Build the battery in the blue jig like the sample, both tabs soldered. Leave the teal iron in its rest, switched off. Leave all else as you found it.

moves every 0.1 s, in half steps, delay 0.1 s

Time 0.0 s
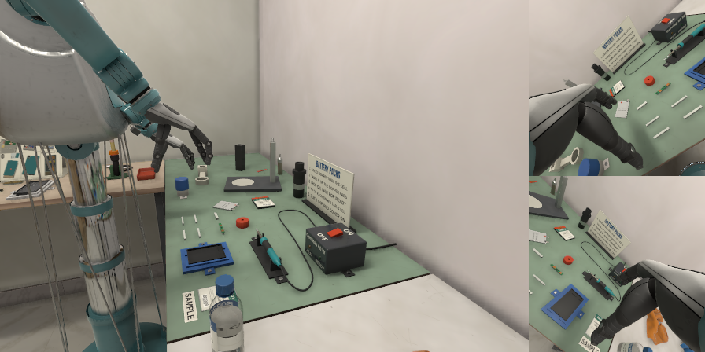C517 R452541414500600500593500536096t515488623i521606624m504606625e409443354 L422566491500600500407500464096t515512623i521394624m504394625e352523539

hold
B501498495
B502492483
B504485467
B506478452
B507473441
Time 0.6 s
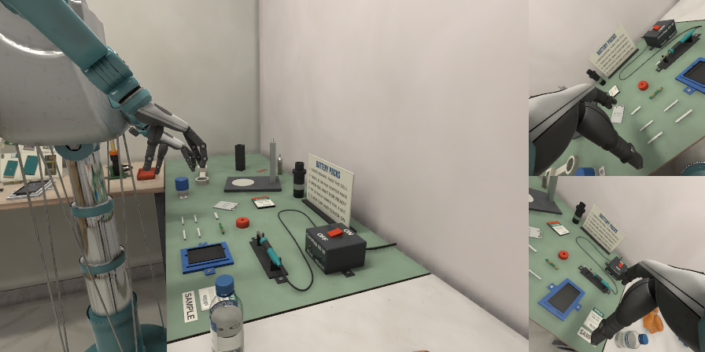C517 R449540400500600500596500527096t515488623i521606624m504606625e401443345 L427566480500600500404500473096t515512623i521394624m504394625e361523534

B508469434
B508469433
B507471436
B506475444
B505480455
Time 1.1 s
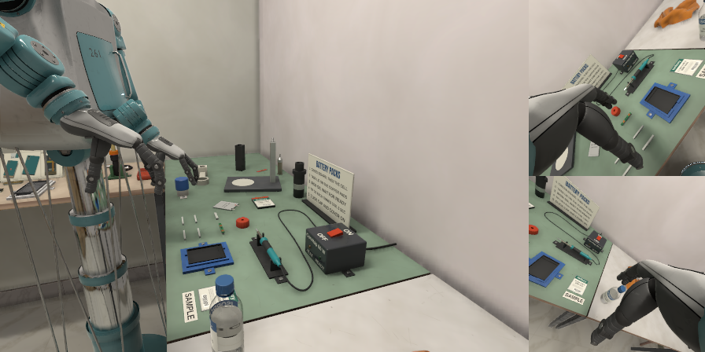C517 R436541364500600500600500503096t515488623i521606624m504606625e376443323 L434566447500600500400500497096t515512623i521394624m504394625e383523515

B504486470
B502494486
hold
hold
hold
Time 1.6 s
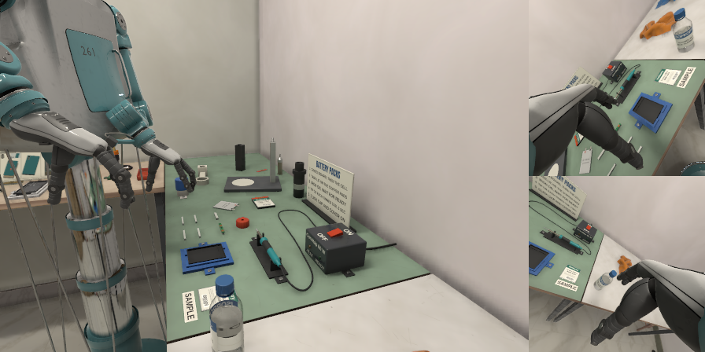C517 R432541357500600500600500497096t515488623i521606624m504606625e369443318 L434566439500600500400500503096t515512623i521394624m504394625e388523510

hold
hold
hold
R508502501
R520508497496498501500
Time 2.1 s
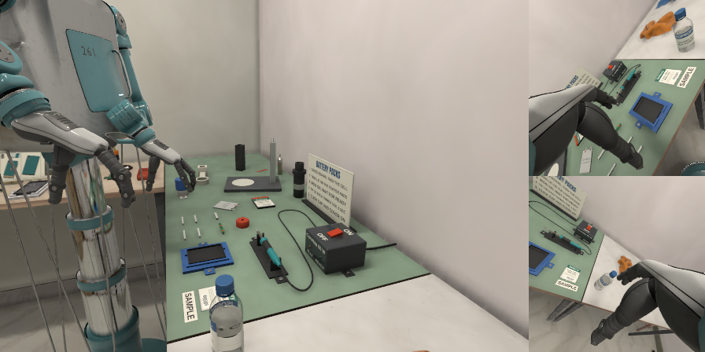C517 R432541357500600500600500498096t515488623i521606624m504606625e369444319 L434566440500600500400500503096t515512623i521394624m504394625e388523511

R535514493494496499500
R552520494494492499500
R567522500494490501500
R576520509494486503500
R582518520496484503500e536576513
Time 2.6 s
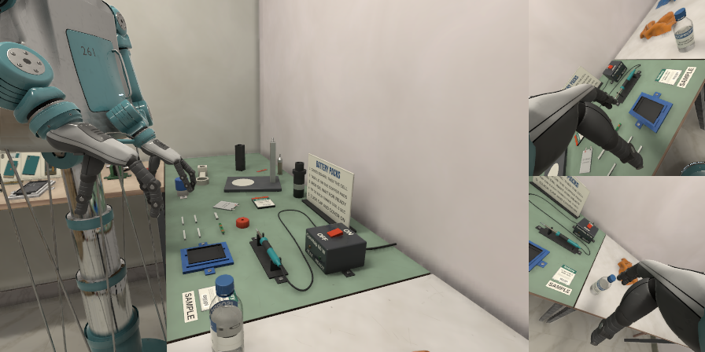C517 R446546356499600495600501505096t515488623i521606624m504606625e373459319 L434566440500600500400500503096t515512623i521394624m504394625e388523511

R586512532500480502500
R585504544504476499500
R578498549506476499500
R566492549506478499500e545550528
R553490543506480499500
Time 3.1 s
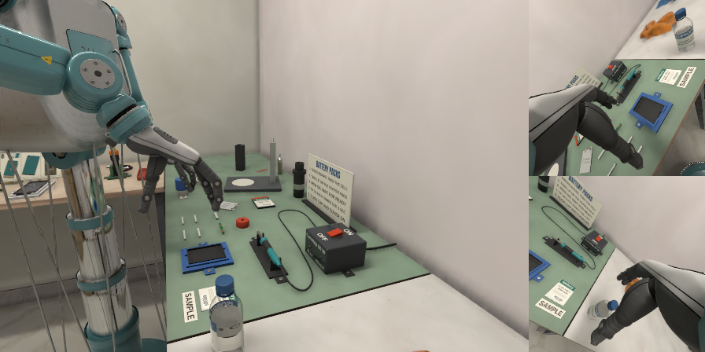C517 R468547367499600498597502525096t515488623i521606624m504606625e386475325 L434566440500600500400500503096t515512623i521394624m504394625e388523511

R535492531504484497500
R519494517
hold
R500500500
hold
hold
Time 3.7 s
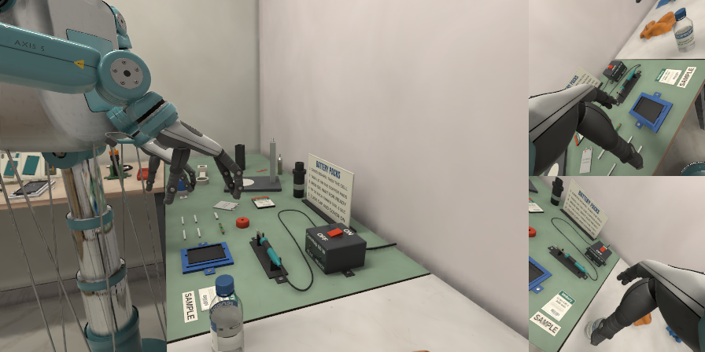C517 R473545372500600500595500531096t515488623i521606624m504606625e390478327 L434566440500600500400500503096t515512623i521394624m504394625e388523511

hold
Li499500500m500513500
Li496500500m500539491
Li495500500m501557468
Li495500500m502547453
Lm502524459
hold
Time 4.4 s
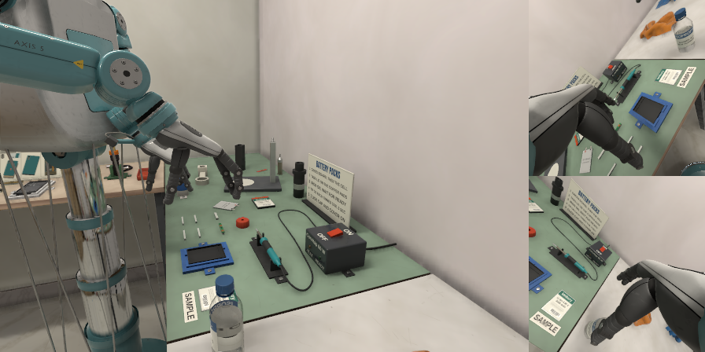C517 R472545372500600500595500531096t515488623i521606624m504606625e390478327 L434566440500600500400500503075t515512623i516395624m505450597e388523511

hold
hold
hold
hold
L514510514500512500500t500496501i500510501
L528520528500524500500t500490501i500515501
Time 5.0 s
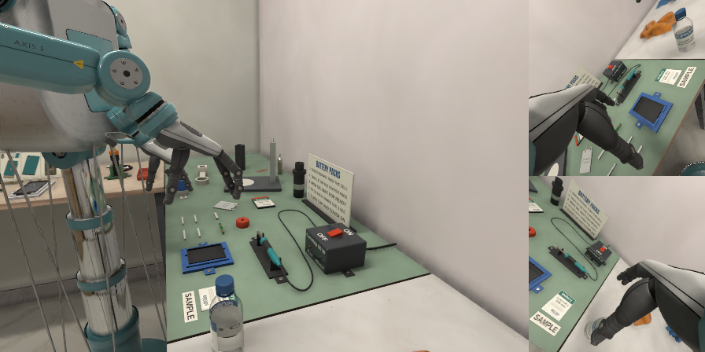C517 R472545372500600500595500531096t515488623i521606624m504606625e390478327 L434567440500600500400500504072t515512623i515395624m506456575e388523511

L536524537500532500500t500489501i500516496
L536522537500538500500t500488500i500512491
L534522536500540500500t500489495i500506492
L533520532500540500500t500490492i500501497
L531520530500540502500t501488499i501508498m500500498
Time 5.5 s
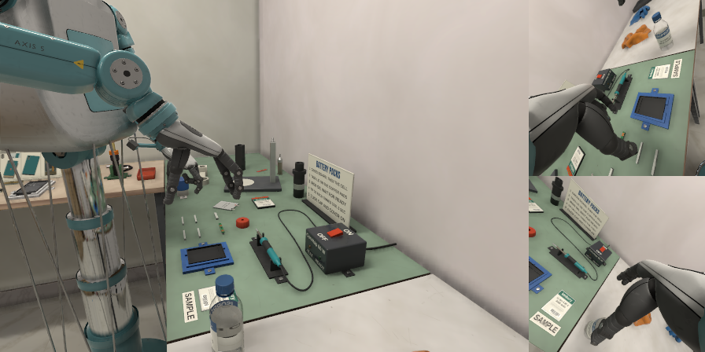C517 R473545372500600500595500531096t515488623i521606624m504606625e390478327 L443573449500600501406500535043t516494622i515416617m506456575e395521525

L529520530500538502500t500504503i500501499m500500499
L529520530498538500500t500502500e541468547
L528520528498540500500t500498495i500499500
L529520530500540502500t500484494i501511498m500500498
L529520530500540502500t499499495i500499500m500500501
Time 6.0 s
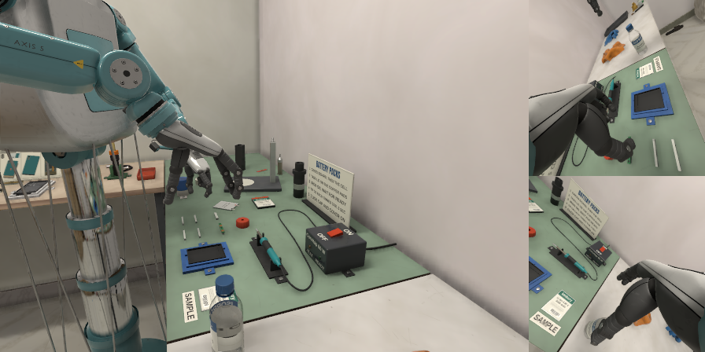C517 R472545372500600500595500531096t515488623i521606624m504606625e390478327 L452578457500600501427499569033t516487618i516421616m506456573e408511539

L529520530500540500500t499497500i500503499m500500499
L529522530500540500500t499508499i499492501m500500501
L531524532500540502500t500504498m500500501
L533526534500538502500
L531528532500534502500i500498500
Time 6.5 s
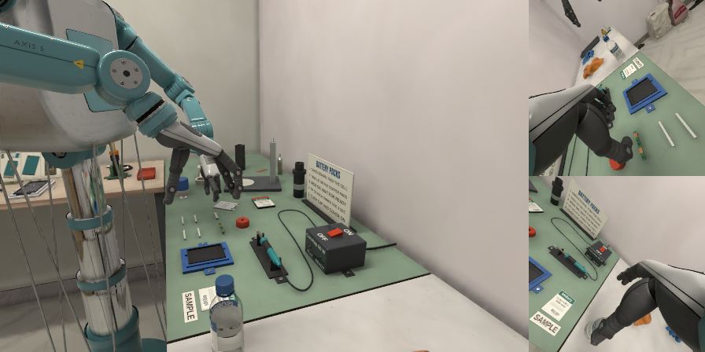C517 R472545372500600500595500531096t515488623i521606624m504606625e390478327 L459584465499600501454499589037t515489616i515417616m506456574e419502542

L526528525500528500500
L516518514
L503506504498506500500
hold
hold
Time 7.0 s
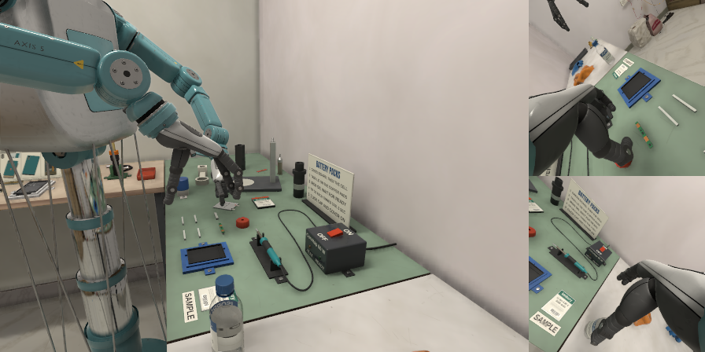C517 R472545372500600500595500531096t515488623i521606624m504606625e390478327 L464588469500600501469499595039t515490614i515416616m506456574e427495538

hold
L500502498
hold
hold
L500498500
Re500504498 Le505500505
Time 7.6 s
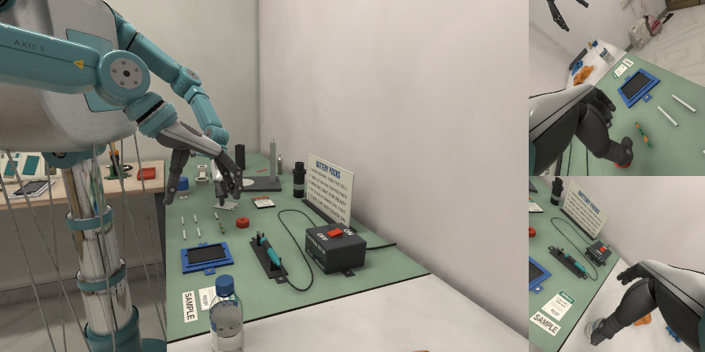C517 R472545372500600500595500531096t515488623i521606624m504606625e390478327 L464589469500600501469499595039t515490614i515416616m506456574e427496538

R502498500
Re499510496 Le505504509
Re497510496 Le506506511
Re497512494 L498500500e504510514
Re499512494 Le504508514
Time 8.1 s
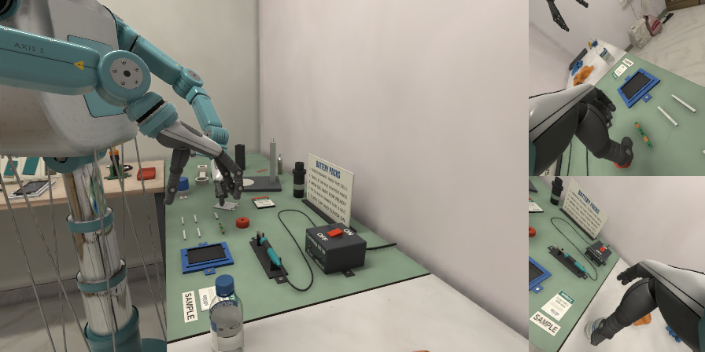C517 R473545371500600500595500531096t515488623i521606624m504606625e390480327 L464589469500600501469499595039t515490614i515416616m506456574e428497540

Re499514494 Le504510514
Re497514494 Le504514514
Re497516494 Le504516516
Re499518494 Le504516516
R500498500e499520494 Le504518516
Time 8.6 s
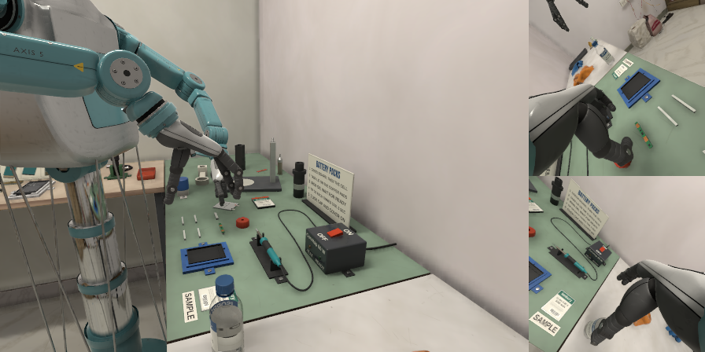C517 R473545371500600500595500531096t515488623i521606624m504606625e389484325 L464589469500600501469499595039t515490614i515416616m506456574e429500543

Re499522494 L500498500e503520518
Re499524494 Le505520518
Re499526494 Le504522516
Re499526494 Le504522516
Re501526496 Le504522516
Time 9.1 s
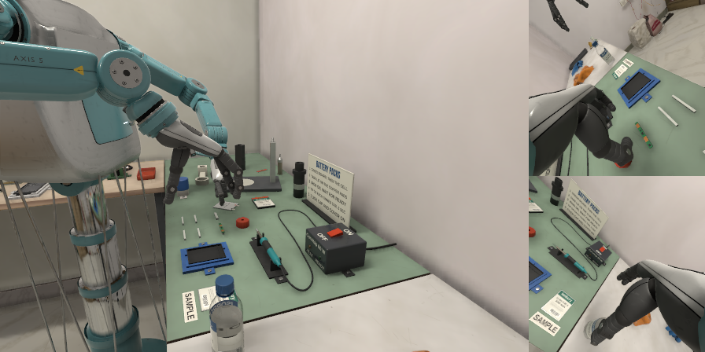C517 R473545371500600500595500531096t515488623i521606624m504606625e389490324 L464588469500600501469499595039t515490614i515416616m506456574e430505548

Re501526496 Le504524516
Re501528496 Le504524514
Re501528496 Le504524514
Re501530496 Le504522514
Re502530498 Le506524511
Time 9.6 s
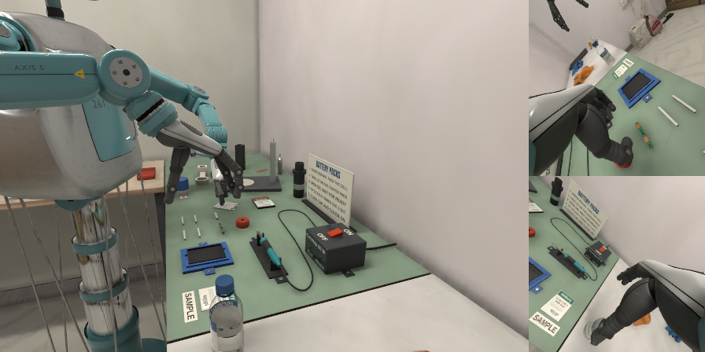C517 R473545371500600500595500531096t515488623i521606624m504606625e390497323 L464588469500600501469499595039t515490614i515416616m506456574e431511552

Re504530497 Le506522511
Re504530497 Le506524511
Re506532497 Le506524511
Re506534499 Le506524511
Re506534499 Le505524509
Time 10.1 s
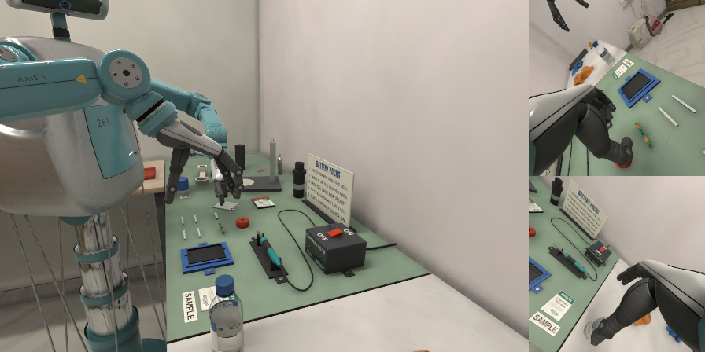C517 R473545371500600500595500531096t515488623i521606624m504606625e391507322 L464588469500600501469499595039t515490614i515416616m506456574e432519556

Re508532499 Le505524507
Re508532499 Le507522507
Re510534499 Le507522507
Re510536501 Le507524507
Re512534500 Le507524507
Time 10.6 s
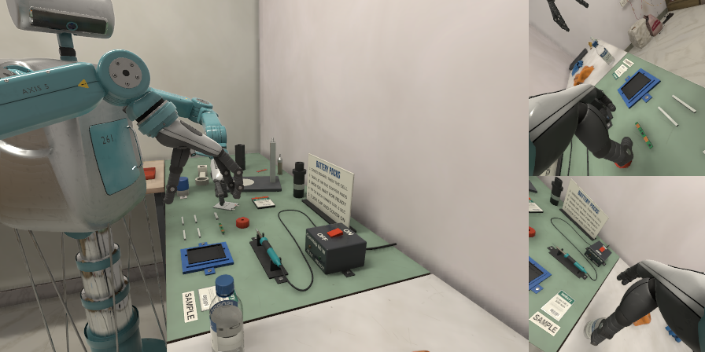C517 R473545371500600500595500531096t515488623i521606624m504606625e393516322 L464588469500600501469499595039t515490614i515416616m506456574e434525558

Re512536500 Le507524507
Re514536502 Le507524507
Re514536502 Le507524505
Re514532502 Le509522505
Re516534502 L500502500e509522505
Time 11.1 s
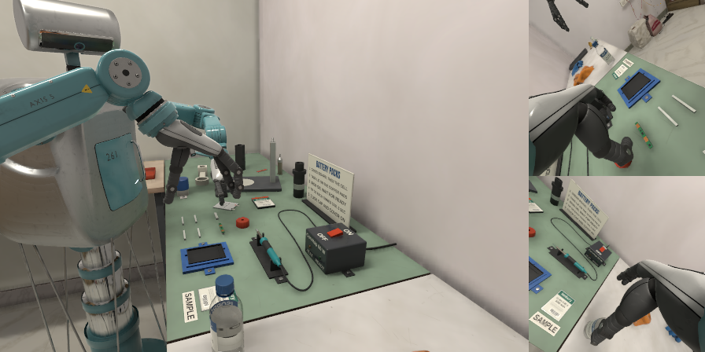C517 R473545371500600500595500531096t515488623i521606624m504606625e396523322 L464588469500600501469499595039t515490614i515416616m506456574e435530560

R500502500e516534502 Le509522505
Re514528502 Le507518503
Re512522502 Le506516501
Re510518503 Le506514501
Re510518503 Le506512501
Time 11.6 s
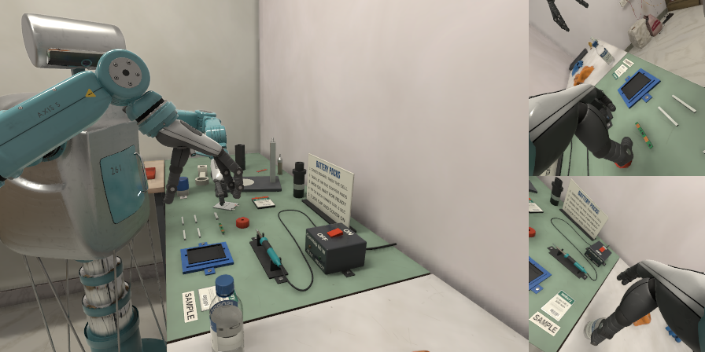C517 R473545371500600500595500531096t515488623i521606624m504606625e400531323 L464588469500600501469499595039t515490614i515416616m506456574e437535561

R500502502
Re508514501 Le504510499
R500502500 L500502500
hold
Re502506502 Le502502500
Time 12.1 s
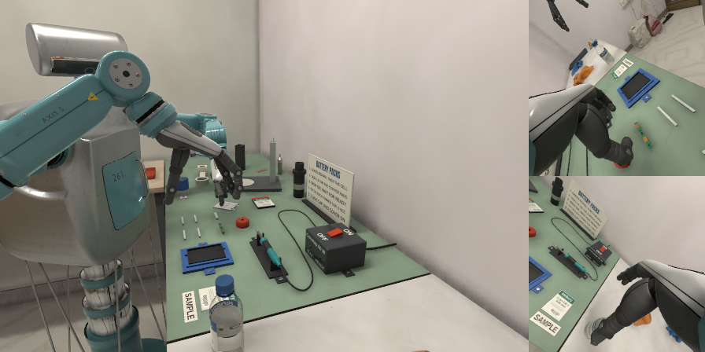C517 R473545371500600500595500531096t515488623i521606624m504606625e403534323 L464588469500600501469499595039t515490614i515416616m506456574e438537561

hold
hold
hold
hold
L500520500
L500542498
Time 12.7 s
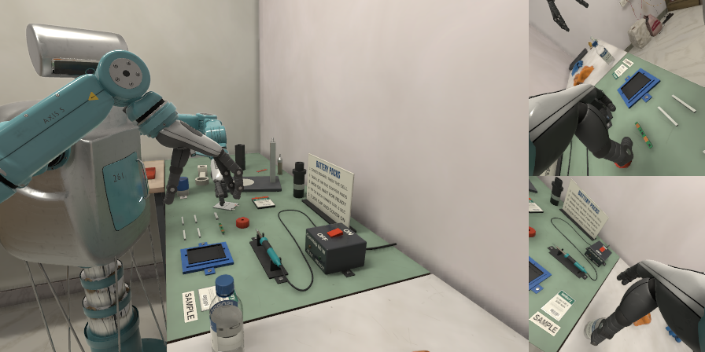C517 R473545371500600500595500531096t515488623i521606624m504606625e403535323 L464588469500600501469499595039t515490614i515416616m506456574e438538561

L500564498
L500574498500498500500
L498568500
L498550500
L500528500
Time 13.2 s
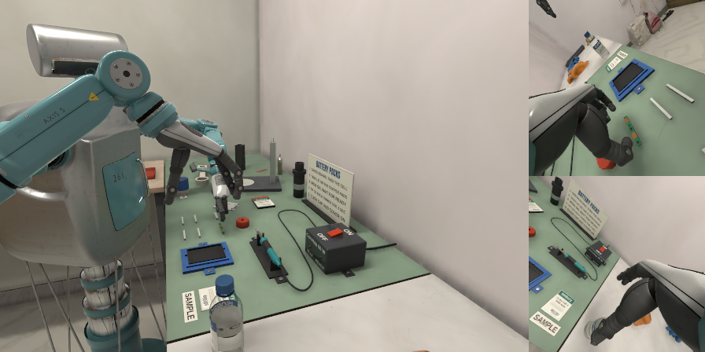C517 R473545371500600500595500531096t515488623i521606624m504606625e403535323 L464604469499600501468499595039t515490614i515416616m506456574e437546560

hold
hold
hold
hold
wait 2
L500512500
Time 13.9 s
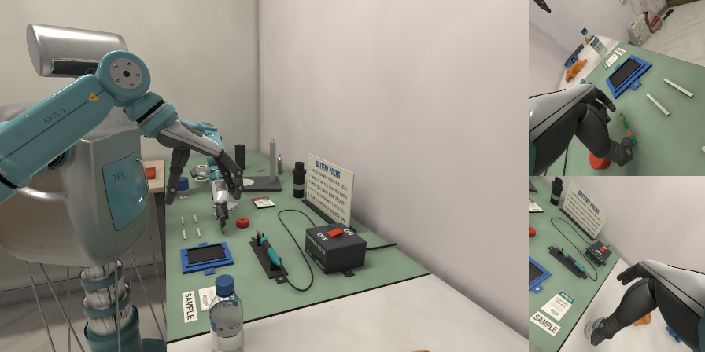C517 R473545371500600500595500531096t515488623i521606624m504606625e403535323 L464607469500600501468499595039t515490614i515416616m506456574e437548560

L500522498
L498526498
L498524500502502500500
L500518500
L502512500
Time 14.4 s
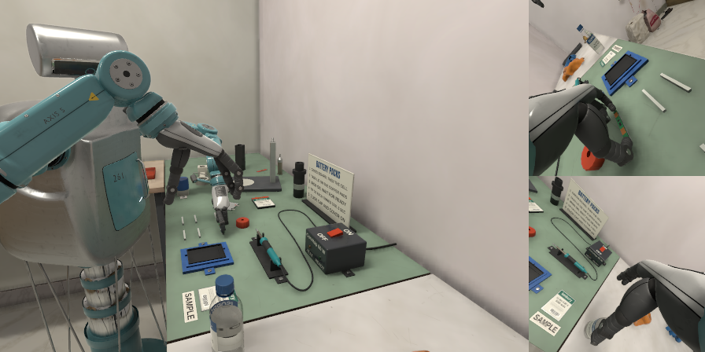C517 R473545371500600500595500531096t515488623i521606624m504606625e403535323 L463612469500600502469498595039t515490614i515416616m506456574e437550559

L500508500
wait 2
Lt500495493
hold
Lt500496496i500501500
Lt500498503i501507499m500500499
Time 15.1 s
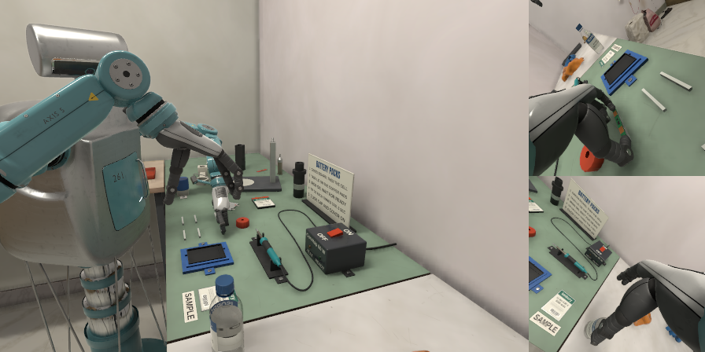C517 R473546371500600500595500531096t515488623i521606624m504606625e403535323 L464613468500600501469499595038t516487610i515413616m506456574e437551559

Lt500496504i501511499m500500497
Li501511499
L498506502t500493499i501510498m500500497
Lt500491498i501509498m500500497
L498506502i501510498m500500497
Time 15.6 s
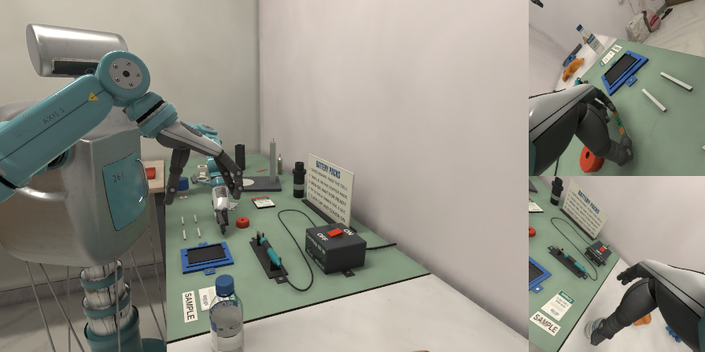C517 R473545371500600500595500531096t515488623i521606624m504606625e403535323 L464613468500600501469499595037t515489613i515417615m506456571e437551559

L498502502i501510499m500500497
L498498502
L500494502m500500497
L500488500
L500484500
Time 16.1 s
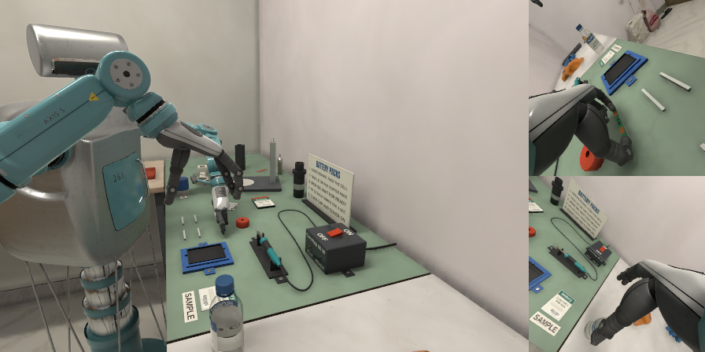C517 R473546371500600500595500531096t515488623i521606624m504606625e403535323 L464613469500600502469498595037t516488613i515416614m506456567e437550559

L500484500m500500497
L500486500
L500490500
L500494500m500499499
hold
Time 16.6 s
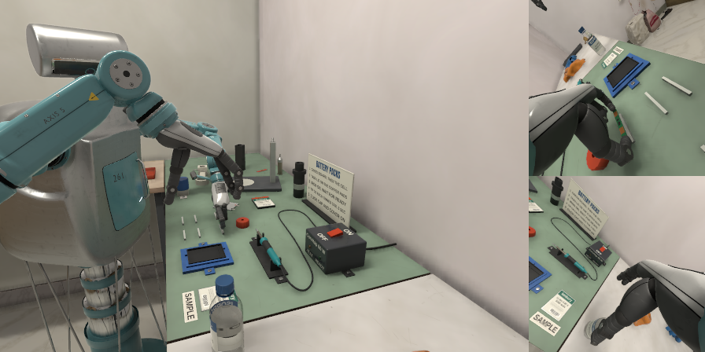C517 R473545371500600500595500531096t515488623i521606624m504606625e403535323 L464609469500600502469498595037t516488613i515416614m506456563e437549559

hold
hold
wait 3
L501486490
L504474475500498500500e518486483
R500500500 L510478444e534492457
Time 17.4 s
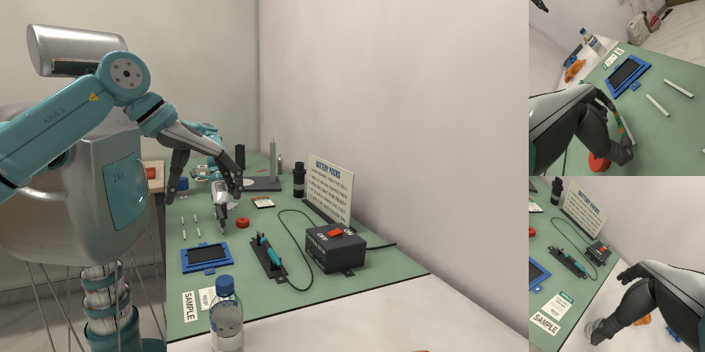C517 R473545372500600500595500531096t515488623i521606624m504606625e403535323 L464607467500600502469498595038t516488613i515416614m506455563e438548559

L514488415498498500500e544506429
L515494397498498498500e548512412
L517498392498498498500
L517504394498498498500
L514510403
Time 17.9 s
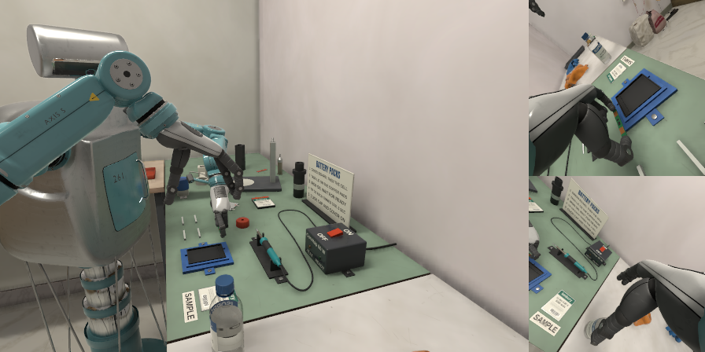C517 R473545371500600500595500531096t515488623i521606624m504606625e403535323 L467604443500600500467500594038t516488613i515416614m506455563e448549540

L509522434500498500500
L505528467
L503522492498498498500
hold
hold
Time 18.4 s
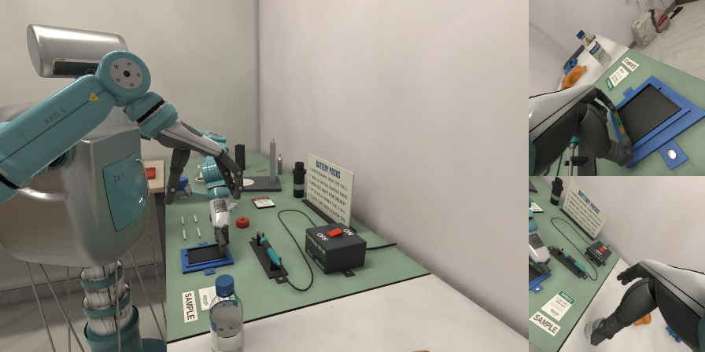C517 R473545372500600500595500531096t515488623i521606624m504606625e403535323 L469609431500600500466500594038t516488613i515416614m506455563e451554526

hold
L500500500
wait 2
L498504500
L498508500502502502500
L500510500
L500508500
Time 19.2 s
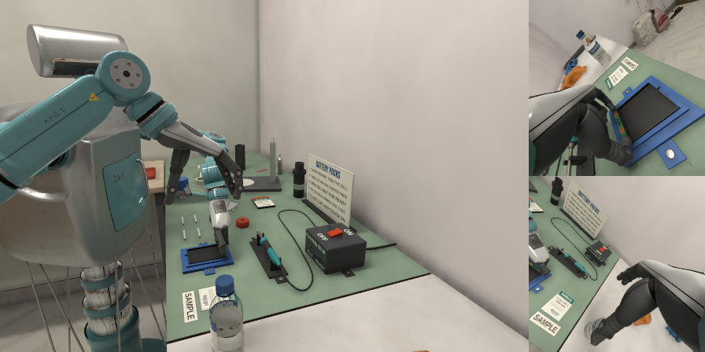C517 R473545372500600500595500531096t515488623i521606624m504606625e403535323 L468610431500600500466500594038t516488613i515416614m506455563e450554525

hold
L500502500
hold
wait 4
Lt500496499i500505499
Lt501500500i500501500
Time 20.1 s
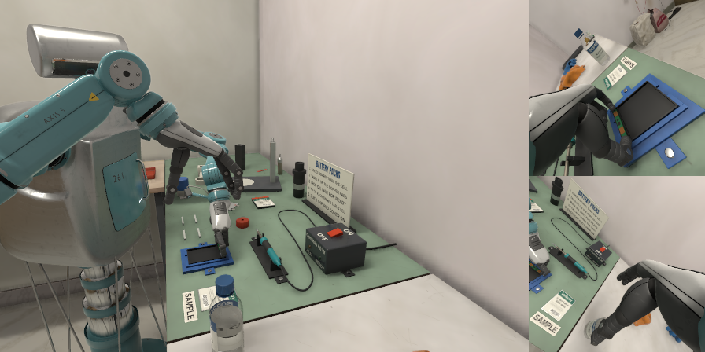C517 R473545372500600500595500531096t515488623i521606624m504606625e403535323 L468611431500600500466499594038t516488613i515416614m506455563e450554525

L500500500t500501502i500499502
L500496500i500498503
L500490500t499501502
L500484498
L500480498t500501501m500500501
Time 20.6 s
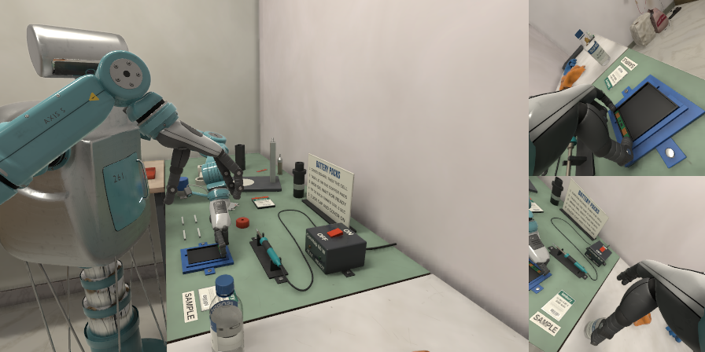C517 R473545372500600500595500531096t515488623i521606624m504606625e403535323 L468610431500600501466499594040t515490615i515415617m506455563e451554525

L500478500m500501505
L500482502i500501500m500502507
Lm500502508
Lm500500506
Lm500499504
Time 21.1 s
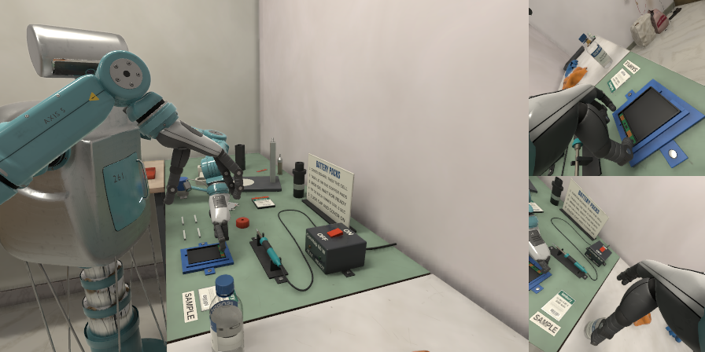C517 R473545372500600500595500531096t515488623i521606624m504606625e403535323 L468606431500600501466499594039t516490616i515415617m506457571e451552526

hold
hold
Lm500500501
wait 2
L498492516500502500500t500501501
L498484539500506500500e496482539
L494486572500514500500e488478568
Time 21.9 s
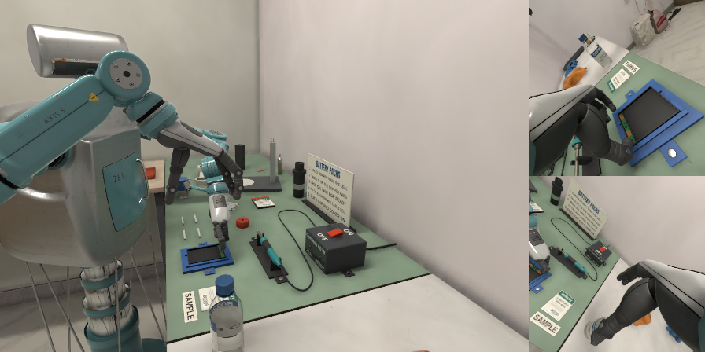C517 R473546371500600500595500531096t515488623i521606624m504606625e403535323 L468605432500600501467499594040t516491616i515415617m506456574e451551527

L492494596500520500500e477480590
L490500609500522500500
L490500611500524500500
L488500611500526502500
L488502611500528502500
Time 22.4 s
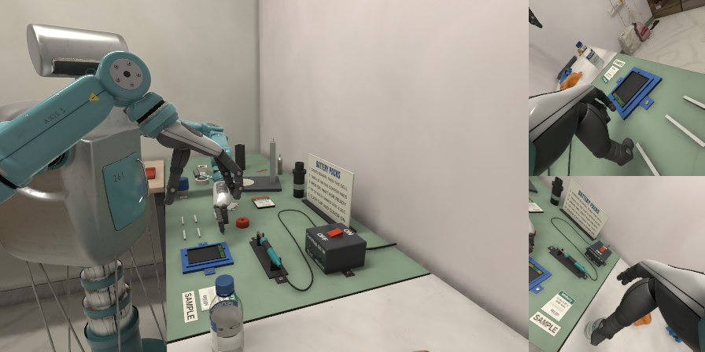C517 R473546372500600500595500531096t515488623i521606624m504606625e403535323 L466603457501600500483500599041t515491616i515415617m506456574e444547549

L490502611502530502500
L490502611502530500500
L490502611500530500500
L490502613500528502500e449486550
L490502613502528502500e452484543
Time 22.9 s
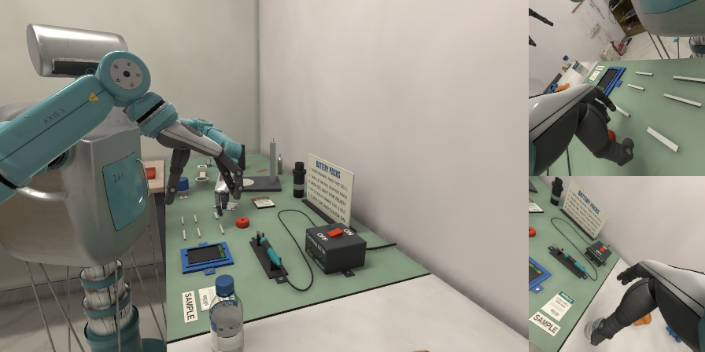C517 R473545371500600500595500531096t515488623i521606624m504606625e403535323 L464604489500600500512500599041t516491616i515415617m506456574e427544571

L490502611502526500500e453486537
L490506609502524500500e454490533
L490510600500520500500e461492526
L492522572500516502500
L496530541502510502500
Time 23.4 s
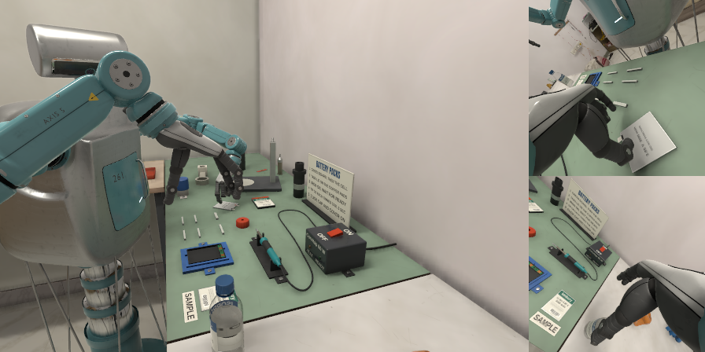C517 R473546372500600500595500531096t515488623i521606624m504606625e403535323 L461605515501600500531500595041t515491616i515415617m506456574e418541579

L498522516502506500500
L501508504
hold
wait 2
L500500500
hold
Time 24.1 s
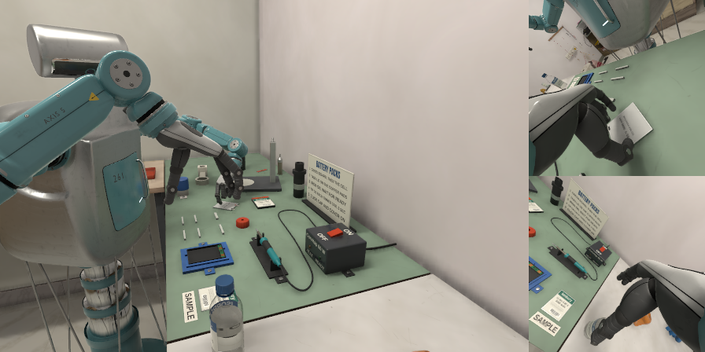C517 R473545372500600500595500531096t515488623i521606624m504606625e403535323 L461609520500600500536499593041t516491616i515415617m506456574e417542579

hold
L500512500
L498522500
L498526500
L500522500502500500500
L500518500
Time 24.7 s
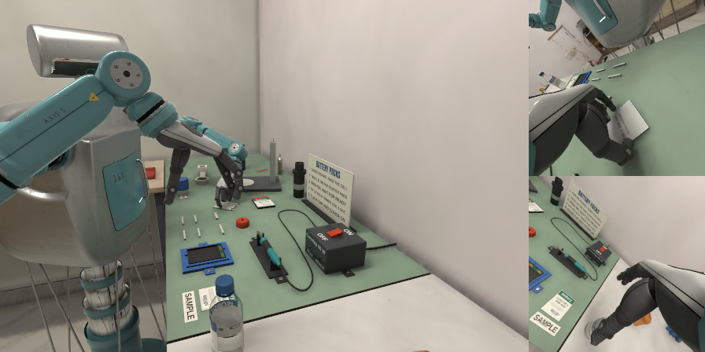C517 R473545372500600500595500531096t515488623i521606624m504606625e403535323 L461613520500600501536499593041t516491616i515415617m506456574e417544579

L500514500
Li500499501
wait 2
Lt500498500i500502500
Lt500494500i501507499m500500498
Lm500500497
Lm500500497
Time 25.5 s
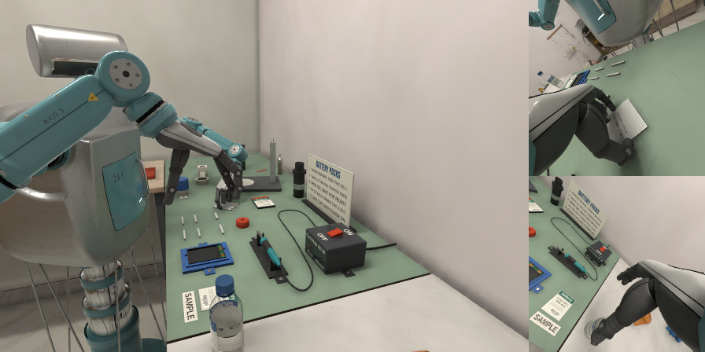C517 R472546371500600500595500531096t515488623i521606624m504606625e403535323 L461614520501600501536499593040t516491616i515416616m506456574e417544578

Li500505500m500500497
L500506502
L500502502
L500498502
L500492502
L500488500t500495499i501505499m500500498
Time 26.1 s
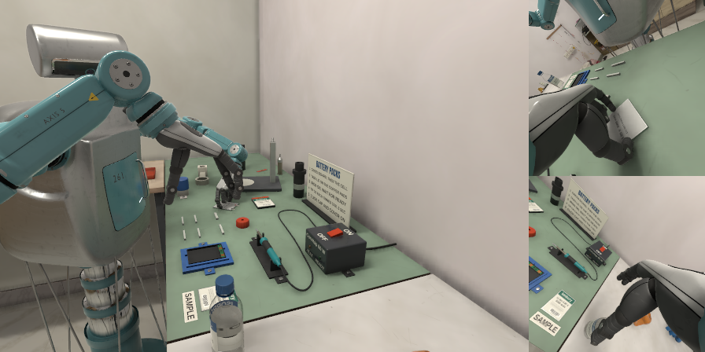C517 R473545371500600500595500531096t515488623i521606624m504606625e403535323 L461614520500600501536499593038t515489616i515417616m506456570e417544578

L500484500t500494499i501506499
L500484500t500493499m500500497
L500488500i500508499
Lt500492499m500499498
Lt501491499i501509499m500499498
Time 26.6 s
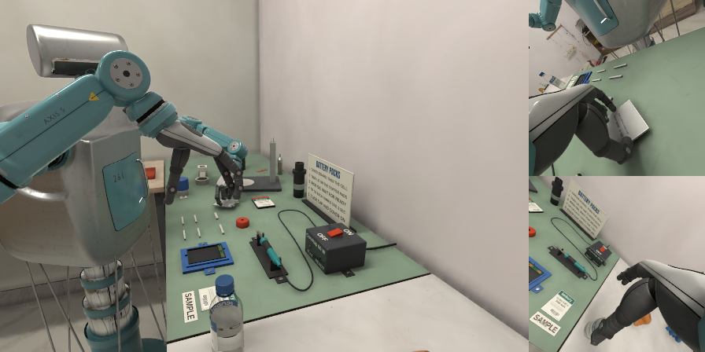C517 R473545371500600500595500531096t515488623i521606624m504606625e403535323 L461611520500600501536499593037t515489616i515418616m506456567e417543579

Lt500489498i501510498m500499498
hold
hold
Li501511498m500500498
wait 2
L499482494500498500500
L500464484500494502500
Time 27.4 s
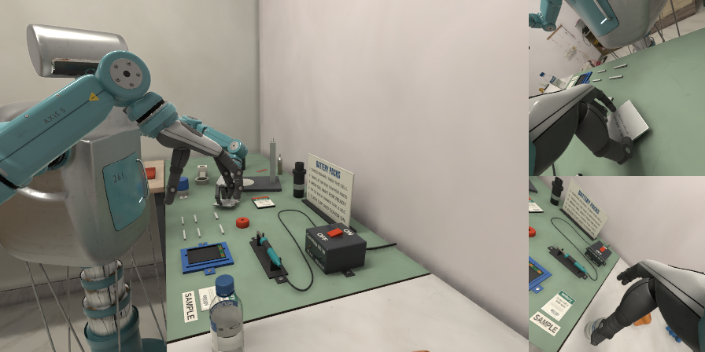C517 R473545372500600500595500531096t515488623i521606624m504606625e403535323 L461610520500600501536499593038t515489616i515418616m506455563e417543579

L499458452500488502500
L498466417500484502500e526492486
L497474399500482502500e539496476
L497478393498480502500e544498471
L496482391498476502500
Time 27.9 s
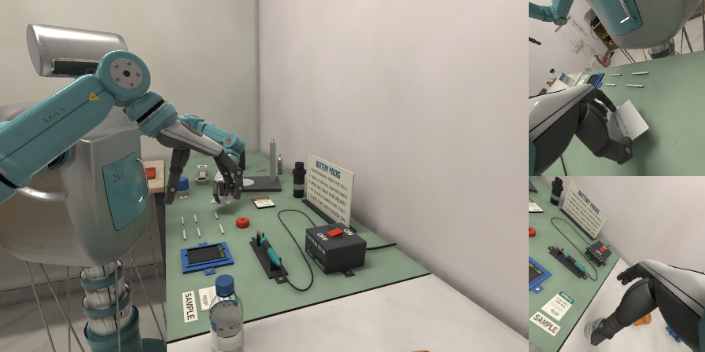C517 R473545371500600500595500531096t515488623i521606624m504606625e403535323 L460602505499600502525498597038t515489616i515418616m506455563e421541576

L496486391498474502500
L496490391499474504500
L496494391499474504500
L498498391500474502500
L496502391500474502500
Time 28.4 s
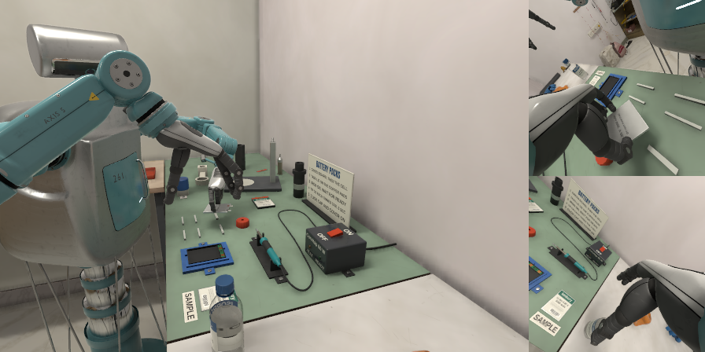C517 R473545372500600500595500531096t515488623i521606624m504606625e403535323 L459599473495600501501499600038t515489616i515418616m506455563e438543560

L496508391498474502500e551508422
L496512391498474502500
L496514391498476502500
L497520393498478502500
L499522397498480502500
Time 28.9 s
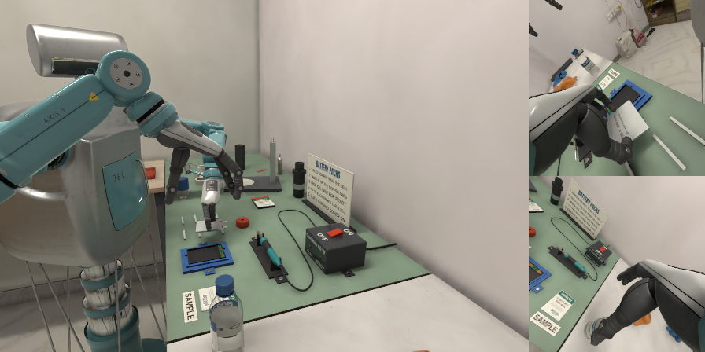C517 R473545372500600499595500531096t515488623i521606624m504606625e403535323 L457601447493600500481499598038t515489616i515418616m506455563e448546542

L499524407498482500500
L499530437498488500500
L500532470500494500500
L501522492
hold
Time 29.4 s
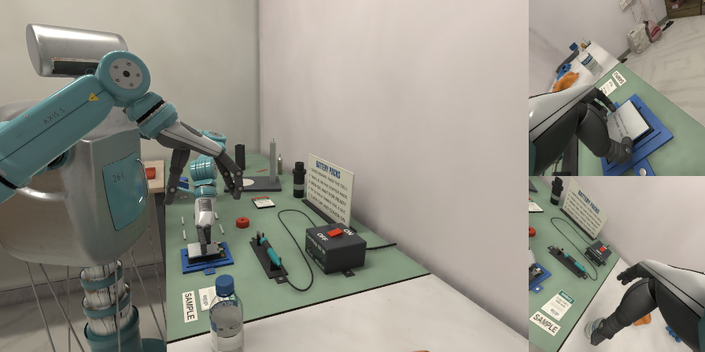C517 R473545371500600500595500531096t515488623i521606624m504606625e403535323 L456608427492600498469499595038t515489616i515418616m506455563e451553524

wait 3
L500500500
hold
hold
L502504500
L502508500
L502510500500500502500
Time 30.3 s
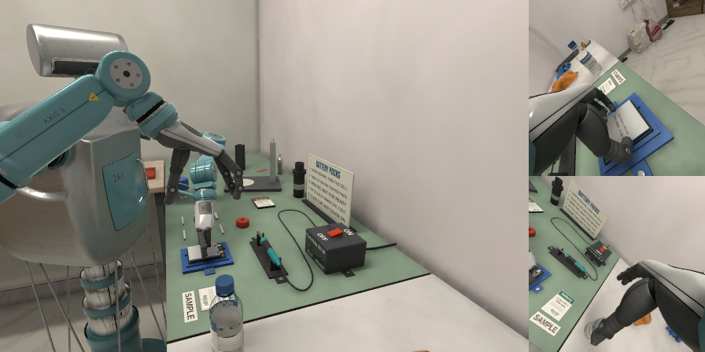C517 R473545371500600500595500531096t515488623i521606624m504606625e403535323 L457609427492600498469499595038t515489616i515418616m506455563e451554523

L500510500
hold
L500502500
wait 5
Lt501494499i501506499
Lt500499500i500501500
L500498500t500501502i500499502
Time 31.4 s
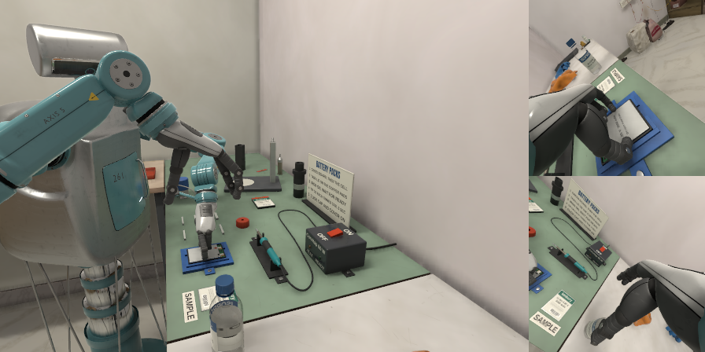C517 R473545372500600500595500531096t515488623i521606624m504606625e403535323 L457610427492600498469499595038t515489616i515418616m506455563e450555523

L500494500i500498503
L500490500t500501502e504488501
L500484500t500501501
L500480500t500501500i500499500m500501505
L500478500t500502500m500501506
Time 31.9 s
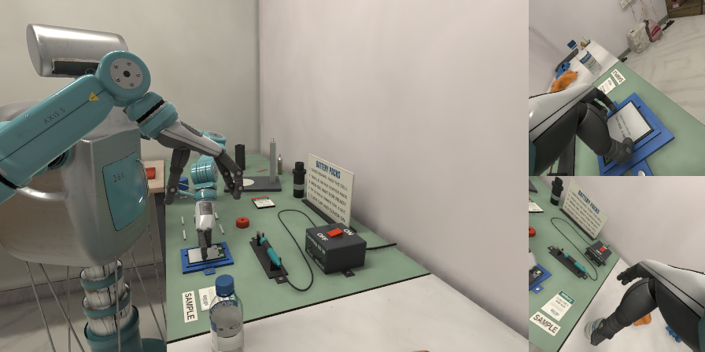C517 R473545371500600500595500531096t515488623i521606624m504606625e403535323 L457608427492600498469499595040t515490618i515415619m506455563e451553523

L500482500i500499500m500500506
Lm500500506
Lm500500505
Lm500501504
hold
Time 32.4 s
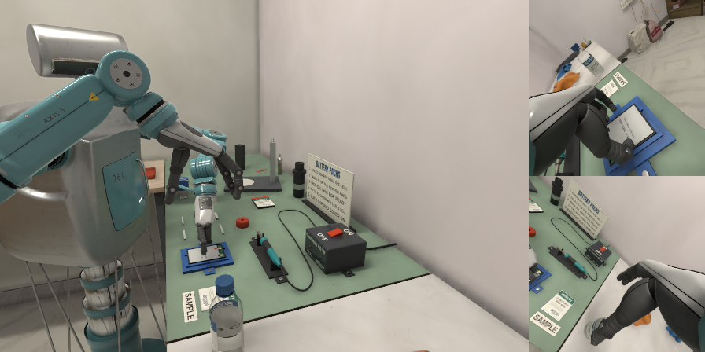C517 R473545372500600500595500531096t515488623i521606624m504606625e403535323 L457605427492600499469499595042t515492618i515415619m506456572e452551523

Lm500500501
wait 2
R516512514502500498500t500505501i500495501m500494500 L505470507
R537524529i500490501m500490500 L511440517500500498500
R557538546501500496500t500507501i500493501m500495500 L526428541
R571546556501500494500t500506500i500496500m500495500 L542434563500500498500
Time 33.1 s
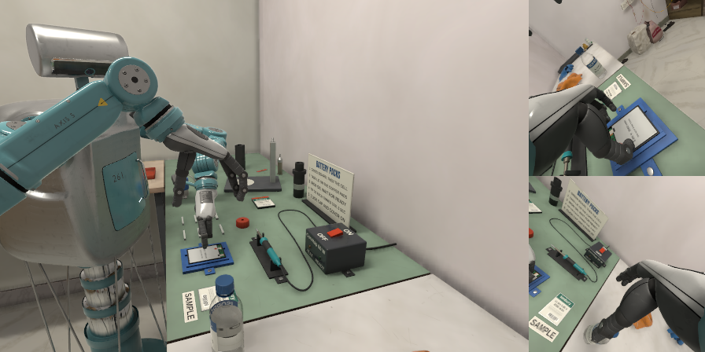C517 R476548374501600500595499531094t515492624i521600625m504601625e407537325 L458599428492600498469499595042t515492618i515415619m506456574e452548525

R578550563503500492500t500511502i500496501 L550440578502500498500
R578552563503500492500t500502500i500499500m500498500 L550446582502500498500
R578554563504500489500m500499500 L552448581501500496500e483462563
R580552563504500487500 L552448581
R580552563504500487500 L553448583502500498500
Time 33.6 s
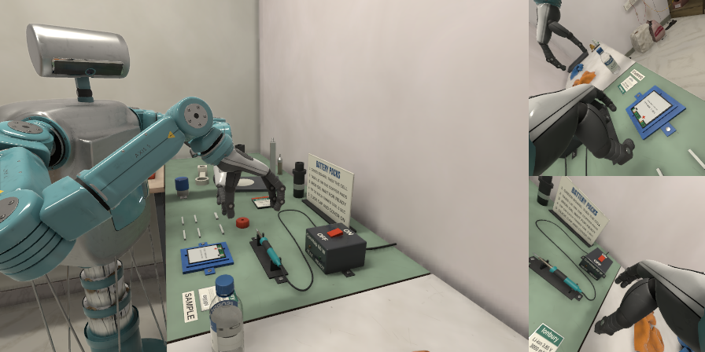C517 R496561390507600503595492531082t515499625i521595626m504597625e422546336 L470583448495600499469500595042t515492618i515415619m506456574e450538542

R578554563503500490500 L553450583502500498500
R578554563503500490500 L552450581501500496500
R580552563504500487500 L552450581
R580552561504500489500 L552450581502500498500
R580552561503500490500 L552450579502500498500
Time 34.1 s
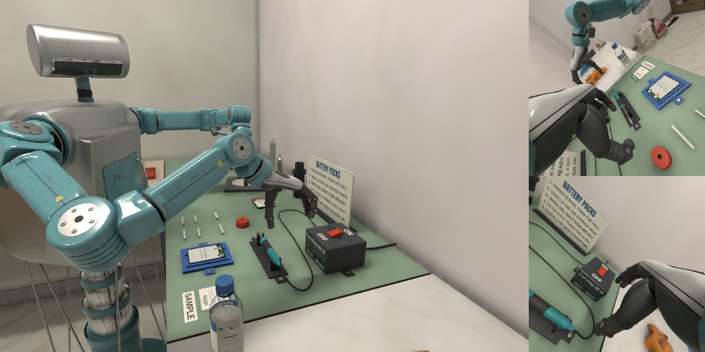C517 R518575407516598506593482531084t515498624i521596626m504596625e434555352 L485569469498600499469500595042t515492618i515415619m506456574e444532554

R578552561503500490500 L547454572e486478518
R573552558503500490500 L537464559500500498500
R557546544 L521478535
R539536529501500496500
R520520511
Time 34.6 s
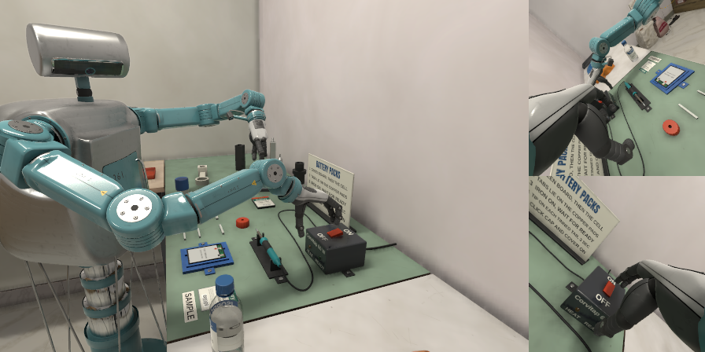C517 R538589422523597508592476531084t515497624i521596626m504596625e444558374 L496559486500600499469501595042t515492618i515415619m506456574e441528558

R507508503
hold
hold
hold
R502508498
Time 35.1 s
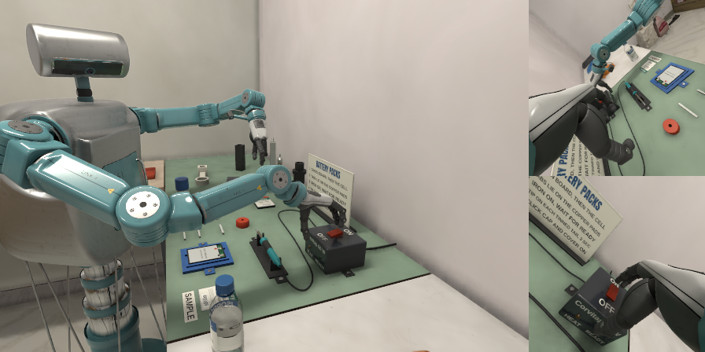C517 R540591423524597508592474531084t515497624i521596626m504596625e444558375 L496559486500600499469500595042t515492618i515415619m506456574e441528558

R502518498500500498500
R502520500
R502518500
R502516500
R502520500
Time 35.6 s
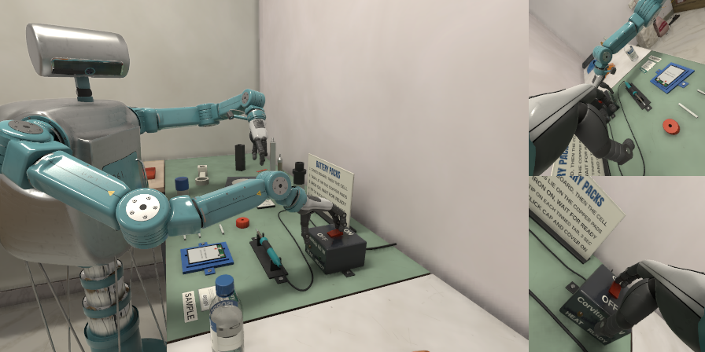C517 R540594423526596508591473531084t515497624i521596626m504596625e443560376 L495559486500600499469500595042t515492618i515415619m506456574e441528558

hold
hold
hold
R500484500500500500500t500503500i500498500m500496500
R496464499t500509500i500492500m500491500e504484485
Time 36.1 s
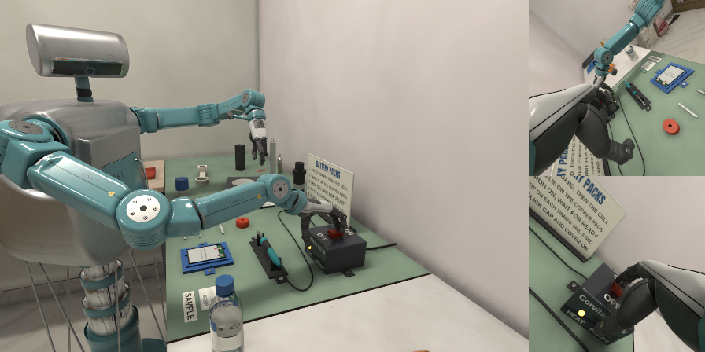C517 R541596423526596508591473531084t515498624i521596625m504597625e443560376 L496559486500600499469500595042t515492618i515415619m506456574e441528558

R468458501499500504500t500512500i500488500m500488500e497488468
R436468503497500510500t500512500i500489500m500488500
R416486504496500515500t500511500i500488500m500488500
R410500505495502519500t500511500i500488500m500488500
R406510506493502521500t500502500i500498500m500499500
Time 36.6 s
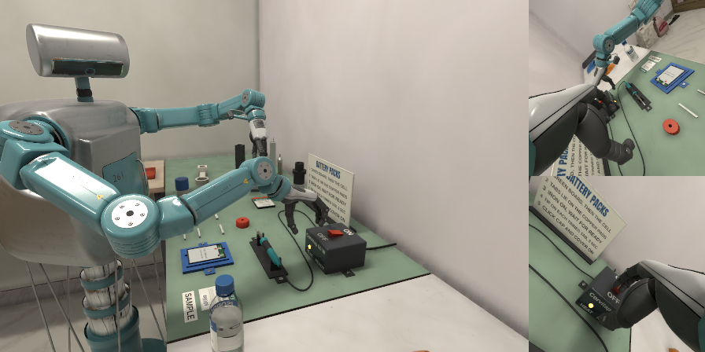C517 R527588424519598506593480531052t515513625i521580626m504580625e441560368 L496559486500600499469500595042t515492618i515415619m506456574e441528558

R406516506493500521500t501515498i500491499m500495499
R412526505495500519500t500501500i500497500m500497500
R424534503494500517500t499503500
R452540503496500513500t500511498i500491498m500495499e488512490
R482540503497500508500t499500500i500501500m500499500
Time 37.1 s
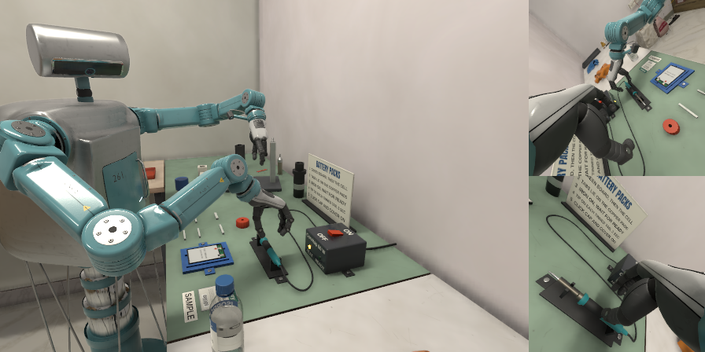C517 R504595425503600501595496531038t515521624i521573625m504574625e435564362 L496559486500600499469500595042t515492618i515415619m506456574e441528558

R498526502t500498500i500502500
hold
hold
hold
hold
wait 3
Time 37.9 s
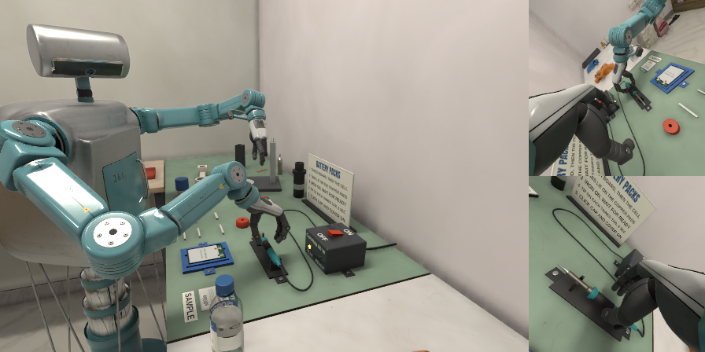C517 R503599426501600500595499531037t515521624i521573625m504573625e435565362 L496559486500600499469500595042t515492618i515415619m506456574e441528558

R500508500
R500516500
R500520500500500502500
R500518500
R500518500
R500518500
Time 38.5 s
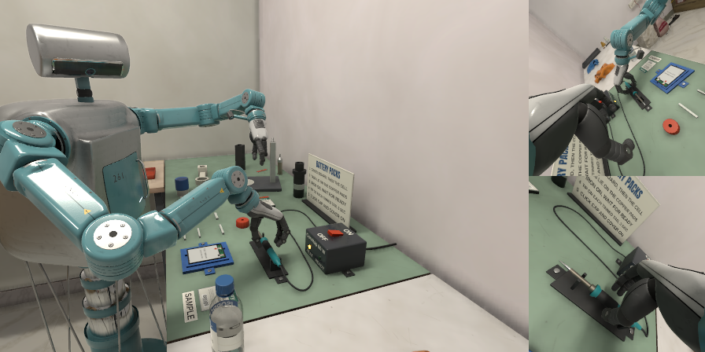C517 R503603426500600500595500531037t515521624i521573625m504573625e434567362 L496559486500600499469500595042t515492618i515415619m506456574e441528558

R500512500
hold
hold
hold
Rt500504500i500496500m500496500
hold
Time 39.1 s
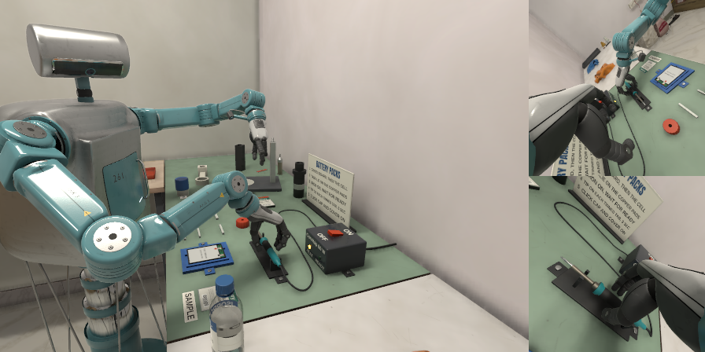C517 R503605426500600500595500531037t515521624i521573625m504573625e434568362 L496559486500600499469500595042t515492618i515415619m506456574e441528558

Rt500504500i500496500m500496500
Rt500503500i500496500m500496500
Rt500503500i500496500m500496500
Rt500503500i500496500m500496500
Rt500503500i500496500m500496500
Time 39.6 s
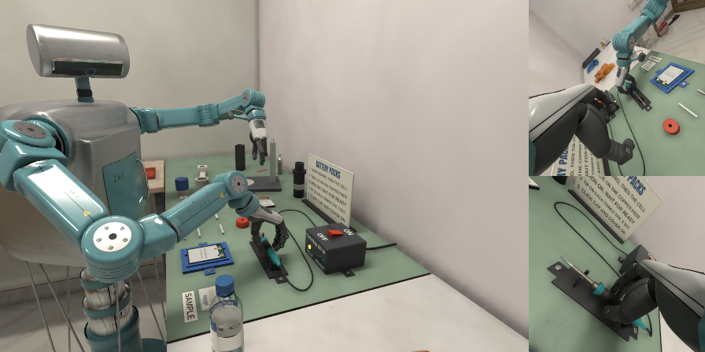C517 R503605426500600500595500531024t515527624i521566625m504566625e433568362 L496559486500600499469500595042t515492618i515415619m506456574e441528558

Rt500503500i500496500m500496500
Rt500503500i500496500m500496500
Rt500504500i500496500m500496500
Ri500496500m500495500
Rt500499500i500495500m500501500
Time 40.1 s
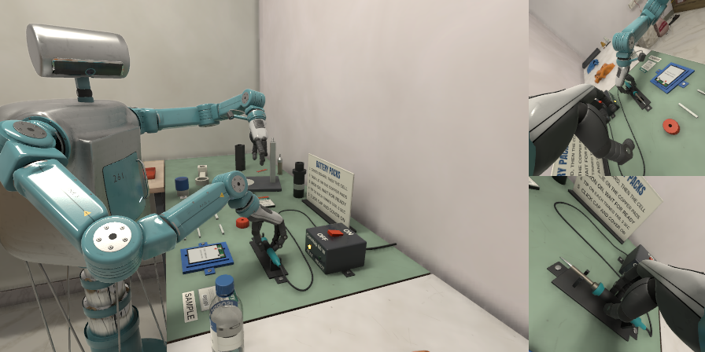C517 R503605426500600500595500531016t515530624i521561625m504561625e433568362 L496559486500600499469500595042t515492618i515415619m506456574e441528558

Rt500503499i500498499m500499499
Rt501510497i500496498m500498498
Rt501517495i500493497m500495498
Ri499492497
R500498500i499491497
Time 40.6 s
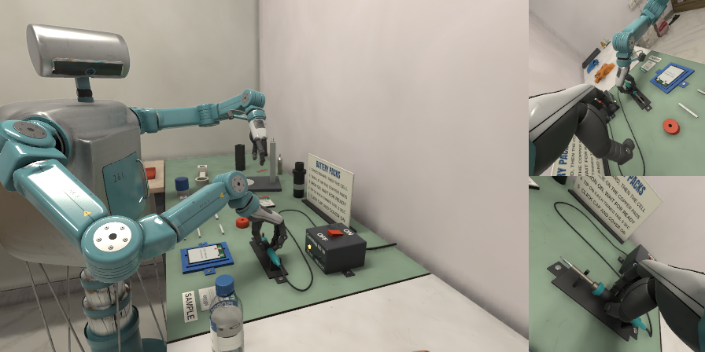C517 R503605426500600500595500531014t516531624i521560625m504560625e433568362 L496559486500600499469500595042t515492618i515415619m506456574e441528558

R500496500m500495498
R500490500
R500486500
R500480500
R500476500
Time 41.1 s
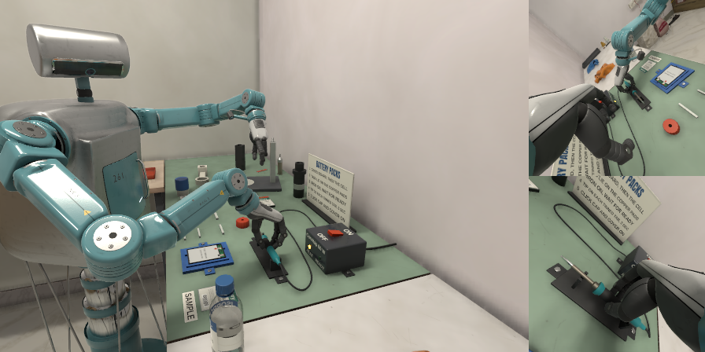C517 R503602426500600500595500531013t515532624i521560625m504560625e434567362 L496559486500600499469500595042t515492618i515415619m506456574e441528558

R500474500
R500474500
R500480500
hold
hold
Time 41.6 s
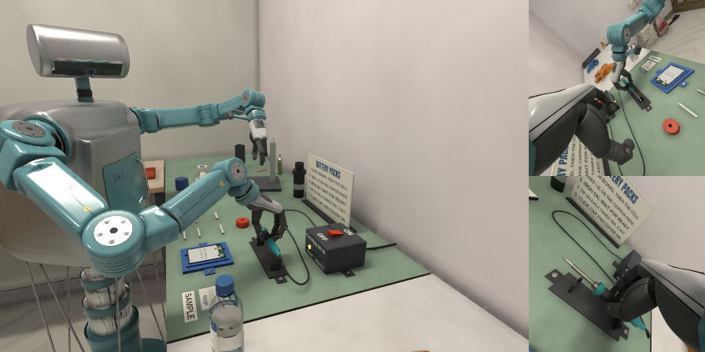C517 R503597426500600500595500531013t515532624i521560625m504560625e435565362 L496559486500600499469500595042t515492618i515415619m506456574e441528558

hold
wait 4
R497494492492494497500
R492488485483490494500
R487486482477486493500
R485484480475484492500
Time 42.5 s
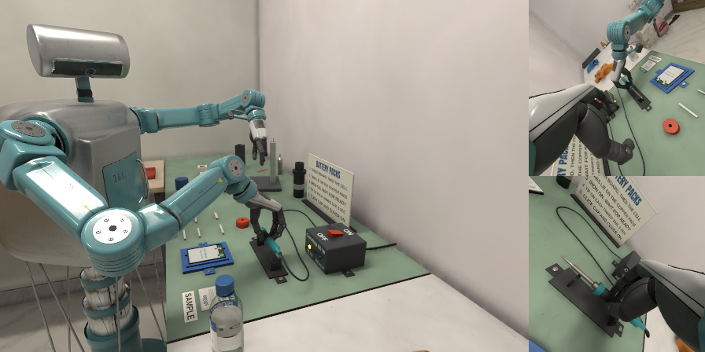C517 R502596423503600493593500536013t515532624i521560625m504560625e436564361 L496559486500600499469500595042t515492618i515415619m506456574e441528558

R485482478472484490500
R481482481470482490500
R479482483470482490500
R477484483468482490500
R475486483468480490500
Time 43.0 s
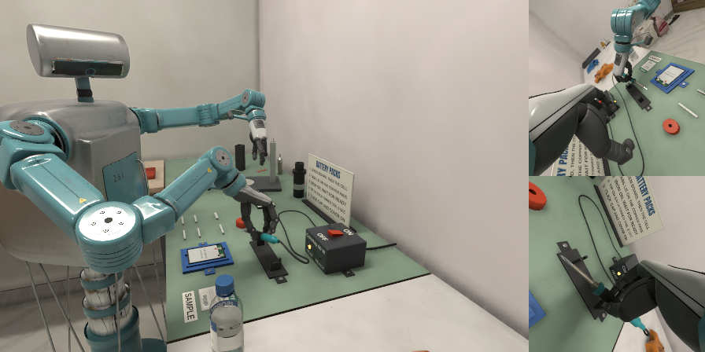C517 R497591417514594468587504550013t515532624i521560625m504560625e436559358 L496559486500600499469500595042t515492618i515415619m506456574e441528558

R474486488468480490500e502480488
R472488490470480490500e503480492
R472490490470482490500
R473494492472484490500
R475498496475484492500
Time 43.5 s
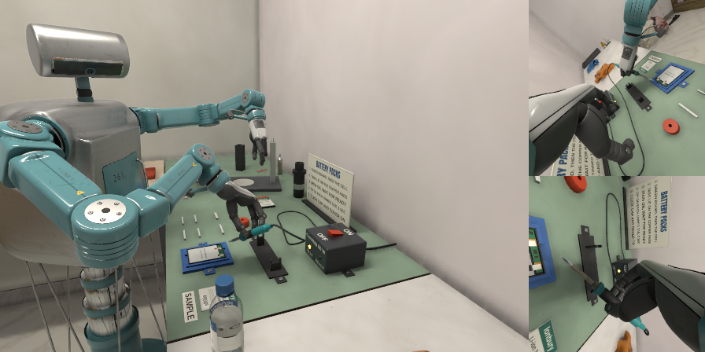C517 R490587413532578446576513563013t515532624i521560625m504560625e436555355 L496559486500600499469500595042t515492618i515415619m506456574e441528558

R482506503476486491500
R489512508479488493500
R493510507
R496504503496498501500
R500500500
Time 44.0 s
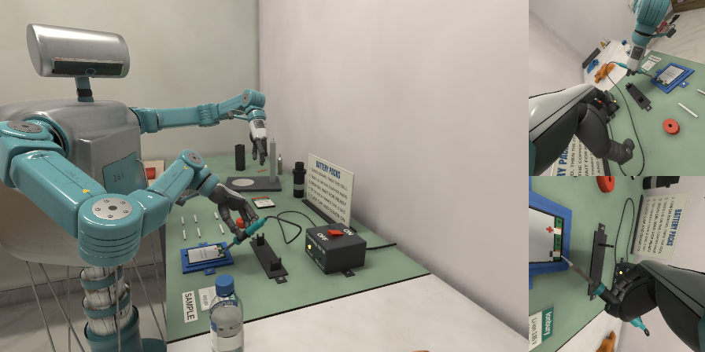C517 R488588414540568439572519567013t515532624i521560625m504560625e437555356 L496559486500600499469500595042t515492618i515415619m506456574e441528558

R500500500500500500500
hold
R500500500
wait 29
Rt501513496m501494497
hold
hold
hold
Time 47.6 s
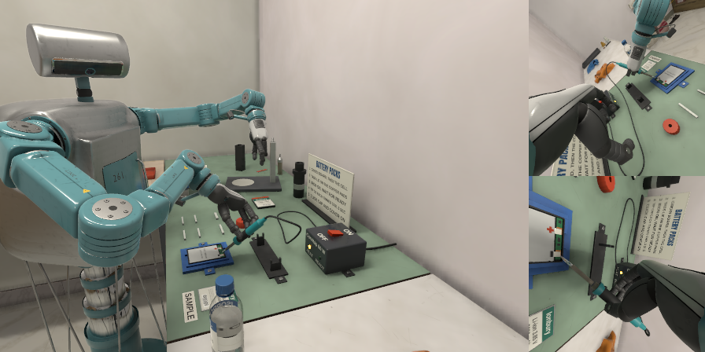C517 R488588414540568439571519567013t515531624i521560625m504560624e437555357 L496559486500600499469500595042t515492618i515415619m506456574e441528558

hold
hold
hold
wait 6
R502502502
R503506504
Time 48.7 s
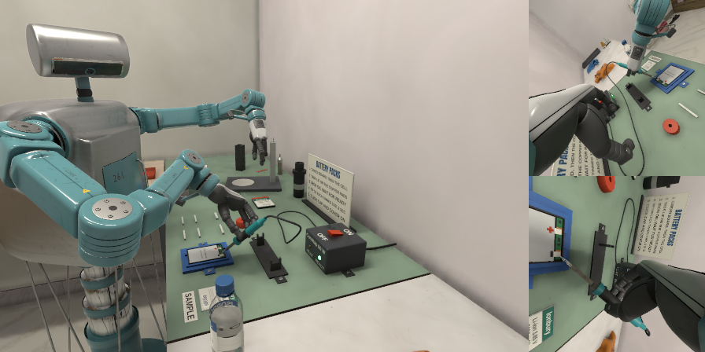C517 R488588414540568439571519567013t515531624i521560625m505560624e437555357 L496559486500600499469500595042t515492618i515415619m506456574e441528558

R500510502
R500510502
R500506500
R500504500
hold
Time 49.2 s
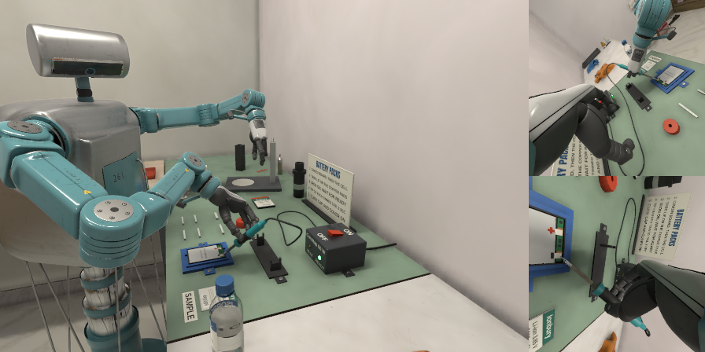C517 R488590414540568439571519567013t515531624i521560625m505560624e437556357 L496559486500600499469500595042t515492618i515415619m506456574e441528558

hold
hold
hold
hold
hold
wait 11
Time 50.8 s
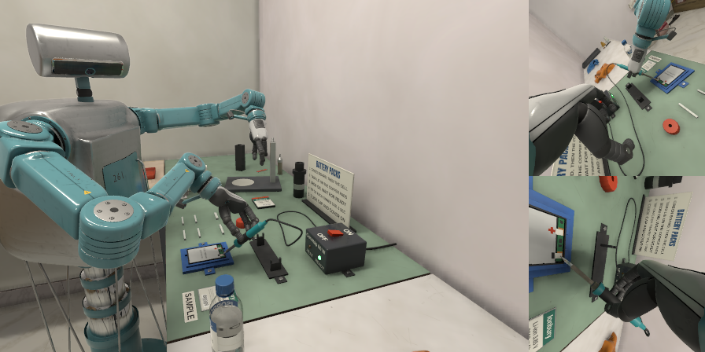C517 R488590414540568439571519567013t515531624i521560625m505560624e437556357 L496559486500600499469500595042t515492618i515415619m506456574e441528558

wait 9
Rm500495498
hold
hold
hold
hold
hold
hold
R498490502
R497482507
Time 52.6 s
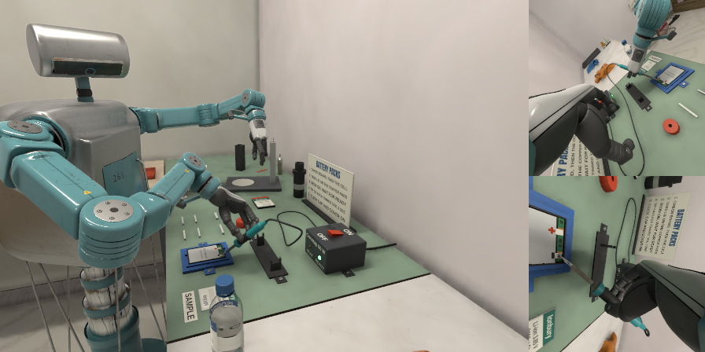C517 R488590414540568439571519567013t515531624i521560625m505560625e437556357 L496559486500600499469500595042t515492618i515415619m506456574e441528558

R494484515
R493492521
R492498525
R492500527
R490502528
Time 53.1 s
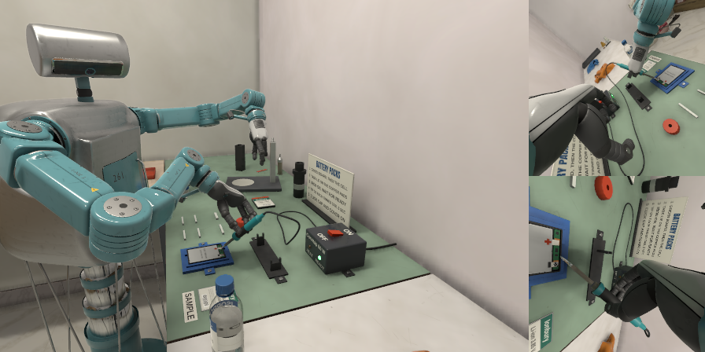C517 R486588419540568439571519567013t515531624i521560625m505560625e439556361 L496559486500600500469500595042t515492618i515415619m506456574e441528558

R491502524
R494502513
R499500504
hold
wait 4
R500504500
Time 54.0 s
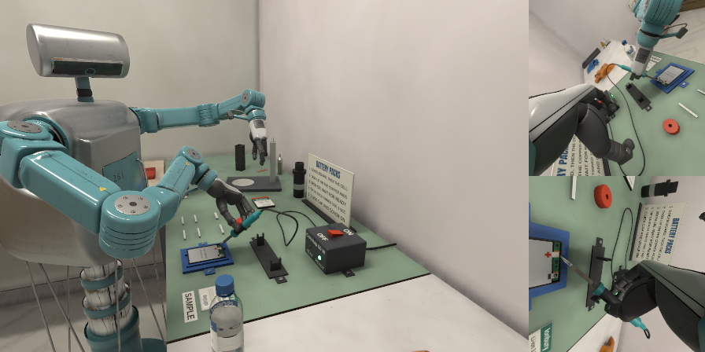C517 R485588423540568439571519567013t515531624i521560625m505560625e441557365 L496559486500600499469500595042t515492618i515415619m506456574e441528558

R500510500
R500512500
R500510500
R500508500
hold
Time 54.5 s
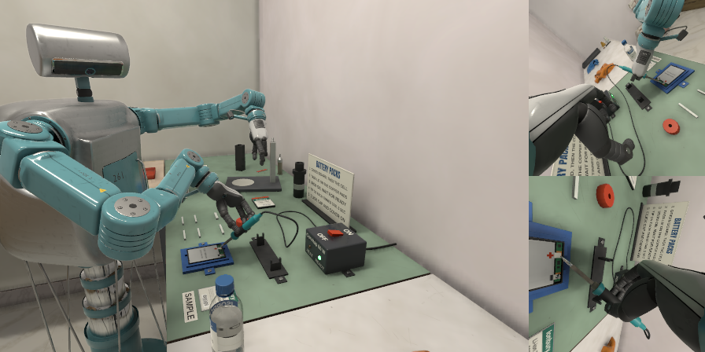C517 R485590423540568439571519567013t515531624i521560625m505560625e440558365 L496559486500600499469500595042t515492618i515415619m506456574e441528558

R500502500
hold
hold
hold
hold
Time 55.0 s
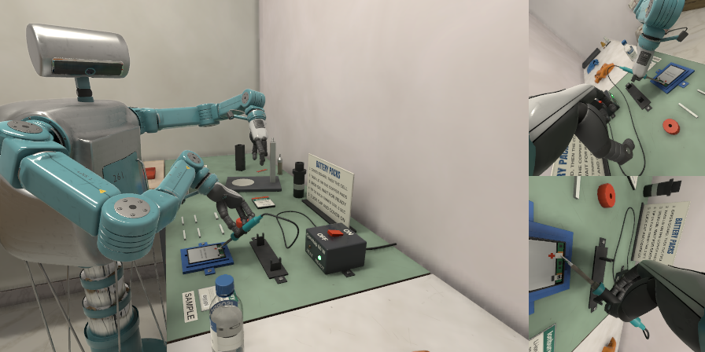C517 R485591423540568439571519567013t515531624i521560625m505560625e440558365 L496559486500600499469500595042t515492618i515415619m506456574e441528558

hold
hold
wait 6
Rt502514496
hold
hold
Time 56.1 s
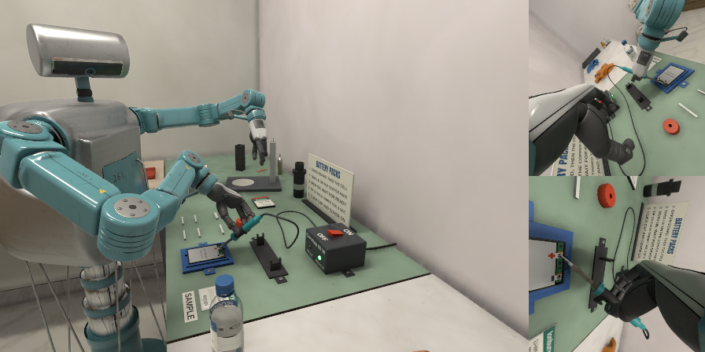C517 R485591423540568439571519567013t516531624i521560625m505560625e440558365 L496559486500600499469500595042t515492618i515415619m506456574e441528558

hold
hold
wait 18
R500496500
R500494500
R500488500
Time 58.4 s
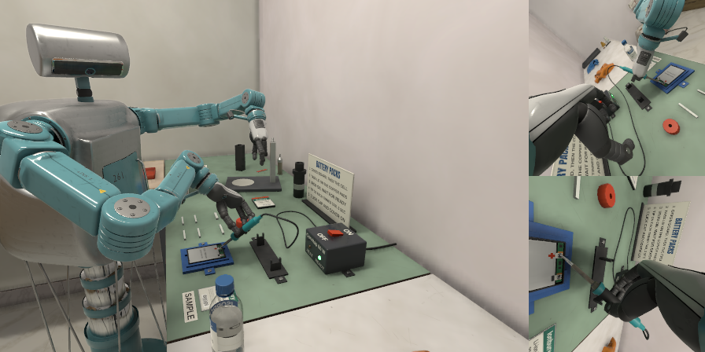C517 R485590423540568439571519567013t516531624i521560625m505560625e440558365 L496559486500600499469500595042t515492618i515415619m506456574e441528558

R500486500e506488499
R500490500
hold
hold
R503492493508504501500
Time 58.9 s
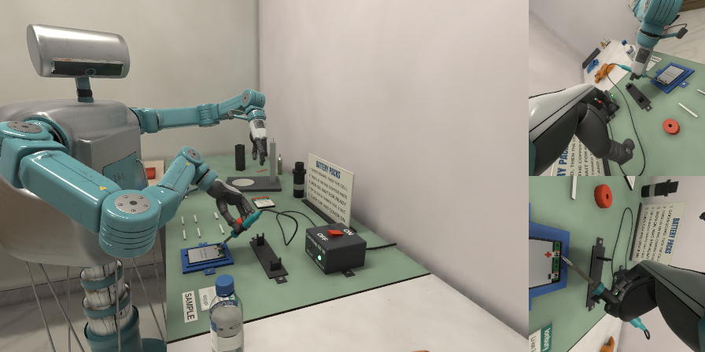C517 R485588423540568439571519567013t516531624i521560625m505560625e441556365 L496559486500600499469500595042t515492618i515415619m506456574e441528558

R508488489515510504500
R519492489521514507500
R527498494524516509500
R532504495525518508500
R532508497527518508500
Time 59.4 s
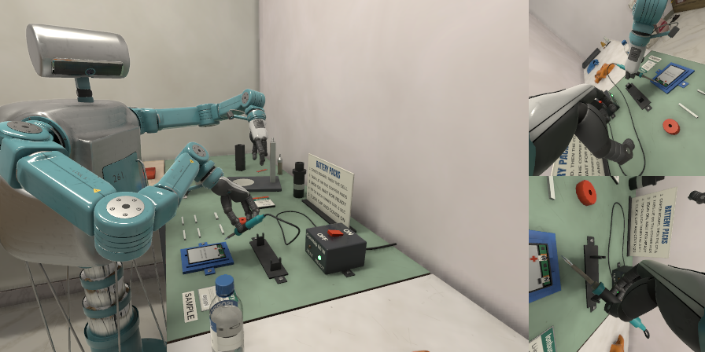C517 R488587421531578446577513563013t516531624i521560625m505560625e440557362 L496559486500600499469500595042t515492618i515415619m506456574e441528558

R532512499530518510500
R532512499532520510500
R531514502532520510500
R529516504529520508500
R527518506529518508500
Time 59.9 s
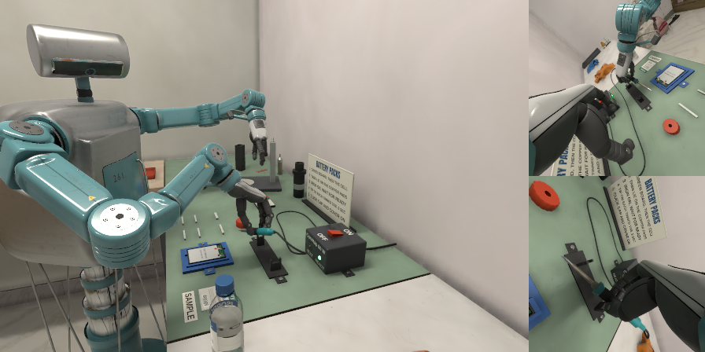C517 R496590422516592465586504551013t516531624i521560625m505560625e438560362 L496559486500600499469500595042t515492618i515415619m506456574e441528558

R525516508529518508500
R524516509527518508500
R520518509524516509500
R513524508521514507500
R509526505519512505500
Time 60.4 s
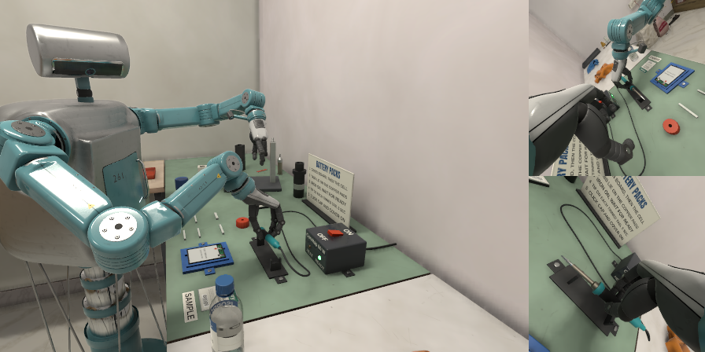C517 R502595425504599488593501536013t516531624i521560625m505560625e436564364 L496559486500600500469500595042t515492618i515415619m506456574e441528558

R502520502512508502500
Re499498496
R500500500500500500500
hold
Rt500513496i500491497
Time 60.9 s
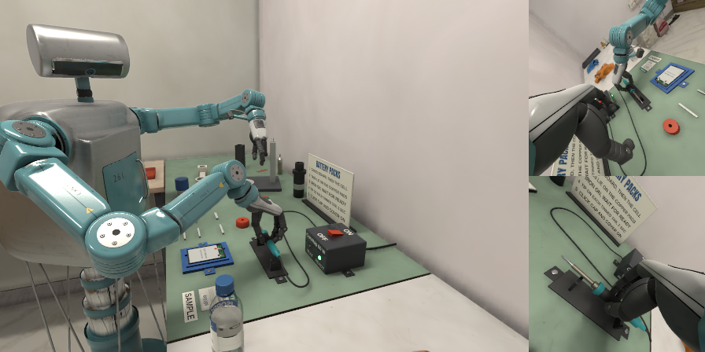C517 R503599426501600497595500531013t516531624i521560625m505560625e435566363 L496559486500600499469500595042t515492618i515415619m506456574e441528558

hold
hold
hold
hold
R500500502
hold
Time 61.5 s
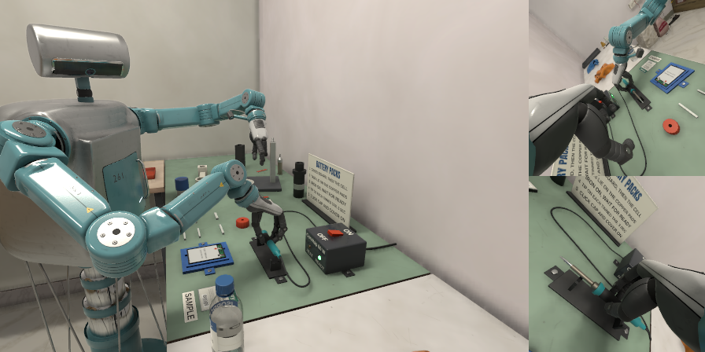C517 R503599426501600497595500531013t515531624i521560625m505560625e435566363 L496559486500600499469500595042t515492618i515415619m506456574e441528558

hold
hold
R500506500
R500512500502500500500
R500518500502500502500
R500518500502500502500
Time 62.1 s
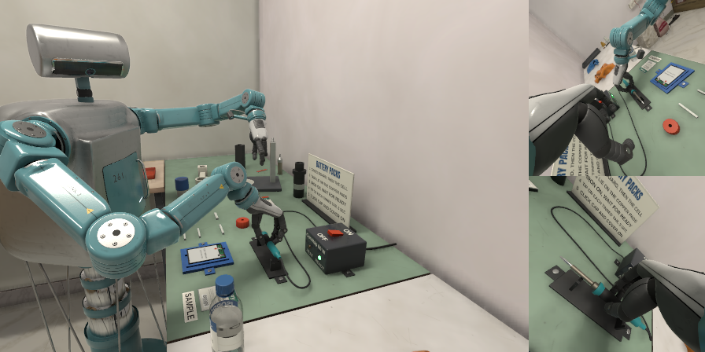C517 R503601426501600497595500531013t515531624i521560625m505560625e435567363 L496559486500600499469500595042t515492618i515415619m506456574e441528558

R500516500502500502500
R500514500
R500512500502500500500
R500508500
hold
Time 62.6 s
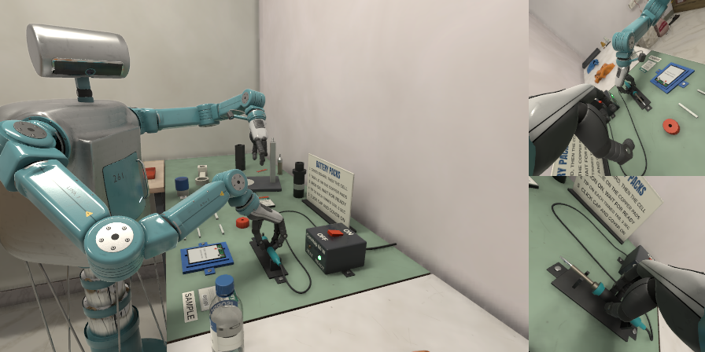C517 R503605426500600499595500531013t515531624i521560625m505560625e434569363 L496559486500600499469500595042t515492618i515415619m506456574e441528558

hold
R500502500
hold
R500500500
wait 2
Rt501507498i500496498m500498499
Rt501500500i500499500m500499500
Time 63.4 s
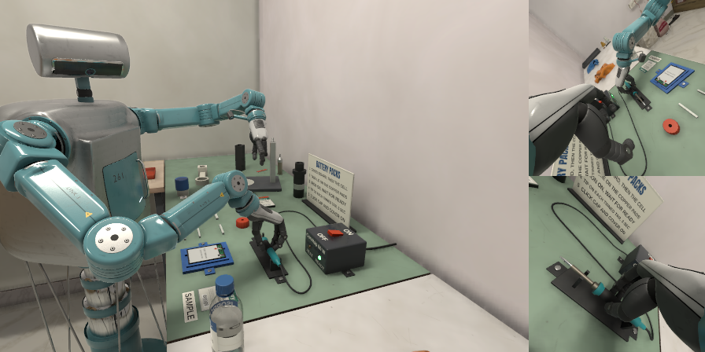C517 R503605426500600499595500531013t516531624i521560625m505560625e434569363 L496559486500600499469500595042t515492618i515415619m506456574e441528558

Rt500499500i500501500m500501500
Rt500499500i500502500m500502500
Rt499498500i500502500m500503500
Rt500498500i500503500m500503500
Rt499495500i500506500m500506500
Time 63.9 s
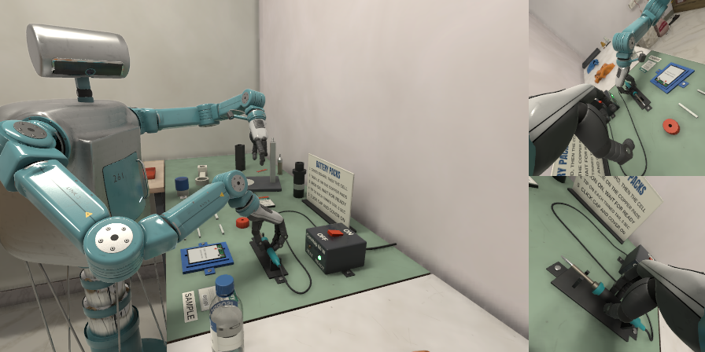C517 R503605426500600499595500531019t516529624i522562625m504563625e434569363 L496559486500600499469500595042t515492618i515415619m506456574e441528558

Rt500496500i500506500
hold
Rt500499500m500502500
R500496500
R500490500
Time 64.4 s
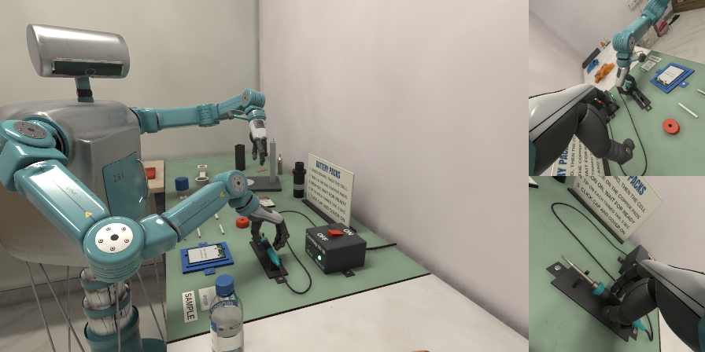C517 R503605426500600499595500531029t515525624i522568625m504568625e434569363 L496559486500600499469500595042t515492618i515415619m506456574e441528558

R500478500
R500468500
R500470500
R500484500
R500496500
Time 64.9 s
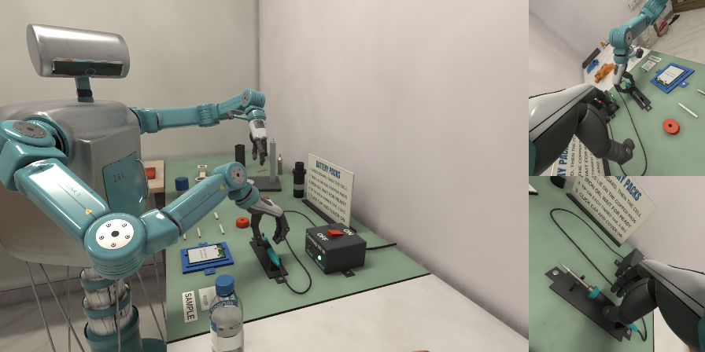C517 R503599426501600499595500531029t515524624i522569625m504569625e435567363 L496559486500600499469500595042t515492618i515415619m506456574e441528558

hold
hold
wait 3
R502480500t500494500i500507500m500506500
R508462499t500488500i500512500m500512500
R536456497501500494500t500484500i500517500m500517500
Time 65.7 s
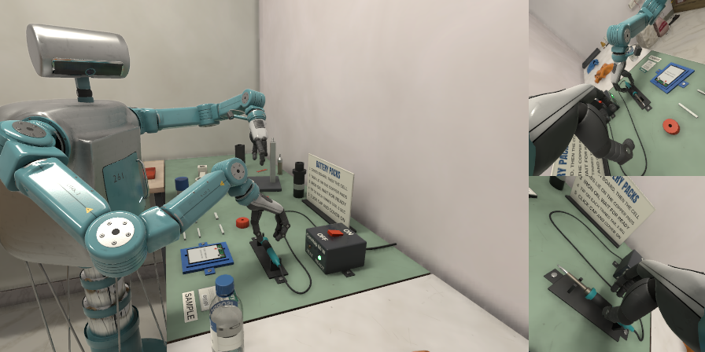C517 R504595426501600499595500531039t515520624i522574625m504574625e436565363 L496559486500600499469500595042t515492618i515415619m506456574e441528558

R568464494504500487500
R590476491507498481500
R596486490509498478500t500497500
R596492490509500476500
R589498489507500479500
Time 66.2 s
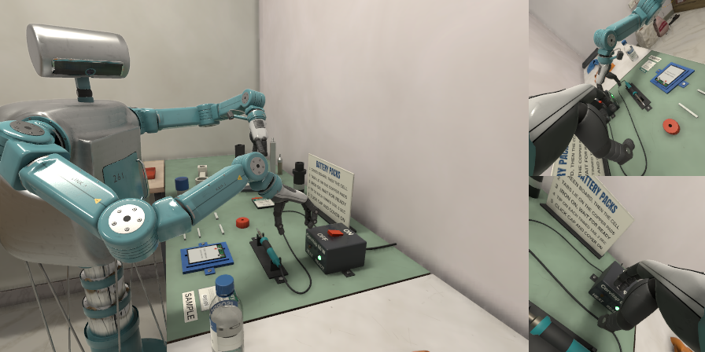C517 R524589424514599504594486531064t515508624i522586625m504587625e440561367 L496559486500600500469500595042t515492618i515415619m506456574e441528558

R570506492506500483500
R546512495504500487500
R522510497
L500500500
hold
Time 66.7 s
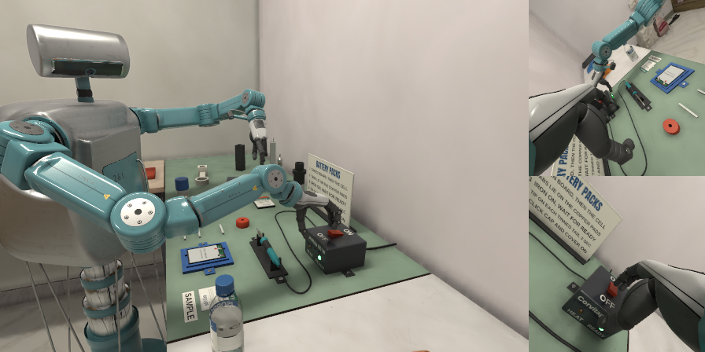C517 R537590422524597508592474530064t515507624i522587625m504587625e442560373 L496559486500600500469500595042t515492618i515415619m506456574e441528558

hold
R496510499
R493518497
R493518497
R494514499
R494514499
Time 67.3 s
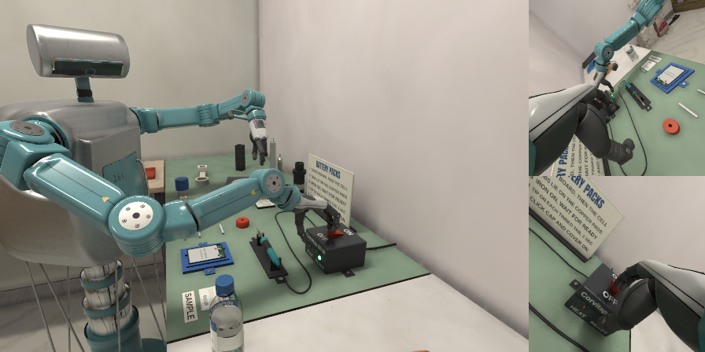C517 R536593422525597508592474530064t515507624i522587625m504587625e441562372 L496559486500600499469500595042t515492618i515415619m506456574e441528558

R494518499m500499501
R493522497i499499500e497504492
R493524497m500497501
R496516499
R498516498m500497501
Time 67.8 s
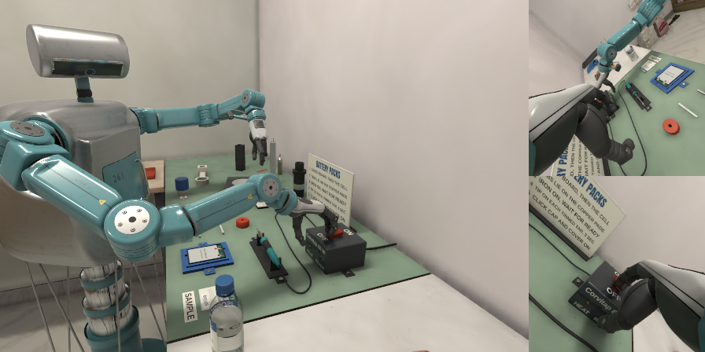C517 R535595422526596508591472530065t515507624i521587625m504588625e440564370 L495559486500600499469500595042t515492618i515415619m506456574e441528558

Rm500496501
hold
Rm500495501
R497498496499498506500 L499500518500494500500t500501501i500499501
R495470493499494508500 L491498550500484500500
R485440480497490510500m500495500 L481496580500474500500
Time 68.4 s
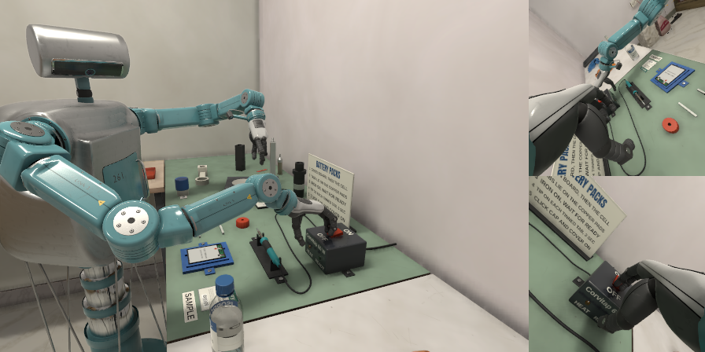C517 R534595421525597508591474531064t515507624i521586625m504586626e440563370 L495559488500600500466500594043t515493619i515414620m506456574e441528559

R470418462496486511500m500501500 L474494599500466500500e430492571
R457420444496482511500 L473494607502460500500
R452426436496480511500 L473494607502454500500
R452430434494478513500m500502499 L473496607500450500500
R452430436494478513500 L474496609500448502500
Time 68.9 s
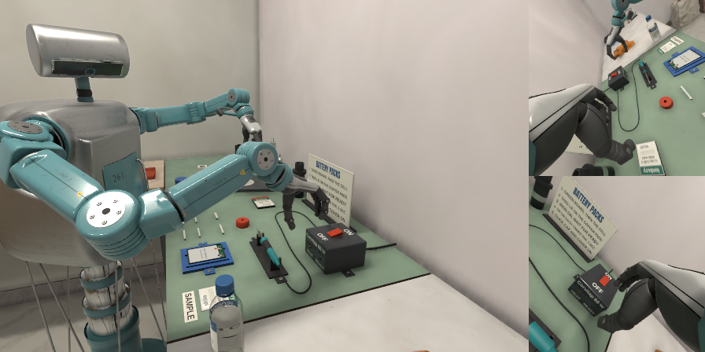C517 R525575409515599508587483545064t515507624i521586625m504585626e439554359 L489558515501600500435500576043t515493619i515413620m506456574e423527576

R450430437494478511500m500501500 L474496609500448502500
R450432435494478511500 L475496607500446500500
R450432433492478511500 L477496606500444500500
R450430433492480511500 L477496606500444502500
R453436438493484509500 L479498606500444502500
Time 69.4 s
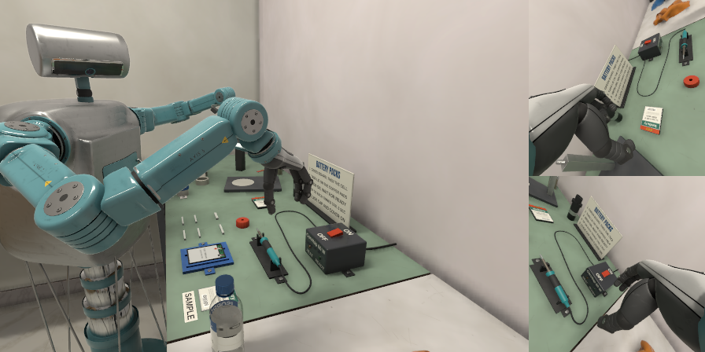C517 R511557392505600503578495563064t515507624i521586625m504587626e434544347 L483556544500600500406501535043t515493619i515413620m506456574e401527587

R460444447495488507500 L481500604502444502500
R470460462497492505500 L483502606502444500500
L483502608502444500500
L484502610500444500500
L486504609500446500500
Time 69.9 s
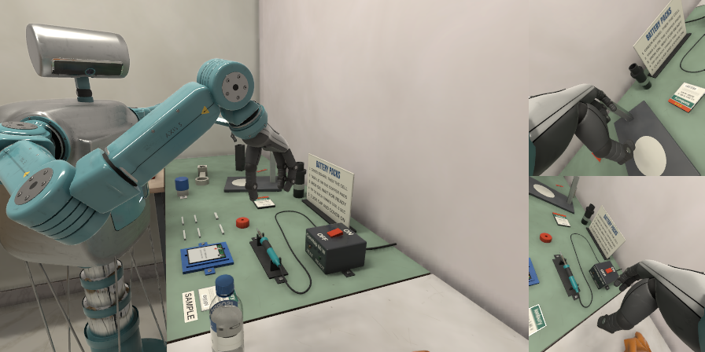C517 R503547382501600500573500569064t515507624i521586625m504587626e431537342 L478556572500600500401500484043t515493619i515413620m506456574e388527589

R500500500 L488506611502448502500
L488506611502450502500
L490508611502454500500
L490508611502458500500
L491506604502462500500
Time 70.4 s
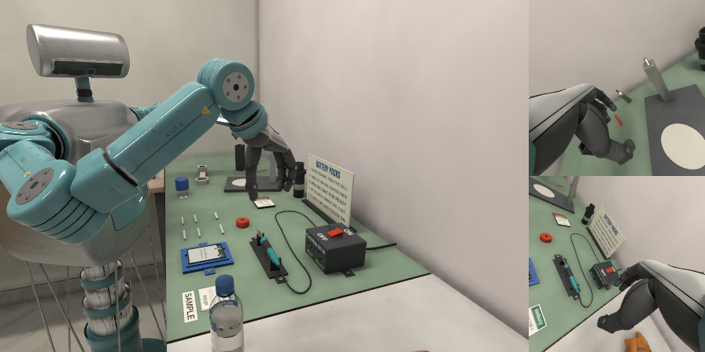C517 R503547382500600500573500569064t515507624i521586625m504587626e431537342 L475558605500600500421499439043t515493619i515413620m506456574e385527590

L491506590500470500500
L495504563500480500500
L498502529
hold
L500500500502500500500
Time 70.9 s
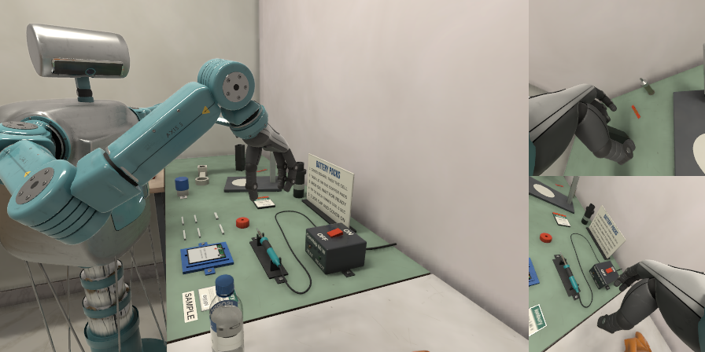C517 R503547382500600500573500569064t515507624i521586625m504587626e431537342 L474559619500600499431499427043t515493619i515413620m506456574e387527589

L500500500
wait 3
L498500500
L494500503 B500501498
L490500503500498500500 B500502496
L484500504500496500500 B500503493
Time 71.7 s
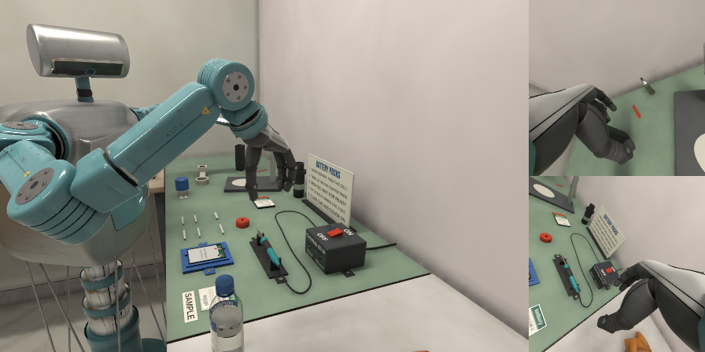C517 R503547382500600500573500568064t515507624i521586625m504587626e431537342 L474559619500600500431500428043t515493619i515413620m506456574e387527590

L479500507500496500500 B500503491
L473500510500496500500 B499504489
L469500511500494500500 B499504487
L464500513500494500500 B500505485
L462500514500494500500 B500506483
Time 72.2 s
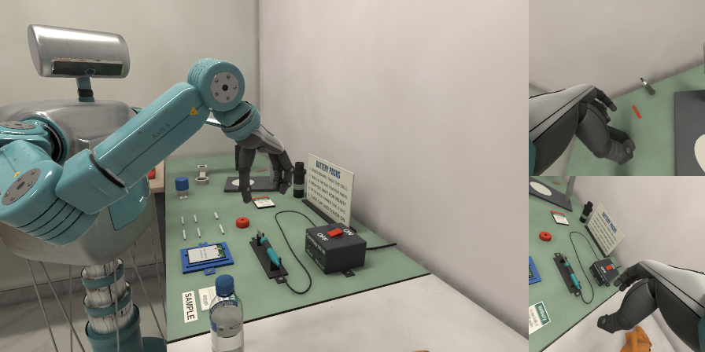C517 R499547378500600500576500565064t515507624i521586625m504587626e425537342 L474559619500600500431500427043t515493619i515413620m506456574e386526591

L458500514500492500500 B500506482
L452500517500492500500 B499506481
L450500517500492500500 B499507479
L448500518500490502500 B499507478
L448500518498490502500 B500507478
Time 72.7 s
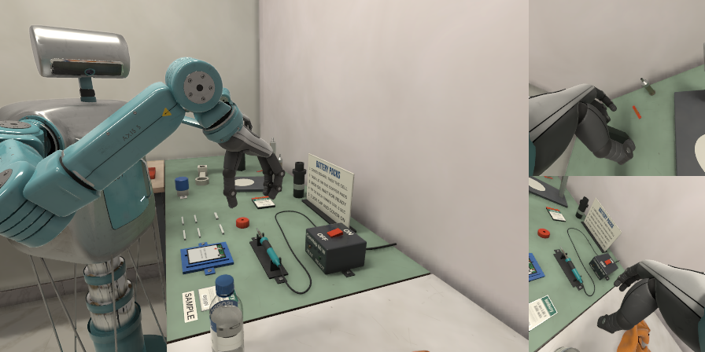C517 R493547372500600500580500559064t515507624i521586625m504587626e416537341 L474559619500600500431500428043t515493619i515413620m506456574e385524594

L446500518498490500500 B500508477
L446500518500490500500e451500495 B500508477
L444500520500490500500e453500495 B499508477
L446500518500492500500e455500495 B499508477
L448500518500492500500 B500507478
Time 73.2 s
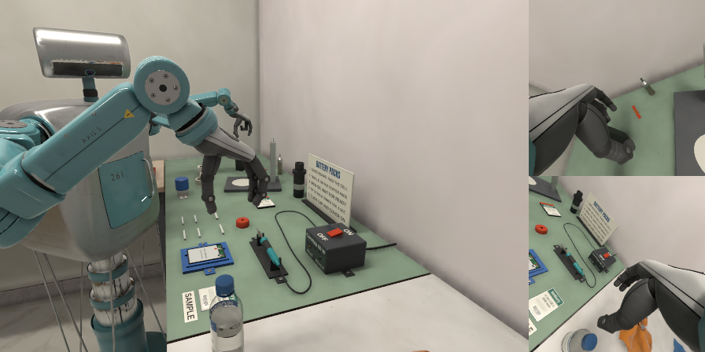C517 R486547366500600500585500553064t515507624i521586625m504587626e408537341 L474559619500600500431500427043t515493619i515413620m506456574e385523595

L450500517500490500500 B500507479
L452500517500490500500 B499507479
L452500517500492500500 B499507480
L456500517500492500500 B500506482
L462500514500494502500 B500505483
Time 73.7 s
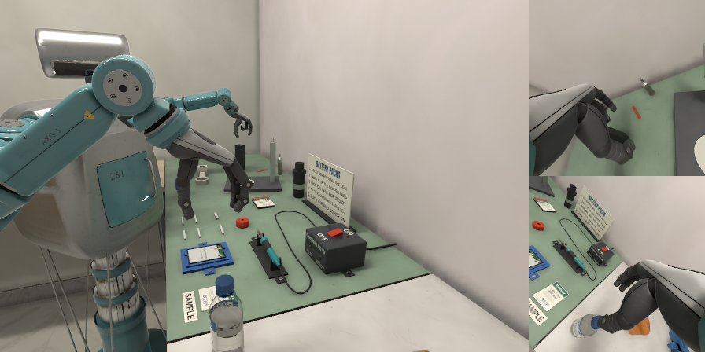C517 R478547360500600500589500546064t515507624i521586625m504587626e398537342 L474559619500600500431500428043t515493619i515413620m506456574e385523596

L467500511500494502500 B500505485
L467500511500494500500 B499505487
L471500510 B499504489
L477500509500496500500e481508497 B500503490
L484500504 B500502493
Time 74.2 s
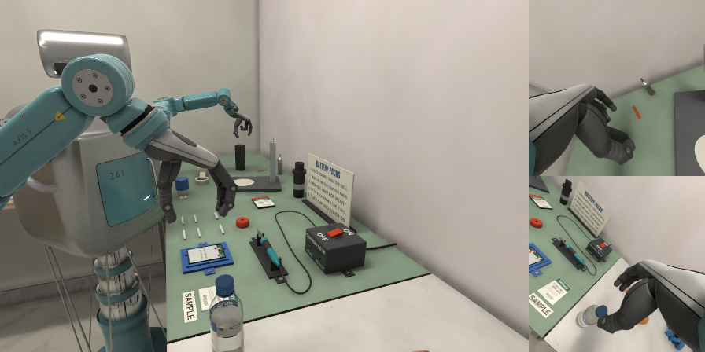C517 R472547357500600500591500541064t515507624i521586625m504587626e392537343 L474559619500600500431500428043t515493619i515413620m506456574e385522596

L490500503 B500501495
R500500500
hold
hold
hold
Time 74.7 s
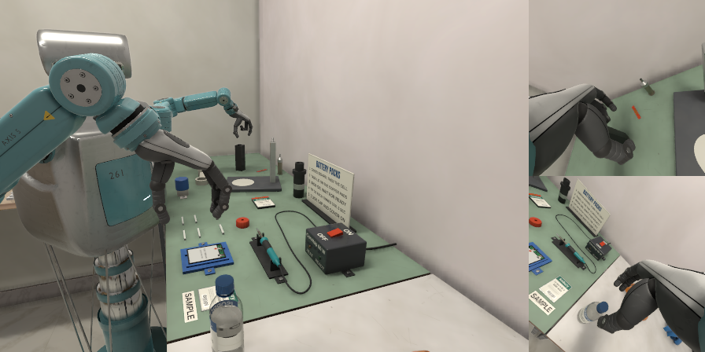C517 R471547355500600500592500539064t515507624i521586625m504587626e390537343 L474559618500600500431500428043t515493619i515413620m506456574e385523596

hold
L507516509
L517532520
L529552532500502500500
L535566543
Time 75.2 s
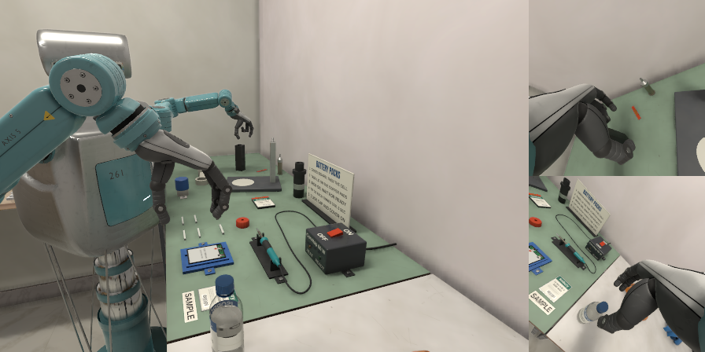C517 R471547355500600500592500539064t515507624i521586625m504587626e390537343 L476562620499600500431500428043t515493619i515413620m506456574e387524596

L539574547500502500500
L539576549500504500500
L539578549
L539578549500502498500
L541578548500502498500
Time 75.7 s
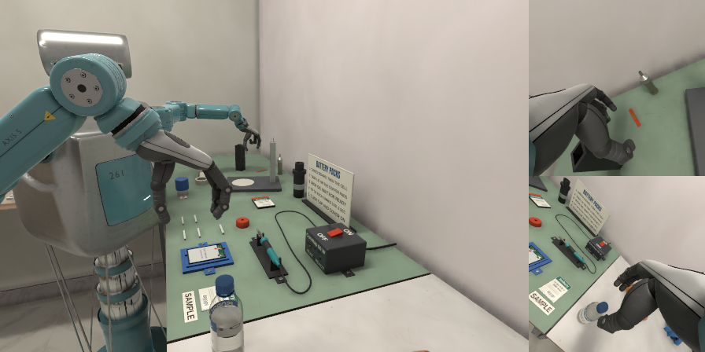C517 R471547355500600500592500539064t515507624i521586625m504587626e390537343 L486581632499600500429499430043t515493619i515413620m506456574e398527598

L541578547500504500500
L539578545
L534576541
L524562529502502498500
L513544516
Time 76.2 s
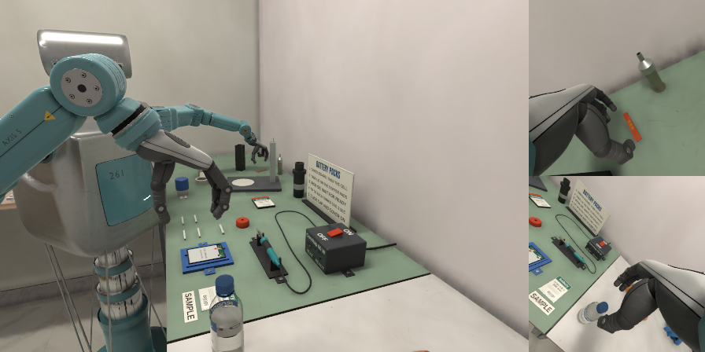C517 R471547355500600500592500539064t515507624i521586625m504587626e390537343 L497604645499600499427498432043t515493619i515413620m506456574e421532595

L503524508
hold
hold
hold
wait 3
L502510500
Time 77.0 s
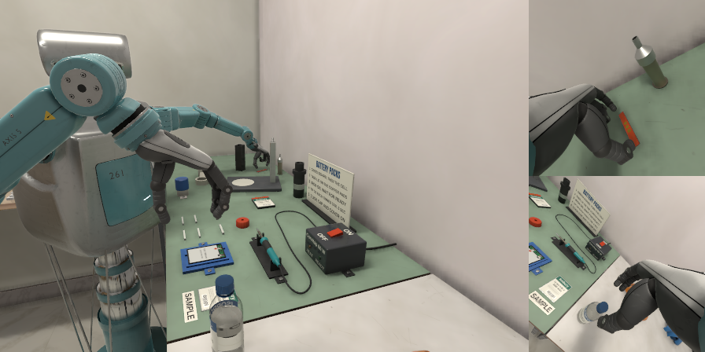C517 R471547355500600500592500539064t515507624i521586625m504587626e390537343 L498608646500600499427499432043t515493619i515413620m506456574e424533594

L502522498
L502526498
L500522500
L500516502
L500512500
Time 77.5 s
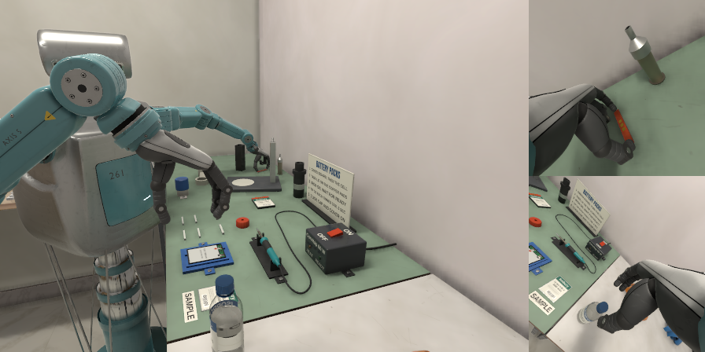C517 R471547355500600500592500539064t515507624i521586625m504587626e390537343 L498613646500600499427499432043t515493619i515413620m506456574e426533593

L500508500
hold
hold
hold
Lt500495494i500505493
Lt500494492
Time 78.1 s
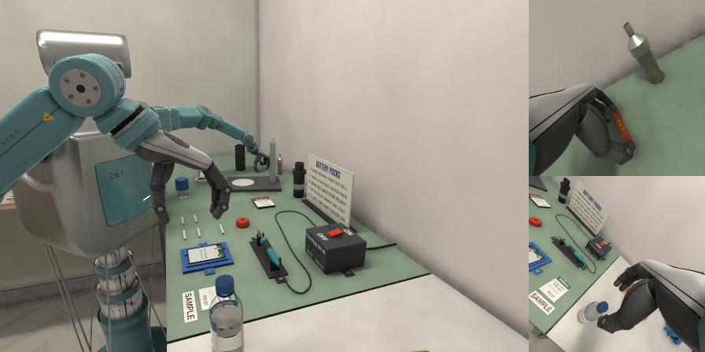C517 R471547355500600500592500539064t515507624i521586625m504587626e390537343 L499614646500600500427500432043t515493619i515414620m506456574e428534593

Li500505492
Lt499496499i500504501
Lt499495503i501511502m500500498
Lt500490503i502515502m500500497
Lt500488501i502515499m500500497
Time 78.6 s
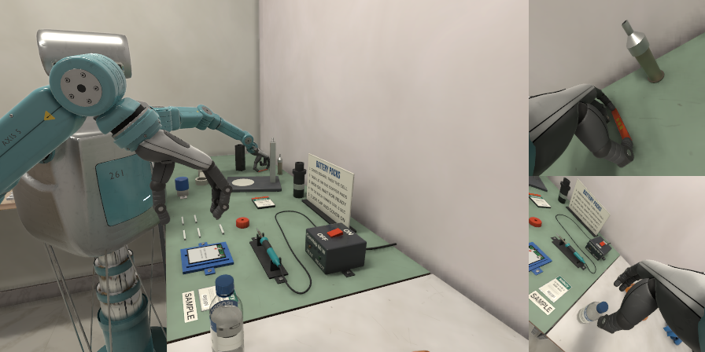C517 R471547355500600500592500539064t515507624i521586625m504587626e390537343 L499614646500600500427500432041t515491615i515414615m506456573e428534593

Lt501486499m500500497
Lm500500497
L500502500t500486498m500500497
L500498500m500500497
L500494500
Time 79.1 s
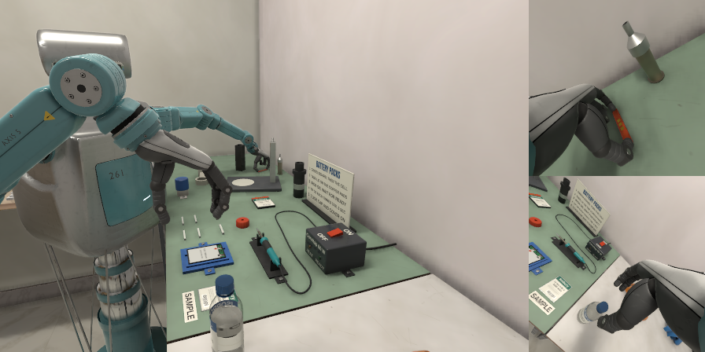C517 R471547355500600500592500539064t515507624i521586625m504587626e390537343 L499614646499600499427499432041t515491616i515415616m506456568e428534593

L498488500m500500497
L498484500
L500484500m500500497
L502484500
L500488500
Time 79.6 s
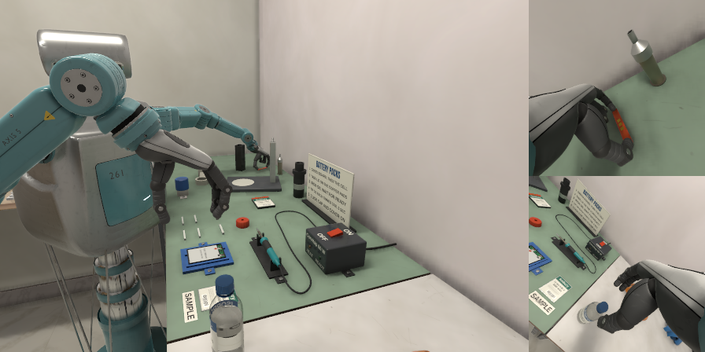C517 R471547355500600500592500539064t515507624i521586625m504587626e390537343 L499611646500600499427499432041t515491616i515415616m506456564e425533594

Lt501486498m500499499
hold
hold
hold
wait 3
L492488487
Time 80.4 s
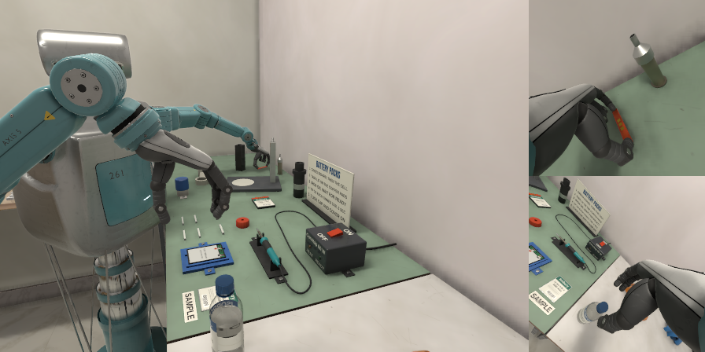C517 R471547355500600500592500539064t515507624i521586625m504587626e390537343 L498609646500600499427499432041t516491616i515415616m506455563e424533594

L484474472
L466466448500506500500e423474515
L455466426500514500500
L449466413500520500500
L450468406500522500500
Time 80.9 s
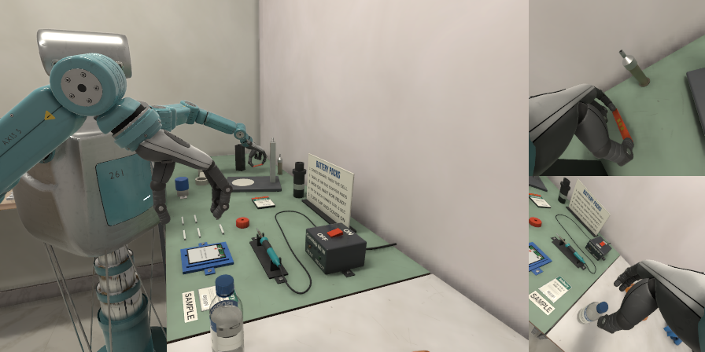C517 R471547355500600500592500539064t515507624i521586625m504587626e390537343 L489602631500600500421500438041t516491616i515415616m506455563e405526598

L455474401498524500500
L465478398498524500500e441488495
L476484392498526500500e457496494
L486488389498528502500e473494496
L498492389498530502500e488496498
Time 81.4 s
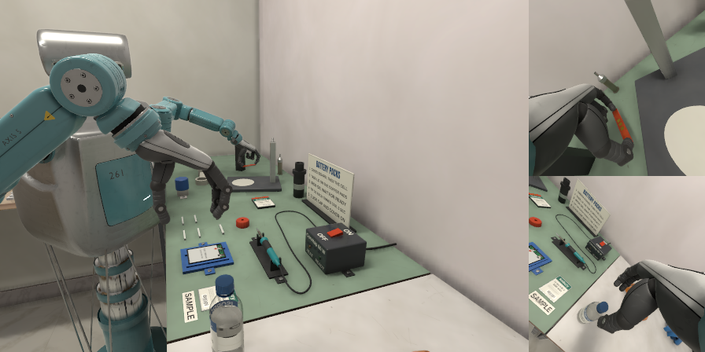C517 R471547355500600500592500539064t515507624i521586625m504587626e390537343 L481596607500600501411501455041t516491616i515415616m506455563e391523597

L506494390498530500500
L512498389498530500500
L514498389498530502500
L516500390498532502500
L519500392498532500500e541512506
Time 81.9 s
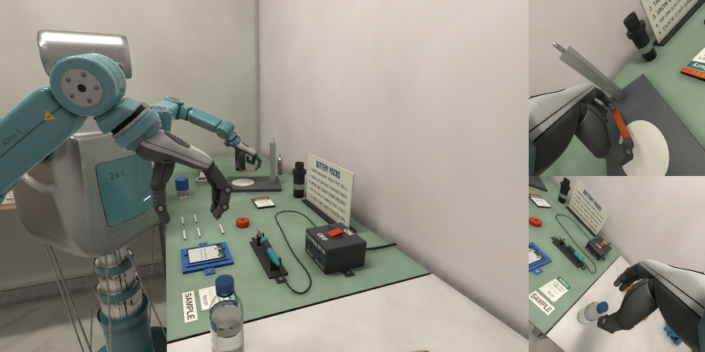C517 R471547355500600500592500539064t515507624i521586625m504587626e390537343 L483594575499600501401499484041t516491616i515415616m506455563e395523597

L517500392498534500500e549516503
L516500390500534500500
L516502390500534500500
L518502390498534500500
L517502392498534500500
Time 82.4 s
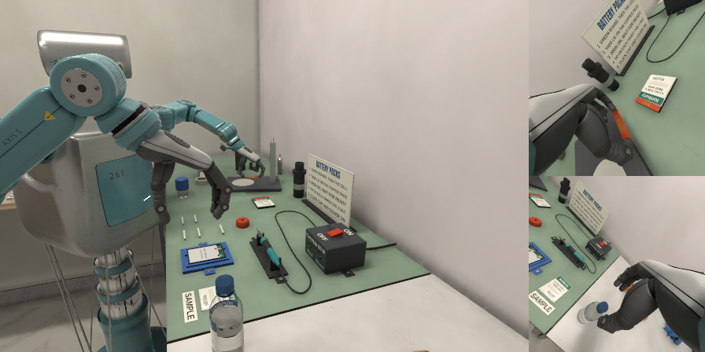C517 R471547355500600500592500539064t515507624i521586625m504587626e390537343 L487595549499600501401499512041t516491616i515415616m506455563e407526598

L517502392498534500500
L512504391500534500500
L508504392500534500500
L504504390500534500500
L498506391498534500500
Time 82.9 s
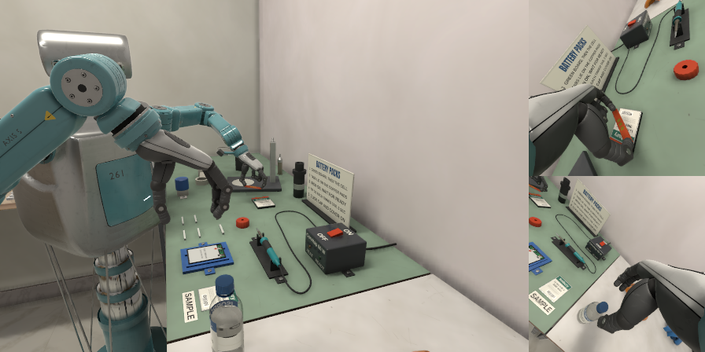C517 R471547355500600500592500539064t515507624i521586625m504587626e390537343 L490595520499600501409499542041t516491616i515415616m506455563e429530593

L492508392498534500500
L486506391500532498500e579514448
L478508392500532498500e576512442
L474508395500532500500e572512439
L472510395500530500500e569516431
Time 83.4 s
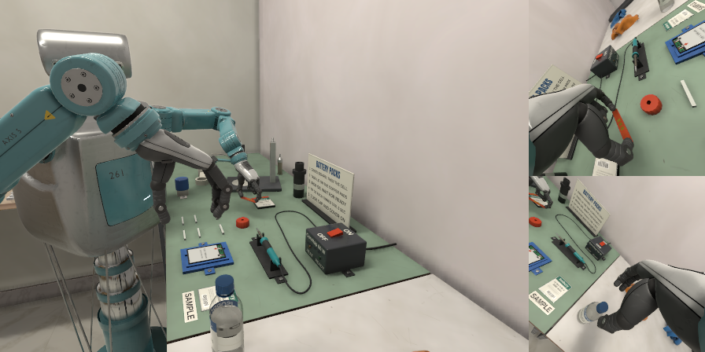C517 R471547355500600500592500539064t515507624i521586625m504587626e390537343 L486597491500600501426499568041t516491616i515415616m506455563e451534579

L472510395498530500500
L470510395498528500500
L470510395500528500500
L470508395500526500500
L472510395498526500500e543510405
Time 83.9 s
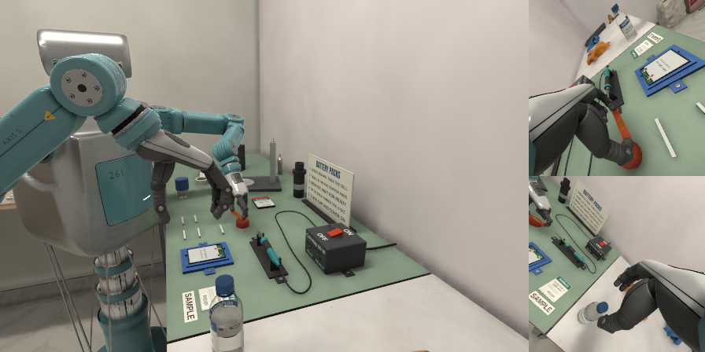C517 R471547355500600500592500539064t515507624i521586625m504587626e390537343 L477600461500600501449499586041t516491616i515415616m506455563e469540553

L470510395498524500500
L470510395500522500500
L471516401500520500500
L477520410498518500500
L486526443498512500500
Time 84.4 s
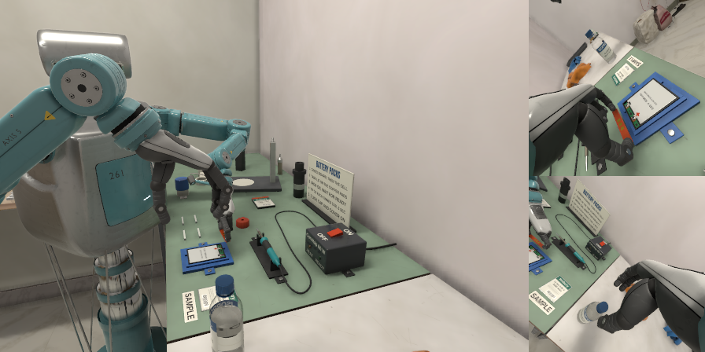C517 R471547355500600500592500539064t515507624i521586625m504587626e390537343 L470604436500600502465499594041t516491616i515415616m506455563e475543532

L492528475498506498500
L497520494
hold
L500500502500500500500
L500500502
hold
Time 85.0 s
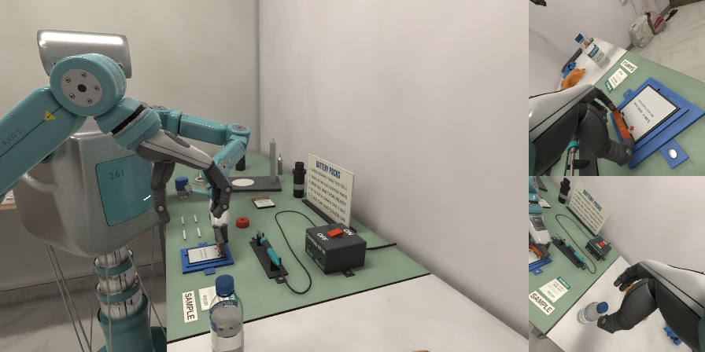C517 R471547355500600500592500539064t515507624i521586625m504587626e390537343 L468608431500600501469500595041t516491616i515415616m506455563e475547525

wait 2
L502504500e502494500
L504506499500502502500
L502508500
L500508500
hold
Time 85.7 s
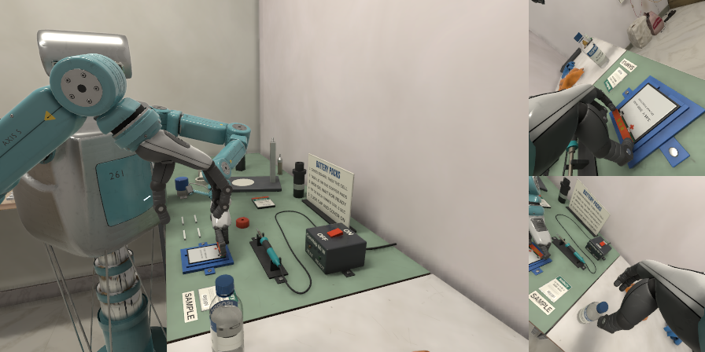C517 R471547355500600500592500539064t515507624i521586625m504587626e390537343 L469609431500600501470499595041t516491616i515415616m506455563e475546524

hold
hold
hold
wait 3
L500504502
L500508500
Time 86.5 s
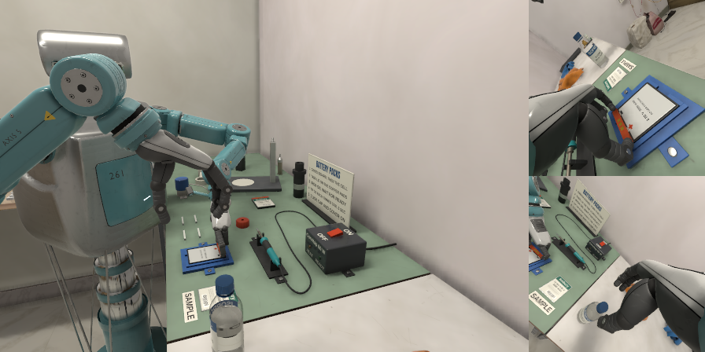C517 R471547355500600500592500539064t515507624i521586625m504587626e390537343 L469610431499600501470499595041t516491616i515415616m506455563e475546524

L500510500
L500512500
L500514502
L500516502500500500500
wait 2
L500518502500500500500
L500520502
L500522502
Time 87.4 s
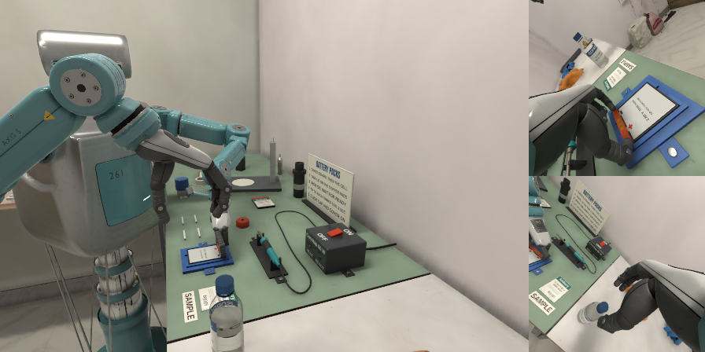C517 R471547355500600500592500539064t515507624i521586625m504587626e390537343 L469610431500600500470500595041t516491616i515415616m506455563e475547524

L500524502
L500526502
hold
L500526502
hold
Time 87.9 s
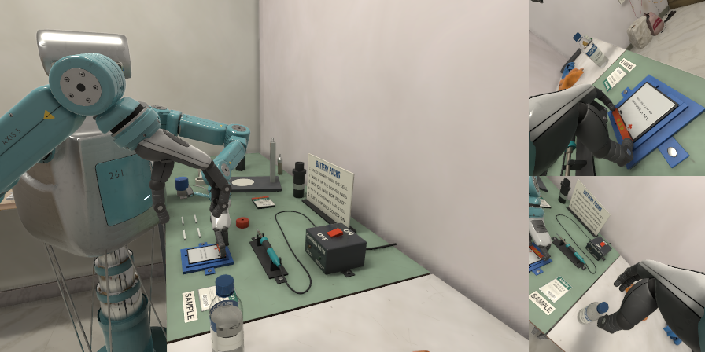C517 R471546356500600500592500539064t515507624i521586625m504587626e390537343 L469610431500600500470500595041t516491615i515415616m506455563e475547524

hold
L500520502t500493499i501507499
L500514502t501500500i500500501
L500506502t500501502i500499502
L500500502t500501503i500498504
L500496502t500502503i500498503
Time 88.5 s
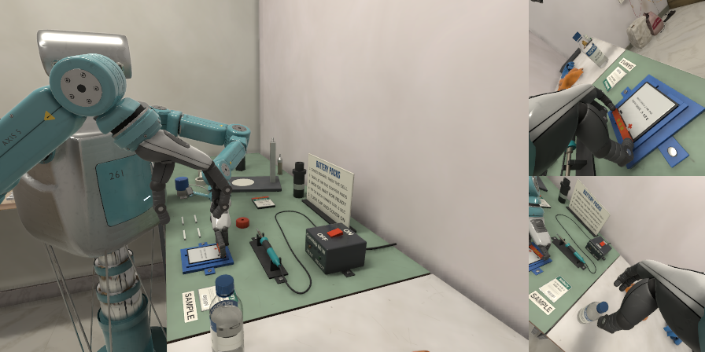C517 R471547355500600500592500539064t515507624i521586625m504587626e390537343 L469610431500600500470500596042t516491616i515415617m506455563e475547524

L500494500
L502488500
L502482498m500500502
L500478500m500501506
L500480500t499500500i500501500
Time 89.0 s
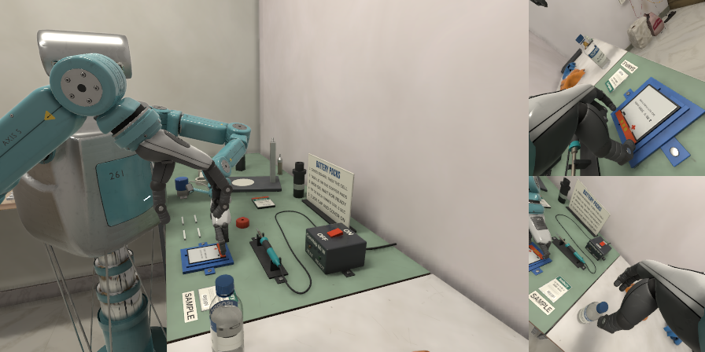C517 R471547355500600500592500539064t515507624i521586625m504587626e390537343 L469606431500600500470500595044t516493619i515413619m506456565e476545525

L500488500m500500506
Lm500500506
hold
hold
hold
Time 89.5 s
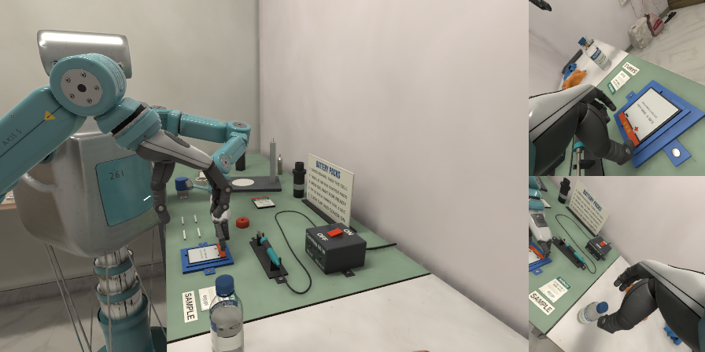C517 R471547355500600500592500539064t515507624i521586625m504587626e390537343 L469605431500600500470500595044t515493619i515414619m506456573e476544525

Lm500500501
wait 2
L501492482i500500501
L504486459
L508490428e500490429
L510498404500498500500
L510502391
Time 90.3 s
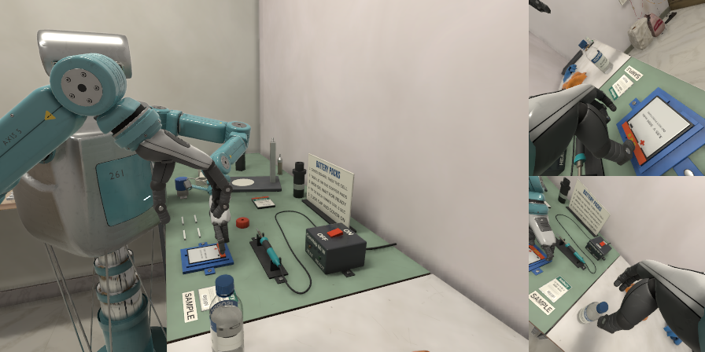C517 R471547355500600500592500539064t515507624i521586625m504587626e390537343 L470603423500600500470500595044t515493619i515413620m506456574e476543517

L510506389
L510508389
L509512396500498498500
L507522424
L504530457e469530456
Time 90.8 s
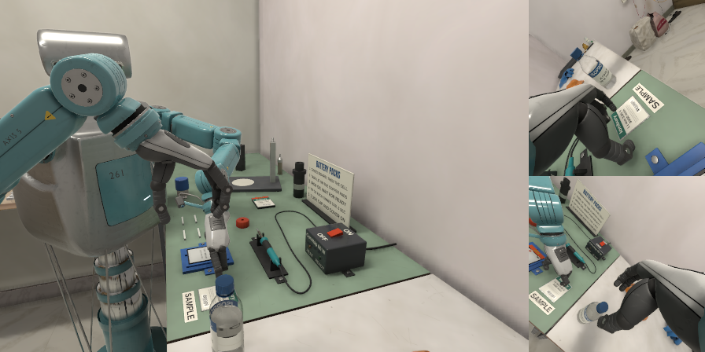C517 R471547355500600500592500539064t515507624i521586625m504587626e390537343 L472605394499600501469499595044t515493619i515413620m506456574e468545489

L504522483e483526482
hold
L502500498
L500502500
hold
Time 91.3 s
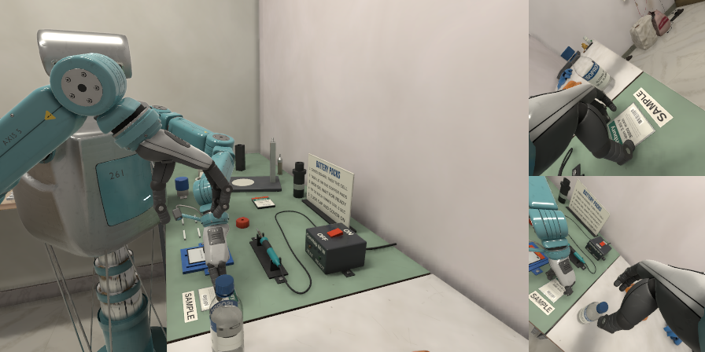C517 R471547355500600500592500539064t515507624i521586625m504587626e390537343 L472609388500600501469499595044t515493619i515413620m506456574e463549483

hold
hold
L500510500
L500522498
L498526498
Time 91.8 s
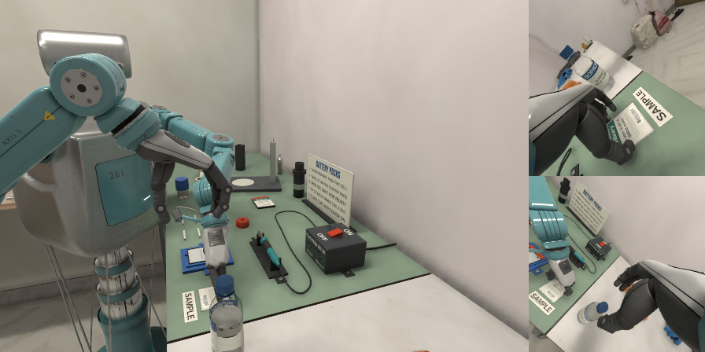C517 R471547355500600500592500539064t515507624i521586625m504587626e390537343 L472611388500600501469499595044t515493619i515413620m506456574e463550483

L498524500
L500518500498498502500
L500512500
hold
L500510500502500500500
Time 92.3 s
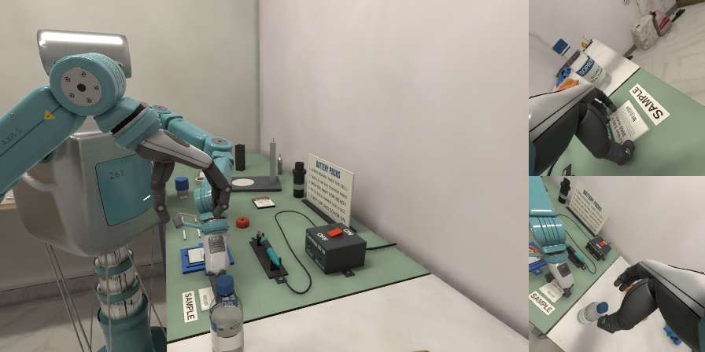C517 R471546356500600500592500539064t515507624i521586625m504587626e390537343 L472614388499600500468500595043t515493618i515414620m506456574e462552483

Lt501500501
Li501498500
Lt501499501
L500512502
L500514502
hold
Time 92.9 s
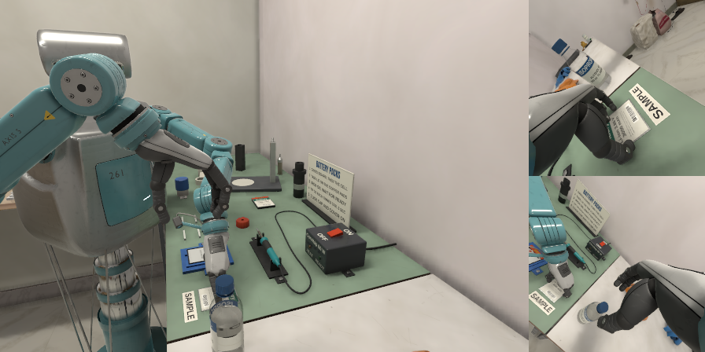C517 R471547356500600500592500539064t515507624i521586625m504587626e390537343 L472614388500600501468499595043t515493619i516413620m506456574e462552482

hold
L500514500500500500500t500496494i499506493
Lt500495492
Li500506492
Lt500496499i501504501
Lt500495503i502509502m500500498
Lt500491503i502514502m500500497
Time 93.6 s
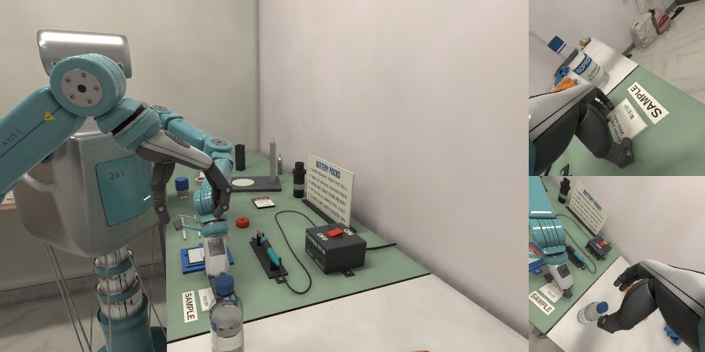C517 R471547355500600500592500539064t515507624i521586625m504587626e390537343 L472615388500600501468499595041t516491613i515413613m506456574e461553482

Lt500489501i502514499m500500497
L500508502t500488499m500500497
Lm500500497
L500506502m500500497
L500502502
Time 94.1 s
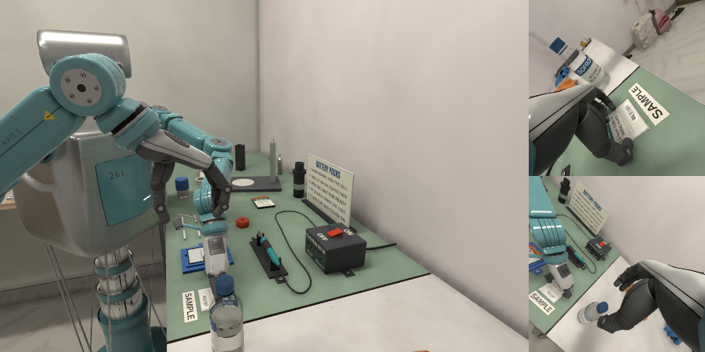C517 R471547355500600500592500539064t515507624i521586625m504587626e390537343 L472614388500600501468499595041t515491616i516415616m506456569e461552482

L500498502m500500497
L500490502
L500484500
L500482500m500500497
L500484500
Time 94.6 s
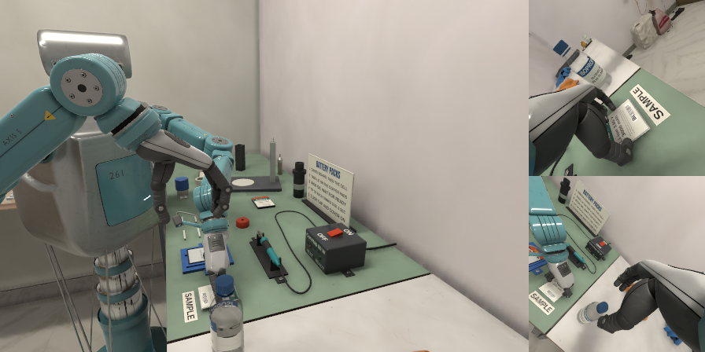C517 R471547355500600500592500539064t515507624i521586625m504587626e390537343 L472612388500600501468499595041t515491616i516415616m506456566e462551483

L500490500
L500496500m500499498
hold
hold
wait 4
L498484502
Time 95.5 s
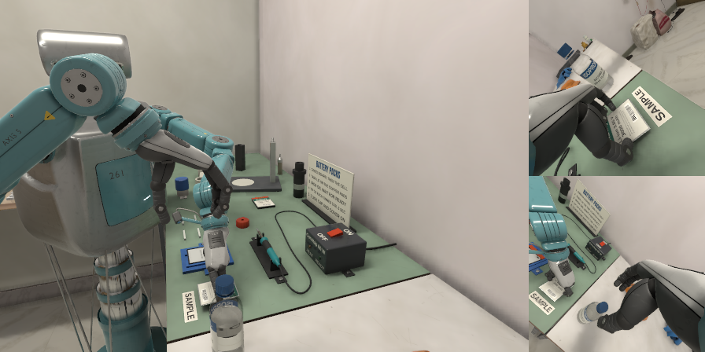C517 R471547355500600500592500539064t515507624i521586625m504587626e390537343 L472611388500600501468499595041t515491616i516415616m506455562e463550483

L495468509
L485468535500500502500
L473478565e538486565
L466486584500500502500
L463494590
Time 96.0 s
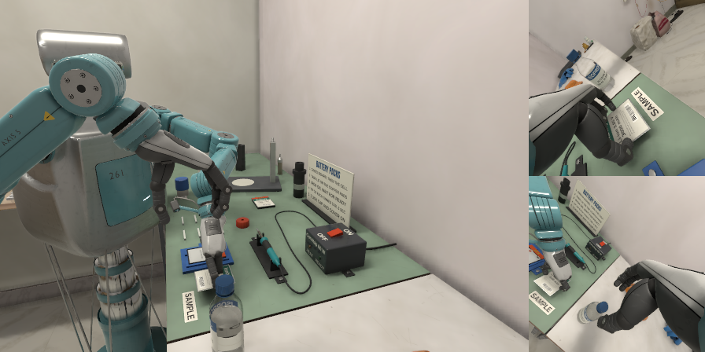C517 R471547355500600500592500539064t515507624i521586625m504587626e390537343 L469605395499600501468499595041t515491616i516415616m506455562e468548490

L461500593501500504500
L459504591
L460506589501500504500
L465510580
L478520554
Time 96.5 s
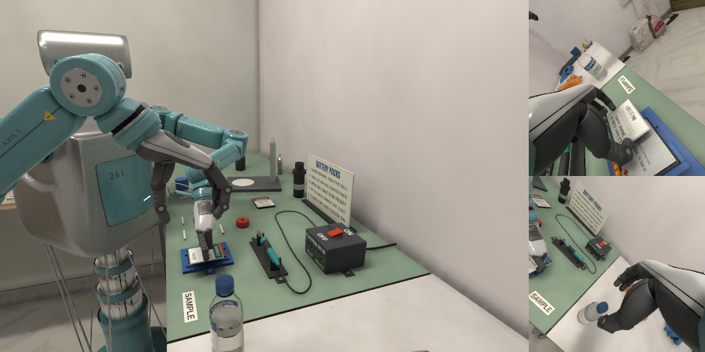C517 R471547355500600500592500539064t515507624i521586625m504587626e390537343 L459604419497600500468499595041t515491616i516415616m506455562e474549512

L488524526e499506522
L495518509
hold
hold
hold
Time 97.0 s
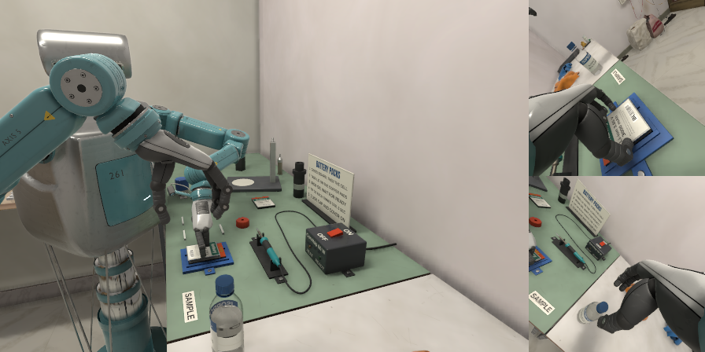C517 R471547355500600500592500539064t515507624i521586625m504587626e390537343 L456608427497600500468499595041t515491616i516415616m506455562e474551519

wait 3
L500502500
L502506500
L502508500
L500508500
Lt501488498i500513497
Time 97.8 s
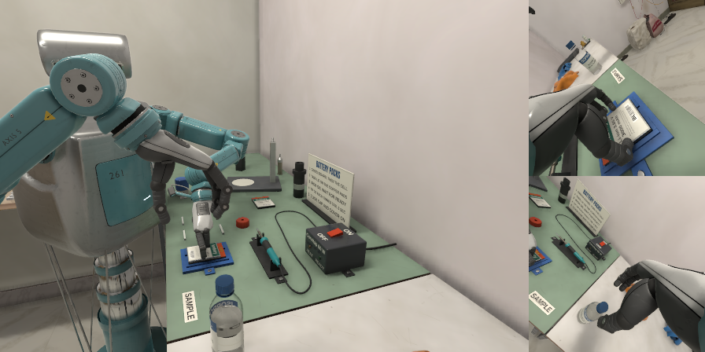C517 R471547355500600500592500539064t515507624i521586625m504587626e390537343 L456609427497600501468498595041t515491616i516415616m506455562e474552519

hold
hold
hold
hold
hold
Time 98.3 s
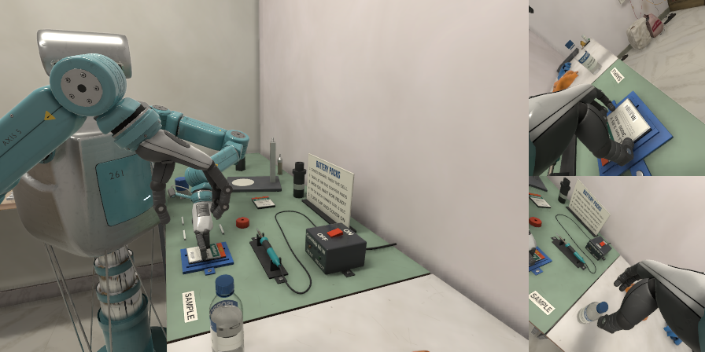C517 R471547355500600500592500539064t515507624i521586625m504587626e390537343 L456610427497600501468498595041t516491616i514415615m506455562e474552519

hold
L500500500500504498500
L500500500502506498500
hold
hold
hold
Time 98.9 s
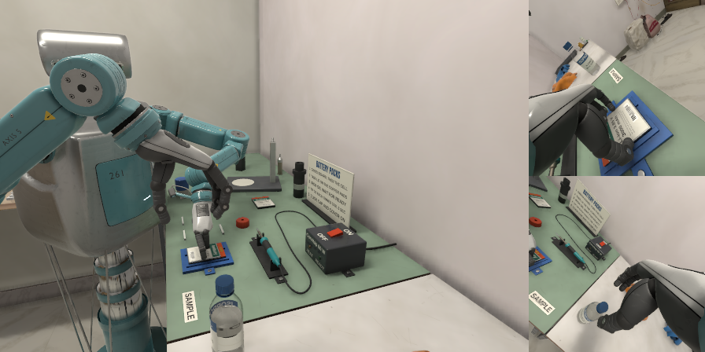C517 R471547355500600500592500539064t515507624i521586625m504587626e390537343 L456610427498600501471498596041t516491616i514415615m506455562e474551519

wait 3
Lt499488498i502513498
hold
hold
L500504500
L500506500
L500508500
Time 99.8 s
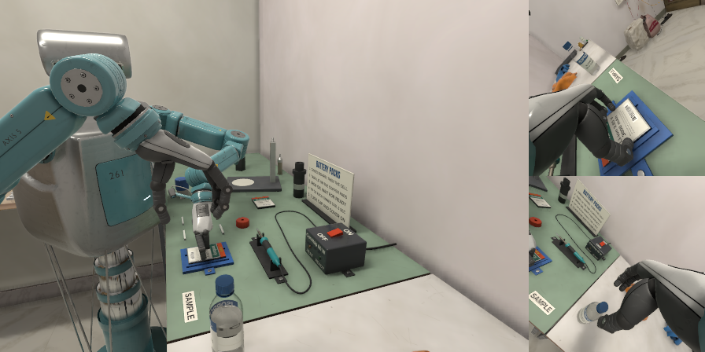C517 R471547355500600500592500539064t515507624i521586625m504587626e390537343 L456610427498600501471498596041t516491616i515415615m506455562e474552518

L500510500
L500510500
L500512500
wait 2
L500508502t500494499i501507499
L500506502t501500500i500500501
L500502500t500501502i500499502
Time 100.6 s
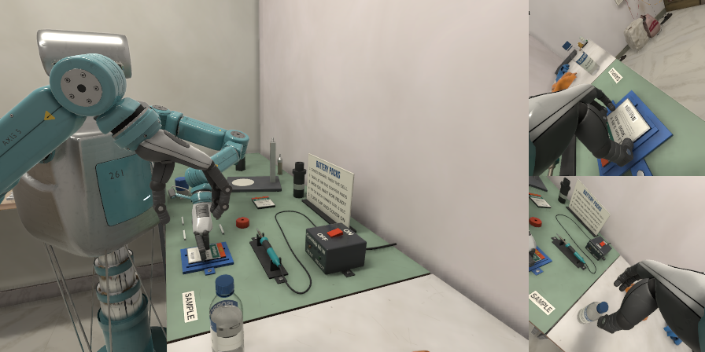C517 R471547355500600500592500539064t515507624i521586625m504587626e390537343 L456610427498600501471498596041t515491616i515415615m506455562e474552518

L500500500t500501503i500498504
L500496500t500502503
L500494502
L500488502
L500480500m500501504
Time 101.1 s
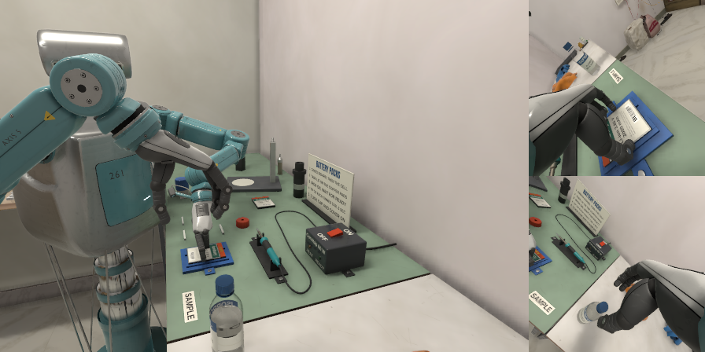C517 R471547355500600500592500539064t515507624i521586625m504587626e390537343 L456609427498600501471498596045t515493619i515413619m506455562e474551518

L500478500m500502507
L500480500t499499499m500502508
L500488500m500500506
Lm500499505
L500500500i500501500
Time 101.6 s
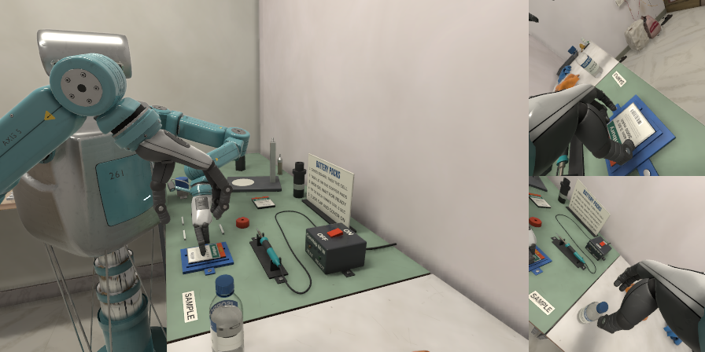C517 R471547355500600500592500539064t515507624i521586625m504587626e390537343 L456605427498600501471498596043t515493618i515413619m506457571e474549519

hold
Lm500500501
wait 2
L500474500t500503505i500495506
L503448504t500510506i501492506
L515428518t496509505e511450521
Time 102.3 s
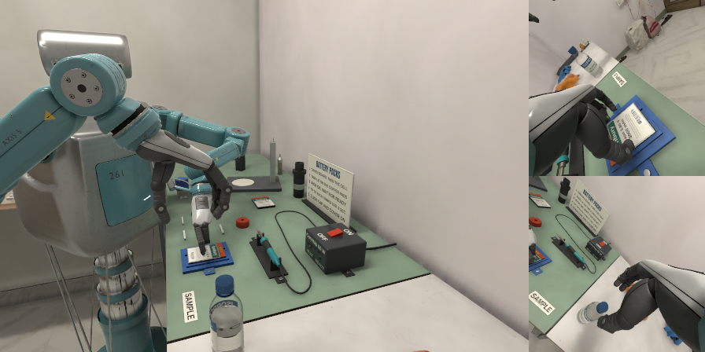C517 R471547355500600500592500539064t515507624i521586625m504587626e390537343 L456603427497600501471498596044t515493619i515412621m506456574e475548519

L528422536t499506502i500495501e510442541
L538422549t502503500
L540428553t503501500
L535440547
L528454536
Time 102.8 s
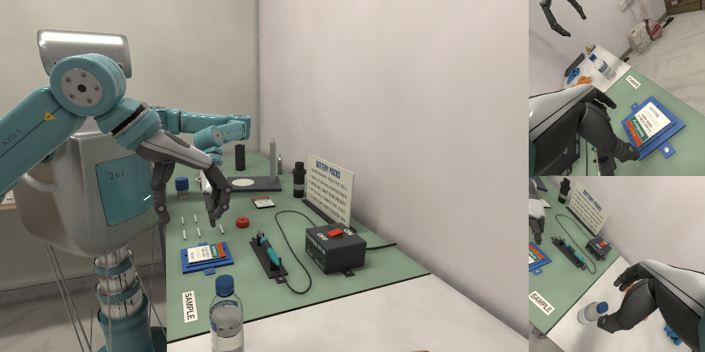C517 R471547355500600500592500539064t515507624i521586625m504587626e390537343 L463584436498600501471498596058t515503624i515403625m506456574e477535530

L515476522
L505492507
L502500500500500500500
hold
hold
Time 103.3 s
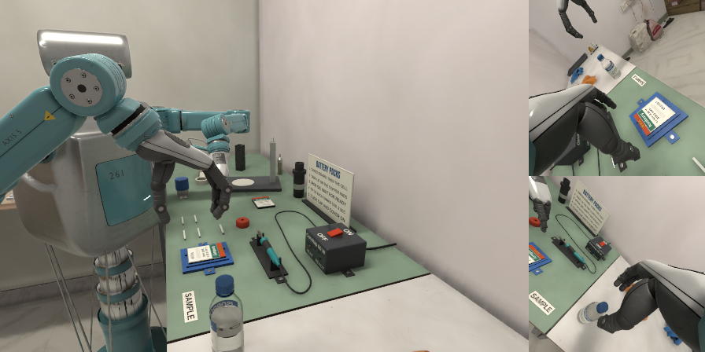C517 R471547355500600500592500539064t515507624i521586625m504587626e390537343 L467577441498600501471498596058t515503624i515403625m506456574e476532536

hold
hold
hold
hold
hold
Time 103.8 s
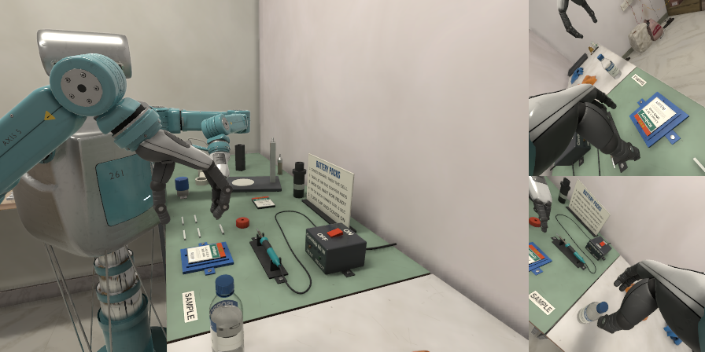C517 R471547355500600500592500539064t515507624i521586625m504587626e390537343 L468577441498600501471498596058t515503624i515403625m506456574e476532536

hold
hold
hold
hold
hold
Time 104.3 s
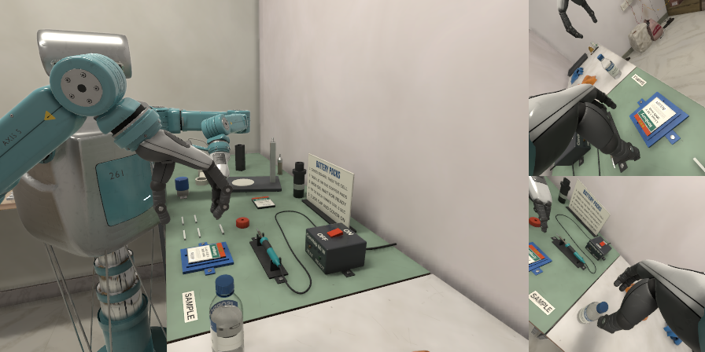C517 R471547355500600500592500539064t515507624i521586625m504587626e390537343 L468577441498600501471498596058t515503624i515403625m506456574e476532536

done
